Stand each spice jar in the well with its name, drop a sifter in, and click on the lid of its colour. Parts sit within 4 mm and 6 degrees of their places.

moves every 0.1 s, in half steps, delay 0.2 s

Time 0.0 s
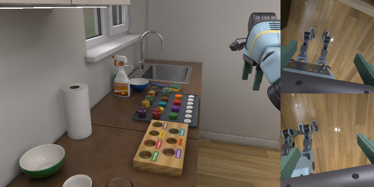C522 R644586518499600500512500599110e714550548 L604572445501600500511500599110e599553378

hold
R500494500 L502494499
R502482499e497492509 L502480499e506478498
R502464499501500502500e496478514 L504462499501500502500e510460499
R503452501e497466511 L503450501e513452500
R502450499e498460507 L502450499e511454503
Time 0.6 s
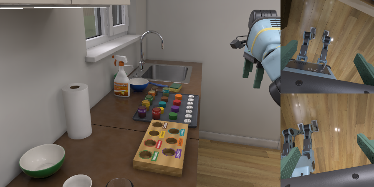C522 R644583518499600500512500599110e713549548 L604568445500600500511500599110e599551378

R502454499e499458504 L502454499e511456501
R500458500501500502500e501458504 L500458500501500502500e511458501
R500460500e501458504 L500460500e511460501
R500464500e501456504 L500464500e510462499
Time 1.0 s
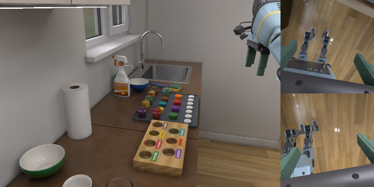C522 R645572518498600500512500599110e713540550 L605557445499600500511500599110e602540378

R498466501499500498500e499454504 L498468501e510464499
R497474499e496456508 L496476501499500498500e508468498
R496490499499500498500e492470509 L492492501499500496500e503484497
R496502501499500498500 L494504500
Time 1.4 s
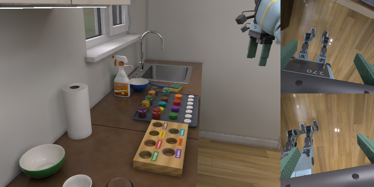C522 R645564518498600500512500599110e713531550 L605549445499600500511500599110e604532378

hold
R500498500
hold
hold
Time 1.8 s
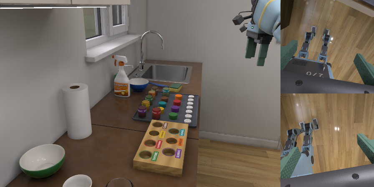C522 R644564518500600500512500599110e712527552 L603550445501600500511500599110e604530377

B502499505
B506496517
B510492533
B515488546
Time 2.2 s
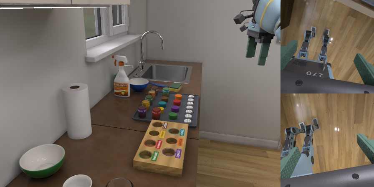C522 R643564518499600500511500599110e711527552 L603549444500600500510500600110e605530377

B519486557
L497500503 B522484565
B523483569
B523484569
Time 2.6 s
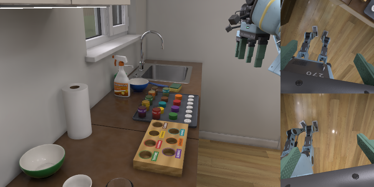C522 R622564516499600500496500600110e688527558 L594550437500600500495500600110e605530371

B522485566
B520486560
B516488549
B512491536
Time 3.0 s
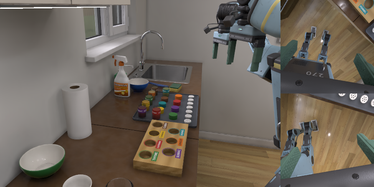C522 R594564507500600500475500597110e650527562 L583550424501600500474500597110e608530362

B507495522
hold
hold
hold
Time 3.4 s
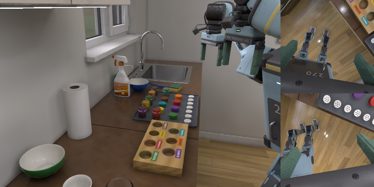C522 R582564501500600500466500594110e628527561 L579550417501600500465500594110e611530357

hold
hold
hold
hold
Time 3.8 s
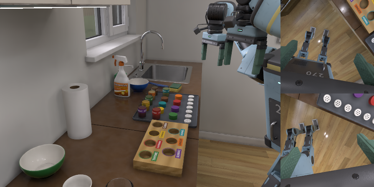C522 R583564501499600500466500594110e628527561 L580549417501600500465500594110e611530357

hold
R495506510 L510500491e510490484
R487516525 L518500478e521478468
R478528545 L532500463e534470449
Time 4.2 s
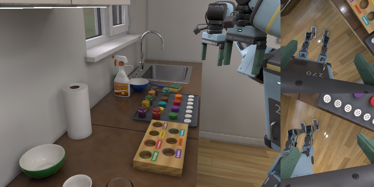C522 R583564501499600500466500594110e628527561 L580550417501600500465500594110e611530357

R470538564e514542525 L543500451e543470436
R463544577e529532520 L539498456e542472447
R463548581500500500460e537516511 L526500471e533476466
R460550584500498500460e532512507 L513500488e519486486
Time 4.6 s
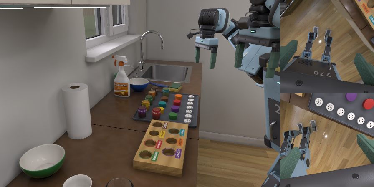C522 R577571512500600499466501594110e628535566 L587550409500600500465500594110e618524347

R458548587503500501460
R458550587503500501470
R460550584
R460548584 L500500500
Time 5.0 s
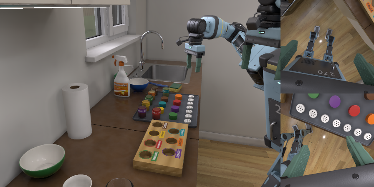C522 R568582531500600499466501594064e635539568 L590550406500600500465500594110e622521342

R460548586
R460550584
R460550584
R458550587
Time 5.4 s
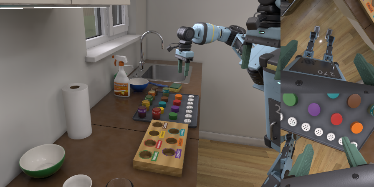C522 R560593550500600500466500594056e634543569 L590550406500600500465500594110e622521342

R460550586500498500500
R460552584
R459554582
R462554579
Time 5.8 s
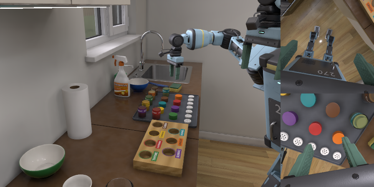C522 R551604568500600499465501594056e629547571 L590550406500600500465500594110e622521342

R467550569
R478540549
R488528527
R495514512
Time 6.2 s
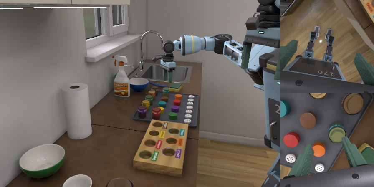C522 R544616584501600499465501594056e620554571 L590550406500600500465500594110e622521342

hold
hold
R502506506
R504514511
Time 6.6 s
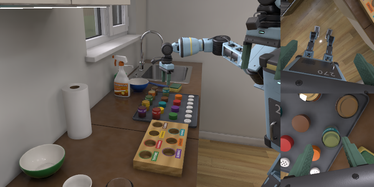C522 R543618586500600500465500594056e618556571 L590550406500600500465500594110e622521342

R506530513
R506546511
R502554506
R500552500
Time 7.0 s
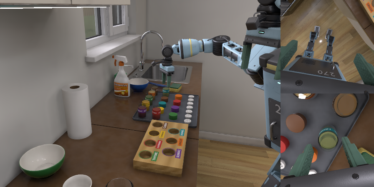C522 R544623588500600500465500594056e618557571 L590550406500600500465500594110e622521342

R500540500
R500524500
R500512500
hold
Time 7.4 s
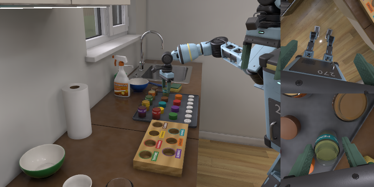C522 R544633589500600500465500594056e616559571 L590550406501600500465500594110e622521342

hold
R500498500500500500483
hold
R500500500
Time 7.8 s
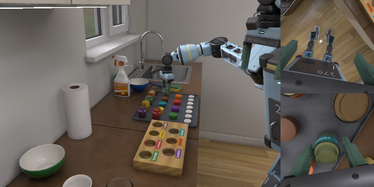C522 R544634589500600500465500594056e616559571 L590550406500600500465500594110e622521342

hold
hold
R500502500500500500494
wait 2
R500486494
R500470485
R498456461
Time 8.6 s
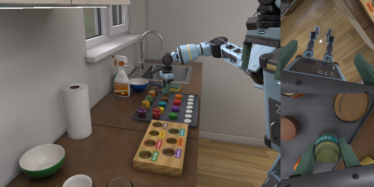C522 R544634589500600500465500594043e616559571 L590550406500600500465500594110e622521342

R499450429
R498456406
R496468394
R495480392
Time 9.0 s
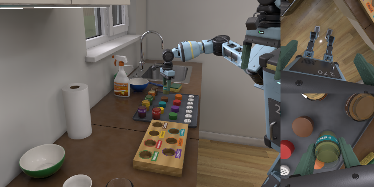C522 R544626580500600500465500594043e619556571 L590550406501600500465500594110e622521342

R497488390e485518500
R497492390
R495492390
R497494390
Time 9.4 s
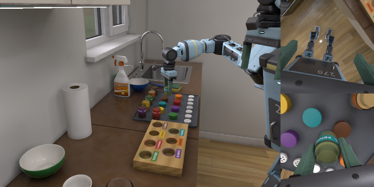C522 R543621556500600500465500594043e618556571 L590550406501600500465500594110e622521342

R494494389
R494496389
R495496390
R495494390500500500500
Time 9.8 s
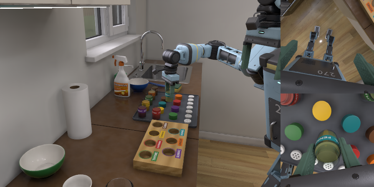C522 R541619531500600500465500594043e608565569 L590550406501600500465500594110e622521342

R495494390
R495494390
R496496388e425548436
R496498388e428518432
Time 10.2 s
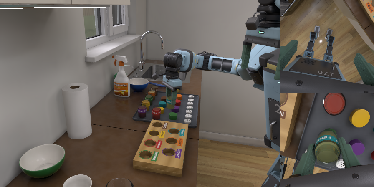C522 R540619507500600500465500594043e592580561 L590550406500600500465500594110e622521342

R497498390e432498431
R495502392e439486433
R496508403e447482439
R497510430e465482456
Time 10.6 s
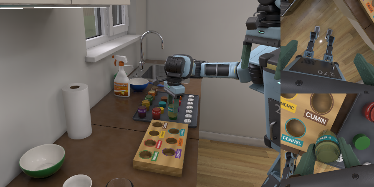C522 R539618482500600500465500594043e576586545 L590549406500600500465500594110e622521342

R498512461e481492473
R499506484
hold
hold
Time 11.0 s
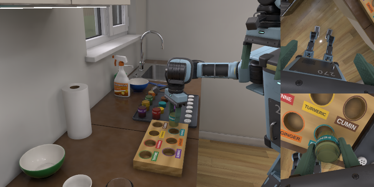C522 R538620466500600500465500594043e568583535 L590549406500600500465500594110e622521342

hold
R502506499
R503514497
R503524497
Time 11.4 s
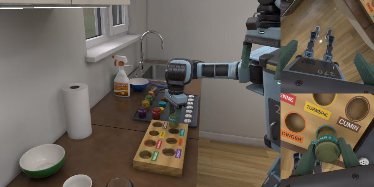C522 R538621465500600500465500594043e567583534 L590550406500600500465500594110e622521342

R501530497
R499534498
R500532500
R500526500
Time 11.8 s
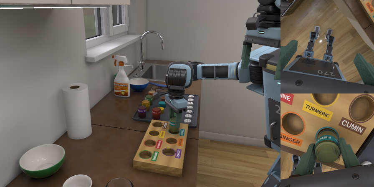C522 R539627465500600500465500594043e568585534 L590550406500600500465500594110e622521342

R500518500501500502512
hold
R502502499
hold
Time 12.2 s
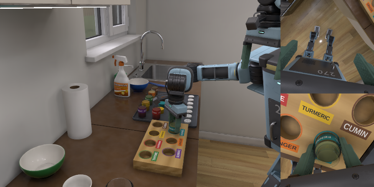C522 R539632465500600500465500594053e568588535 L590550406500600500465500594110e622521342

hold
hold
R500488500
R500472500
R500446500
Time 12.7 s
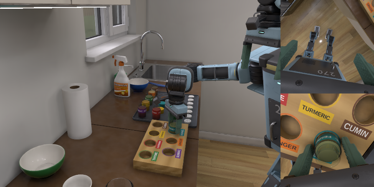C522 R539632465500600500465500594055e568588535 L590550406501600500465500594110e622521342

R499428504
R495428516
R488444535e509464520
R478468562e523468539
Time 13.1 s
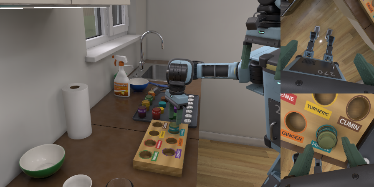C522 R539619465500600500465500594055e567584534 L590550406500600500465500594110e622521342

R470488585e535482552
R467502594e540492552
R465508595e540494548
R465512595e539494544
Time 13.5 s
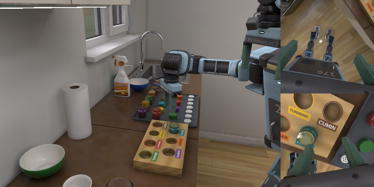C522 R534613480500600500465500594055e572578542 L590550406501600500465500594110e622521342

R466516592e537494539
R469518587
R472518578
R481522554
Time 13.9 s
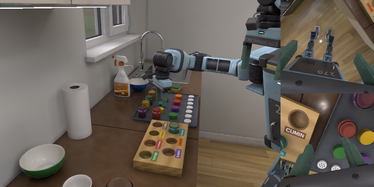C522 R526616501500600500465500594055e581577552 L590549406500600500465500594110e622521342

R488518529
R495510512
hold
hold
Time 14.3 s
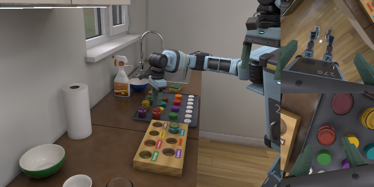C522 R523620512500600500465500594055e585577555 L590550406501600500465500594110e622521342

hold
R501508496
R500516494
R501532496
R499544498
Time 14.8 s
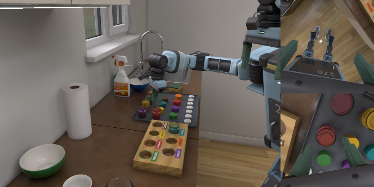C522 R523621511500600500465500594055e585577555 L590550406500600500465500594110e622521342

R500550500
R500548500
R500536500
R500522500
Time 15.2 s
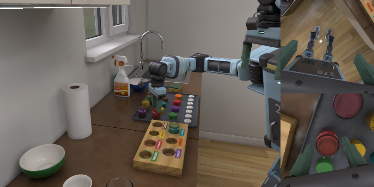C522 R523631511500600500465500594055e585579555 L590550406500600500465500594110e622521342

hold
R500502500
R500500500500500500484
hold
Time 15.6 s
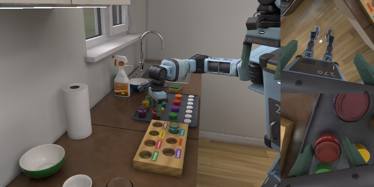C522 R523635511500600500465500594055e585580555 L590550406500600500465500594110e622521342

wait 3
R500500500500500500494
hold
hold
R499486496
R499470490
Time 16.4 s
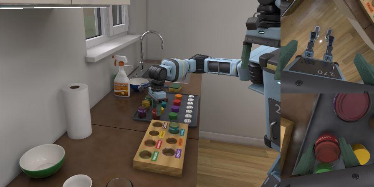C522 R523635511500600500465500594043e585580555 L590550406500600500465500594110e622521342

R495452466
R490442440
R486450416e449496451
R484464402
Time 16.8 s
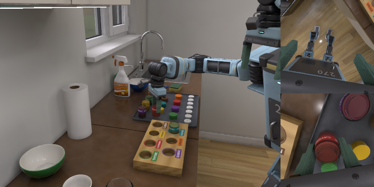C522 R522627506500600500465500594043e583580554 L590549406500600500465500594110e622521342

R484478396
R483486394
R481492395
R481496393
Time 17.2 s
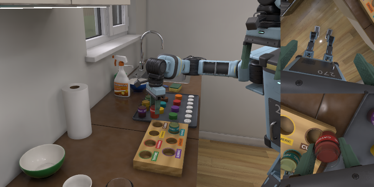C522 R518620484500600500465500594043e571580541 L590550406501600500465500594110e622521342

R483500392
R483500394e464496413
R484502398e470492413
R486506408
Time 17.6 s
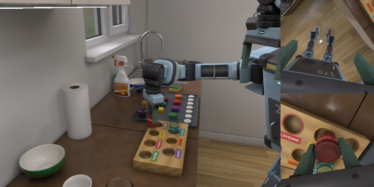C522 R514620460500600500465500594043e561582522 L590550406500600500465500594110e622521342

R490512434
R494516462
R497510484
R499502496
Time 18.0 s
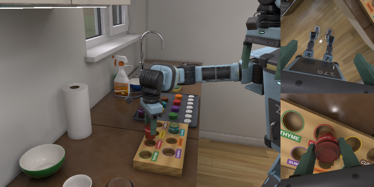C522 R511622443500600500465500594043e556581505 L590550406501600500465500594110e622521342

hold
hold
R501504502
R501510502
R503520501
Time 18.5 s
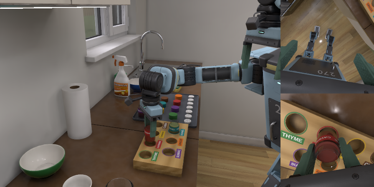C522 R511622442500600500465500594043e556581503 L590550406500600500465500594110e622521342

R503528501
R500530500
R500528500
R500522500
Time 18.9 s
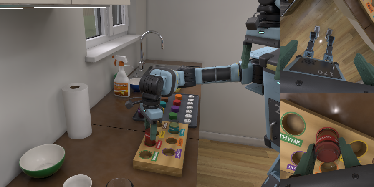C522 R511627442500600500465500594043e556584503 L590550406500600500465500594110e622521342

R500514500500500500512
R500508500
hold
hold
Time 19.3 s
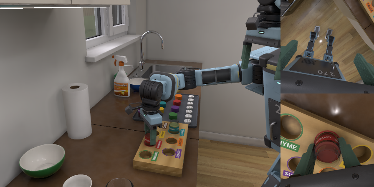C522 R511631442500600500465500594047e557586503 L590550406500600500465500594110e622521342

hold
hold
R500486500
R501470502
R500444500
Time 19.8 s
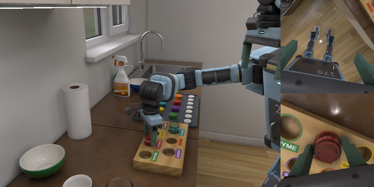C522 R511632442500600500465500594055e557586503 L590550406501600500465500594110e622521342

R499428504
R498432520e498464513
R497452543e504472532
R493470571e511486553
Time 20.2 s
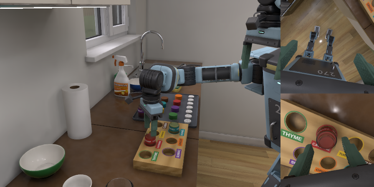C522 R511619443500600500465500594055e556581503 L590550406500600500465500594110e622521342

R489484592e518494570
R490498602
R490500602
R490504602
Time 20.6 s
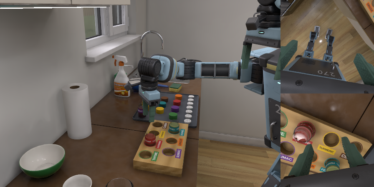C522 R510613460500600500465500594055e558577514 L590550406501600500465500594110e622521342

R490506602
R488508602
R488510600
R488510600e530494549
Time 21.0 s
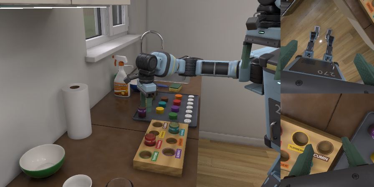C522 R508614483500600500465500594055e564578529 L590550406500600500465500594110e622521342

R490512600e532492547
R490514595
R491518585
R493520559
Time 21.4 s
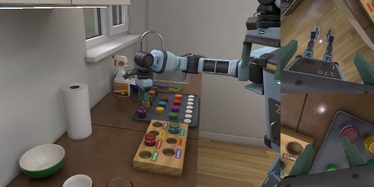C522 R505617505500600500465500594055e571577540 L590549406500600500465500594110e622521342

R496516533
R498508513
hold
hold
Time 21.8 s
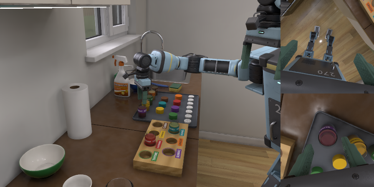C522 R504620516500600500465500594055e574578545 L590550406501600500465500594110e622521342

R500508500
R502518499
R502532499
R499542498
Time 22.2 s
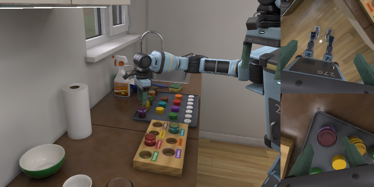C522 R504622516500600500465500594055e575578545 L590550406500600500465500594110e622521342

R499548498
R499546498
R500536500
R500522500
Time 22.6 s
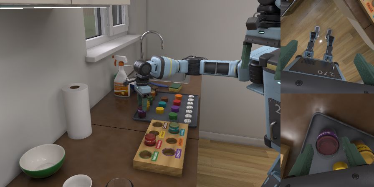C522 R504631516500600500465500594055e575581545 L590550406500600500465500594110e622521342

hold
R500502500
R500500500500500500484
hold
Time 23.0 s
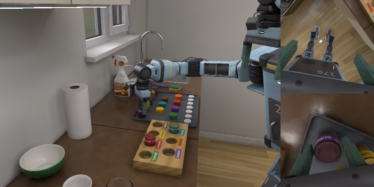C522 R504635516500600500465500594055e575583545 L590550406500600500465500594110e622521342

hold
R500500500
hold
R500500500500500500494
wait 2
R501488497
R503474489
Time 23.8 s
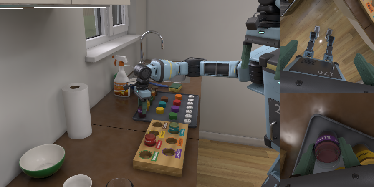C522 R504635516500600500465500594043e575583545 L590550406500600500465500594110e622521342

R510458465
R517450442e489484491
R522452424e484484484
R525458412
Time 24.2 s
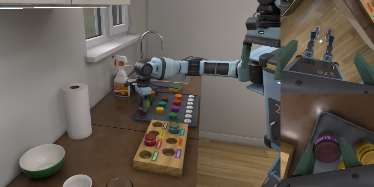C522 R506628511500600500465500594043e575581545 L590550406501600500465500594110e622521342

R525464408
R525472408
R525476406
R527476406
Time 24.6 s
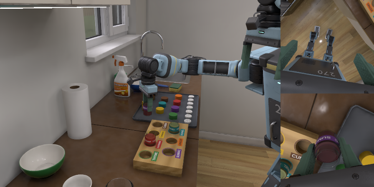C522 R511620491500600500465500594043e571579540 L590550406501600500465500594110e622521342

R528476403e472492450
R526478404
R526480404e472484444
R527484406e474478443
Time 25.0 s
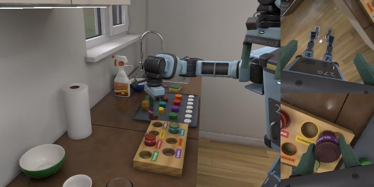C522 R517614470500600500465500594043e564579530 L590549406500600500465500594110e622521342

R528486403e476480438
R528490403e479474433
R526502404e483482432
R525516408e487498431
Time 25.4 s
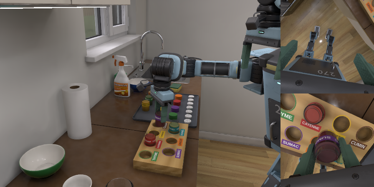C522 R523611449500600500465500594043e558575516 L590549406500600500465500594110e622521342

R521538422e490516440
R515550443e495524458
R509546468e497522478
R503532489
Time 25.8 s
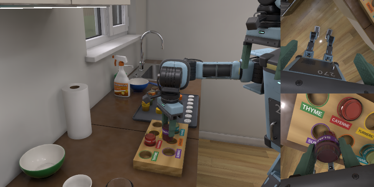C522 R528617430500600501465500594043e555574501 L590550406501600500465500594110e622521342

R502518499
R500502500
hold
R500500500
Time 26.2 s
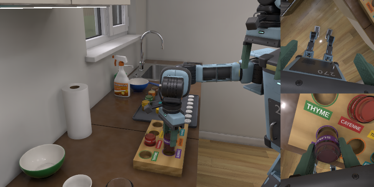C522 R528623427500600500465500594043e555578499 L590549406500600500465500594110e622521342

hold
R500504500
R500510500
R500520500
R499526498
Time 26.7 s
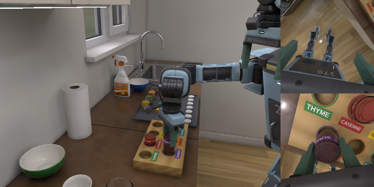C522 R528624427500600500465500594043e555578499 L590550406500600500465500594110e622521342

R500530500
R500526500
R500520500
R500514500500500500512
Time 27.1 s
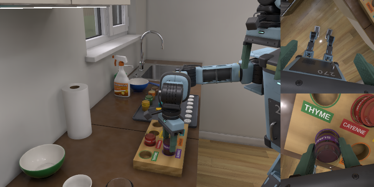C522 R528629427500600500465500594043e555581499 L590550406501600500465500594110e622521342

R500508500
hold
hold
hold
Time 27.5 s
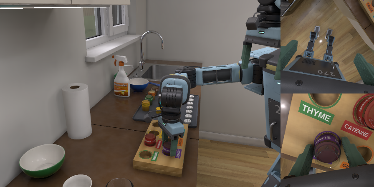C522 R528632427500600500465500594055e555582499 L590550406500600500465500594110e622521342

hold
R500486500
R500470500
R500444500
R501428504
R497432522
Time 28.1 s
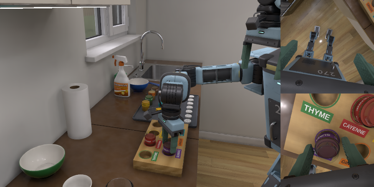C522 R528628427500600500465500594055e555581499 L590550406501600500465500594110e622521342

R492452547e503470537
R486468574
R483480593
R482492602
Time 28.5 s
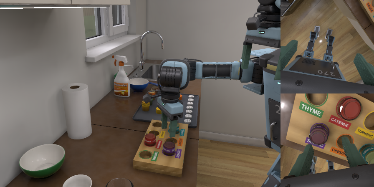C522 R527614434500600500465500594055e555574502 L590549406500600500465500594110e622521342

R482496602
R483500600
R482500602
R482504602e534494569
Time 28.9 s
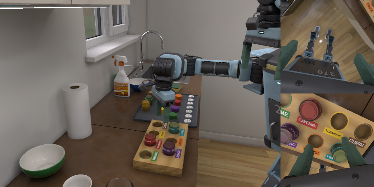C522 R523612457500600500465500594055e559574520 L590550406501600500465500594110e622521342

R482504602
R482504602
R482504602
R480504603
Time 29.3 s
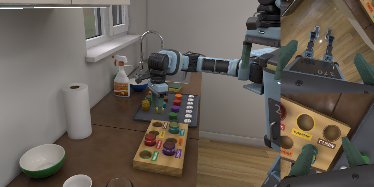C522 R519613479500600500465500594055e567573535 L590549406500600500465500594110e622521342

R480504603
R481504600
R481506600
R482508602e528492529
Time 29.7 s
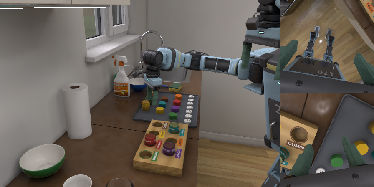C522 R516614502500600500465500594055e575574546 L590550406500600500465500594110e622521342

R481512600
R481516594
R485522585
R489522558
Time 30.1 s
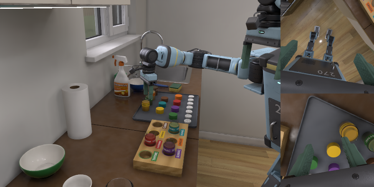C522 R512616524500600500465500594055e582573553 L590549406500600500465500594110e622521342

R494520529
R497512511
hold
hold
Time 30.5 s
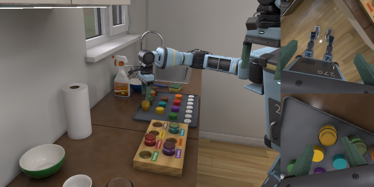C522 R510621536500600500465500594055e584574555 L590550406500600500465500594110e622521342

R500506500
R500516500
R500530500
R500542500
R500548500
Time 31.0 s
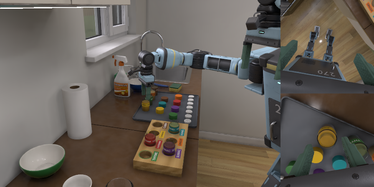C522 R510622536500600500465500594055e584574555 L590550406500600500465500594110e622521342

R500546500
R499534498
R499520498
R500508500
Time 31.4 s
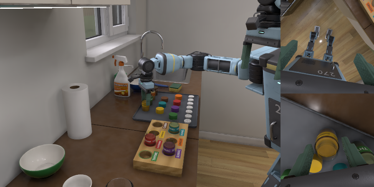C522 R510632536500600500465500594055e584577555 L590550406500600500465500594110e622521342

R500502500
hold
R500500500500500500484
hold
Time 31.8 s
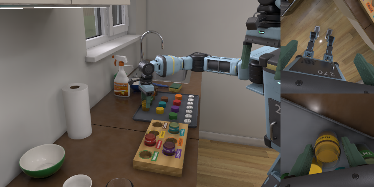C522 R510635536500600500465500594055e584577555 L590550406500600500465500594110e622521342

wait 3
R500500500500500500494
hold
hold
R500488494
R502474480
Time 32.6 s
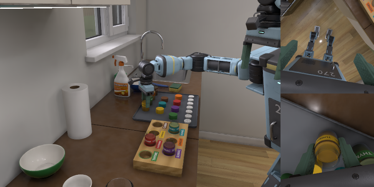C522 R510635536500600500465500594043e584577555 L590550406500600500465500594110e622521342

R505462450
R509460422e483488486
R511466402
R510474394
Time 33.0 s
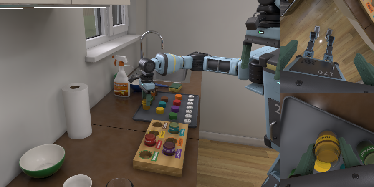C522 R510629528500600500465500594043e583577554 L590550406501600500465500594110e622521342

R510480392
R512484391
R512486391
R512488391e462496451
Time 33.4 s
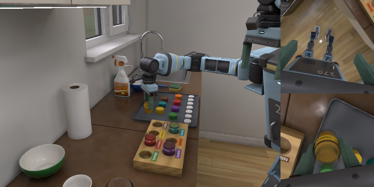C522 R513623505500600500465500594043e577576548 L590550406501600500465500594110e622521342

R510490392
R509490390
R510496394
R510500405
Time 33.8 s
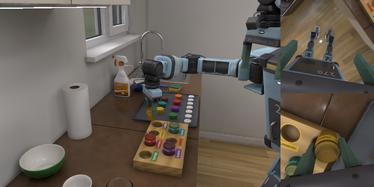C522 R515621480500600500465500594043e568576537 L590549406500600500465500594110e622521342

R507506431
R504510459
R501508483
hold
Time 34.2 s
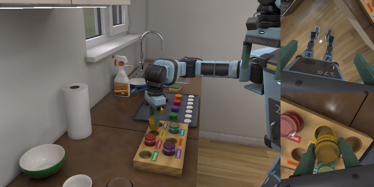C522 R516622462500600500465500594043e561577524 L590550406501600500465500594110e622521342

hold
hold
R503504501
R501512502
R501520502e501502504
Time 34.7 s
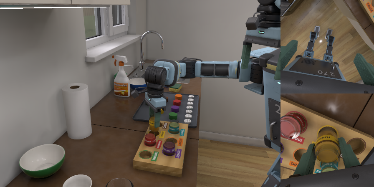C522 R516622461500600500465500594043e561578522 L590550406500600500465500594110e622521342

R501528502e501504504
R500528500
R500528500
R500522500
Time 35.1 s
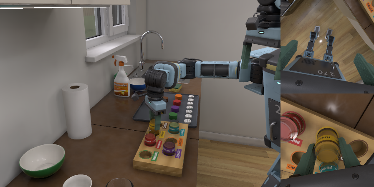C522 R517627461500600500465500594043e561579523 L590550406501600500465500594110e622521342

R500516500500500500512
R500508500
hold
hold
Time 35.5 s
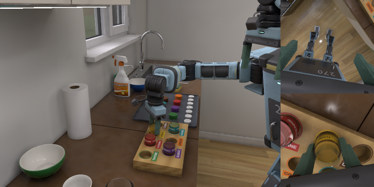C522 R517632461500600500465500594052e561581523 L590550406500600500465500594110e622521342

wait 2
R500484500
R500466500
R500442500
R500426506
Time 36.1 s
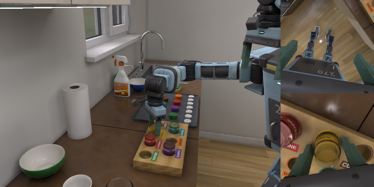C522 R517631461500600500465500594055e561581523 L590550406501600500465500594110e622521342

R499432530
R498452559
R497474585e529484558
R498488601e538488568
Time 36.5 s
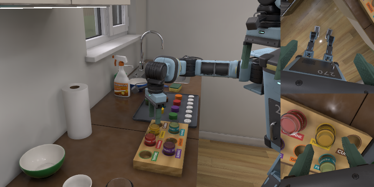C522 R517617464500600500465500594055e561575525 L590550406500600500465500594110e622521342

R498496608e543494568 L500500500
R499500609
R498504608
R496506608
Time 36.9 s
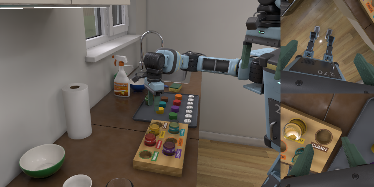C522 R516613485500600500465500594055e569573538 L590549406500600500465500594110e622521342

R497508610
R497506610
R496508608
R496508606
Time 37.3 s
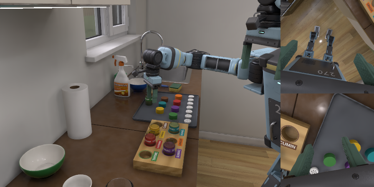C522 R516614509500600500465500594055e579573550 L590550406500600500465500594110e622521342

R496510608
R496512608
R497514604
R498516593
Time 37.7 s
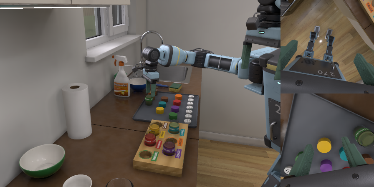C522 R516616533500600500465500594055e587573557 L590550406500600500465500594110e622521342

R498518566
R499516538
R499510515
R499504504
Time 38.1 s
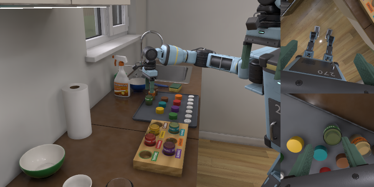C522 R515619553500600500465500594055e591573560 L590550406500600500465500594110e622521342

hold
hold
R499506498
R499516498
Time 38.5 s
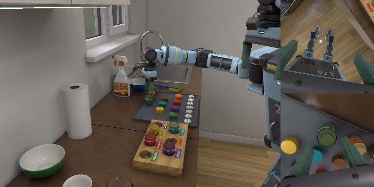C522 R515621555500600500465500594055e591573560 L590550406500600500465500594110e622521342

R499530498
R502540499
R502546499
R500544500
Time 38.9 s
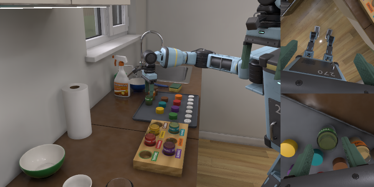C522 R515626555500600500465500594055e592574561 L590550406500600500465500594110e622521342

R500534500
R500522500
hold
R500502500
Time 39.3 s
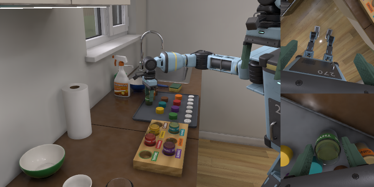C522 R515634555500600500465500594055e592576561 L590550406501600500465500594110e622521342

R500500500500500500484
hold
hold
hold
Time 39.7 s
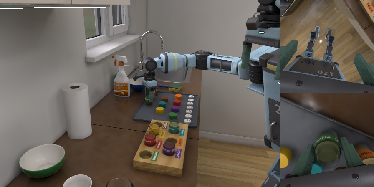C522 R515635555500600500465500594044e592576561 L590550406500600500465500594110e622521342

hold
R500500500500500500494
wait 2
R501488496e498488501
R500472485e500488500
R496456461
R497452436
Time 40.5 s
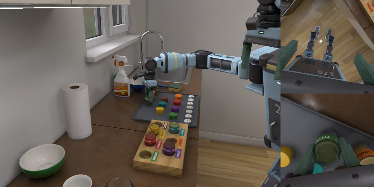C522 R515633554500600500465500594043e592575561 L590550406501600500465500594110e622521342

R494454414
R494462401
R493470399
R495474399
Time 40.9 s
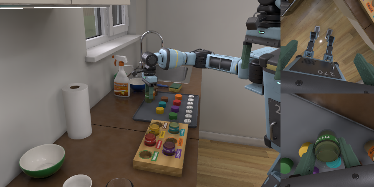C522 R514623539500600500465500594043e589574559 L590550406500600500465500594110e622521342

R495478397
R492480396e458494461
R494482395
R495482397
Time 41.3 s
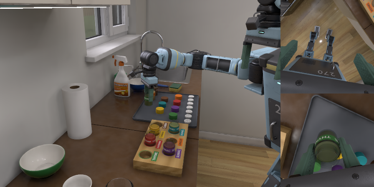C522 R513618516500600500465500594043e581574552 L590550406501600500465500594110e622521342

R492482396
R492482396
R492482396
R493482397e462488432
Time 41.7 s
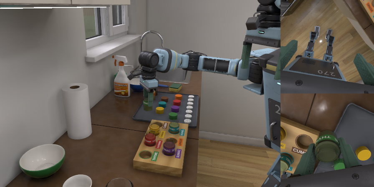C522 R511614492500600500465500594043e571573541 L590549406500600500465500594110e622521342

R495482397
R494480395
R494486395
R491486394
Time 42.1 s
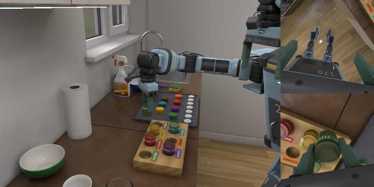C522 R509610469500600500465500594043e562571526 L590549406500600500465500594110e623521342

R492490396
R494496395e484488409
R494510395e489492407
R492524402e496502409
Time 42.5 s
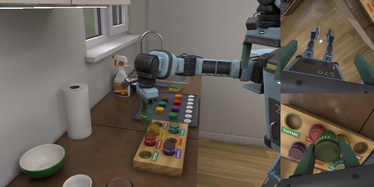C522 R507608446501600500465500594043e556570506 L590550406500600500465500594110e622521342

R494544420e502514426
R496562442
R499556469
R499538490
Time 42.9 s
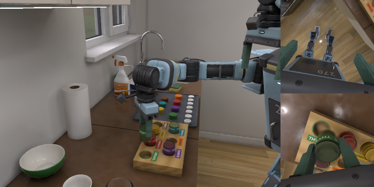C522 R506615426501600500465500594043e555570486 L590549406500600500465500594110e622521342

R499518498
hold
hold
R501504502
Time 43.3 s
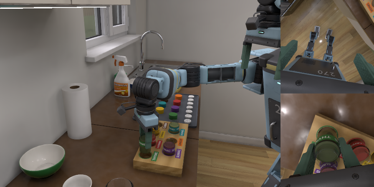C522 R506622423500600500465500594043e555575482 L590550406501600500465500594110e622521342

R503510501
R503520501
R500528500
R500532500
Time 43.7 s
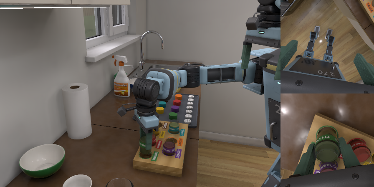C522 R506624423500600500465500594043e555575482 L590550406500600500465500594110e622521342

R500530500
R500522500
R500514500500500500512
R500506500
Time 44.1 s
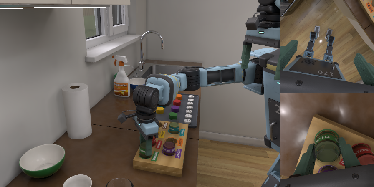C522 R506631424500600500465500594043e555579483 L590550406501600500465500594110e622521342

R500502500
hold
hold
hold
R500486500
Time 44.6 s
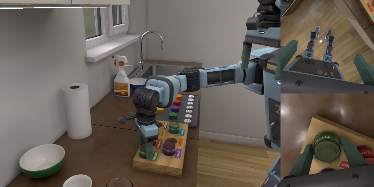C522 R506632424500600500465500594055e555580482 L590550406500600500465500594110e622521342

R500468500
R500442500
R502426506e497458505
R504430526
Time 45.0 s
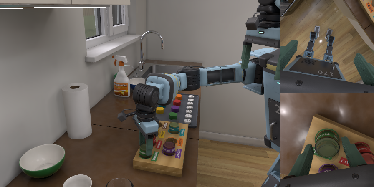C522 R506627424500600500465500594055e555578482 L590550406501600500465500594110e622521342

R506450553
R507472582
R507484601
R509494608
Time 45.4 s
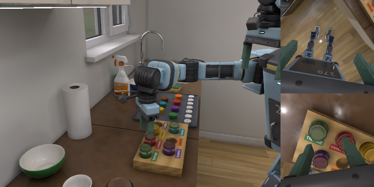C522 R507614431500600500465500594055e554571489 L590550406501600500465500594110e622521342

R510496606e519500599
R510500606
R510502606
R510506606
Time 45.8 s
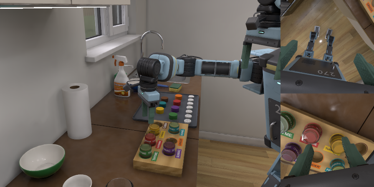C522 R509612455500600500465500594055e557572511 L590549406500600500465500594110e622521342

R509506608
R509504606
R510504606
R510504606e547494569
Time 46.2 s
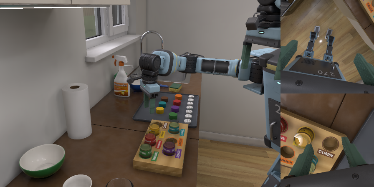C522 R512613479500600500465500594055e564573530 L590550406501600500465500594110e622521342

R509504606
R509504606
R509504606
R509504606
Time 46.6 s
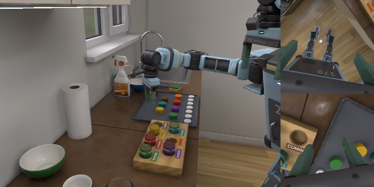C522 R514614503500600500465500594055e574573545 L590550406501600500465500594110e622521342

R510504606
R510504606
R509504606
R509504606
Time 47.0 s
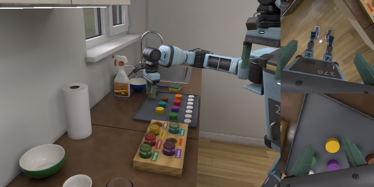C522 R516615526500600500465500594055e585573555 L590550406500600500465500594110e622521342

R509506606
R509508606
R509508606
R509512600
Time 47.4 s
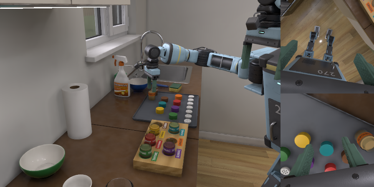C522 R519616550500600500465500594055e593572561 L590550406500600500465500594110e622521342

R507516590
R504516566
R503514537
R500510515
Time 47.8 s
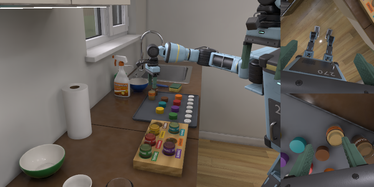C522 R521619571500600500465500594055e596572564 L590550406500600500465500594110e622521342

hold
R500500500
hold
R500500500
R499506498
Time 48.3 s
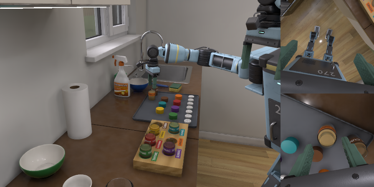C522 R521620574500600500465500594055e597572564 L590550406500600500465500594110e622521342

R499516498
R500530500
R500542500
R500546500
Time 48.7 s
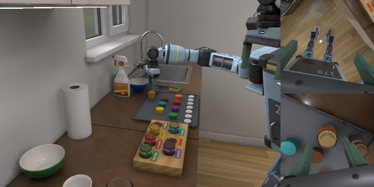C522 R521623574500600500465500594055e597573564 L590550406500600500465500594110e622521342

R499546498
R499534498
R500520500
R501510502
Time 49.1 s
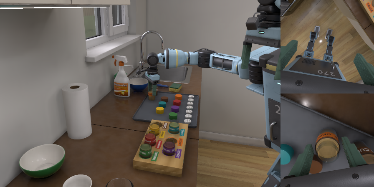C522 R521633574500600500465500594055e597574564 L590550406500600500465500594110e622521342

hold
hold
R499500498498500501484
hold
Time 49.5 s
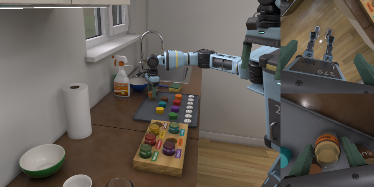C522 R521635574500600500465500594055e597574564 L590550406500600500465500594110e622521342

hold
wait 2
R501500502500500500494
hold
hold
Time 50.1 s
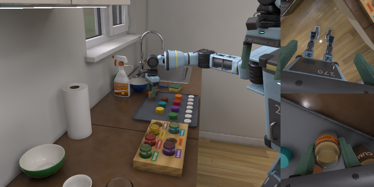C522 R521635574500600500465500594043e597574564 L590550406500600500465500594110e622521342

hold
R501488491
R503474476
R505464448
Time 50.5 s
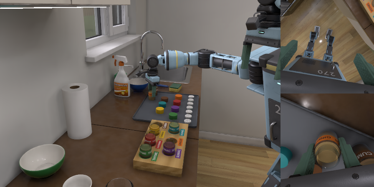C522 R521634574500600500465500594043e597574564 L590550406501600500465500594110e622521342

R508460420
R511464402
R513468395
R512472393500500500500
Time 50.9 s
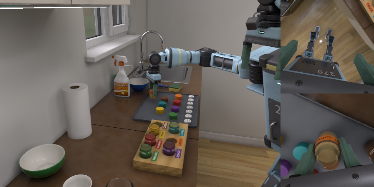C522 R522627561500600500465500594043e599573565 L590550406501600500465500594110e622521342

R512474391e481494493
R512476391
R512476391
R514480393
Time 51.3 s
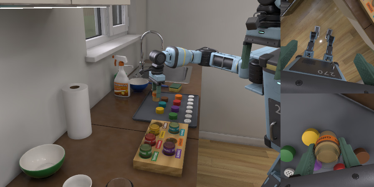C522 R524621537499600500465500594043e597572564 L590549406500600500465500594110e622521342

R512478391
R512478391
R512478391
R512478391e448496456
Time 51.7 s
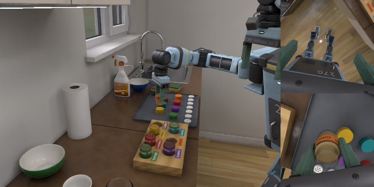C522 R527616513499600500465500594043e589573559 L590550406501600500465500594110e622521342

R512478393e446492448
R510478394e446494444
R510480392
R512486391
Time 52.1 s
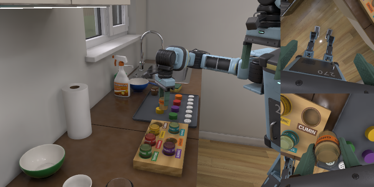C522 R529611489499600500465500594043e578572549 L590549406500600500465500594110e622521342

R512492391
R512504391
R511518396500500500500e460502420
R508542413e471510436
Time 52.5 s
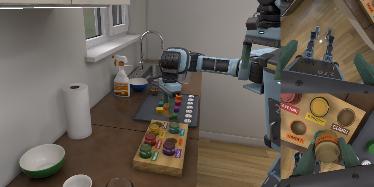C522 R532609464500600500465500594043e566572534 L590550406501600500465500594110e622521342

R506558433
R505556463
R502538487
R499520498
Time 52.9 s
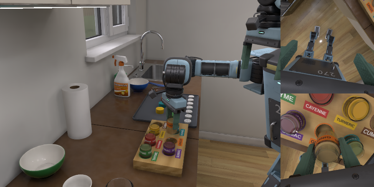C522 R533619447500600500465500594043e559575519 L590550406501600500465500594110e622521342

hold
hold
hold
R500504500
R500510500
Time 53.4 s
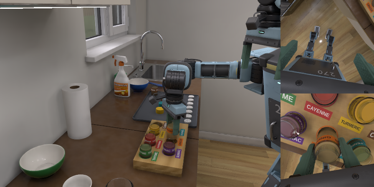C522 R533623446500600500465500594043e559578518 L590550406500600500465500594110e622521342

R502520499
R502526499
R500528500
R498528501
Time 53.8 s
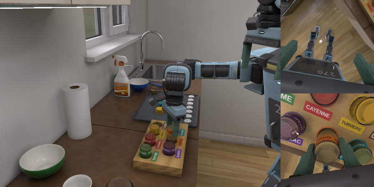C522 R534625446500600500465500594043e559579518 L590550406500600500465500594110e622521342

R500522500
R500514500500500500512
R500506500
hold
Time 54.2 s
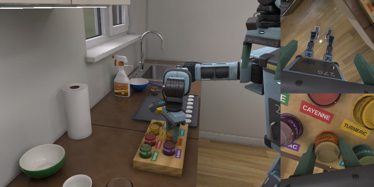C522 R533631446500600500465500594043e559582518 L590550406501600500465500594110e622521342

hold
hold
hold
R500486500
R500468500
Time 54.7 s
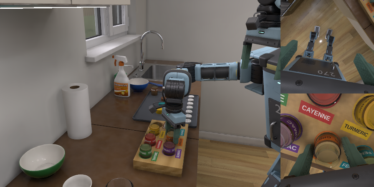C522 R533632446500600500465500594055e560582518 L590550406500600500465500594110e622521342

R500444500
R501428504e496464501
R500432525e504464518
R497450551
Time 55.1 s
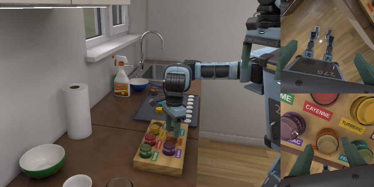C522 R534623446500600500465500594055e559579518 L590550406500600500465500594110e622521342

R495468577
R495484596
R493492605
R493494605
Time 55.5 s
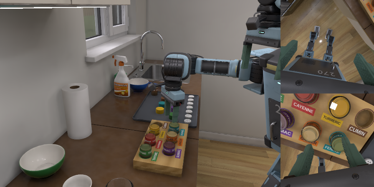C522 R533613459500600500465500594055e562574526 L590550406501600500465500594110e622521342

R496498606
R495500604e555492569
R493502605e555490562
R493502605
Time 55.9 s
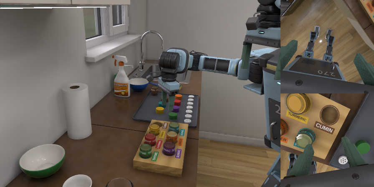C522 R532612483500600500465500594055e572573543 L590550406501600500465500594110e622521342

R493504605
R493502605
R495504604
R493502605
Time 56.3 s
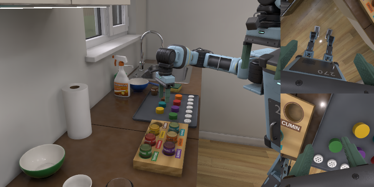C522 R531612506500600500465500594055e585572556 L590549406500600500465500594110e622521342

R493502605
R493502605
R493504605
R493504605
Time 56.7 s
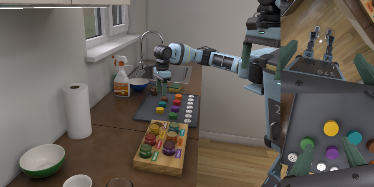C522 R530613529500600500465500594055e596571563 L590550406500600500465500594110e622521342

R493502605
R493502605
R493504603
R493506605
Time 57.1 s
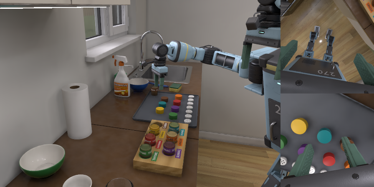C522 R528613553500600500465500594055e603571567 L590550406500600500465500594110e622521342

R493508605
R493510603
R493514599
R492520588
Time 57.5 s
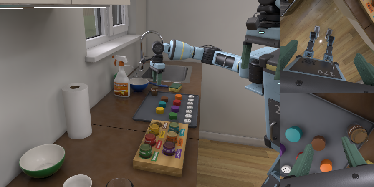C522 R527615576500600499465501594055e603570567 L590550406500600500465500594110e622521342

R493522559
R495520531
R497512511
R499504503
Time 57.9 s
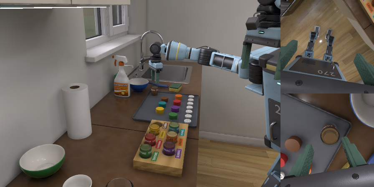C522 R527619593500600499465500594055e598572564 L590550406500600500465500594110e622521342

hold
hold
R497508499
R497518499
R497532499
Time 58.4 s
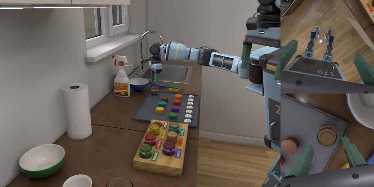C522 R526620594500600500465500594055e597572564 L590550406500600500465500594110e622521342

R499542498
R499548498
R500546500
R500536500
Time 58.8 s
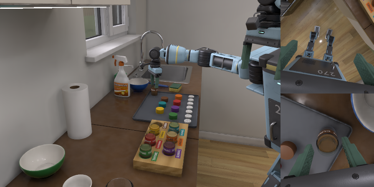C522 R526628593500600500465500594055e597573564 L590550406500600500465500594110e622521342

R500522500
hold
R500502500
R500500500500500500484
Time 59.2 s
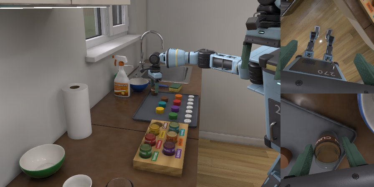C522 R526635593500600500465500594055e597575564 L590550406500600500465500594110e622521342

hold
hold
hold
hold
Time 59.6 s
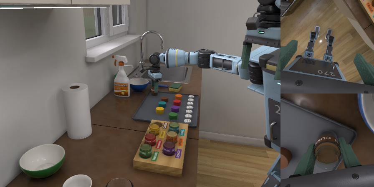C522 R526635593500600500465500594043e597575564 L590550406500600500465500594110e622521342

R500500500500500500494
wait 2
R501488489
R500478475
R498470446
R497468417
R497474398
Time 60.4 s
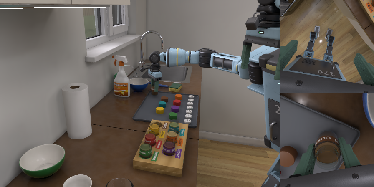C522 R526632589500600500465499594043e599574565 L590550406501600500465500594110e622521342

R497480392
R499484389
R498488387
R496490388
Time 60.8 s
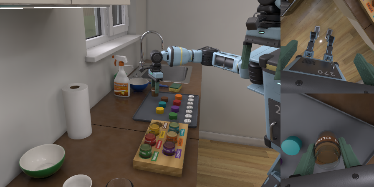C522 R525626567499600501465499594043e602572566 L590550406501600500465500594110e622521342

R496490388
R496488388
R496488388
R497490390e458510473
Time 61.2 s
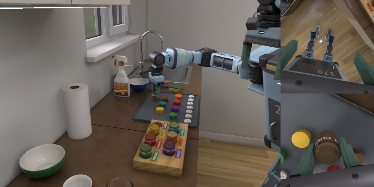C522 R524624542499600501465499594043e598573565 L590550406501600500465500594110e622521342

R495490390e452508467
R495490390e448508462
R496492388e447510458
R497492390
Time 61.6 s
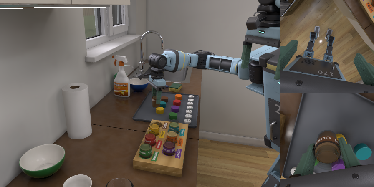C522 R523622518500600500465500594043e589575559 L590550406500600500465500594110e622521342

R497494392
R496498394
R496502403
R497506430
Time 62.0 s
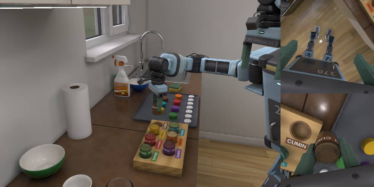C522 R522621493500600500465500594043e577578548 L590549406500600500465500594110e622522342

R497510459
R500508481
hold
hold
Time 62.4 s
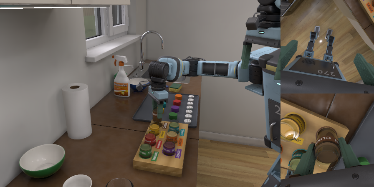C522 R521622480500600500465500594043e569580538 L590550406501600500465500594110e622522342

hold
R501506502
R503512503
R503520503
R503526501
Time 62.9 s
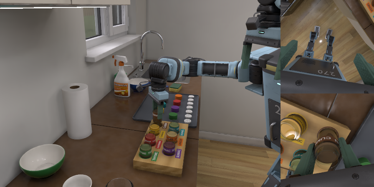C522 R521623479500600500465500594043e569581538 L590550406500600500465500594110e622522342

R500530500
R500530500
R500522500
R500514500500500500512
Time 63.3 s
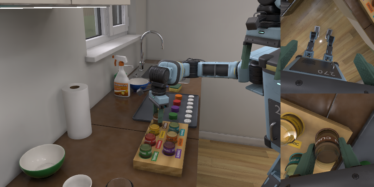C522 R522629480500600500465500594043e570583539 L590550406501600500465500594110e622522342

R500508500
hold
hold
hold
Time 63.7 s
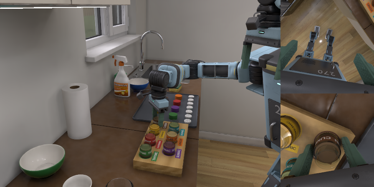C522 R522632480500600500465500594055e570584539 L590550406500600500465500594110e622522342

hold
R508490504
R518482509e509484516
R540480521
R565484532500500500491
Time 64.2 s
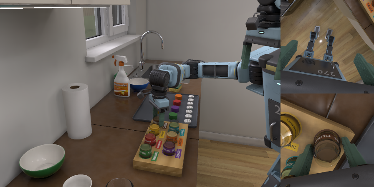C522 R523631480500600500465500594055e571584539 L590550406501600500465500594110e622522342

R580492540
R587498544
R592502544
R589506543499500498500
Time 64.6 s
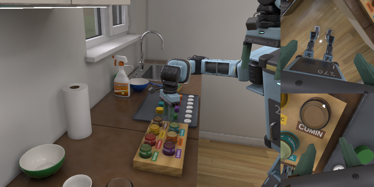C522 R537628487499600500465499594046e578580549 L590550406501600500465500594110e622522342

R584512540
R574514535
R550516524
R527518512
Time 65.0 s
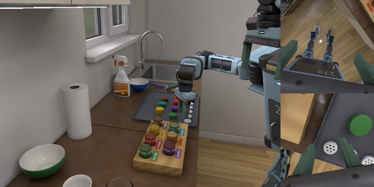C522 R556630497499600500465500594046e594576562 L590550406501600500465500594110e622522342

R510512505
hold
hold
hold
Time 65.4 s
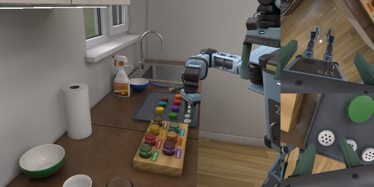C522 R562633499500600500465500594046e600574566 L590550406501600500465500594110e622522342

R499506498
R497514497
R497524497
R497530499
R500528500
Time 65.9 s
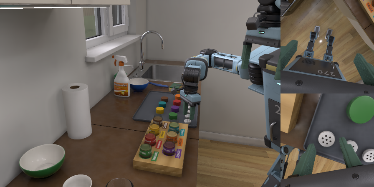C522 R561634499500600500465500594046e600574565 L590550406500600500465500594110e622521342

R500518500
R502508499
hold
R500500500
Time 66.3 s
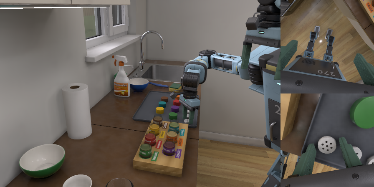C522 R561640499500600500465500594046e599575565 L590550406500600500465500594110e622521342

R500500500500500500486
hold
hold
hold
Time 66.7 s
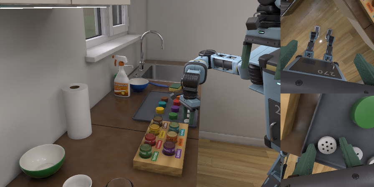C522 R561640499500600500465500594039e599575565 L590550406500600500465500594110e622521342

hold
R498500501500500500497
hold
R500500500
hold
R500498500
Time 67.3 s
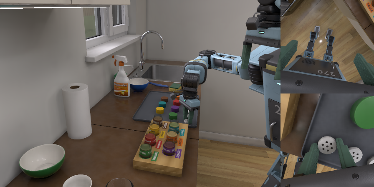C522 R561640499500600500465500594034e599575565 L590550406501600500465500594110e622521342

R499488498
R497472497
R490448488
R481430474
R467428456
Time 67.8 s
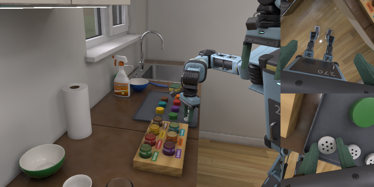C522 R561636498500600500465500594034e599575565 L590550406500600500465500594110e622522342

R456438441e425508448
R449452430
R442462424
R441472420
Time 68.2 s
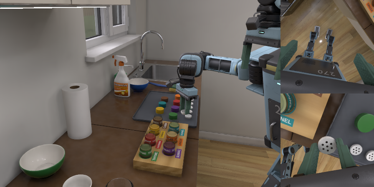C522 R553621487500600500465500594034e588576558 L590550406501600500465500594110e622522342

R441480418
R441486418
R440490416
R440492416e453492412
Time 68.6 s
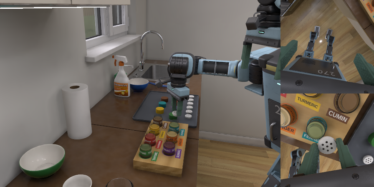C522 R540615470501600500465500594034e571578540 L590550406500600500465500594110e622522342

R441492418e461474416
R439492419e466472412
R438494417e472482406
R438496417e477488402
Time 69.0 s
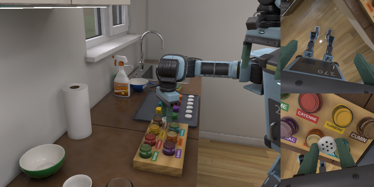C522 R526613451501600500465500594034e560576521 L590549406500600500465500594110e622521342

R438498417e484486398
R442502422
R446502429
R463510451
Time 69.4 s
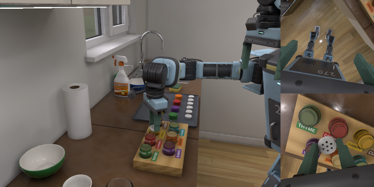C522 R513612433501600500465500594034e555573498 L590550406501600500465500594110e622522342

R477512474
R488508489
R495504497
hold
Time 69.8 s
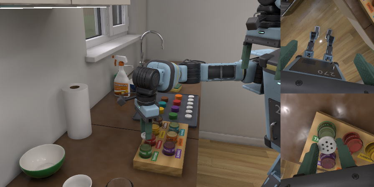C522 R506614423501600500465500594034e555571482 L590550406501600500465500594110e622521342

hold
R501508502
R501514502
R501522502
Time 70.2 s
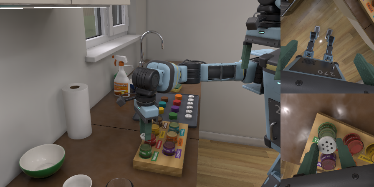C522 R506614423500600500465500594034e555571481 L590550406500600500465500594110e622521342

R500528500
R500526500
R500518500500500500511
R500508500
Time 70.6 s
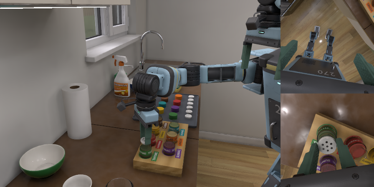C522 R506620424500600500465500594034e555574482 L590550406500600500465500594110e622521342

R500504500
hold
hold
hold
R503486501
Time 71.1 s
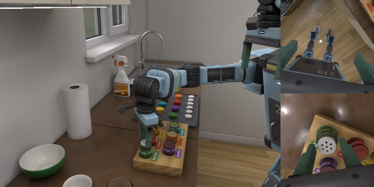C522 R506621424500600500465500594045e555575482 L590550406500600500465500594110e622521342

R507472508
R522470535
R540480561e499498590
R553492582
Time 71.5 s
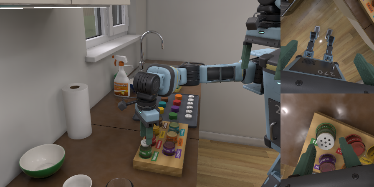C522 R507618425500600500465500594045e555574483 L590550406500600500465500594110e622521342

R561498592
R562504596
R563508593
R563508593
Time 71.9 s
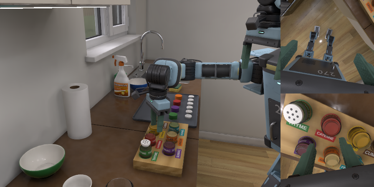C522 R519616443499600500465500594045e556575505 L590550406501600500465500594110e622521342

R564508595e545500603
R563508593
R563510593
R563510593
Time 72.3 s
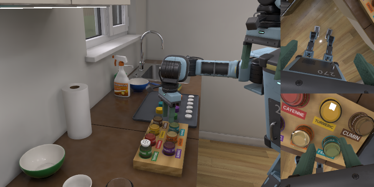C522 R533617464499600500465500594045e564577529 L590549406500600500465500594110e622521342

R561508594
R561510594
R563514593
R561518592
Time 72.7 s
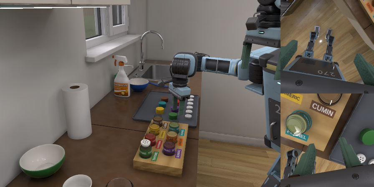C522 R546619484499600500465500594045e578576550 L590550406501600500465500594110e622521342

R559524588
R554538579
R546546567
R528544543e555492520
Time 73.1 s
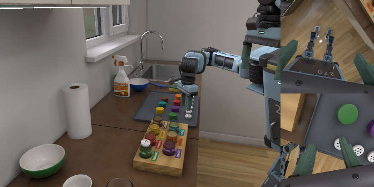C522 R560624504499600500465500594045e601572566 L590550406501600500465500594110e622521342

R512534519e523500507
R501518504
R500506500
hold
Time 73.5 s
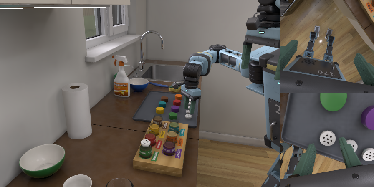C522 R565632512500600500465500594045e614569571 L590550406501600500465500594110e622521342

hold
R500508500
R501516502
R499524503
R498530501
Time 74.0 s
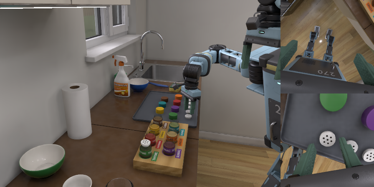C522 R565633512500600500465500594045e614569571 L590549406500600500465500594110e622521342

R500526500
R500518500
R500508500
hold
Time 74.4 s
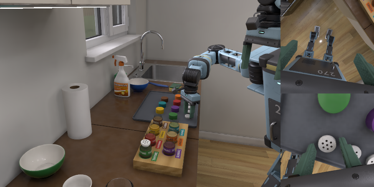C522 R565639512500600500465500594045e613569571 L590550406501600500465500594110e622521342

hold
R500500500500500500487
hold
hold
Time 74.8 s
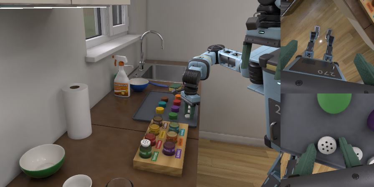C522 R565640512500600500465500594045e613569571 L590550406500600500465500594110e622521342

R500502500
R500502500500500500497
R500502500500500500497
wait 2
R499486498
R498468492
R488444476
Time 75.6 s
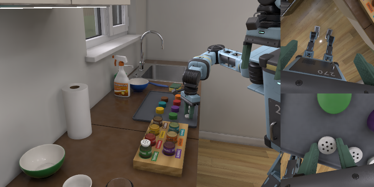C522 R565640512500600500465500594034e613569571 L590550406500600500465500594110e622521342

R480430456
R471432434
R463444417
R460458408
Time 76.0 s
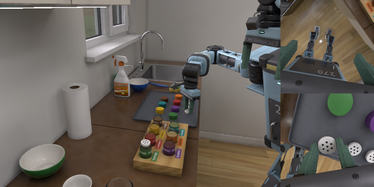C522 R563629507500600500465500594034e608570569 L590549406500600500465500594110e622521342

R459468404e395516426
R458474400
R456478401
R456482401
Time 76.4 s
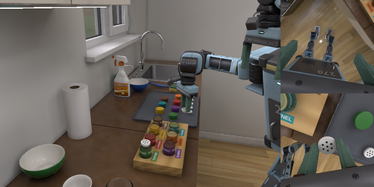C522 R554619487500600500465500594034e586575556 L590550406501600500465500594110e622521342

R458486400
R457486398
R457486398
R455488399e456488401
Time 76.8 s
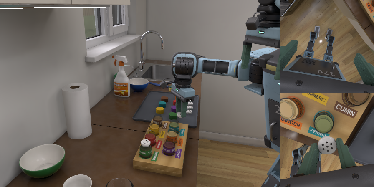C522 R544614465500600500465500594034e568577536 L590550406500600500465500594110e622521342

R455490399
R459496404
R462504413
R472512438
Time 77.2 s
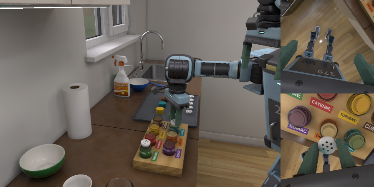C522 R535612442501600500465500594034e557575513 L590550406501600500465500594110e622521342

R485518465
R494512487
R497504497
hold
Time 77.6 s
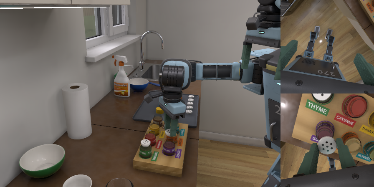C522 R529614428500600500465500594034e555575498 L590550406500600500465500594110e622521342

hold
R500506500
R499514498
R499522498
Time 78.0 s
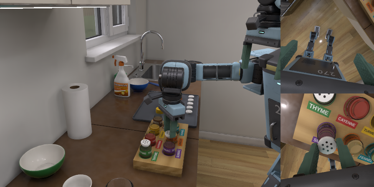C522 R528615428500600500465500594034e555575498 L590550406500600500465500594110e622521342

R501528497
R501524497
R500516500500500500511
R500508500
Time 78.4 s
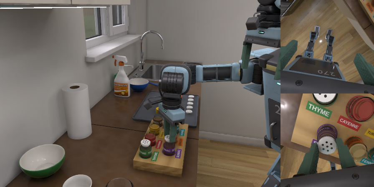C522 R528620427500600500465500594034e555578498 L590550406501600500465500594110e622521342

R500504500
hold
hold
hold
R501486502
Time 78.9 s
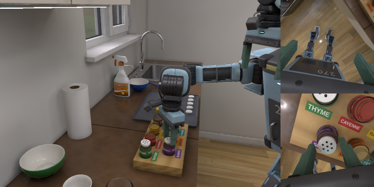C522 R528621427500600500465500594045e555579498 L590550406500600500465500594110e622521342

R502470508
R513468534e503482535
R526478563e508488567
R533490586
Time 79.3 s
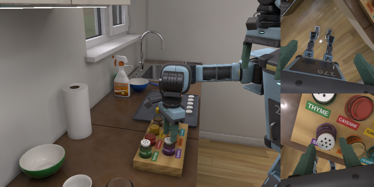C522 R529617428500600500465500594045e555577498 L590550406500600500465500594110e622521342

R540500599
R543506602
R543508604
R543512604
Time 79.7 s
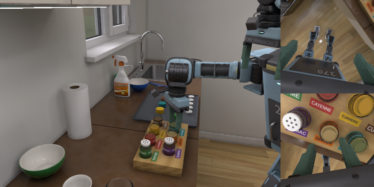C522 R537615448500600500465500594045e558577516 L590550406501600500465500594110e622522342

R541514602
R541514602
R543512602
R543514602
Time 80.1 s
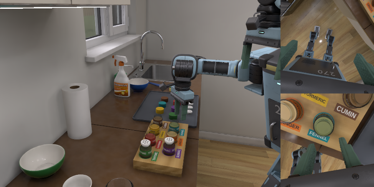C522 R546618470500600500465500594045e570578539 L590550406501600500465500594110e622522342

R540514601
R540514601
R542516600
R542520600
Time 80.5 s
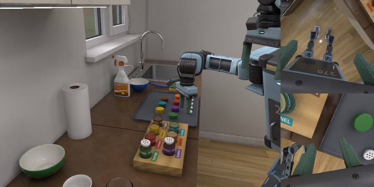C522 R555621493500600500465500594045e589575559 L590550406501600500465500594110e622522342

R540524599
R538530593e606472529
R534536581e590480518
R521534554e555486508
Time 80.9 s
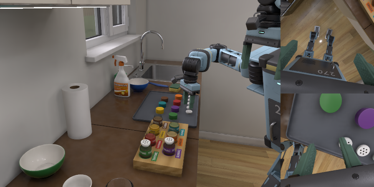C522 R565626515500600500465500594045e614568571 L590550406501600500465500594110e622522342

R509528529e527492504
R503516510
hold
R500500500
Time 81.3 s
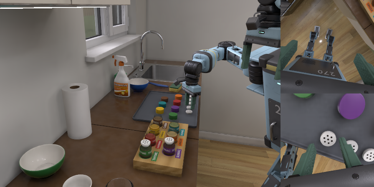C522 R569632526500600500465500594045e627564574 L590550406501600500465500594110e622522342

R500500500
R500502500
R500506500
R498512501
R498524501
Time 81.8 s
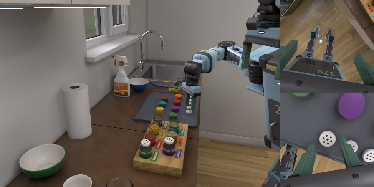C522 R569633526500600500465500594045e628564574 L590550406500600500465500594110e622521342

R500530500
R500526500
R500518500
hold
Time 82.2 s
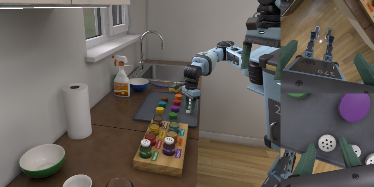C522 R569638526500600500465500594045e626564573 L590550406500600500465500594110e622521342

hold
R500500500498500501487
hold
hold
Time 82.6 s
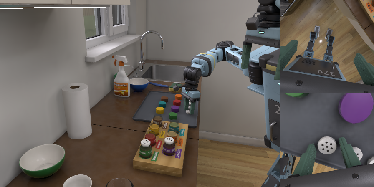C522 R569640526500600500465500594043e626564573 L590550406500600500465500594110e622521342

R500500500500500500496
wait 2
R497488497
R493472490
R480458469
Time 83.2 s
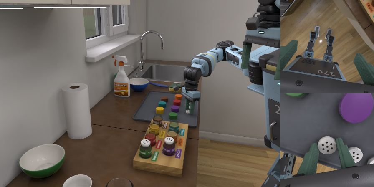C522 R569640526500600500465500594034e626564573 L590550406501600500465500594110e622521342

R464450446
R451452432502500499500
R444458423
R443464419
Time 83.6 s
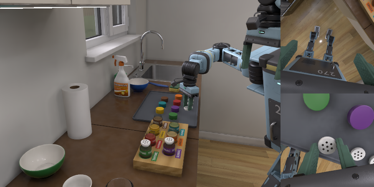C522 R563630517500600500465500594034e619566572 L590549406500600500465500594110e622521342

R442468418
R442474416e403520445
R442476416
R441476414
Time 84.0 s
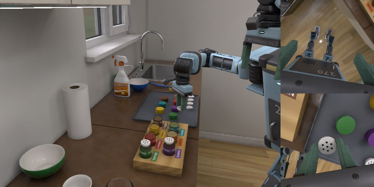C522 R550622499500600500465500594034e597573564 L590550406500600500465500594110e622521342

R441478414
R441476414
R442476416
R442478416
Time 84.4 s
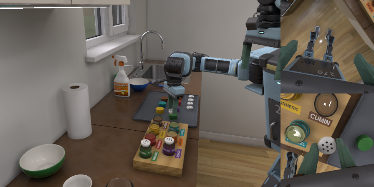C522 R537617480500600500465500594034e577576548 L590550406501600500465500594110e622521342

R441478414e446488410
R441482414e454484408
R441486414e462486405
R442494418
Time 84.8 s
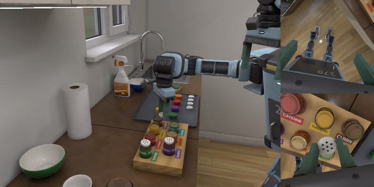C522 R524612461501600500465500594034e563576528 L590550406501600500465500594110e622521342

R447506426
R463514451
R482520476
R494516494
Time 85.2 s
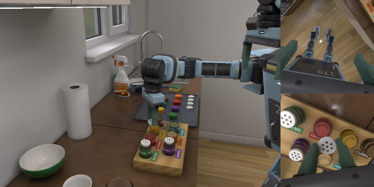C522 R512612444501600500465500594034e556573507 L590550406501600500465500594110e622521342

hold
hold
R500500500
hold
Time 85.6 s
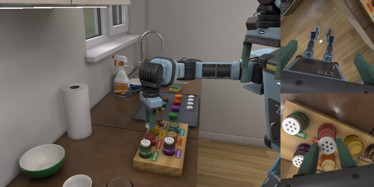C522 R511614442500600500465500594034e555574503 L590550406500600500465500594110e622521342

R500506500
R500514500
R502524499
R502528499
R500524500
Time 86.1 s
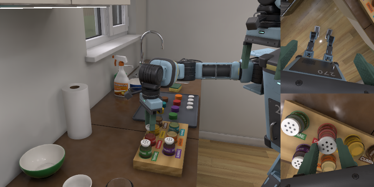C522 R511616442500600500465500594034e555575503 L590550406500600500465500594110e622521342

R500516500500500500511
R500510500
hold
hold
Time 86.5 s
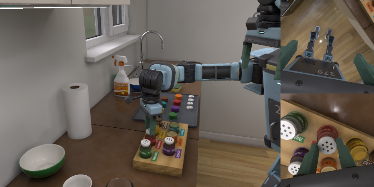C522 R511621442500600500465500594041e555578504 L590550406500600500465500594110e622521342

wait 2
R500486500
R504472505
R517470528
R533476552
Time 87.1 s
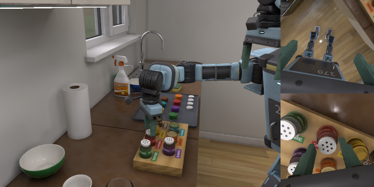C522 R511620442500600500465500594045e555577503 L590550406501600500465500594110e622521342

R547488575e521496586
R555498587e532498601
R558506591
R558508591
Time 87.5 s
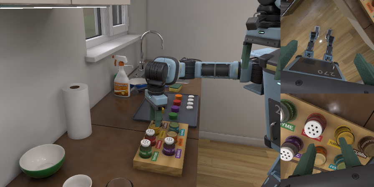C522 R518615452500600500465500594045e558576516 L590550406501600500465500594110e622521342

R558512591
R556514591
R556514591
R558514591
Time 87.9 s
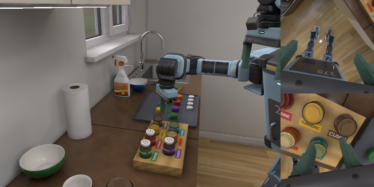C522 R530617472499600500465500594045e568577537 L590550406500600500465500594110e622522342

R558514591
R557514589
R556514589
R556514589
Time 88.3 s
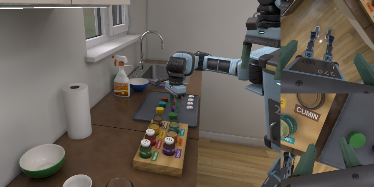C522 R543620493500600500465500594045e585576556 L590550406501600500465500594110e622522342

R557514589
R557516589
R555518587e608472529
R555520587e607476521
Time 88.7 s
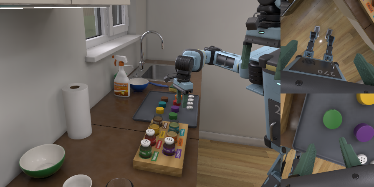C522 R556623512500600500465500594045e608570569 L590550406501600500465500594110e622522342

R551526582e600478512
R544528574
R530528549
R517524526
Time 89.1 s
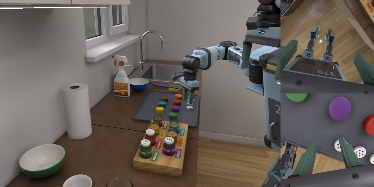C522 R568627532499600500465500594045e632564574 L590549406500600500465500594110e622521342

R507514510
R501504504
hold
hold
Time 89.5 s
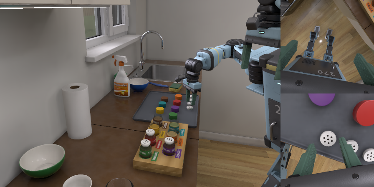C522 R573632539500600500465500594045e640561574 L590550406501600500465500594110e622521342

R500506500
R498514501
R498524501
R499530503
R501528502
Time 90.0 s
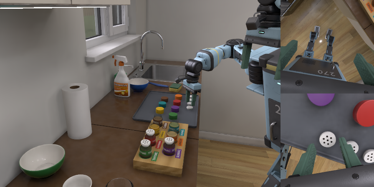C522 R573634539500600500465500594045e639561574 L590550406500600500465500594110e622521342

R500518500
R500508500
hold
hold
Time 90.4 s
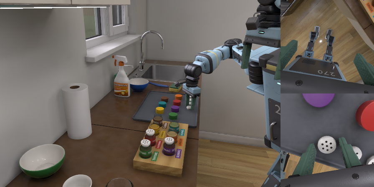C522 R573640540500600500465500594045e637561574 L590550406500600500465500594110e622521342

R500500500498500501487
hold
hold
hold
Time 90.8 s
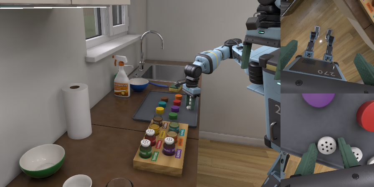C522 R573640540500600500465500594035e638561574 L590550406500600500465500594110e622521342

hold
R499500498500500500497
hold
R500500500
hold
R500498500
R498490494
R493478483
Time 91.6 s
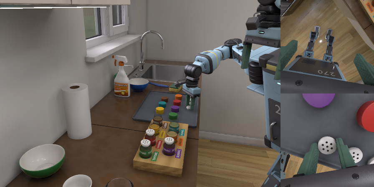C522 R573640540500600500465500594034e638561574 L590550406500600500465500594110e622521342

R483468459e471516501
R474462437
R466462420
R464466413
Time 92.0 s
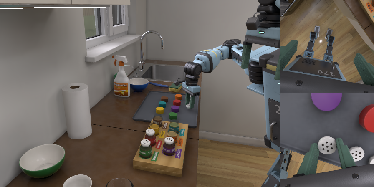C522 R571635535499600500465500594034e635563574 L590549406500600500465500594110e622521342

R463468409
R463472409
R461474410502500499500
R460474408
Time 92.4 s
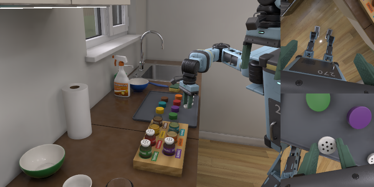C522 R563628516500600500465500594034e616568572 L590550406501600500465500594110e622521342

R462474407
R462474407
R460476408e409510430
R460476408
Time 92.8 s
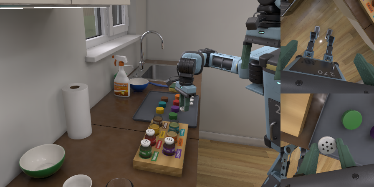C522 R554622496500600500465500594034e593574561 L590550406500600500465500594110e622521342

R463476409
R462476407
R460480406
R460482406
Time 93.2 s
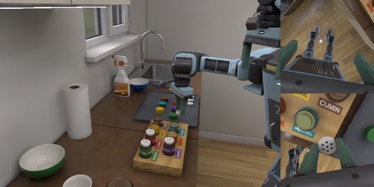C522 R545616475500600500465500594034e574576545 L590550406500600500465500594110e622521342

R463488411
R466496420
R476506445499500503500
R488512468
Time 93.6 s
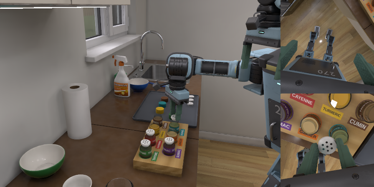C522 R537612454501600500465500594034e561575525 L590550406500600500465500594110e622521342

R494510489
hold
hold
hold
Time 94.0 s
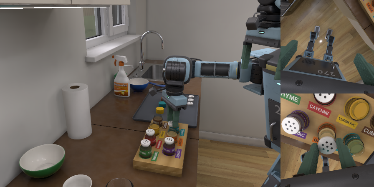C522 R533614446500600500465500594034e558576517 L590550406500600500465500594110e622522342

R502506499
R502514499
R502522499
R502528499
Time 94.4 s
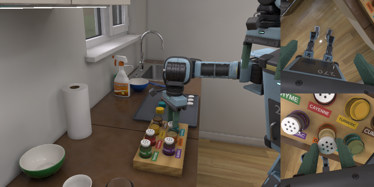C522 R533615446500600500465500594034e558576517 L590550406500600500465500594110e622522342

R502524499e503504503
R500516500500500500511
R500508500
R500506500
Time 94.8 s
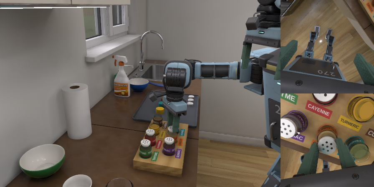C522 R534620446499600500465500594034e559578517 L590549406500600500465500594110e622521342

hold
hold
hold
R500486500
R502474506
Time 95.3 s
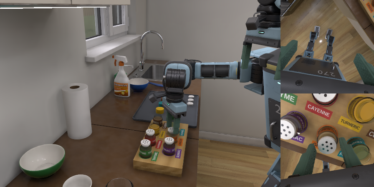C522 R534621446500600500465500594045e559579517 L590550406501600500465500594110e622521342

R512472530
R523478558
R532488582
R538500595
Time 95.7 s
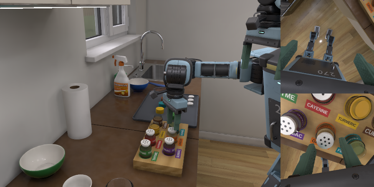C522 R535617448500600500465500594045e560577520 L590550406501600500465500594110e622521342

R540508599
R540512599
R540512599
R540514599
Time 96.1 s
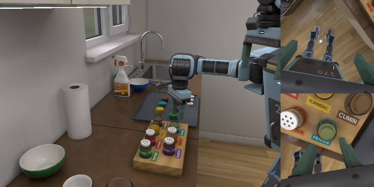C522 R543616468499600500465500594045e570577539 L590550406501600500465500594110e622521342

R540516599
R539516597
R539514597
R539514597
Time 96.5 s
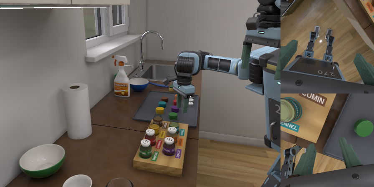C522 R551619490499600500465500594045e587575558 L590550406501600500465500594110e622521342

R540516599e606476544
R537516597499500498500
R537516597
R540516599
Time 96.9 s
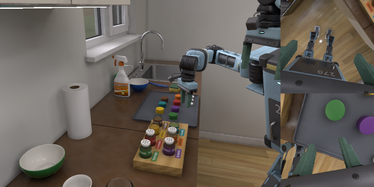C522 R560622512499600500465500594045e611569570 L590550406501600500465500594110e622521342

R539518597
R536520595e589484501
R535522592e579490498
R532524582e563490495
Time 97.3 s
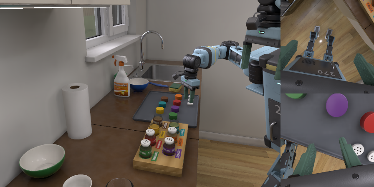C522 R569626534500600499465501594045e634563574 L590549406500600500465500594110e622521342

R523522558e541492496
R513520534
R505510515
hold
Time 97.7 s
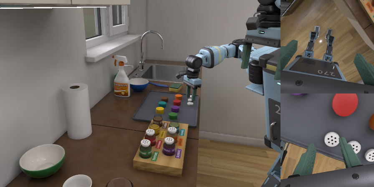C522 R576631551500600499465501594045e648561573 L590550406501600500465500594110e622521342

hold
R499506498
R497514499
R498524501
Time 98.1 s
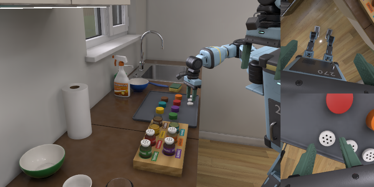C522 R577633553500600500465500594045e649561573 L590550406500600500465500594110e622521342

R498532501
R500528500
R500518500
hold
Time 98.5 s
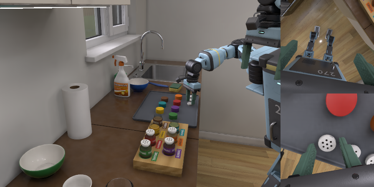C522 R576638553500600500465500594045e647561573 L590550406500600500465500594110e622521342

hold
R499500498500500500487
hold
hold
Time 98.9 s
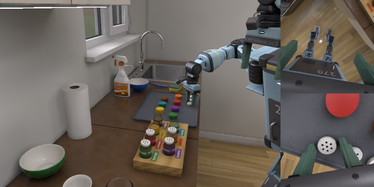C522 R577640553500600500465500594045e647561573 L590550406500600500465500594110e622521342

R500500500500500500496
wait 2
R496488495
R491472484
R475462462e474510504
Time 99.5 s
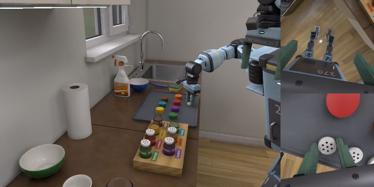C522 R576640553500600500465500594034e647561573 L590550406500600500465500594110e622521342

R459458437e449516506
R448460422e423518503
R444466415e410520499
R443470411e401520492
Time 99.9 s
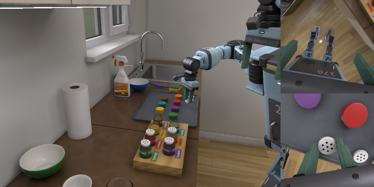C522 R570631543500600500465500594034e641563574 L590550406501600500465500594110e622521342

R442476409e391524482
R442476409
R440476410
R440480410
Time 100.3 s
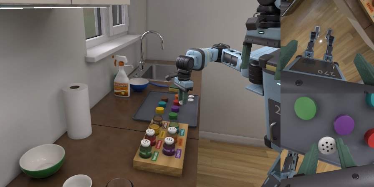C522 R557625523500600500465500594034e619568572 L590549406500600500465500594110e622522342

R440480410
R442480409
R442480409e407510433
R442480409
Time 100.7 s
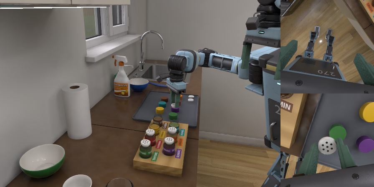C522 R543620503500600500465501594034e595573563 L590550406500600500465500594110e622521342

R440478410501500502500
R439482408
R442484409
R443488411
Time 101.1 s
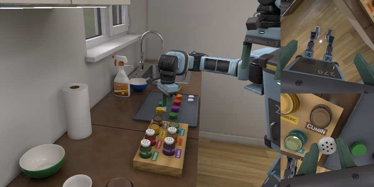C522 R530616482500600500465500594034e575575546 L590550406500600500465500594110e622521342

R447490418
R462500441e471492440
R477508467
R489506487
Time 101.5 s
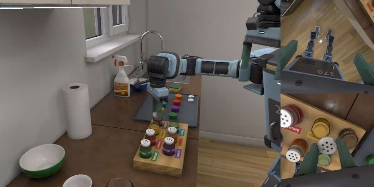C522 R518613463501600500465500594034e562575526 L590550406500600500465500594110e622521342

hold
hold
hold
R502506499
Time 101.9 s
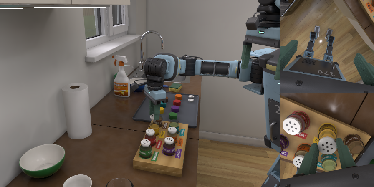C522 R516614461500600500465500594034e560575522 L590550406500600500465500594110e622521342

R504514501
R503522501
R501528502
R500524500
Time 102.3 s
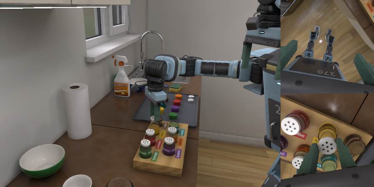C522 R517616461500600500465500594034e560575522 L590550406500600500465500594110e622521342

R500518500500500500511
R500508500
hold
R500500500
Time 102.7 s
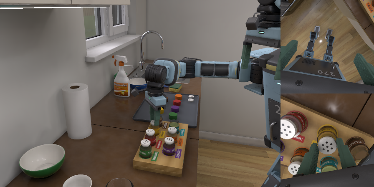C522 R517621461500600500465500594043e561578523 L590550406501600500465500594110e622521342

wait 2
R501488502
R504476507
R517474528
R531482553
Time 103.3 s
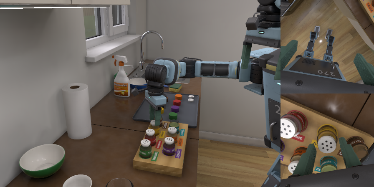C522 R517619461500600500465500594045e561578523 L590550406501600500465500594110e622521342

R544492574
R552502584
R553508588
R553512588
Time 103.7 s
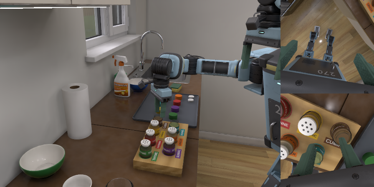C522 R524616474500600500465500594045e566576534 L590550406501600500465500594110e622521342

R553512588
R553512588
R553512588
R553512588
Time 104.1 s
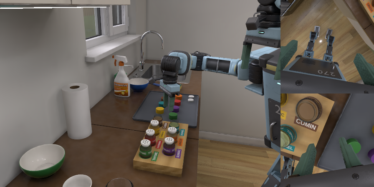C522 R536619493499600500465500594045e581576552 L590550406501600500465500594110e622521342

R552512586
R552512586
R553512588
R551512589e598482532
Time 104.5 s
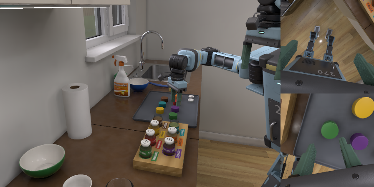C522 R548621513499600500465500594045e600572566 L590550406501600500465500594110e622521342

R551512589e598486524
R551512587
R552514586
R552512586
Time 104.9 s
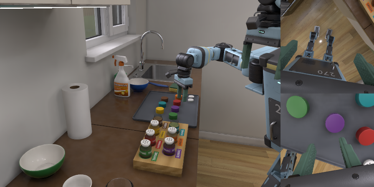C522 R560624533500600500465500594045e623567573 L590550406500600500465500594110e622521342

R553516588
R551516587e575490493
R547518582e567496492
R542520573e554496491
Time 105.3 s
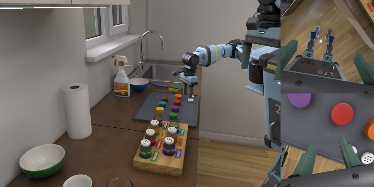C522 R572627552500600500465500594045e643562574 L590550406500600500465500594110e622521342

R531520551e534496494
R517518528e513500496
R506510513
hold
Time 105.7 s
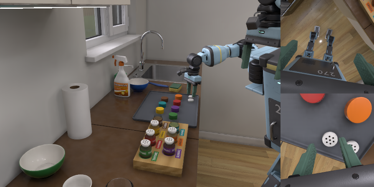C522 R580631566500600500465500594045e655561572 L590549406500600500465500594110e622521342

R500500500
hold
hold
R500506500
R500514500
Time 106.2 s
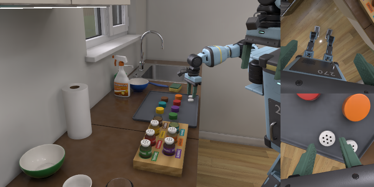C522 R581632567500600500465500594045e656561572 L590549406500600500465500594110e622521342

R500526500
R499532498
R497528499
R498518501
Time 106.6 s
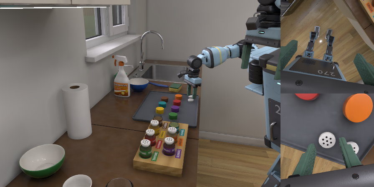C522 R581635567500600500465500594045e655561572 L590550406500600500465500594110e622521342

R500508500
hold
hold
R500500500500500500487
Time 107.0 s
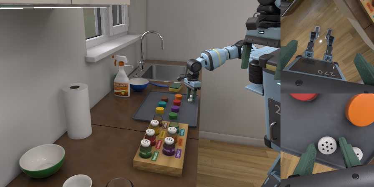C522 R580640567500600500465500594045e654562572 L590550406501600500465500594110e622521342

hold
hold
hold
hold
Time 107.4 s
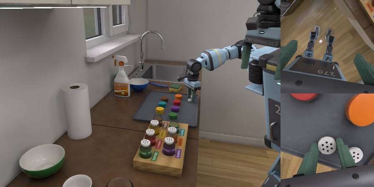C522 R581640567500600500465500594034e654562572 L590550406500600500465500594110e622521342

R500502500500500500497
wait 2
R498490492
R492476482
R482466455e484504503
R471462427e466508506
R463464411e448508508
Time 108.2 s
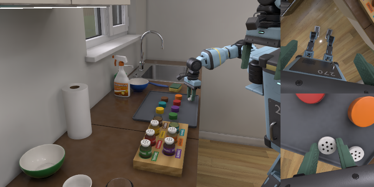C522 R579636564500600500465500594034e653561572 L590550406501600500465500594110e622521342

R462468405e435508508
R463472403e426512505
R462476401e414516500
R460478401
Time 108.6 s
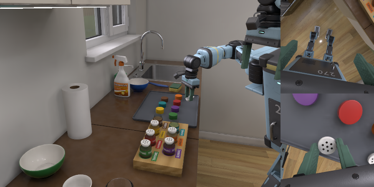C522 R571629544500600500465500594034e643563574 L590549406500600500465500594110e622521342

R459476404
R460478401
R460478401
R460478401
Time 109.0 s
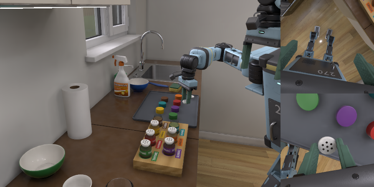C522 R562623522500600500465500594034e623567573 L590549406500600500465500594110e622521342

R458478402
R458478402
R460478401
R460480399e405508425
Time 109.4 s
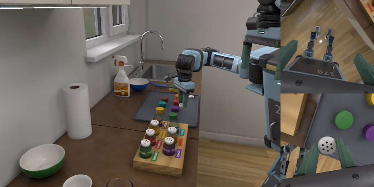C522 R553619500500600500465500594034e598572565 L590550406500600500465500594110e622521342

R458482402e414500420
R460484406
R464490413
R476500436
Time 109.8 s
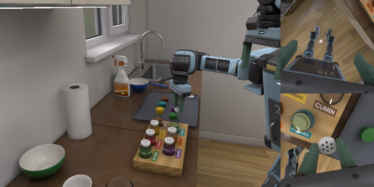C522 R544614478500600500465500594034e577574548 L590550406500600500465500594110e622521342

R486508462
R493506483
hold
hold
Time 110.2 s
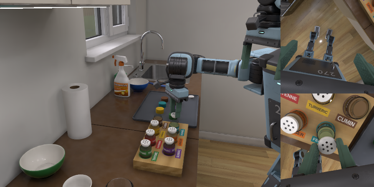C522 R539614465500600500465500594034e567575535 L590550406500600500465500594110e622521342

hold
R500506500
R500514500
R500522500
R500526500
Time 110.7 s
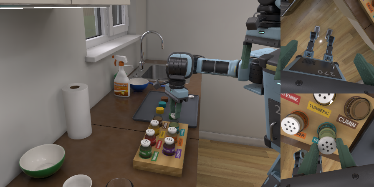C522 R539615465500600500465500594034e567576535 L590550406500600500465500594110e622521342

R500524500
R500516500500500500511
R500508500
hold
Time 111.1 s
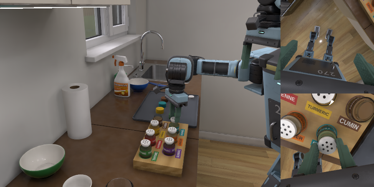C522 R539620465500600500465500594034e567578535 L590550406501600500465500594110e622521342

hold
hold
hold
R500486500
R502474506
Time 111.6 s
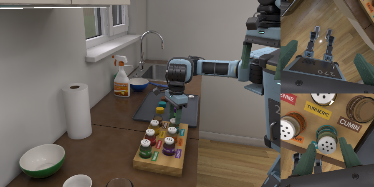C522 R539621465500600500465500594045e567578535 L590550406500600500465500594110e622521342

R510472526
R521476554
R531488578
R535498592
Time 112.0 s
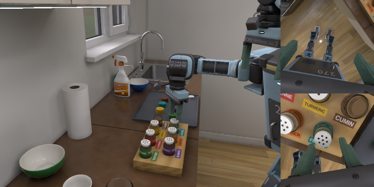C522 R540616469500600500465500594045e568577537 L590550406501600500465500594110e622521342

R539506597
R539510597
R539512597
R536512595
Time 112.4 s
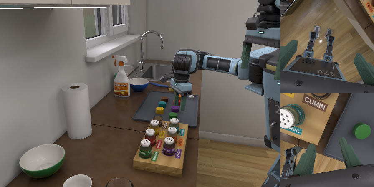C522 R548616489500600499465500594045e583575554 L590550406501600500465500594110e622521342

R536512595
R538514595
R539514597e606480536
R536514595e600482525
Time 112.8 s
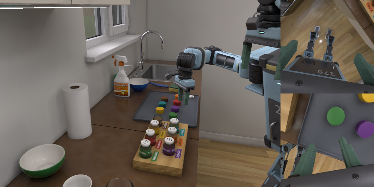C522 R557619511500600499465500594045e604570567 L590550406501600500465500594110e622521342

R536514595e598484517
R538514595e595484510
R536512595e589486503
R537514597e584486499
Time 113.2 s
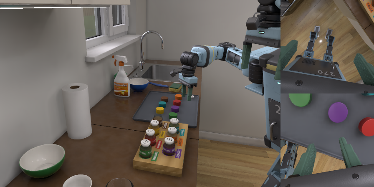C522 R565622532500600499465500594045e627566574 L590549406500600500465500594110e622521342

R536514595e574490495
R539516597e565492492
R536516595e556494491
R536518595e548498491
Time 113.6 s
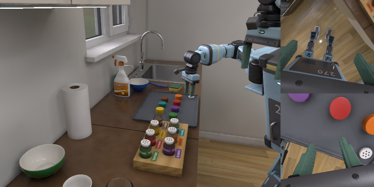C522 R574625553500600499465500594045e646563574 L590549406500600500465500594110e622521342

R533520590e537500492
R530522581e527502493
R522522556
R512518530
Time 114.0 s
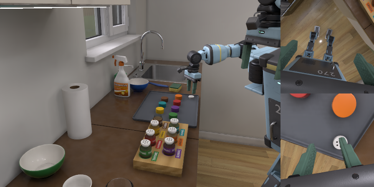C522 R582629574500600500465500594045e657563572 L590550406500600500465500594110e622521342

R504510513
hold
hold
hold
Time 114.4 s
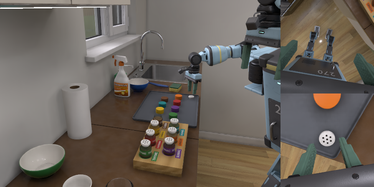C522 R585632580500600500465500594045e660563571 L590550406500600500465500594110e622521342

R499506498
R499514498
R500524500
R500532500
R500528500
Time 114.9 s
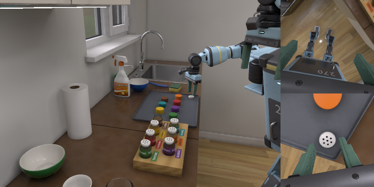C522 R585634580500600500465500594045e659563571 L590550406500600500465500594110e622521342

R500518500
R499508498
hold
hold
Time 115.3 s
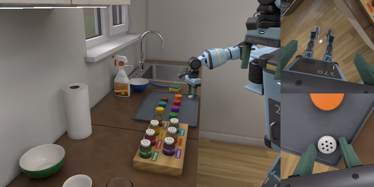C522 R585640580500600500465500594045e658564572 L590550406500600500465500594110e622521342

R500500500500500500487
hold
hold
R500500500500500500496
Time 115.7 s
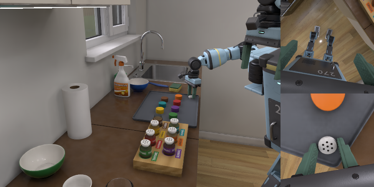C522 R584640580500600500465500594035e658564572 L590550406500600500465500594110e622521342

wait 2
R496490493
R488476483
R475468460e484502503
R461464437e471504507
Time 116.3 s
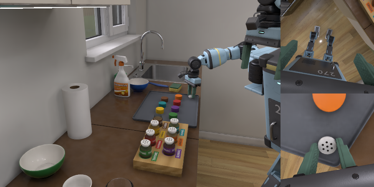C522 R584638579500600500465500594034e658564572 L590550406500600500465500594110e622521342

R452466423e452502509
R448470416e442502510
R447474412e433506508
R445476413e428508506
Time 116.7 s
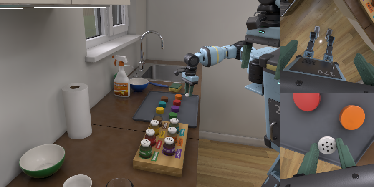C522 R575631565500600500465500594034e652564573 L590550406500600500465500594110e622521342

R447478412e421512502
R447478412
R444480411
R444482411
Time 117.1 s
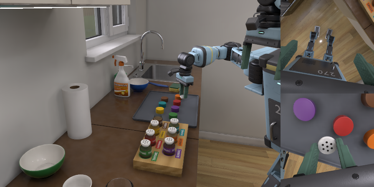C522 R562625545500600500465500594034e636566574 L590550406501600500465500594110e622521342

R444480411
R445480413
R445480413
R444478411
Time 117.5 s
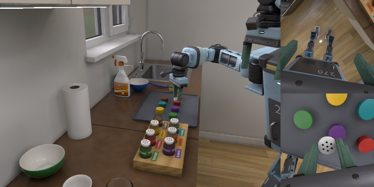C522 R550621525500600500465500594034e615569571 L590550406500600500465500594110e622521342

R444480411
R445482413
R444482411e414504435
R444482411e418498427
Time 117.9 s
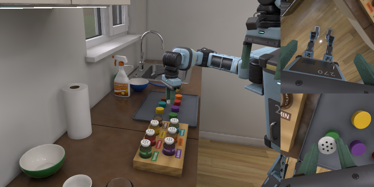C522 R538617505500600500465500594034e593573561 L590550406500600500465500594110e622521342

R446486416e429500428
R452494423e440500431
R465502444
R479506467
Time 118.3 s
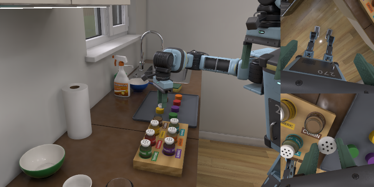C522 R525613486501600500465500594034e575573546 L590550406500600500465500594110e622521342

R491506486
hold
R500500500
hold
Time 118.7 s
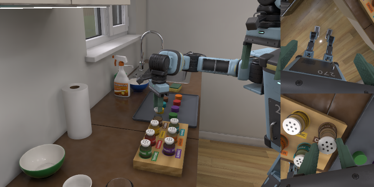C522 R521614480500600500465500594034e569574538 L590550406501600500465500594110e622521342

R500502500
R501506502
R501512502
R501522502
R501528502
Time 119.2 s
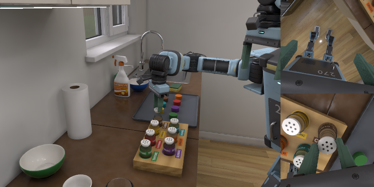C522 R521615480500600500465500594034e569574538 L590550406500600500465500594110e622521342

R500526500
R500516500500500500511
R502508499
R500504500
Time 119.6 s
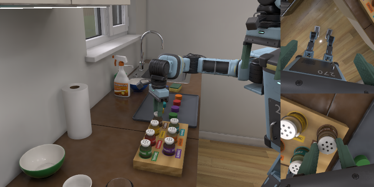C522 R522620480500600500465500594034e570576539 L590550406501600500465500594110e622521342

hold
hold
hold
R500486500
R504474505
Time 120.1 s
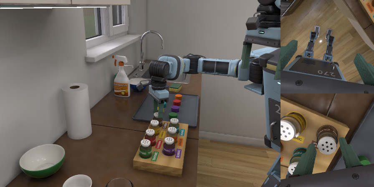C522 R522621480500600500465500594045e570577539 L590550406500600500465500594110e622521342

R518478524
R533490546500500500511
R546506567
R554520579
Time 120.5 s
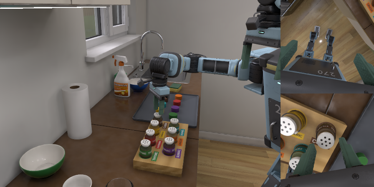C522 R523617482500600500465500594045e571575541 L590550406501600500465500594110e622521342

R557530581
R556534577
R552540572
R545542561
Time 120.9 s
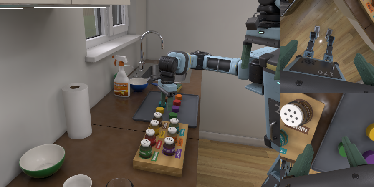C522 R534621498500600500465500594056e585575556 L590550406501600500465500594110e622521342

R530536541
R515528520
R504516507
hold
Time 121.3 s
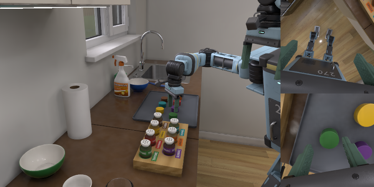C522 R544629511500600500465500594056e599573565 L590550406500600500465500594110e622521342

hold
hold
R499506498
R499516498
R500526500
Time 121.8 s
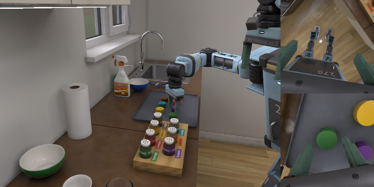C522 R545631512500600500465500594056e600573565 L590550406500600500465500594110e622521342

R500532500
R500528500
R502520499
hold
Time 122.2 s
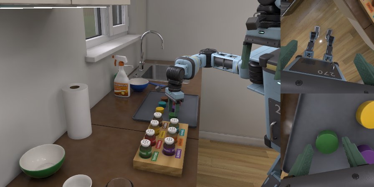C522 R545636512500600500465500594056e599574565 L590550406500600500465500594110e622521342

hold
hold
R498500501500500500484
hold
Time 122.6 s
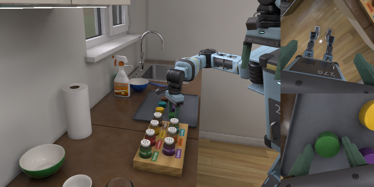C522 R545639512500600500465500594056e599574565 L590550406500600500465500594110e622521342

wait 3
R500500500500500500494
hold
hold
R499486498
R498468494
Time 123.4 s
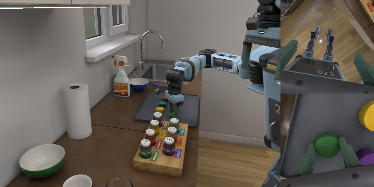C522 R545639512500600500465500594044e599574565 L590550406500600500465500594110e622521342

R493444483
R486428469
R477426448
R469436430e431500455
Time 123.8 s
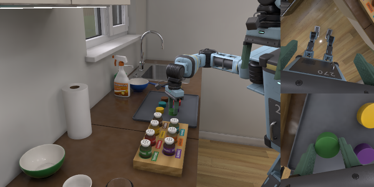C522 R543630509500600500465500594044e598574564 L590550406500600500465500594110e622521342

R463450417
R459460410
R460472406
R459478404
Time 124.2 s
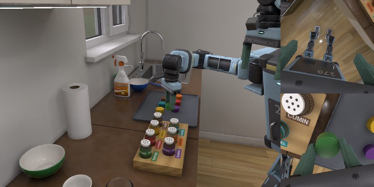C522 R536617493500600500465500594044e585574555 L590550406501600500465500594110e622522342

R457484403
R457488403
R459490404e448490409
R459488404e456486409
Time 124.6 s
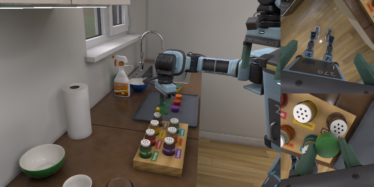C522 R527612472501600500465500594044e568574537 L590550406500600500465500594110e622521342

R457488404e463488403
R457490403e470488398
R458494402
R457498404
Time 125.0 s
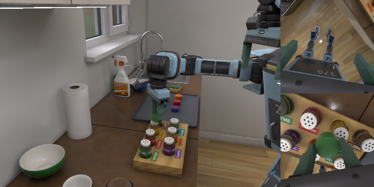C522 R517610450501600500465500594044e558572516 L590549406500600500465500594110e622521342

R458502408
R463508415
R473516441
R484518469
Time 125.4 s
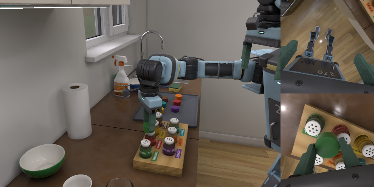C522 R509610430501600500465500594044e554570492 L590550406501600500465500594110e622521342

R493512490
hold
hold
hold
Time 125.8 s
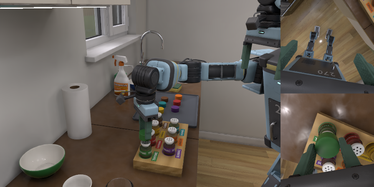C522 R506612423500600500465500594044e555570481 L590550406500600500465500594110e622521342

R502506499
R503512501
R501520502
R501526502
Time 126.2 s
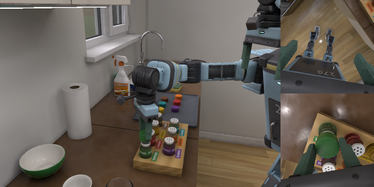C522 R506613423500600500465500594044e555570481 L590550406500600500465500594110e622521342

R500530500
R500528500
R500522500
R500514500500500500510
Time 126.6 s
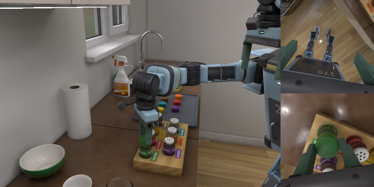C522 R506619423500600500465500594044e555573482 L590550406501600500465500594110e622521342

R500506500500500500509
hold
hold
hold
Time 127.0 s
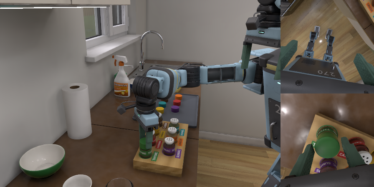C522 R506622423500600500465500594053e555575482 L590550406500600500465500594110e622521342

hold
R500488500
R500478500
R502480499
R502488499
hold
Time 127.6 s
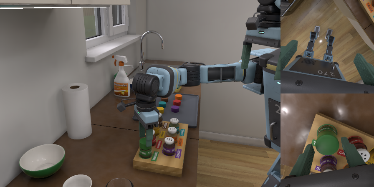C522 R506619423500600500465500594053e555574482 L590550406500600500465500594110e622521342

hold
R500500500500500500469
hold
hold
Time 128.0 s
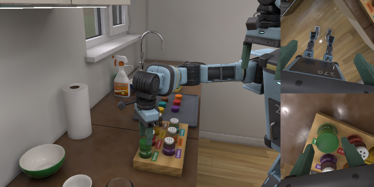C522 R506618423500600500465500594052e555573482 L590550406501600500465500594110e622521342

hold
R500502500
R500510500
R501516502e499502504
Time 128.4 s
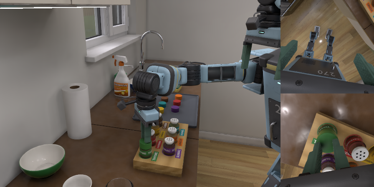C522 R506618423500600500465500594022e555573482 L590550406500600500465500594110e622521342

R501520502e497502505
R500524500
R500532500
R499538503
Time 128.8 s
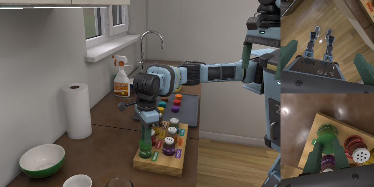C522 R506619423500600500465500594022e555573482 L590550406500600500465500594110e622521342

R499540503
hold
hold
hold
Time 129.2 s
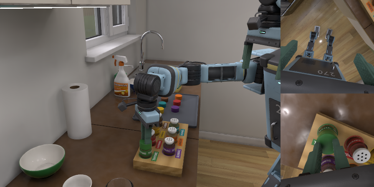C522 R506619423499600499465500594022e555573482 L590550406500600500465500594110e622521342

R499520503
R499502503
R499488503
R501476510
R509470535
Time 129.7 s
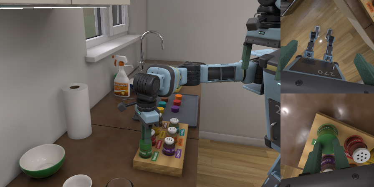C522 R506619423500600500465500594022e555573482 L590550406501600500465500594110e622522342

R515480562
R517492587
R519498599e508504604
R520500603e516502604
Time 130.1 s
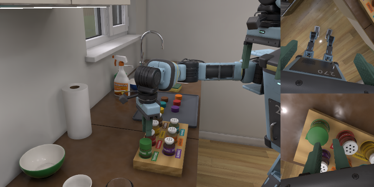C522 R508614431500600500465500594022e554572491 L590549406500600500465500594110e622521342

R524502602500500500534e521504598
R523504600
R522510602
R519504601
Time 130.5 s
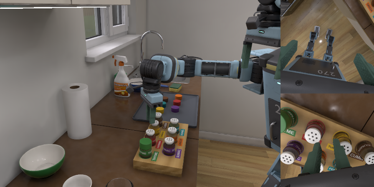C522 R512613453499600500465500594030e557573514 L590549406500600500465500594110e622521342

R522506602
R522508602
R521508600
R521508600
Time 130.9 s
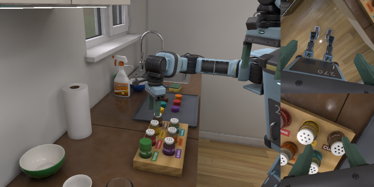C522 R517615475499600500465500594056e566575534 L590549406500600500465500594110e622521342

R519508601
R519512601
R521516600
R521522598
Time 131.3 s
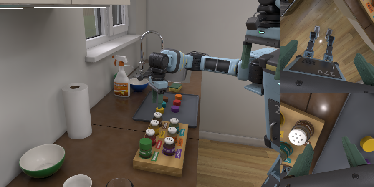C522 R522616498499600500465500594056e578575549 L590549406500600500465500594110e622521342

R519532595
R517544581
R514552565
R508546537
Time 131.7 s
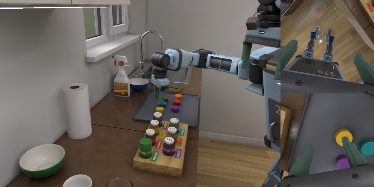C522 R527621520500600500465500594056e592574561 L590549406500600500465500594110e622521342

R503534516
R499518504
R500506500
hold
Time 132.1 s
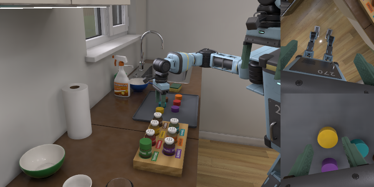C522 R529631529500600500465500594056e598574564 L590549406500600500465500594110e622521342

hold
R500506500
R499514498
R501526497
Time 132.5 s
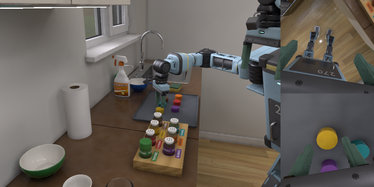C522 R529631530500600500465500594056e598574564 L590549406500600500465500594110e622521342

R502534499
R500528500
R500518500
R500508500
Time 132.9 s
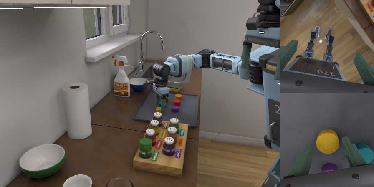C522 R529637529500600500465500594056e597575564 L590550406500600500465500594110e622521342

hold
hold
R500500500500500500484
hold
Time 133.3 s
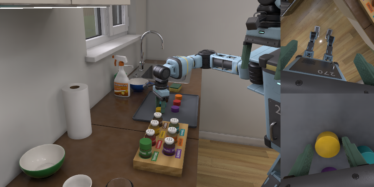C522 R529639529500600500465500594056e597575564 L590550406500600500465500594110e622521342

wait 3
R500500500500500500494
hold
hold
R499488498
R498472492
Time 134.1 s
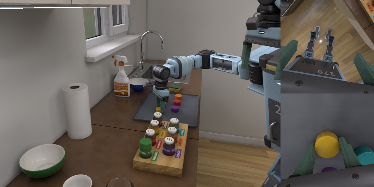C522 R529639529500600500465500594044e597575564 L590550406500600500465500594110e622521342

R495452477
R493440458
R489438438e464494478
R488444422
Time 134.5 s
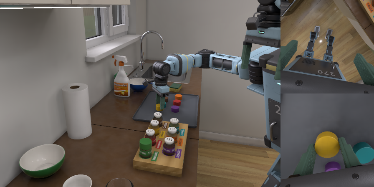C522 R528631526499600500465500594044e596575563 L590550406500600500465500594110e622521342

R485450412
R484460409
R484466409
R483470407
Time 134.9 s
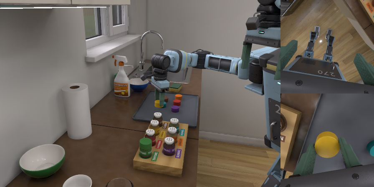C522 R525619508500600500465500594044e587574557 L590550406501600500465500594110e622521342

R482472405e443492438
R482474405e446488435
R484476404
R484482404
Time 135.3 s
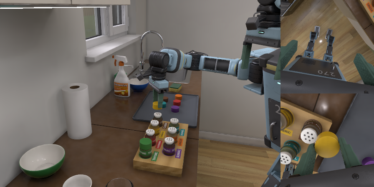C522 R521613487500600500465500594044e574574544 L590550406501600500465500594110e622521342

R484492409
R485502419
R491512446
R495518472
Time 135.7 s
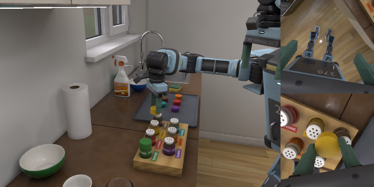C522 R518610467500600500465500594044e563573528 L590550406500600500465500594110e622521342

R498514492
hold
hold
hold
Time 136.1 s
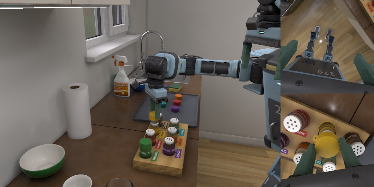C522 R517613461500600500465500594044e560574522 L590550406500600500465500594110e622521342

R501510497
R501520497
R500530500
R500534500
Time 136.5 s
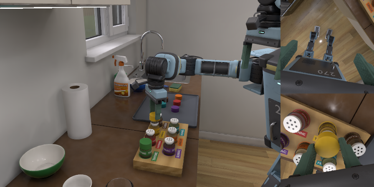C522 R517614461500600500465500594044e560574522 L590550406500600500465500594110e622521342

R500530500e501506504
R500522500500500500510
R500514500500500500509
hold
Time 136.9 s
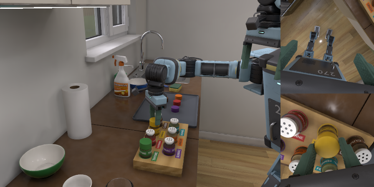C522 R517621461500600500465500594044e561577523 L590550406501600500465500594110e622521342

hold
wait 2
R498488501
R498476501
R500478500
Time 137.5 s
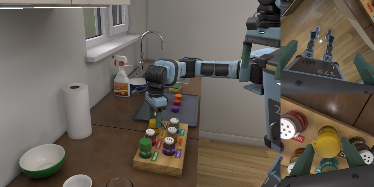C522 R517622461500600500465500594053e561577523 L590550406500600500465500594110e622522342

R502488499
hold
hold
R500500500500500500469
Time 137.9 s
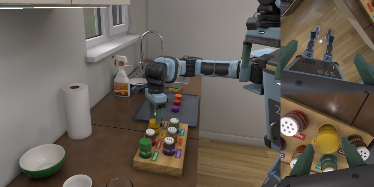C522 R517618461500600500465500594053e561576523 L590550406500600500465500594110e622522342

hold
hold
hold
hold
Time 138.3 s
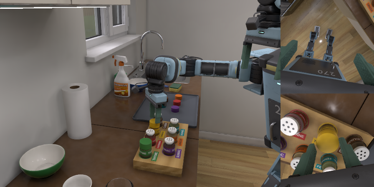C522 R517617461500600500465500594038e561575523 L590550406501600500465500594110e622522342

hold
R500502500
R500508500
R500516500
R500520500
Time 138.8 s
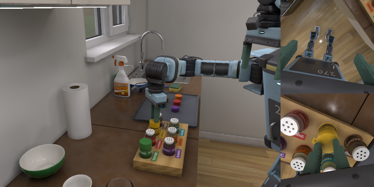C522 R517618461500600500465500594022e561576523 L590550406500600500465500594110e622522342

R500524500
R498532501
R498538501
hold
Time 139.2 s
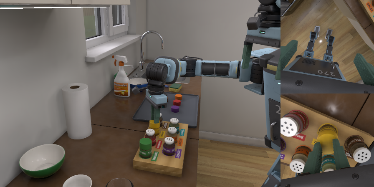C522 R517619461499600500465500594022e561576523 L590549406500600500465500594110e622521342

R498540501
hold
hold
R499520503
R499502503
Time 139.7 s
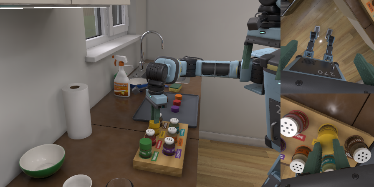C522 R517619461499600500465500594022e561577523 L590550406500600500465500594110e622522342

R501488502
R503476510
R517476534
R530488562
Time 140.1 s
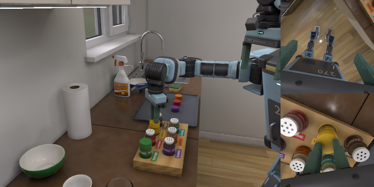C522 R517618461500600500465500594022e560576523 L589550406501600500465500594110e622522342

R539502582e544494578
R542508594499500498534
R545512597
R545518597
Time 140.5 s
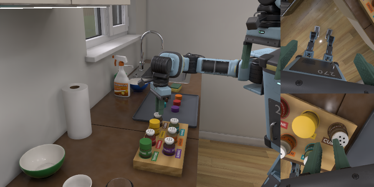C522 R524615476499600500465500594023e567575534 L590549406500600500465500594110e622521342

R545518595
R545520595
R545520595
R545520595
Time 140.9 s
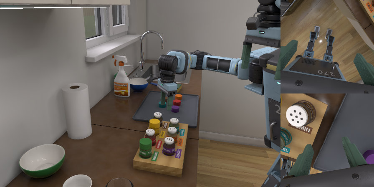C522 R534619497500600500465500594056e582575553 L590549406500600500465500594110e622521342

R543524596
R542526594
R540530588
R537534576e571490526
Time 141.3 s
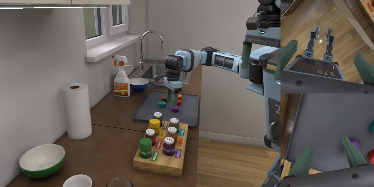C522 R544624518500600500465500594056e601572566 L590549406500600500465500594110e622521342

R525532553e547498515
R511524528e523494505
R504514511e507498502
R503506501e500504500
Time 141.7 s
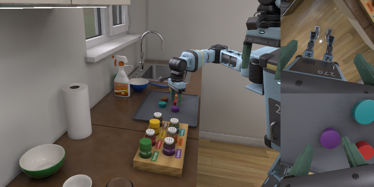C522 R551630533500600500465500594056e616569572 L590549406500600500465500594110e622521342

Re500498500
hold
hold
R500506500
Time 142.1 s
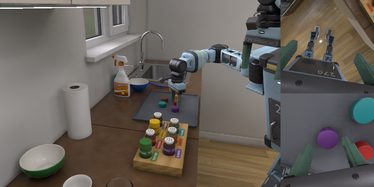C522 R551631534500600500465500594056e617569572 L590550406500600500465500594110e622521342

R501516502
R501528502
R500534500
R500528500
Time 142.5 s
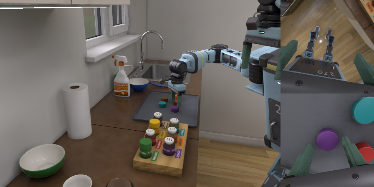C522 R551634534500600500465500594056e617568572 L590549406500600500465500594110e622521342

R498518501
R500510500
hold
hold
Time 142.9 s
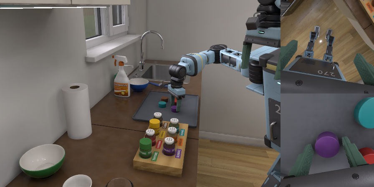C522 R551639534500600500465500594056e616569572 L590550406500600500465500594110e622521342

R500500500500500500484
hold
hold
hold
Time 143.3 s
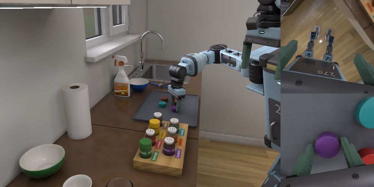C522 R551639534500600500465500594045e616569572 L590550406500600500465500594110e622521342

hold
R500500500500500500494
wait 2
R499486498
R498470494
R495448478
R491434459
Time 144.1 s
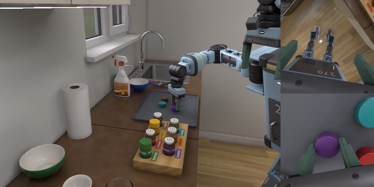C522 R551637534500600500465500594044e616569572 L590550406501600500465500594110e622521342

R486434435
R483444419
R479458408
R480468404
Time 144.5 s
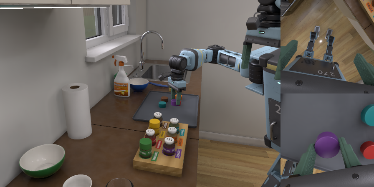C522 R549624522500600500465500594044e611569570 L590549406500600500465500594110e622521342

R479474402
R479480400500500500500
R479484400
R479486400e423504434
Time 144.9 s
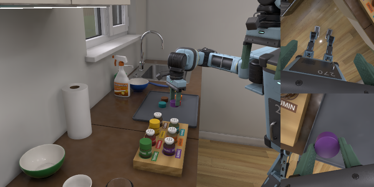C522 R544617501500600500465500594044e594573562 L590550406500600500465500594110e622521342

R478486398e424498425
R478486398
R478486398
R479486400
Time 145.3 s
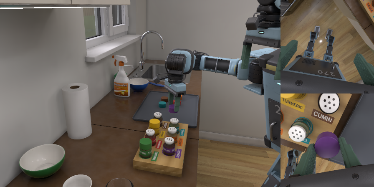C522 R539614478501600500465500594044e576574547 L590550406501600500465500594110e622521342

R478488398
R478488398
R478490398
R479494400e470488407
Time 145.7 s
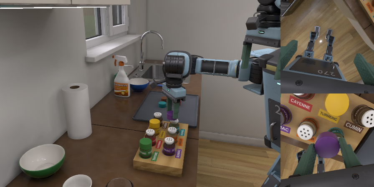C522 R534611456501600500465500594044e563574527 L590549406500600500465500594110e622521342

R480500404e477488409
R483506413e486494416
R487512439
R492516467
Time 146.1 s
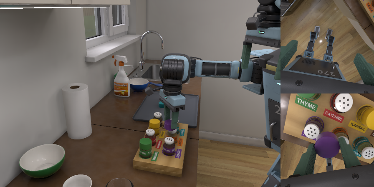C522 R529610434501600500465500594044e556572506 L590550406501600500465500594110e622521342

R498514488
hold
hold
hold
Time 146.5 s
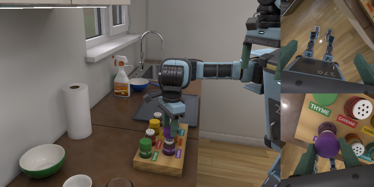C522 R528612427500600500465500594044e555573497 L590550406501600500465500594110e622521342

R501506502
R501512502
R502520499
R502526499
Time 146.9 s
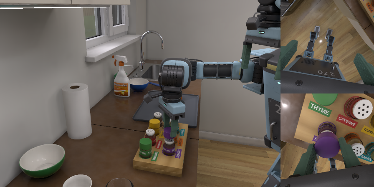C522 R528613427500600500465500594044e555573498 L590550406500600500465500594110e622521342

R500530500
R500528500
R500522500
R500514500500500500510
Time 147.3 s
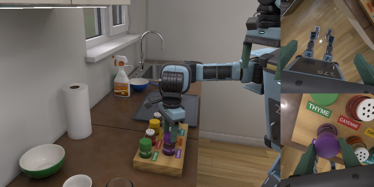C522 R528619427500600500465500594044e555576498 L590550406500600500465500594110e622521342

R500508500500500500509
hold
hold
hold
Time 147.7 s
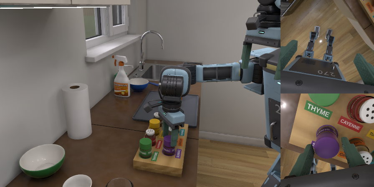C522 R528622427500600500465500594053e555578498 L590550406500600500465500594110e622521342

hold
R500488500
R500476500
R500478500
R500488500
R500494500
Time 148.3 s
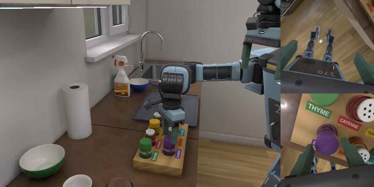C522 R528619427500600500465500594053e555577498 L590550406500600500465500594110e622521342

hold
hold
R500500500500500500469
hold
hold
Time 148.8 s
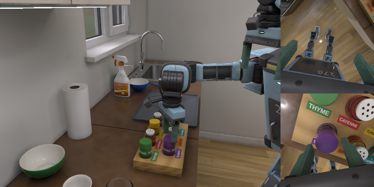C522 R528618427500600500465500594053e555576498 L590550406501600500465500594110e622521342

hold
hold
hold
R500502500
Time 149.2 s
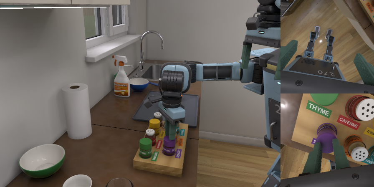C522 R528618427500600500465500594022e555576498 L590550406500600500465500594110e622521342

R500508500
R500516500
R500520500
R500526500
R500534500
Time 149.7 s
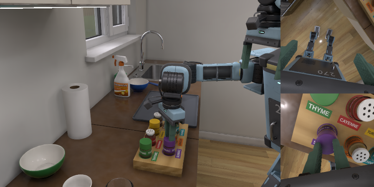C522 R528619427500600500465500594022e555576498 L590549406500600500465500594110e622521342

R500540500
R500540500
hold
hold
hold
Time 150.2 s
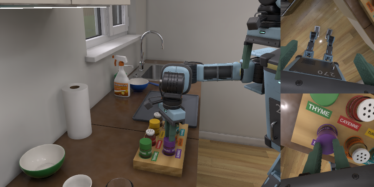C522 R528619427499600500465500594022e555577498 L590550406500600500465500594110e622521342

R500520500
R500502500
R501488502e499486504
R501476508
R503472535
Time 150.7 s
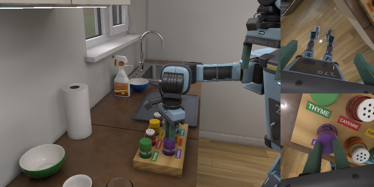C522 R528619427500600501465500594022e555577498 L590550406501600500465500594110e622522342

R505482563
R502492587
R502500600
R503504604
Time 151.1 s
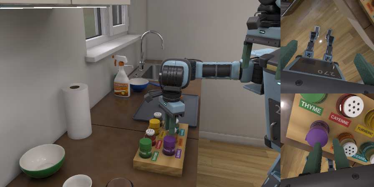C522 R529614435500600500465500594022e556574505 L590549406500600500465500594110e622521342

R505506603500500500534
R507508603e541498590
R505510603e546494584
R503510604
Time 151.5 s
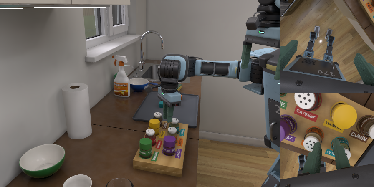C522 R530614457500600500465500594030e562576525 L590549406500600500465500594110e622521342

R505510603
R505510603
R505510601
R505510601
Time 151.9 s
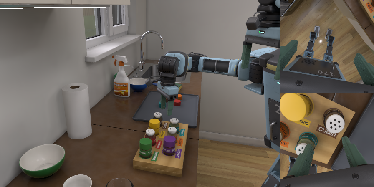C522 R531616480500600500465500594056e573575543 L590549406500600500465500594110e622521342

R505510601
R505510601
R503510602
R503512604
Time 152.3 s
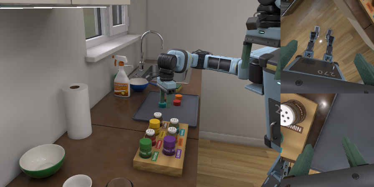C522 R532618503500600500465500594056e586574557 L590549406500600500465500594110e622521342

R505514601
R504518599
R504524599
R504534591
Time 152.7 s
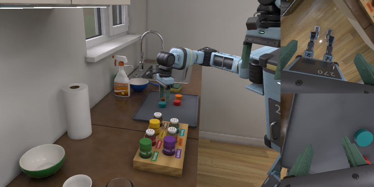C522 R534621526500600500465500594056e599572565 L590549406500600500465500594110e622521342

R503540577
R501538548
R500530521
R500516506
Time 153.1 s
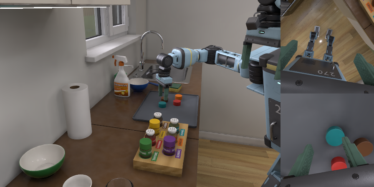C522 R535628546500600500465500594056e608570569 L590549406500600500465500594110e622521342

hold
hold
R500506500
R497514499
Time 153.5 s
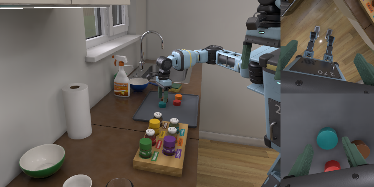C522 R535632549500600500465500594056e608570569 L590550406500600500465500594110e622521342

R497526499
R500532500
R500526500
R500518500
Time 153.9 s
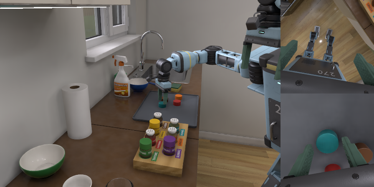C522 R534636549500600500465500594056e608570569 L590550406500600500465500594110e622521342

hold
R500502500
R500500500500500500484
hold
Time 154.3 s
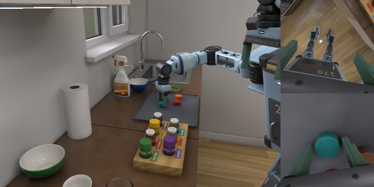C522 R534639549500600500465500594056e607571569 L590550406500600500465500594110e622521342

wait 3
R500502500500500500494
hold
hold
R499488492
R502476479
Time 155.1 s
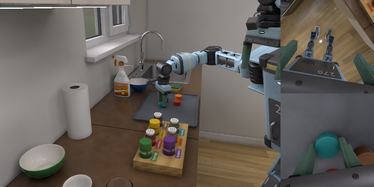C522 R534639549500600500465500594044e607571569 L590550406500600500465500594110e622521342

R504464453
R504456425
R505456408
R506460400
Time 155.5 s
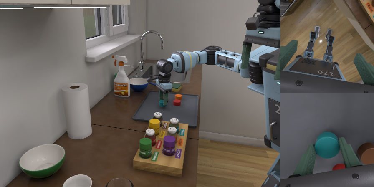C522 R535633541500600500465500594044e607570569 L590550406501600500465500594110e622521342

R507464397
R507466397
R507468397e444504468
R505470396
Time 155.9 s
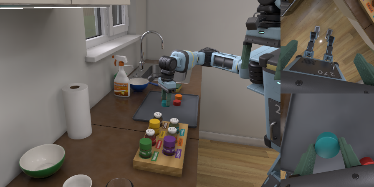C522 R536624519500600500465499594044e599573565 L590550406501600500465500594110e622521342

R505470396
R507472395
R507472395
R507474395e435496434
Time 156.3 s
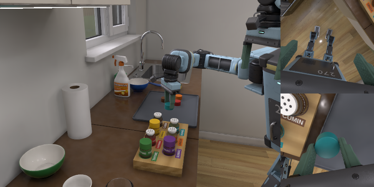C522 R537618496500600500465500594044e586574557 L590550406501600500465500594110e622521342

R505478398
R506484406
R504494432
R502504460
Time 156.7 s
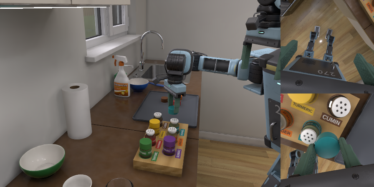C522 R538612473500600500465500594044e572574542 L590550406501600500465500594110e622522342

R501506483
hold
hold
hold
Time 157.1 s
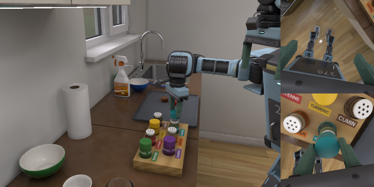C522 R539613465500600500465500594044e566574534 L590550406500600500465500594110e622521342

R498508501
R499518503
R499530503
R500536500
R500532500
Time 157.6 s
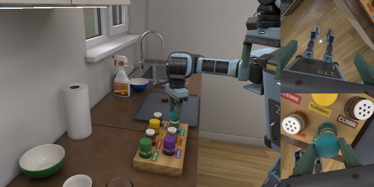C522 R539614465500600500465500594044e567575535 L590550406500600500465500594110e622521342

R500522500500500500510
R500512500500500500509
hold
hold
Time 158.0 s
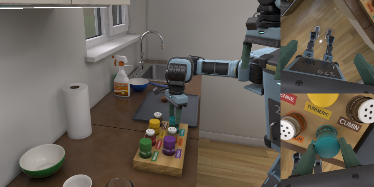C522 R538621465500600500465500594051e567578535 L590550406501600500465500594110e622521342

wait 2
R500488500
R500476500
R500478500
R500488500
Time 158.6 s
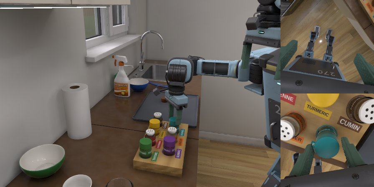C522 R539621465500600500465500594053e567578535 L590550406501600500465500594110e622521342

hold
hold
R500500500500500500469
hold
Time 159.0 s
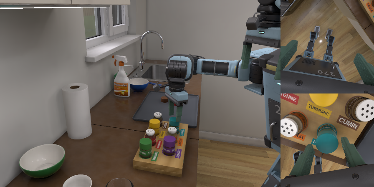C522 R538617465500600500465500594053e567577535 L590550406500600500465500594110e622521342

hold
hold
hold
hold
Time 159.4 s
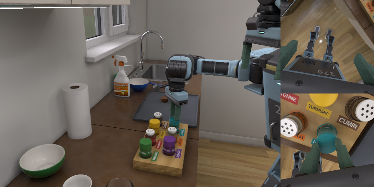C522 R539617465500600500465500594023e567577535 L590550406500600500465500594110e622521342

R500502500
R500508500
R501516502
R501520502
R500524500
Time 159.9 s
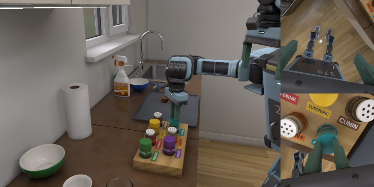C522 R538619465500600500465500594022e567577535 L590550406500600500465500594110e622521342

R500530500e501504502
R503538501
hold
R501538502
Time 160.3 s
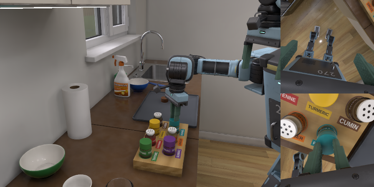C522 R538619465499600500465500594022e567577535 L590550406500600500465500594110e622521342

hold
hold
R501520502
R501502502
R501488504
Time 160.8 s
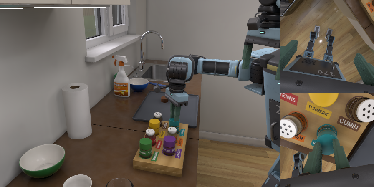C522 R539619465499600500465500594022e567577535 L590550406500600500465500594110e622522342

R503476510
R509476535
R514488565
R518502589
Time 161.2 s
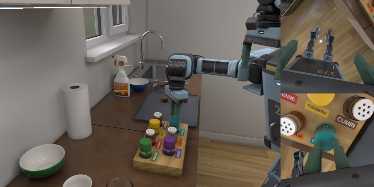C522 R539616467500600500465500594022e567576536 L590549406500600500465500594110e622522342

R519510601500500500534
R521512605
R522514604
R522518602
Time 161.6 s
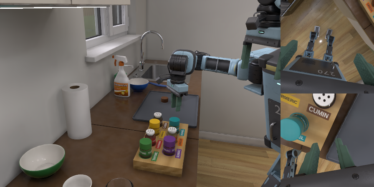C522 R543616487500600500465500594039e579575550 L590549406500600500465500594110e622522342

R520520603
R519518601
R519518601
R520520603
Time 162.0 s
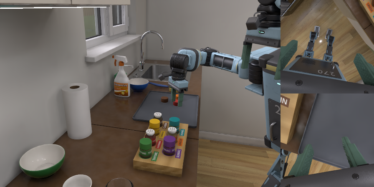C522 R548620510500600500465500594056e598572564 L590549406500600500465500594110e622522342

R520520603e577486524
R520522603
R519524599
R519528595
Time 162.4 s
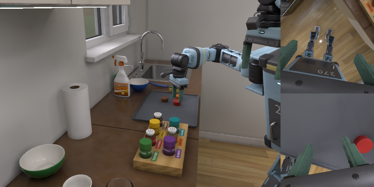C522 R552624533500600500465500594056e617568572 L590549406500600500465500594110e622521342

R516526585
R511524562
R506520534
R502512514
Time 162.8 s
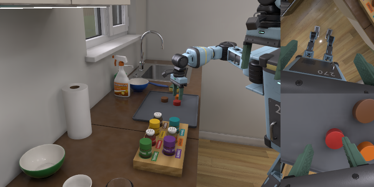C522 R557629553500600500465500594056e629565574 L590550406500600500465500594110e622521342

hold
R500500500
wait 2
R499506498
R499514498
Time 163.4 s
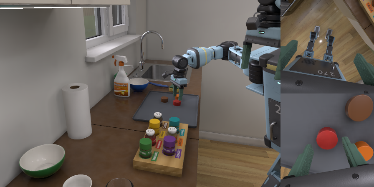C522 R557632556500600500465500594056e631565574 L590549406500600500465500594110e622521342

R500524500e498510501
R498530501
R500528500
R500518500
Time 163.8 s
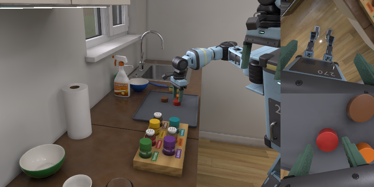C522 R557635556500600500465499594056e631565574 L590550406500600500465500594110e622521342

R500508500
hold
hold
R500500500499500498484
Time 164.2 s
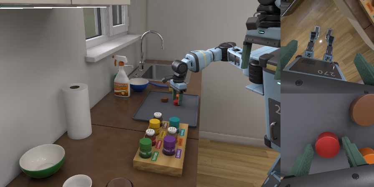C522 R557639556500600500465499594056e630566574 L590549406500600500465500594110e622521342

hold
R500502500500500500500
hold
hold
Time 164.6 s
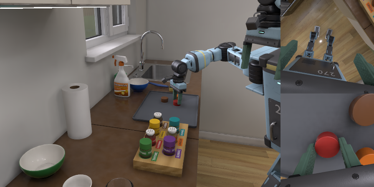C522 R557639556500600500465500594044e629566574 L590550406500600500465500594110e622521342

R500502500500500500494
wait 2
R499488496
R497472490
R487456471
R479446446
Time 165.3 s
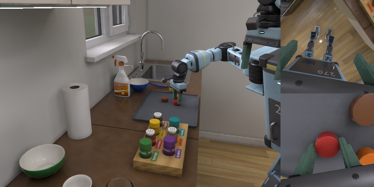C522 R557638555500600500465500594044e629566574 L590550406501600500465500594110e622521342

R470448426
R465458417
R463466409
R462472407
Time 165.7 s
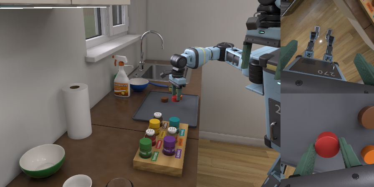C522 R553627545500600500465500594044e624567573 L590549406500600500465500594110e622521342

R464476406
R464478405
R462480405
R462482405
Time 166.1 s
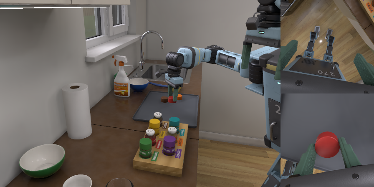C522 R544621524500600500465500594044e607570568 L590550406500600500465500594110e622521342

R462482405
R462480405e420504439
R462480405e424498434
R462480407e429498428
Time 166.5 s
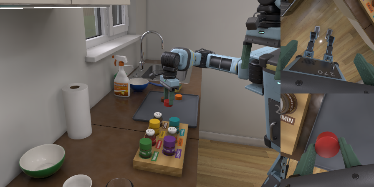C522 R536616503501600500465500594044e588574558 L590550406500600500465500594110e622521342

R462482405
R462484405
R461482403
R461484403
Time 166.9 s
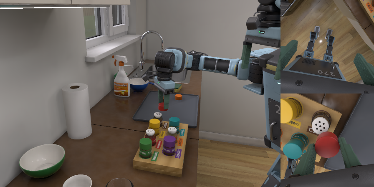C522 R527612482501600500465500594044e571574542 L590550406500600500465500594110e622521342

R462488405501500502500
R462492405
R465500408
R468508418e480492418
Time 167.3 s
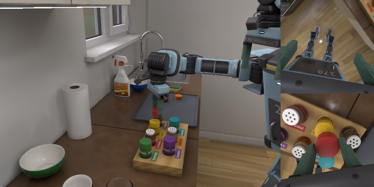C522 R518609460501600500465500594044e560573522 L590550406500600500465500594110e622521342

R479516446e489496447
R488520475
R495516491
hold
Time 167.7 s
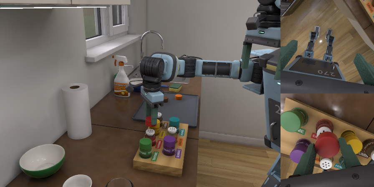C522 R512610443500600501465500594044e555571504 L590550406500600500465500594110e622521342

hold
hold
R501506502
R501512502
R503520501
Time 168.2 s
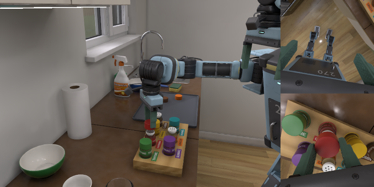C522 R511612442500600500465500594044e555572503 L590550406500600500465500594110e622521342

R502526499
R500530500
R500528500
R500522500
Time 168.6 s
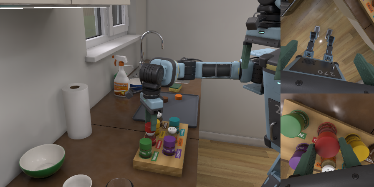C522 R511616442500600500465500594044e555574504 L590550406500600500465500594110e622521342

R500514500500500500510
R500506500500500500509
hold
hold
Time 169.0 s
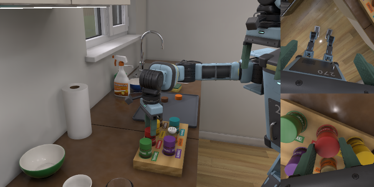C522 R511621442500600500465500594050e556577504 L590550406500600500465500594110e622521342

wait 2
R500490500
R500480500
R499480498
R500488500
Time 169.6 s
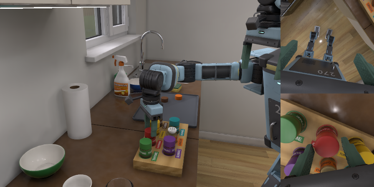C522 R511621442500600501465500594053e555577504 L590550406501600500465500594110e622521342

hold
hold
R500500500500500500469
hold
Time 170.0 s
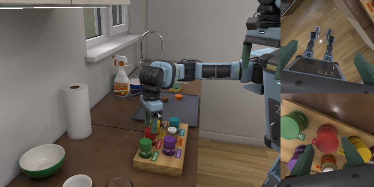C522 R511618442500600500465500594053e555575504 L590550406500600500465500594110e622521342

hold
hold
hold
hold
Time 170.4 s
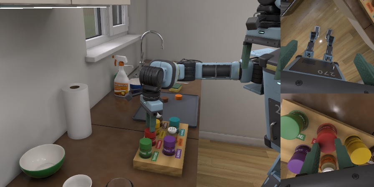C522 R511618442500600500465500594022e555575504 L590550406500600500465500594110e622521342

R500502500
R500508500
R500516500
R500520500
R500524500
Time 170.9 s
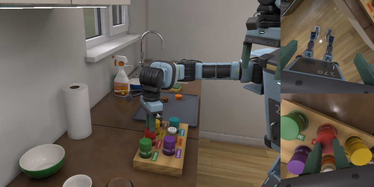C522 R511619442500600500465500594022e555576504 L590550406500600500465500594110e622521342

R500534500
R500540500
hold
R498540501
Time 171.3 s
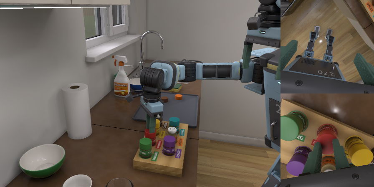C522 R511619442499600500465500594022e556576504 L590549406500600500465500594110e622521342

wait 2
R500520500
R501502502e499492504
R499488504
R502474512
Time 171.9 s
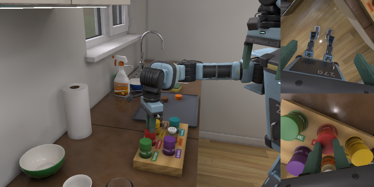C522 R511619442499600500465499594022e555577503 L590550406501600500465500594110e622522342

R510470537
R517482568
R519496593
R520502603
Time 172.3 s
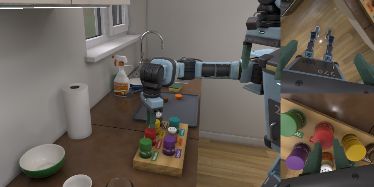C522 R512615446500600500465500594022e556574507 L590549406500600500465500594110e622521342

R523506606
R525508605499500498534e545500591
R525510605e551496587
R523510606
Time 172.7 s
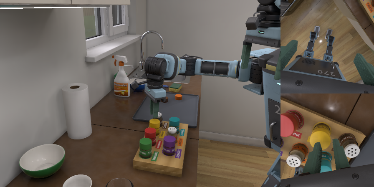C522 R517615468500600500465500594022e563575527 L590549406500600500465500594110e622521342

R522514604
R522510604
R522510604
R522512604
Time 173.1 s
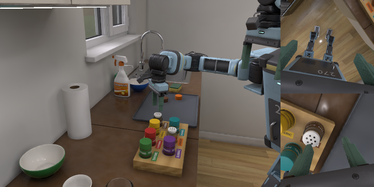C522 R522617491500600500465500594056e575575546 L590550406500600500465500594110e622521342

R522512604
R523510606
R522510604
R522512604
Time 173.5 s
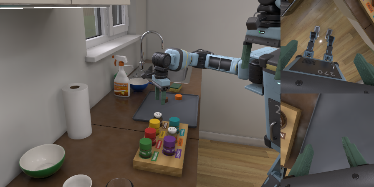C522 R528619514500600500465500594056e589574559 L590549406500600500465500594110e622521342

R522512604
R523514606
R522518604
R522522602
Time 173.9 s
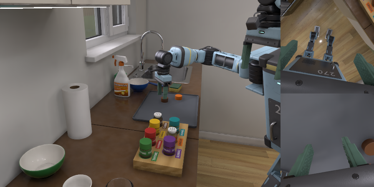C522 R533621538500600500465500594056e604571567 L590549406500600500465500594110e622521342

R522528596e538498513
R518534584
R511532555
R507528529
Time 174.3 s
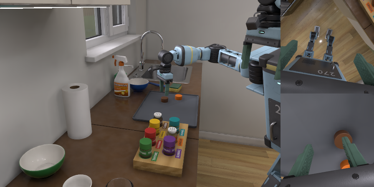C522 R538626560500600500465500594056e614569571 L590549406500600500465500594110e622521342

R501516510
hold
hold
hold
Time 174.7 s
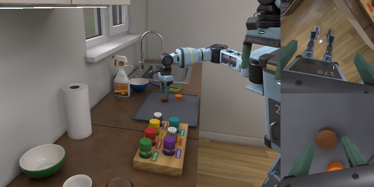C522 R540631569500600500465500594056e616569572 L590550406500600500465500594110e622521342

R501508497
R501516497
R499526498
R499532498
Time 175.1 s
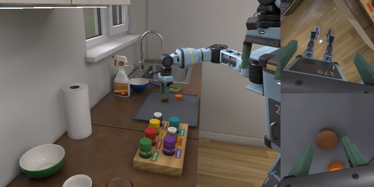C522 R540633568500600500465500594056e616569572 L590550406500600500465500594110e622521342

R499526498
R500518500
R500508500
hold
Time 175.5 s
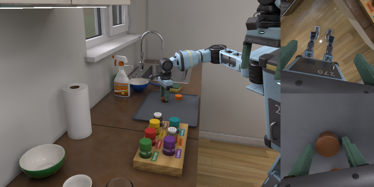C522 R540638568500600500465500594056e615569571 L590550406500600500465500594110e622521342

R500500500500500500484
hold
hold
hold
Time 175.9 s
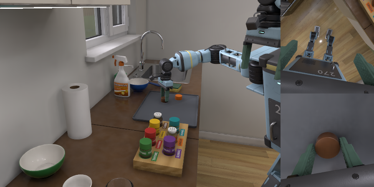C522 R540639568500600500465500594045e615569571 L590550406500600500465500594110e622521342

hold
R500502500500500500494
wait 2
R500490494
R496478482
R491466457
R487460431
R484458415
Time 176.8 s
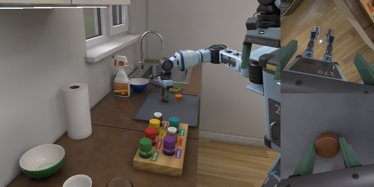C522 R540637566500600500465500594044e615569571 L590550406501600500465500594110e622521342

R481462407
R482468405
R482470403
R480470404
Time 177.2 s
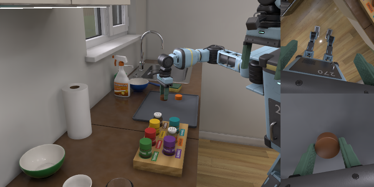C522 R536628549500600500465500594044e610570570 L590550406501600500465500594110e622521342

R480472404
R481474401
R481474401
R481474401e439502459
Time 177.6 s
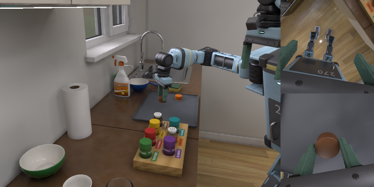C522 R532622527500600500465500594044e598572565 L590550406500600500465500594110e622521342

R480474404
R480474404
R481478401
R481482405
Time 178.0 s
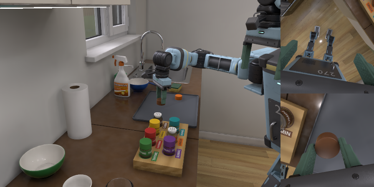C522 R527616505500600500465500594044e584573555 L590550406501600500465500594110e622521342

R484488415
R489498438
R493504464
R495504485
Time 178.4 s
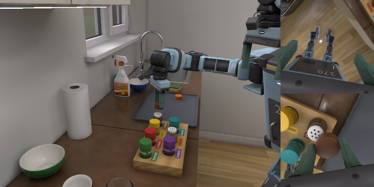C522 R523612484501600500465500594044e571574541 L590550406500600500465500594110e622521342

R499502496
hold
hold
R500506500
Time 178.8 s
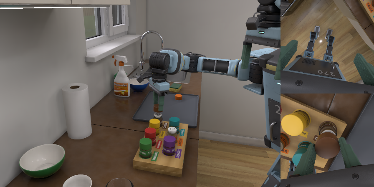C522 R522612479500600500465500594044e569575538 L590550406500600500465500594110e622521342

R499512503
R499520503e504500505
R501526502
R500528500
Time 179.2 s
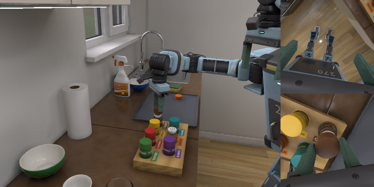C522 R522614480500600500465500594044e569575538 L590550406500600500465500594110e622521342

R500528500
R500520500
R500514500500500500510
R500508500500500500509
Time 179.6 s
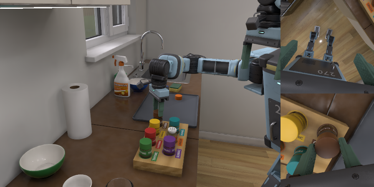C522 R522620480500600500465500594044e569576539 L590550406501600500465500594110e622521342

hold
hold
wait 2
R500488500
R500478500
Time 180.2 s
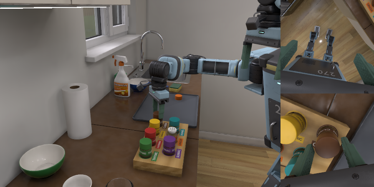C522 R522622480500600500465500594053e570577539 L590550406500600500465500594110e622521342

R500480500
R500490500
R500496500
hold
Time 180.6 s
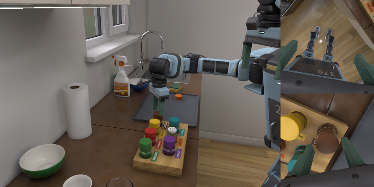C522 R522618480500600500465500594053e569576539 L590550406500600500465500594110e622521342

R500500500500500500469
hold
hold
hold
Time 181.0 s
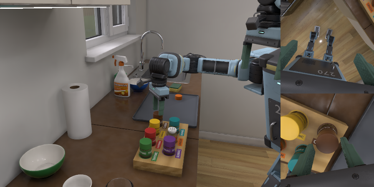C522 R522618480500600500465500594043e569576539 L590550406501600500465500594110e622521342

hold
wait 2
R500508500
R500516500
R500520500
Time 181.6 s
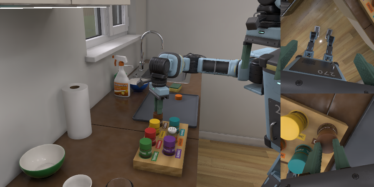C522 R522618480500600500465500594022e569576539 L590550406500600500465500594110e622521342

R500526500
R501534502
R501540502
R500540500
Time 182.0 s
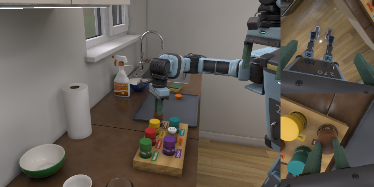C522 R522619480499600500465500594022e570576539 L590549406500600500465500594110e622521342

hold
hold
hold
R501522502
R501504502
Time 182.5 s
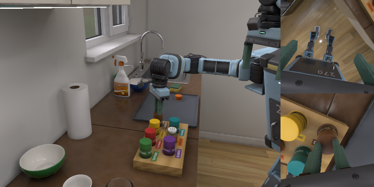C522 R522619480499600500465500594022e569577539 L590550406500600500465500594110e622522342

R501488504
R504478511
R515476535
R528486562
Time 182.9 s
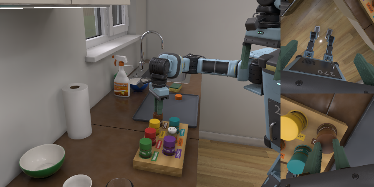C522 R522617480501600500465500594022e569577539 L589550406501600500465500594110e622522342

R535500585
R539508597500500500534
R542512598
R542514598
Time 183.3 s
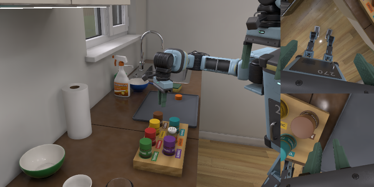C522 R528615495500600500465500594025e578575549 L590549406500600500465500594110e622521342

R541516596
R542516598
R540516599
R540518599
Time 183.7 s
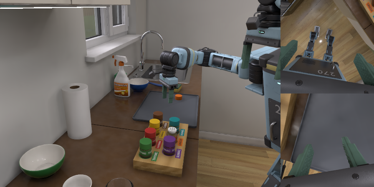C522 R538618517500600500465500594056e595573563 L590549406500600500465500594110e622521342

R542518598e581490529
R541516596e581492523
R539518597
R540520599
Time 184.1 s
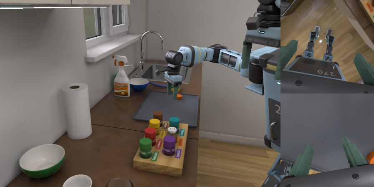C522 R547622539500600499465500594056e614569571 L590549406500600500465500594110e622521342

R540518599
R541520596
R537522591e545496503
R532526582e540502502
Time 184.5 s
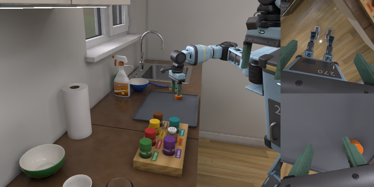C522 R556626561500600500465500594056e630565574 L590549406500600500465500594110e622522342

R523524560
R513520534
R504510513
R501504504
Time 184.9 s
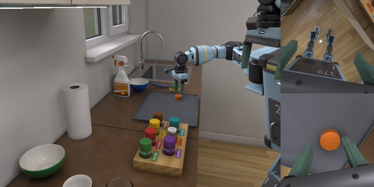C522 R563631577500600500465500594056e638565574 L590549406500600500465500594110e622521342

hold
hold
R501506497
R501514497
R502524499
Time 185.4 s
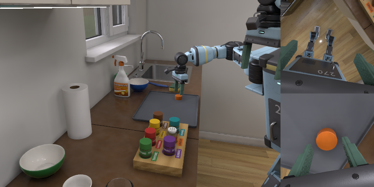C522 R563632578500600500465500594056e639565574 L590549406500600500465500594110e622521342

R500530500
R500526500
R500516500
R502508499
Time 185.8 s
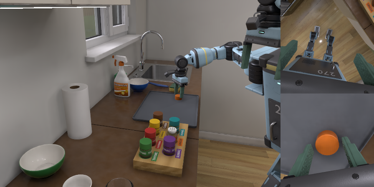C522 R563637577500600500465500594056e638565574 L590550406500600500465500594110e622521342

hold
R500500500
R500500500500500500484
hold
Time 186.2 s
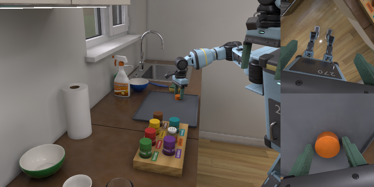C522 R564639577500600500465500594056e638565574 L590550406500600500465500594110e622521342

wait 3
R500500500500500500494
hold
hold
R498488494
R496474482
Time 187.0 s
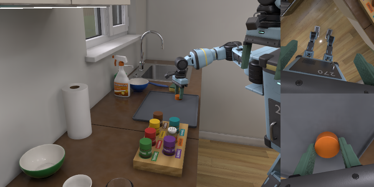C522 R564639577500600500465500594044e638565574 L590550406500600500465500594110e622521342

R489462453
R485456425
R481460407e475506500
R479468400e466514500
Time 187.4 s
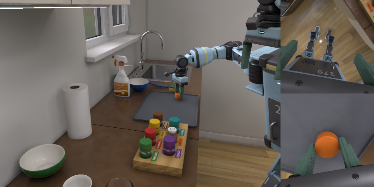C522 R562634572500600500465500594044e638564574 L590550406500600500465500594110e622521342

R476472397
R478476396
R479478393
R477480394
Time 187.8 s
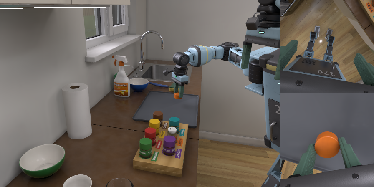C522 R557626551500600500465499594044e630566574 L590549406500600500465500594110e622521342

R477480394
R477480394
R477480394
R477482394
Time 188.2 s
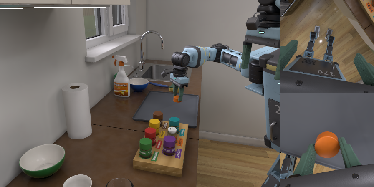C522 R552621527500600500465500594044e615568571 L590550406500600500465500594110e622521342

R477482394
R477480394e409510443
R475480395
R477480394
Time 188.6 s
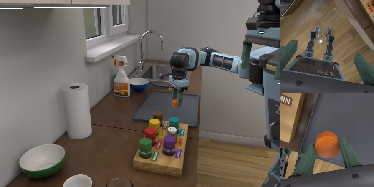C522 R547617503500600500465500594044e594573562 L590550406500600500465500594110e622521342

R477482394
R475482395
R477484394e434494412
R477486394
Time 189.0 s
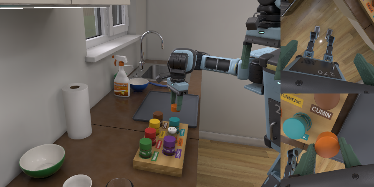C522 R542613479500600500465500594044e575574546 L590550406501600500465500594110e622521342

R478492396
R479500406
R485510433
R492516463
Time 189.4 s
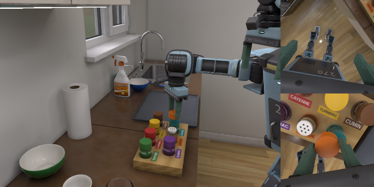C522 R536610456501600500465500594044e562573526 L590550406500600500465500594110e622521342

R498512486
hold
hold
hold
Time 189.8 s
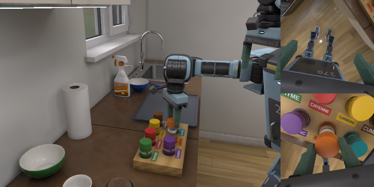C522 R534612446500600500465500594044e558574517 L590550406501600500465500594110e622521342

R500504500
R497510499
R497520499
R497526499
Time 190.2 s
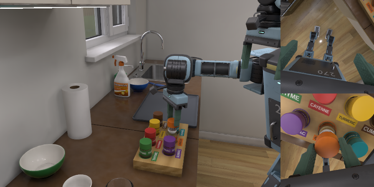C522 R534613446500600500465500594044e559575517 L590550406500600500465500594110e622521342

R500528500
R500528500
R500522500
R500514500500500500510
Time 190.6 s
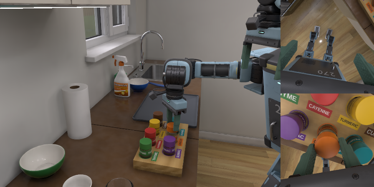C522 R534619446500600500465500594044e559577517 L590550406500600500465500594110e622521342

R500508500500500500509
hold
hold
hold
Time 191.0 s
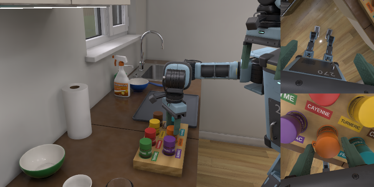C522 R534622446500600500465500594053e559579517 L590550406500600500465500594110e622521342

hold
R500488500
R500476500
R500480500
R500490500e498488501
R500494500
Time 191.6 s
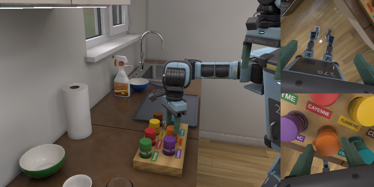C522 R534619446500600500465500594053e559578517 L590550406500600500465500594110e622521342

hold
hold
R500500500500500500469
R500502500
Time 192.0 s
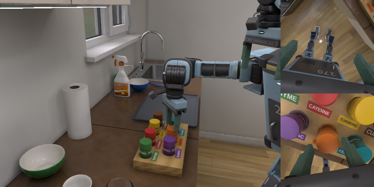C522 R534617446500600500465500594053e559576517 L590550406501600500465500594110e622521342

hold
hold
hold
hold
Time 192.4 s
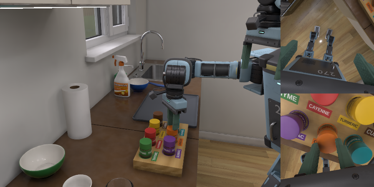C522 R534618446500600500465500594025e559576517 L590550406500600500465500594110e622521342

hold
R500508500
R500516500
R500520500
R500524500
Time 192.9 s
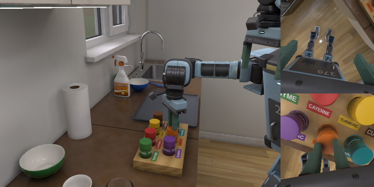C522 R534619446500600500465500594022e559577517 L590550406500600500465500594110e622521342

R500532500
R500540500
hold
hold
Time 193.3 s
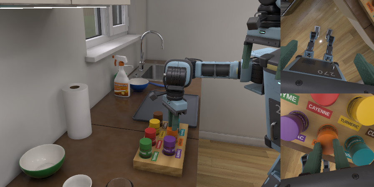C522 R534619446499600499465500594022e559577517 L590550406500600500465500594110e622521342

hold
hold
R501520502
R501502502
R500488500
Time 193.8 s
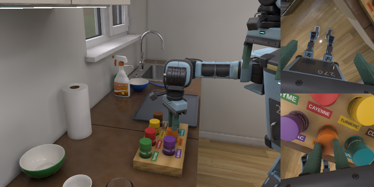C522 R534619446499600500465500594022e559577517 L590550406500600500465500594110e622522342

R500472500500498500540
R506446500500500500540
R514428498500500500540e499452498
R529422493500500500540e501434497
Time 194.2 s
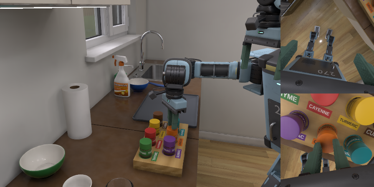C522 R533616446500600500465500594022e558576517 L589550406501600500465500594110e622522342

R545424490500500500539e504432499
R557436486e505438496
R560452485e507444496
R549468489e507458496
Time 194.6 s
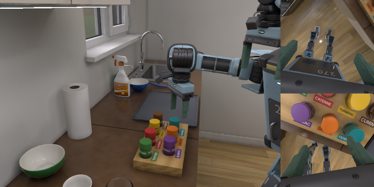C522 R540599444500600500465500594079e559564516 L590549406500600500465500594110e622521342

R532484494e503482497
hold
R502500499
hold
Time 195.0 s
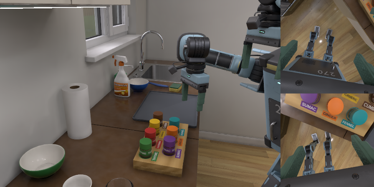C522 R550591442500600500465500594090e560555516 L590549406500600500465500594110e622521342

hold
hold
R500502500
hold
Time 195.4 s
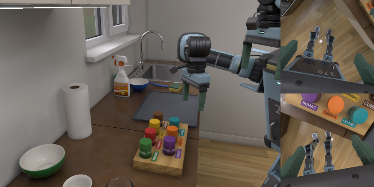C522 R551591442500600500465500594090e560555516 L590549406500600500465500594110e622521342

hold
hold
hold
hold
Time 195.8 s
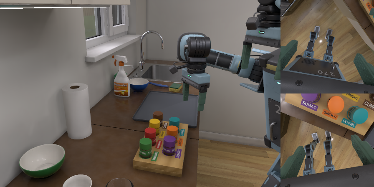C522 R551591442500600500465500594090e560555516 L590549406500600500465500594110e622521342

hold
hold
hold
hold
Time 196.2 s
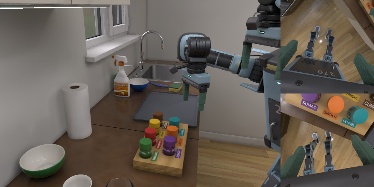C522 R551591442500600500465500594090e560555516 L590549406500600500465500594110e622521342

done
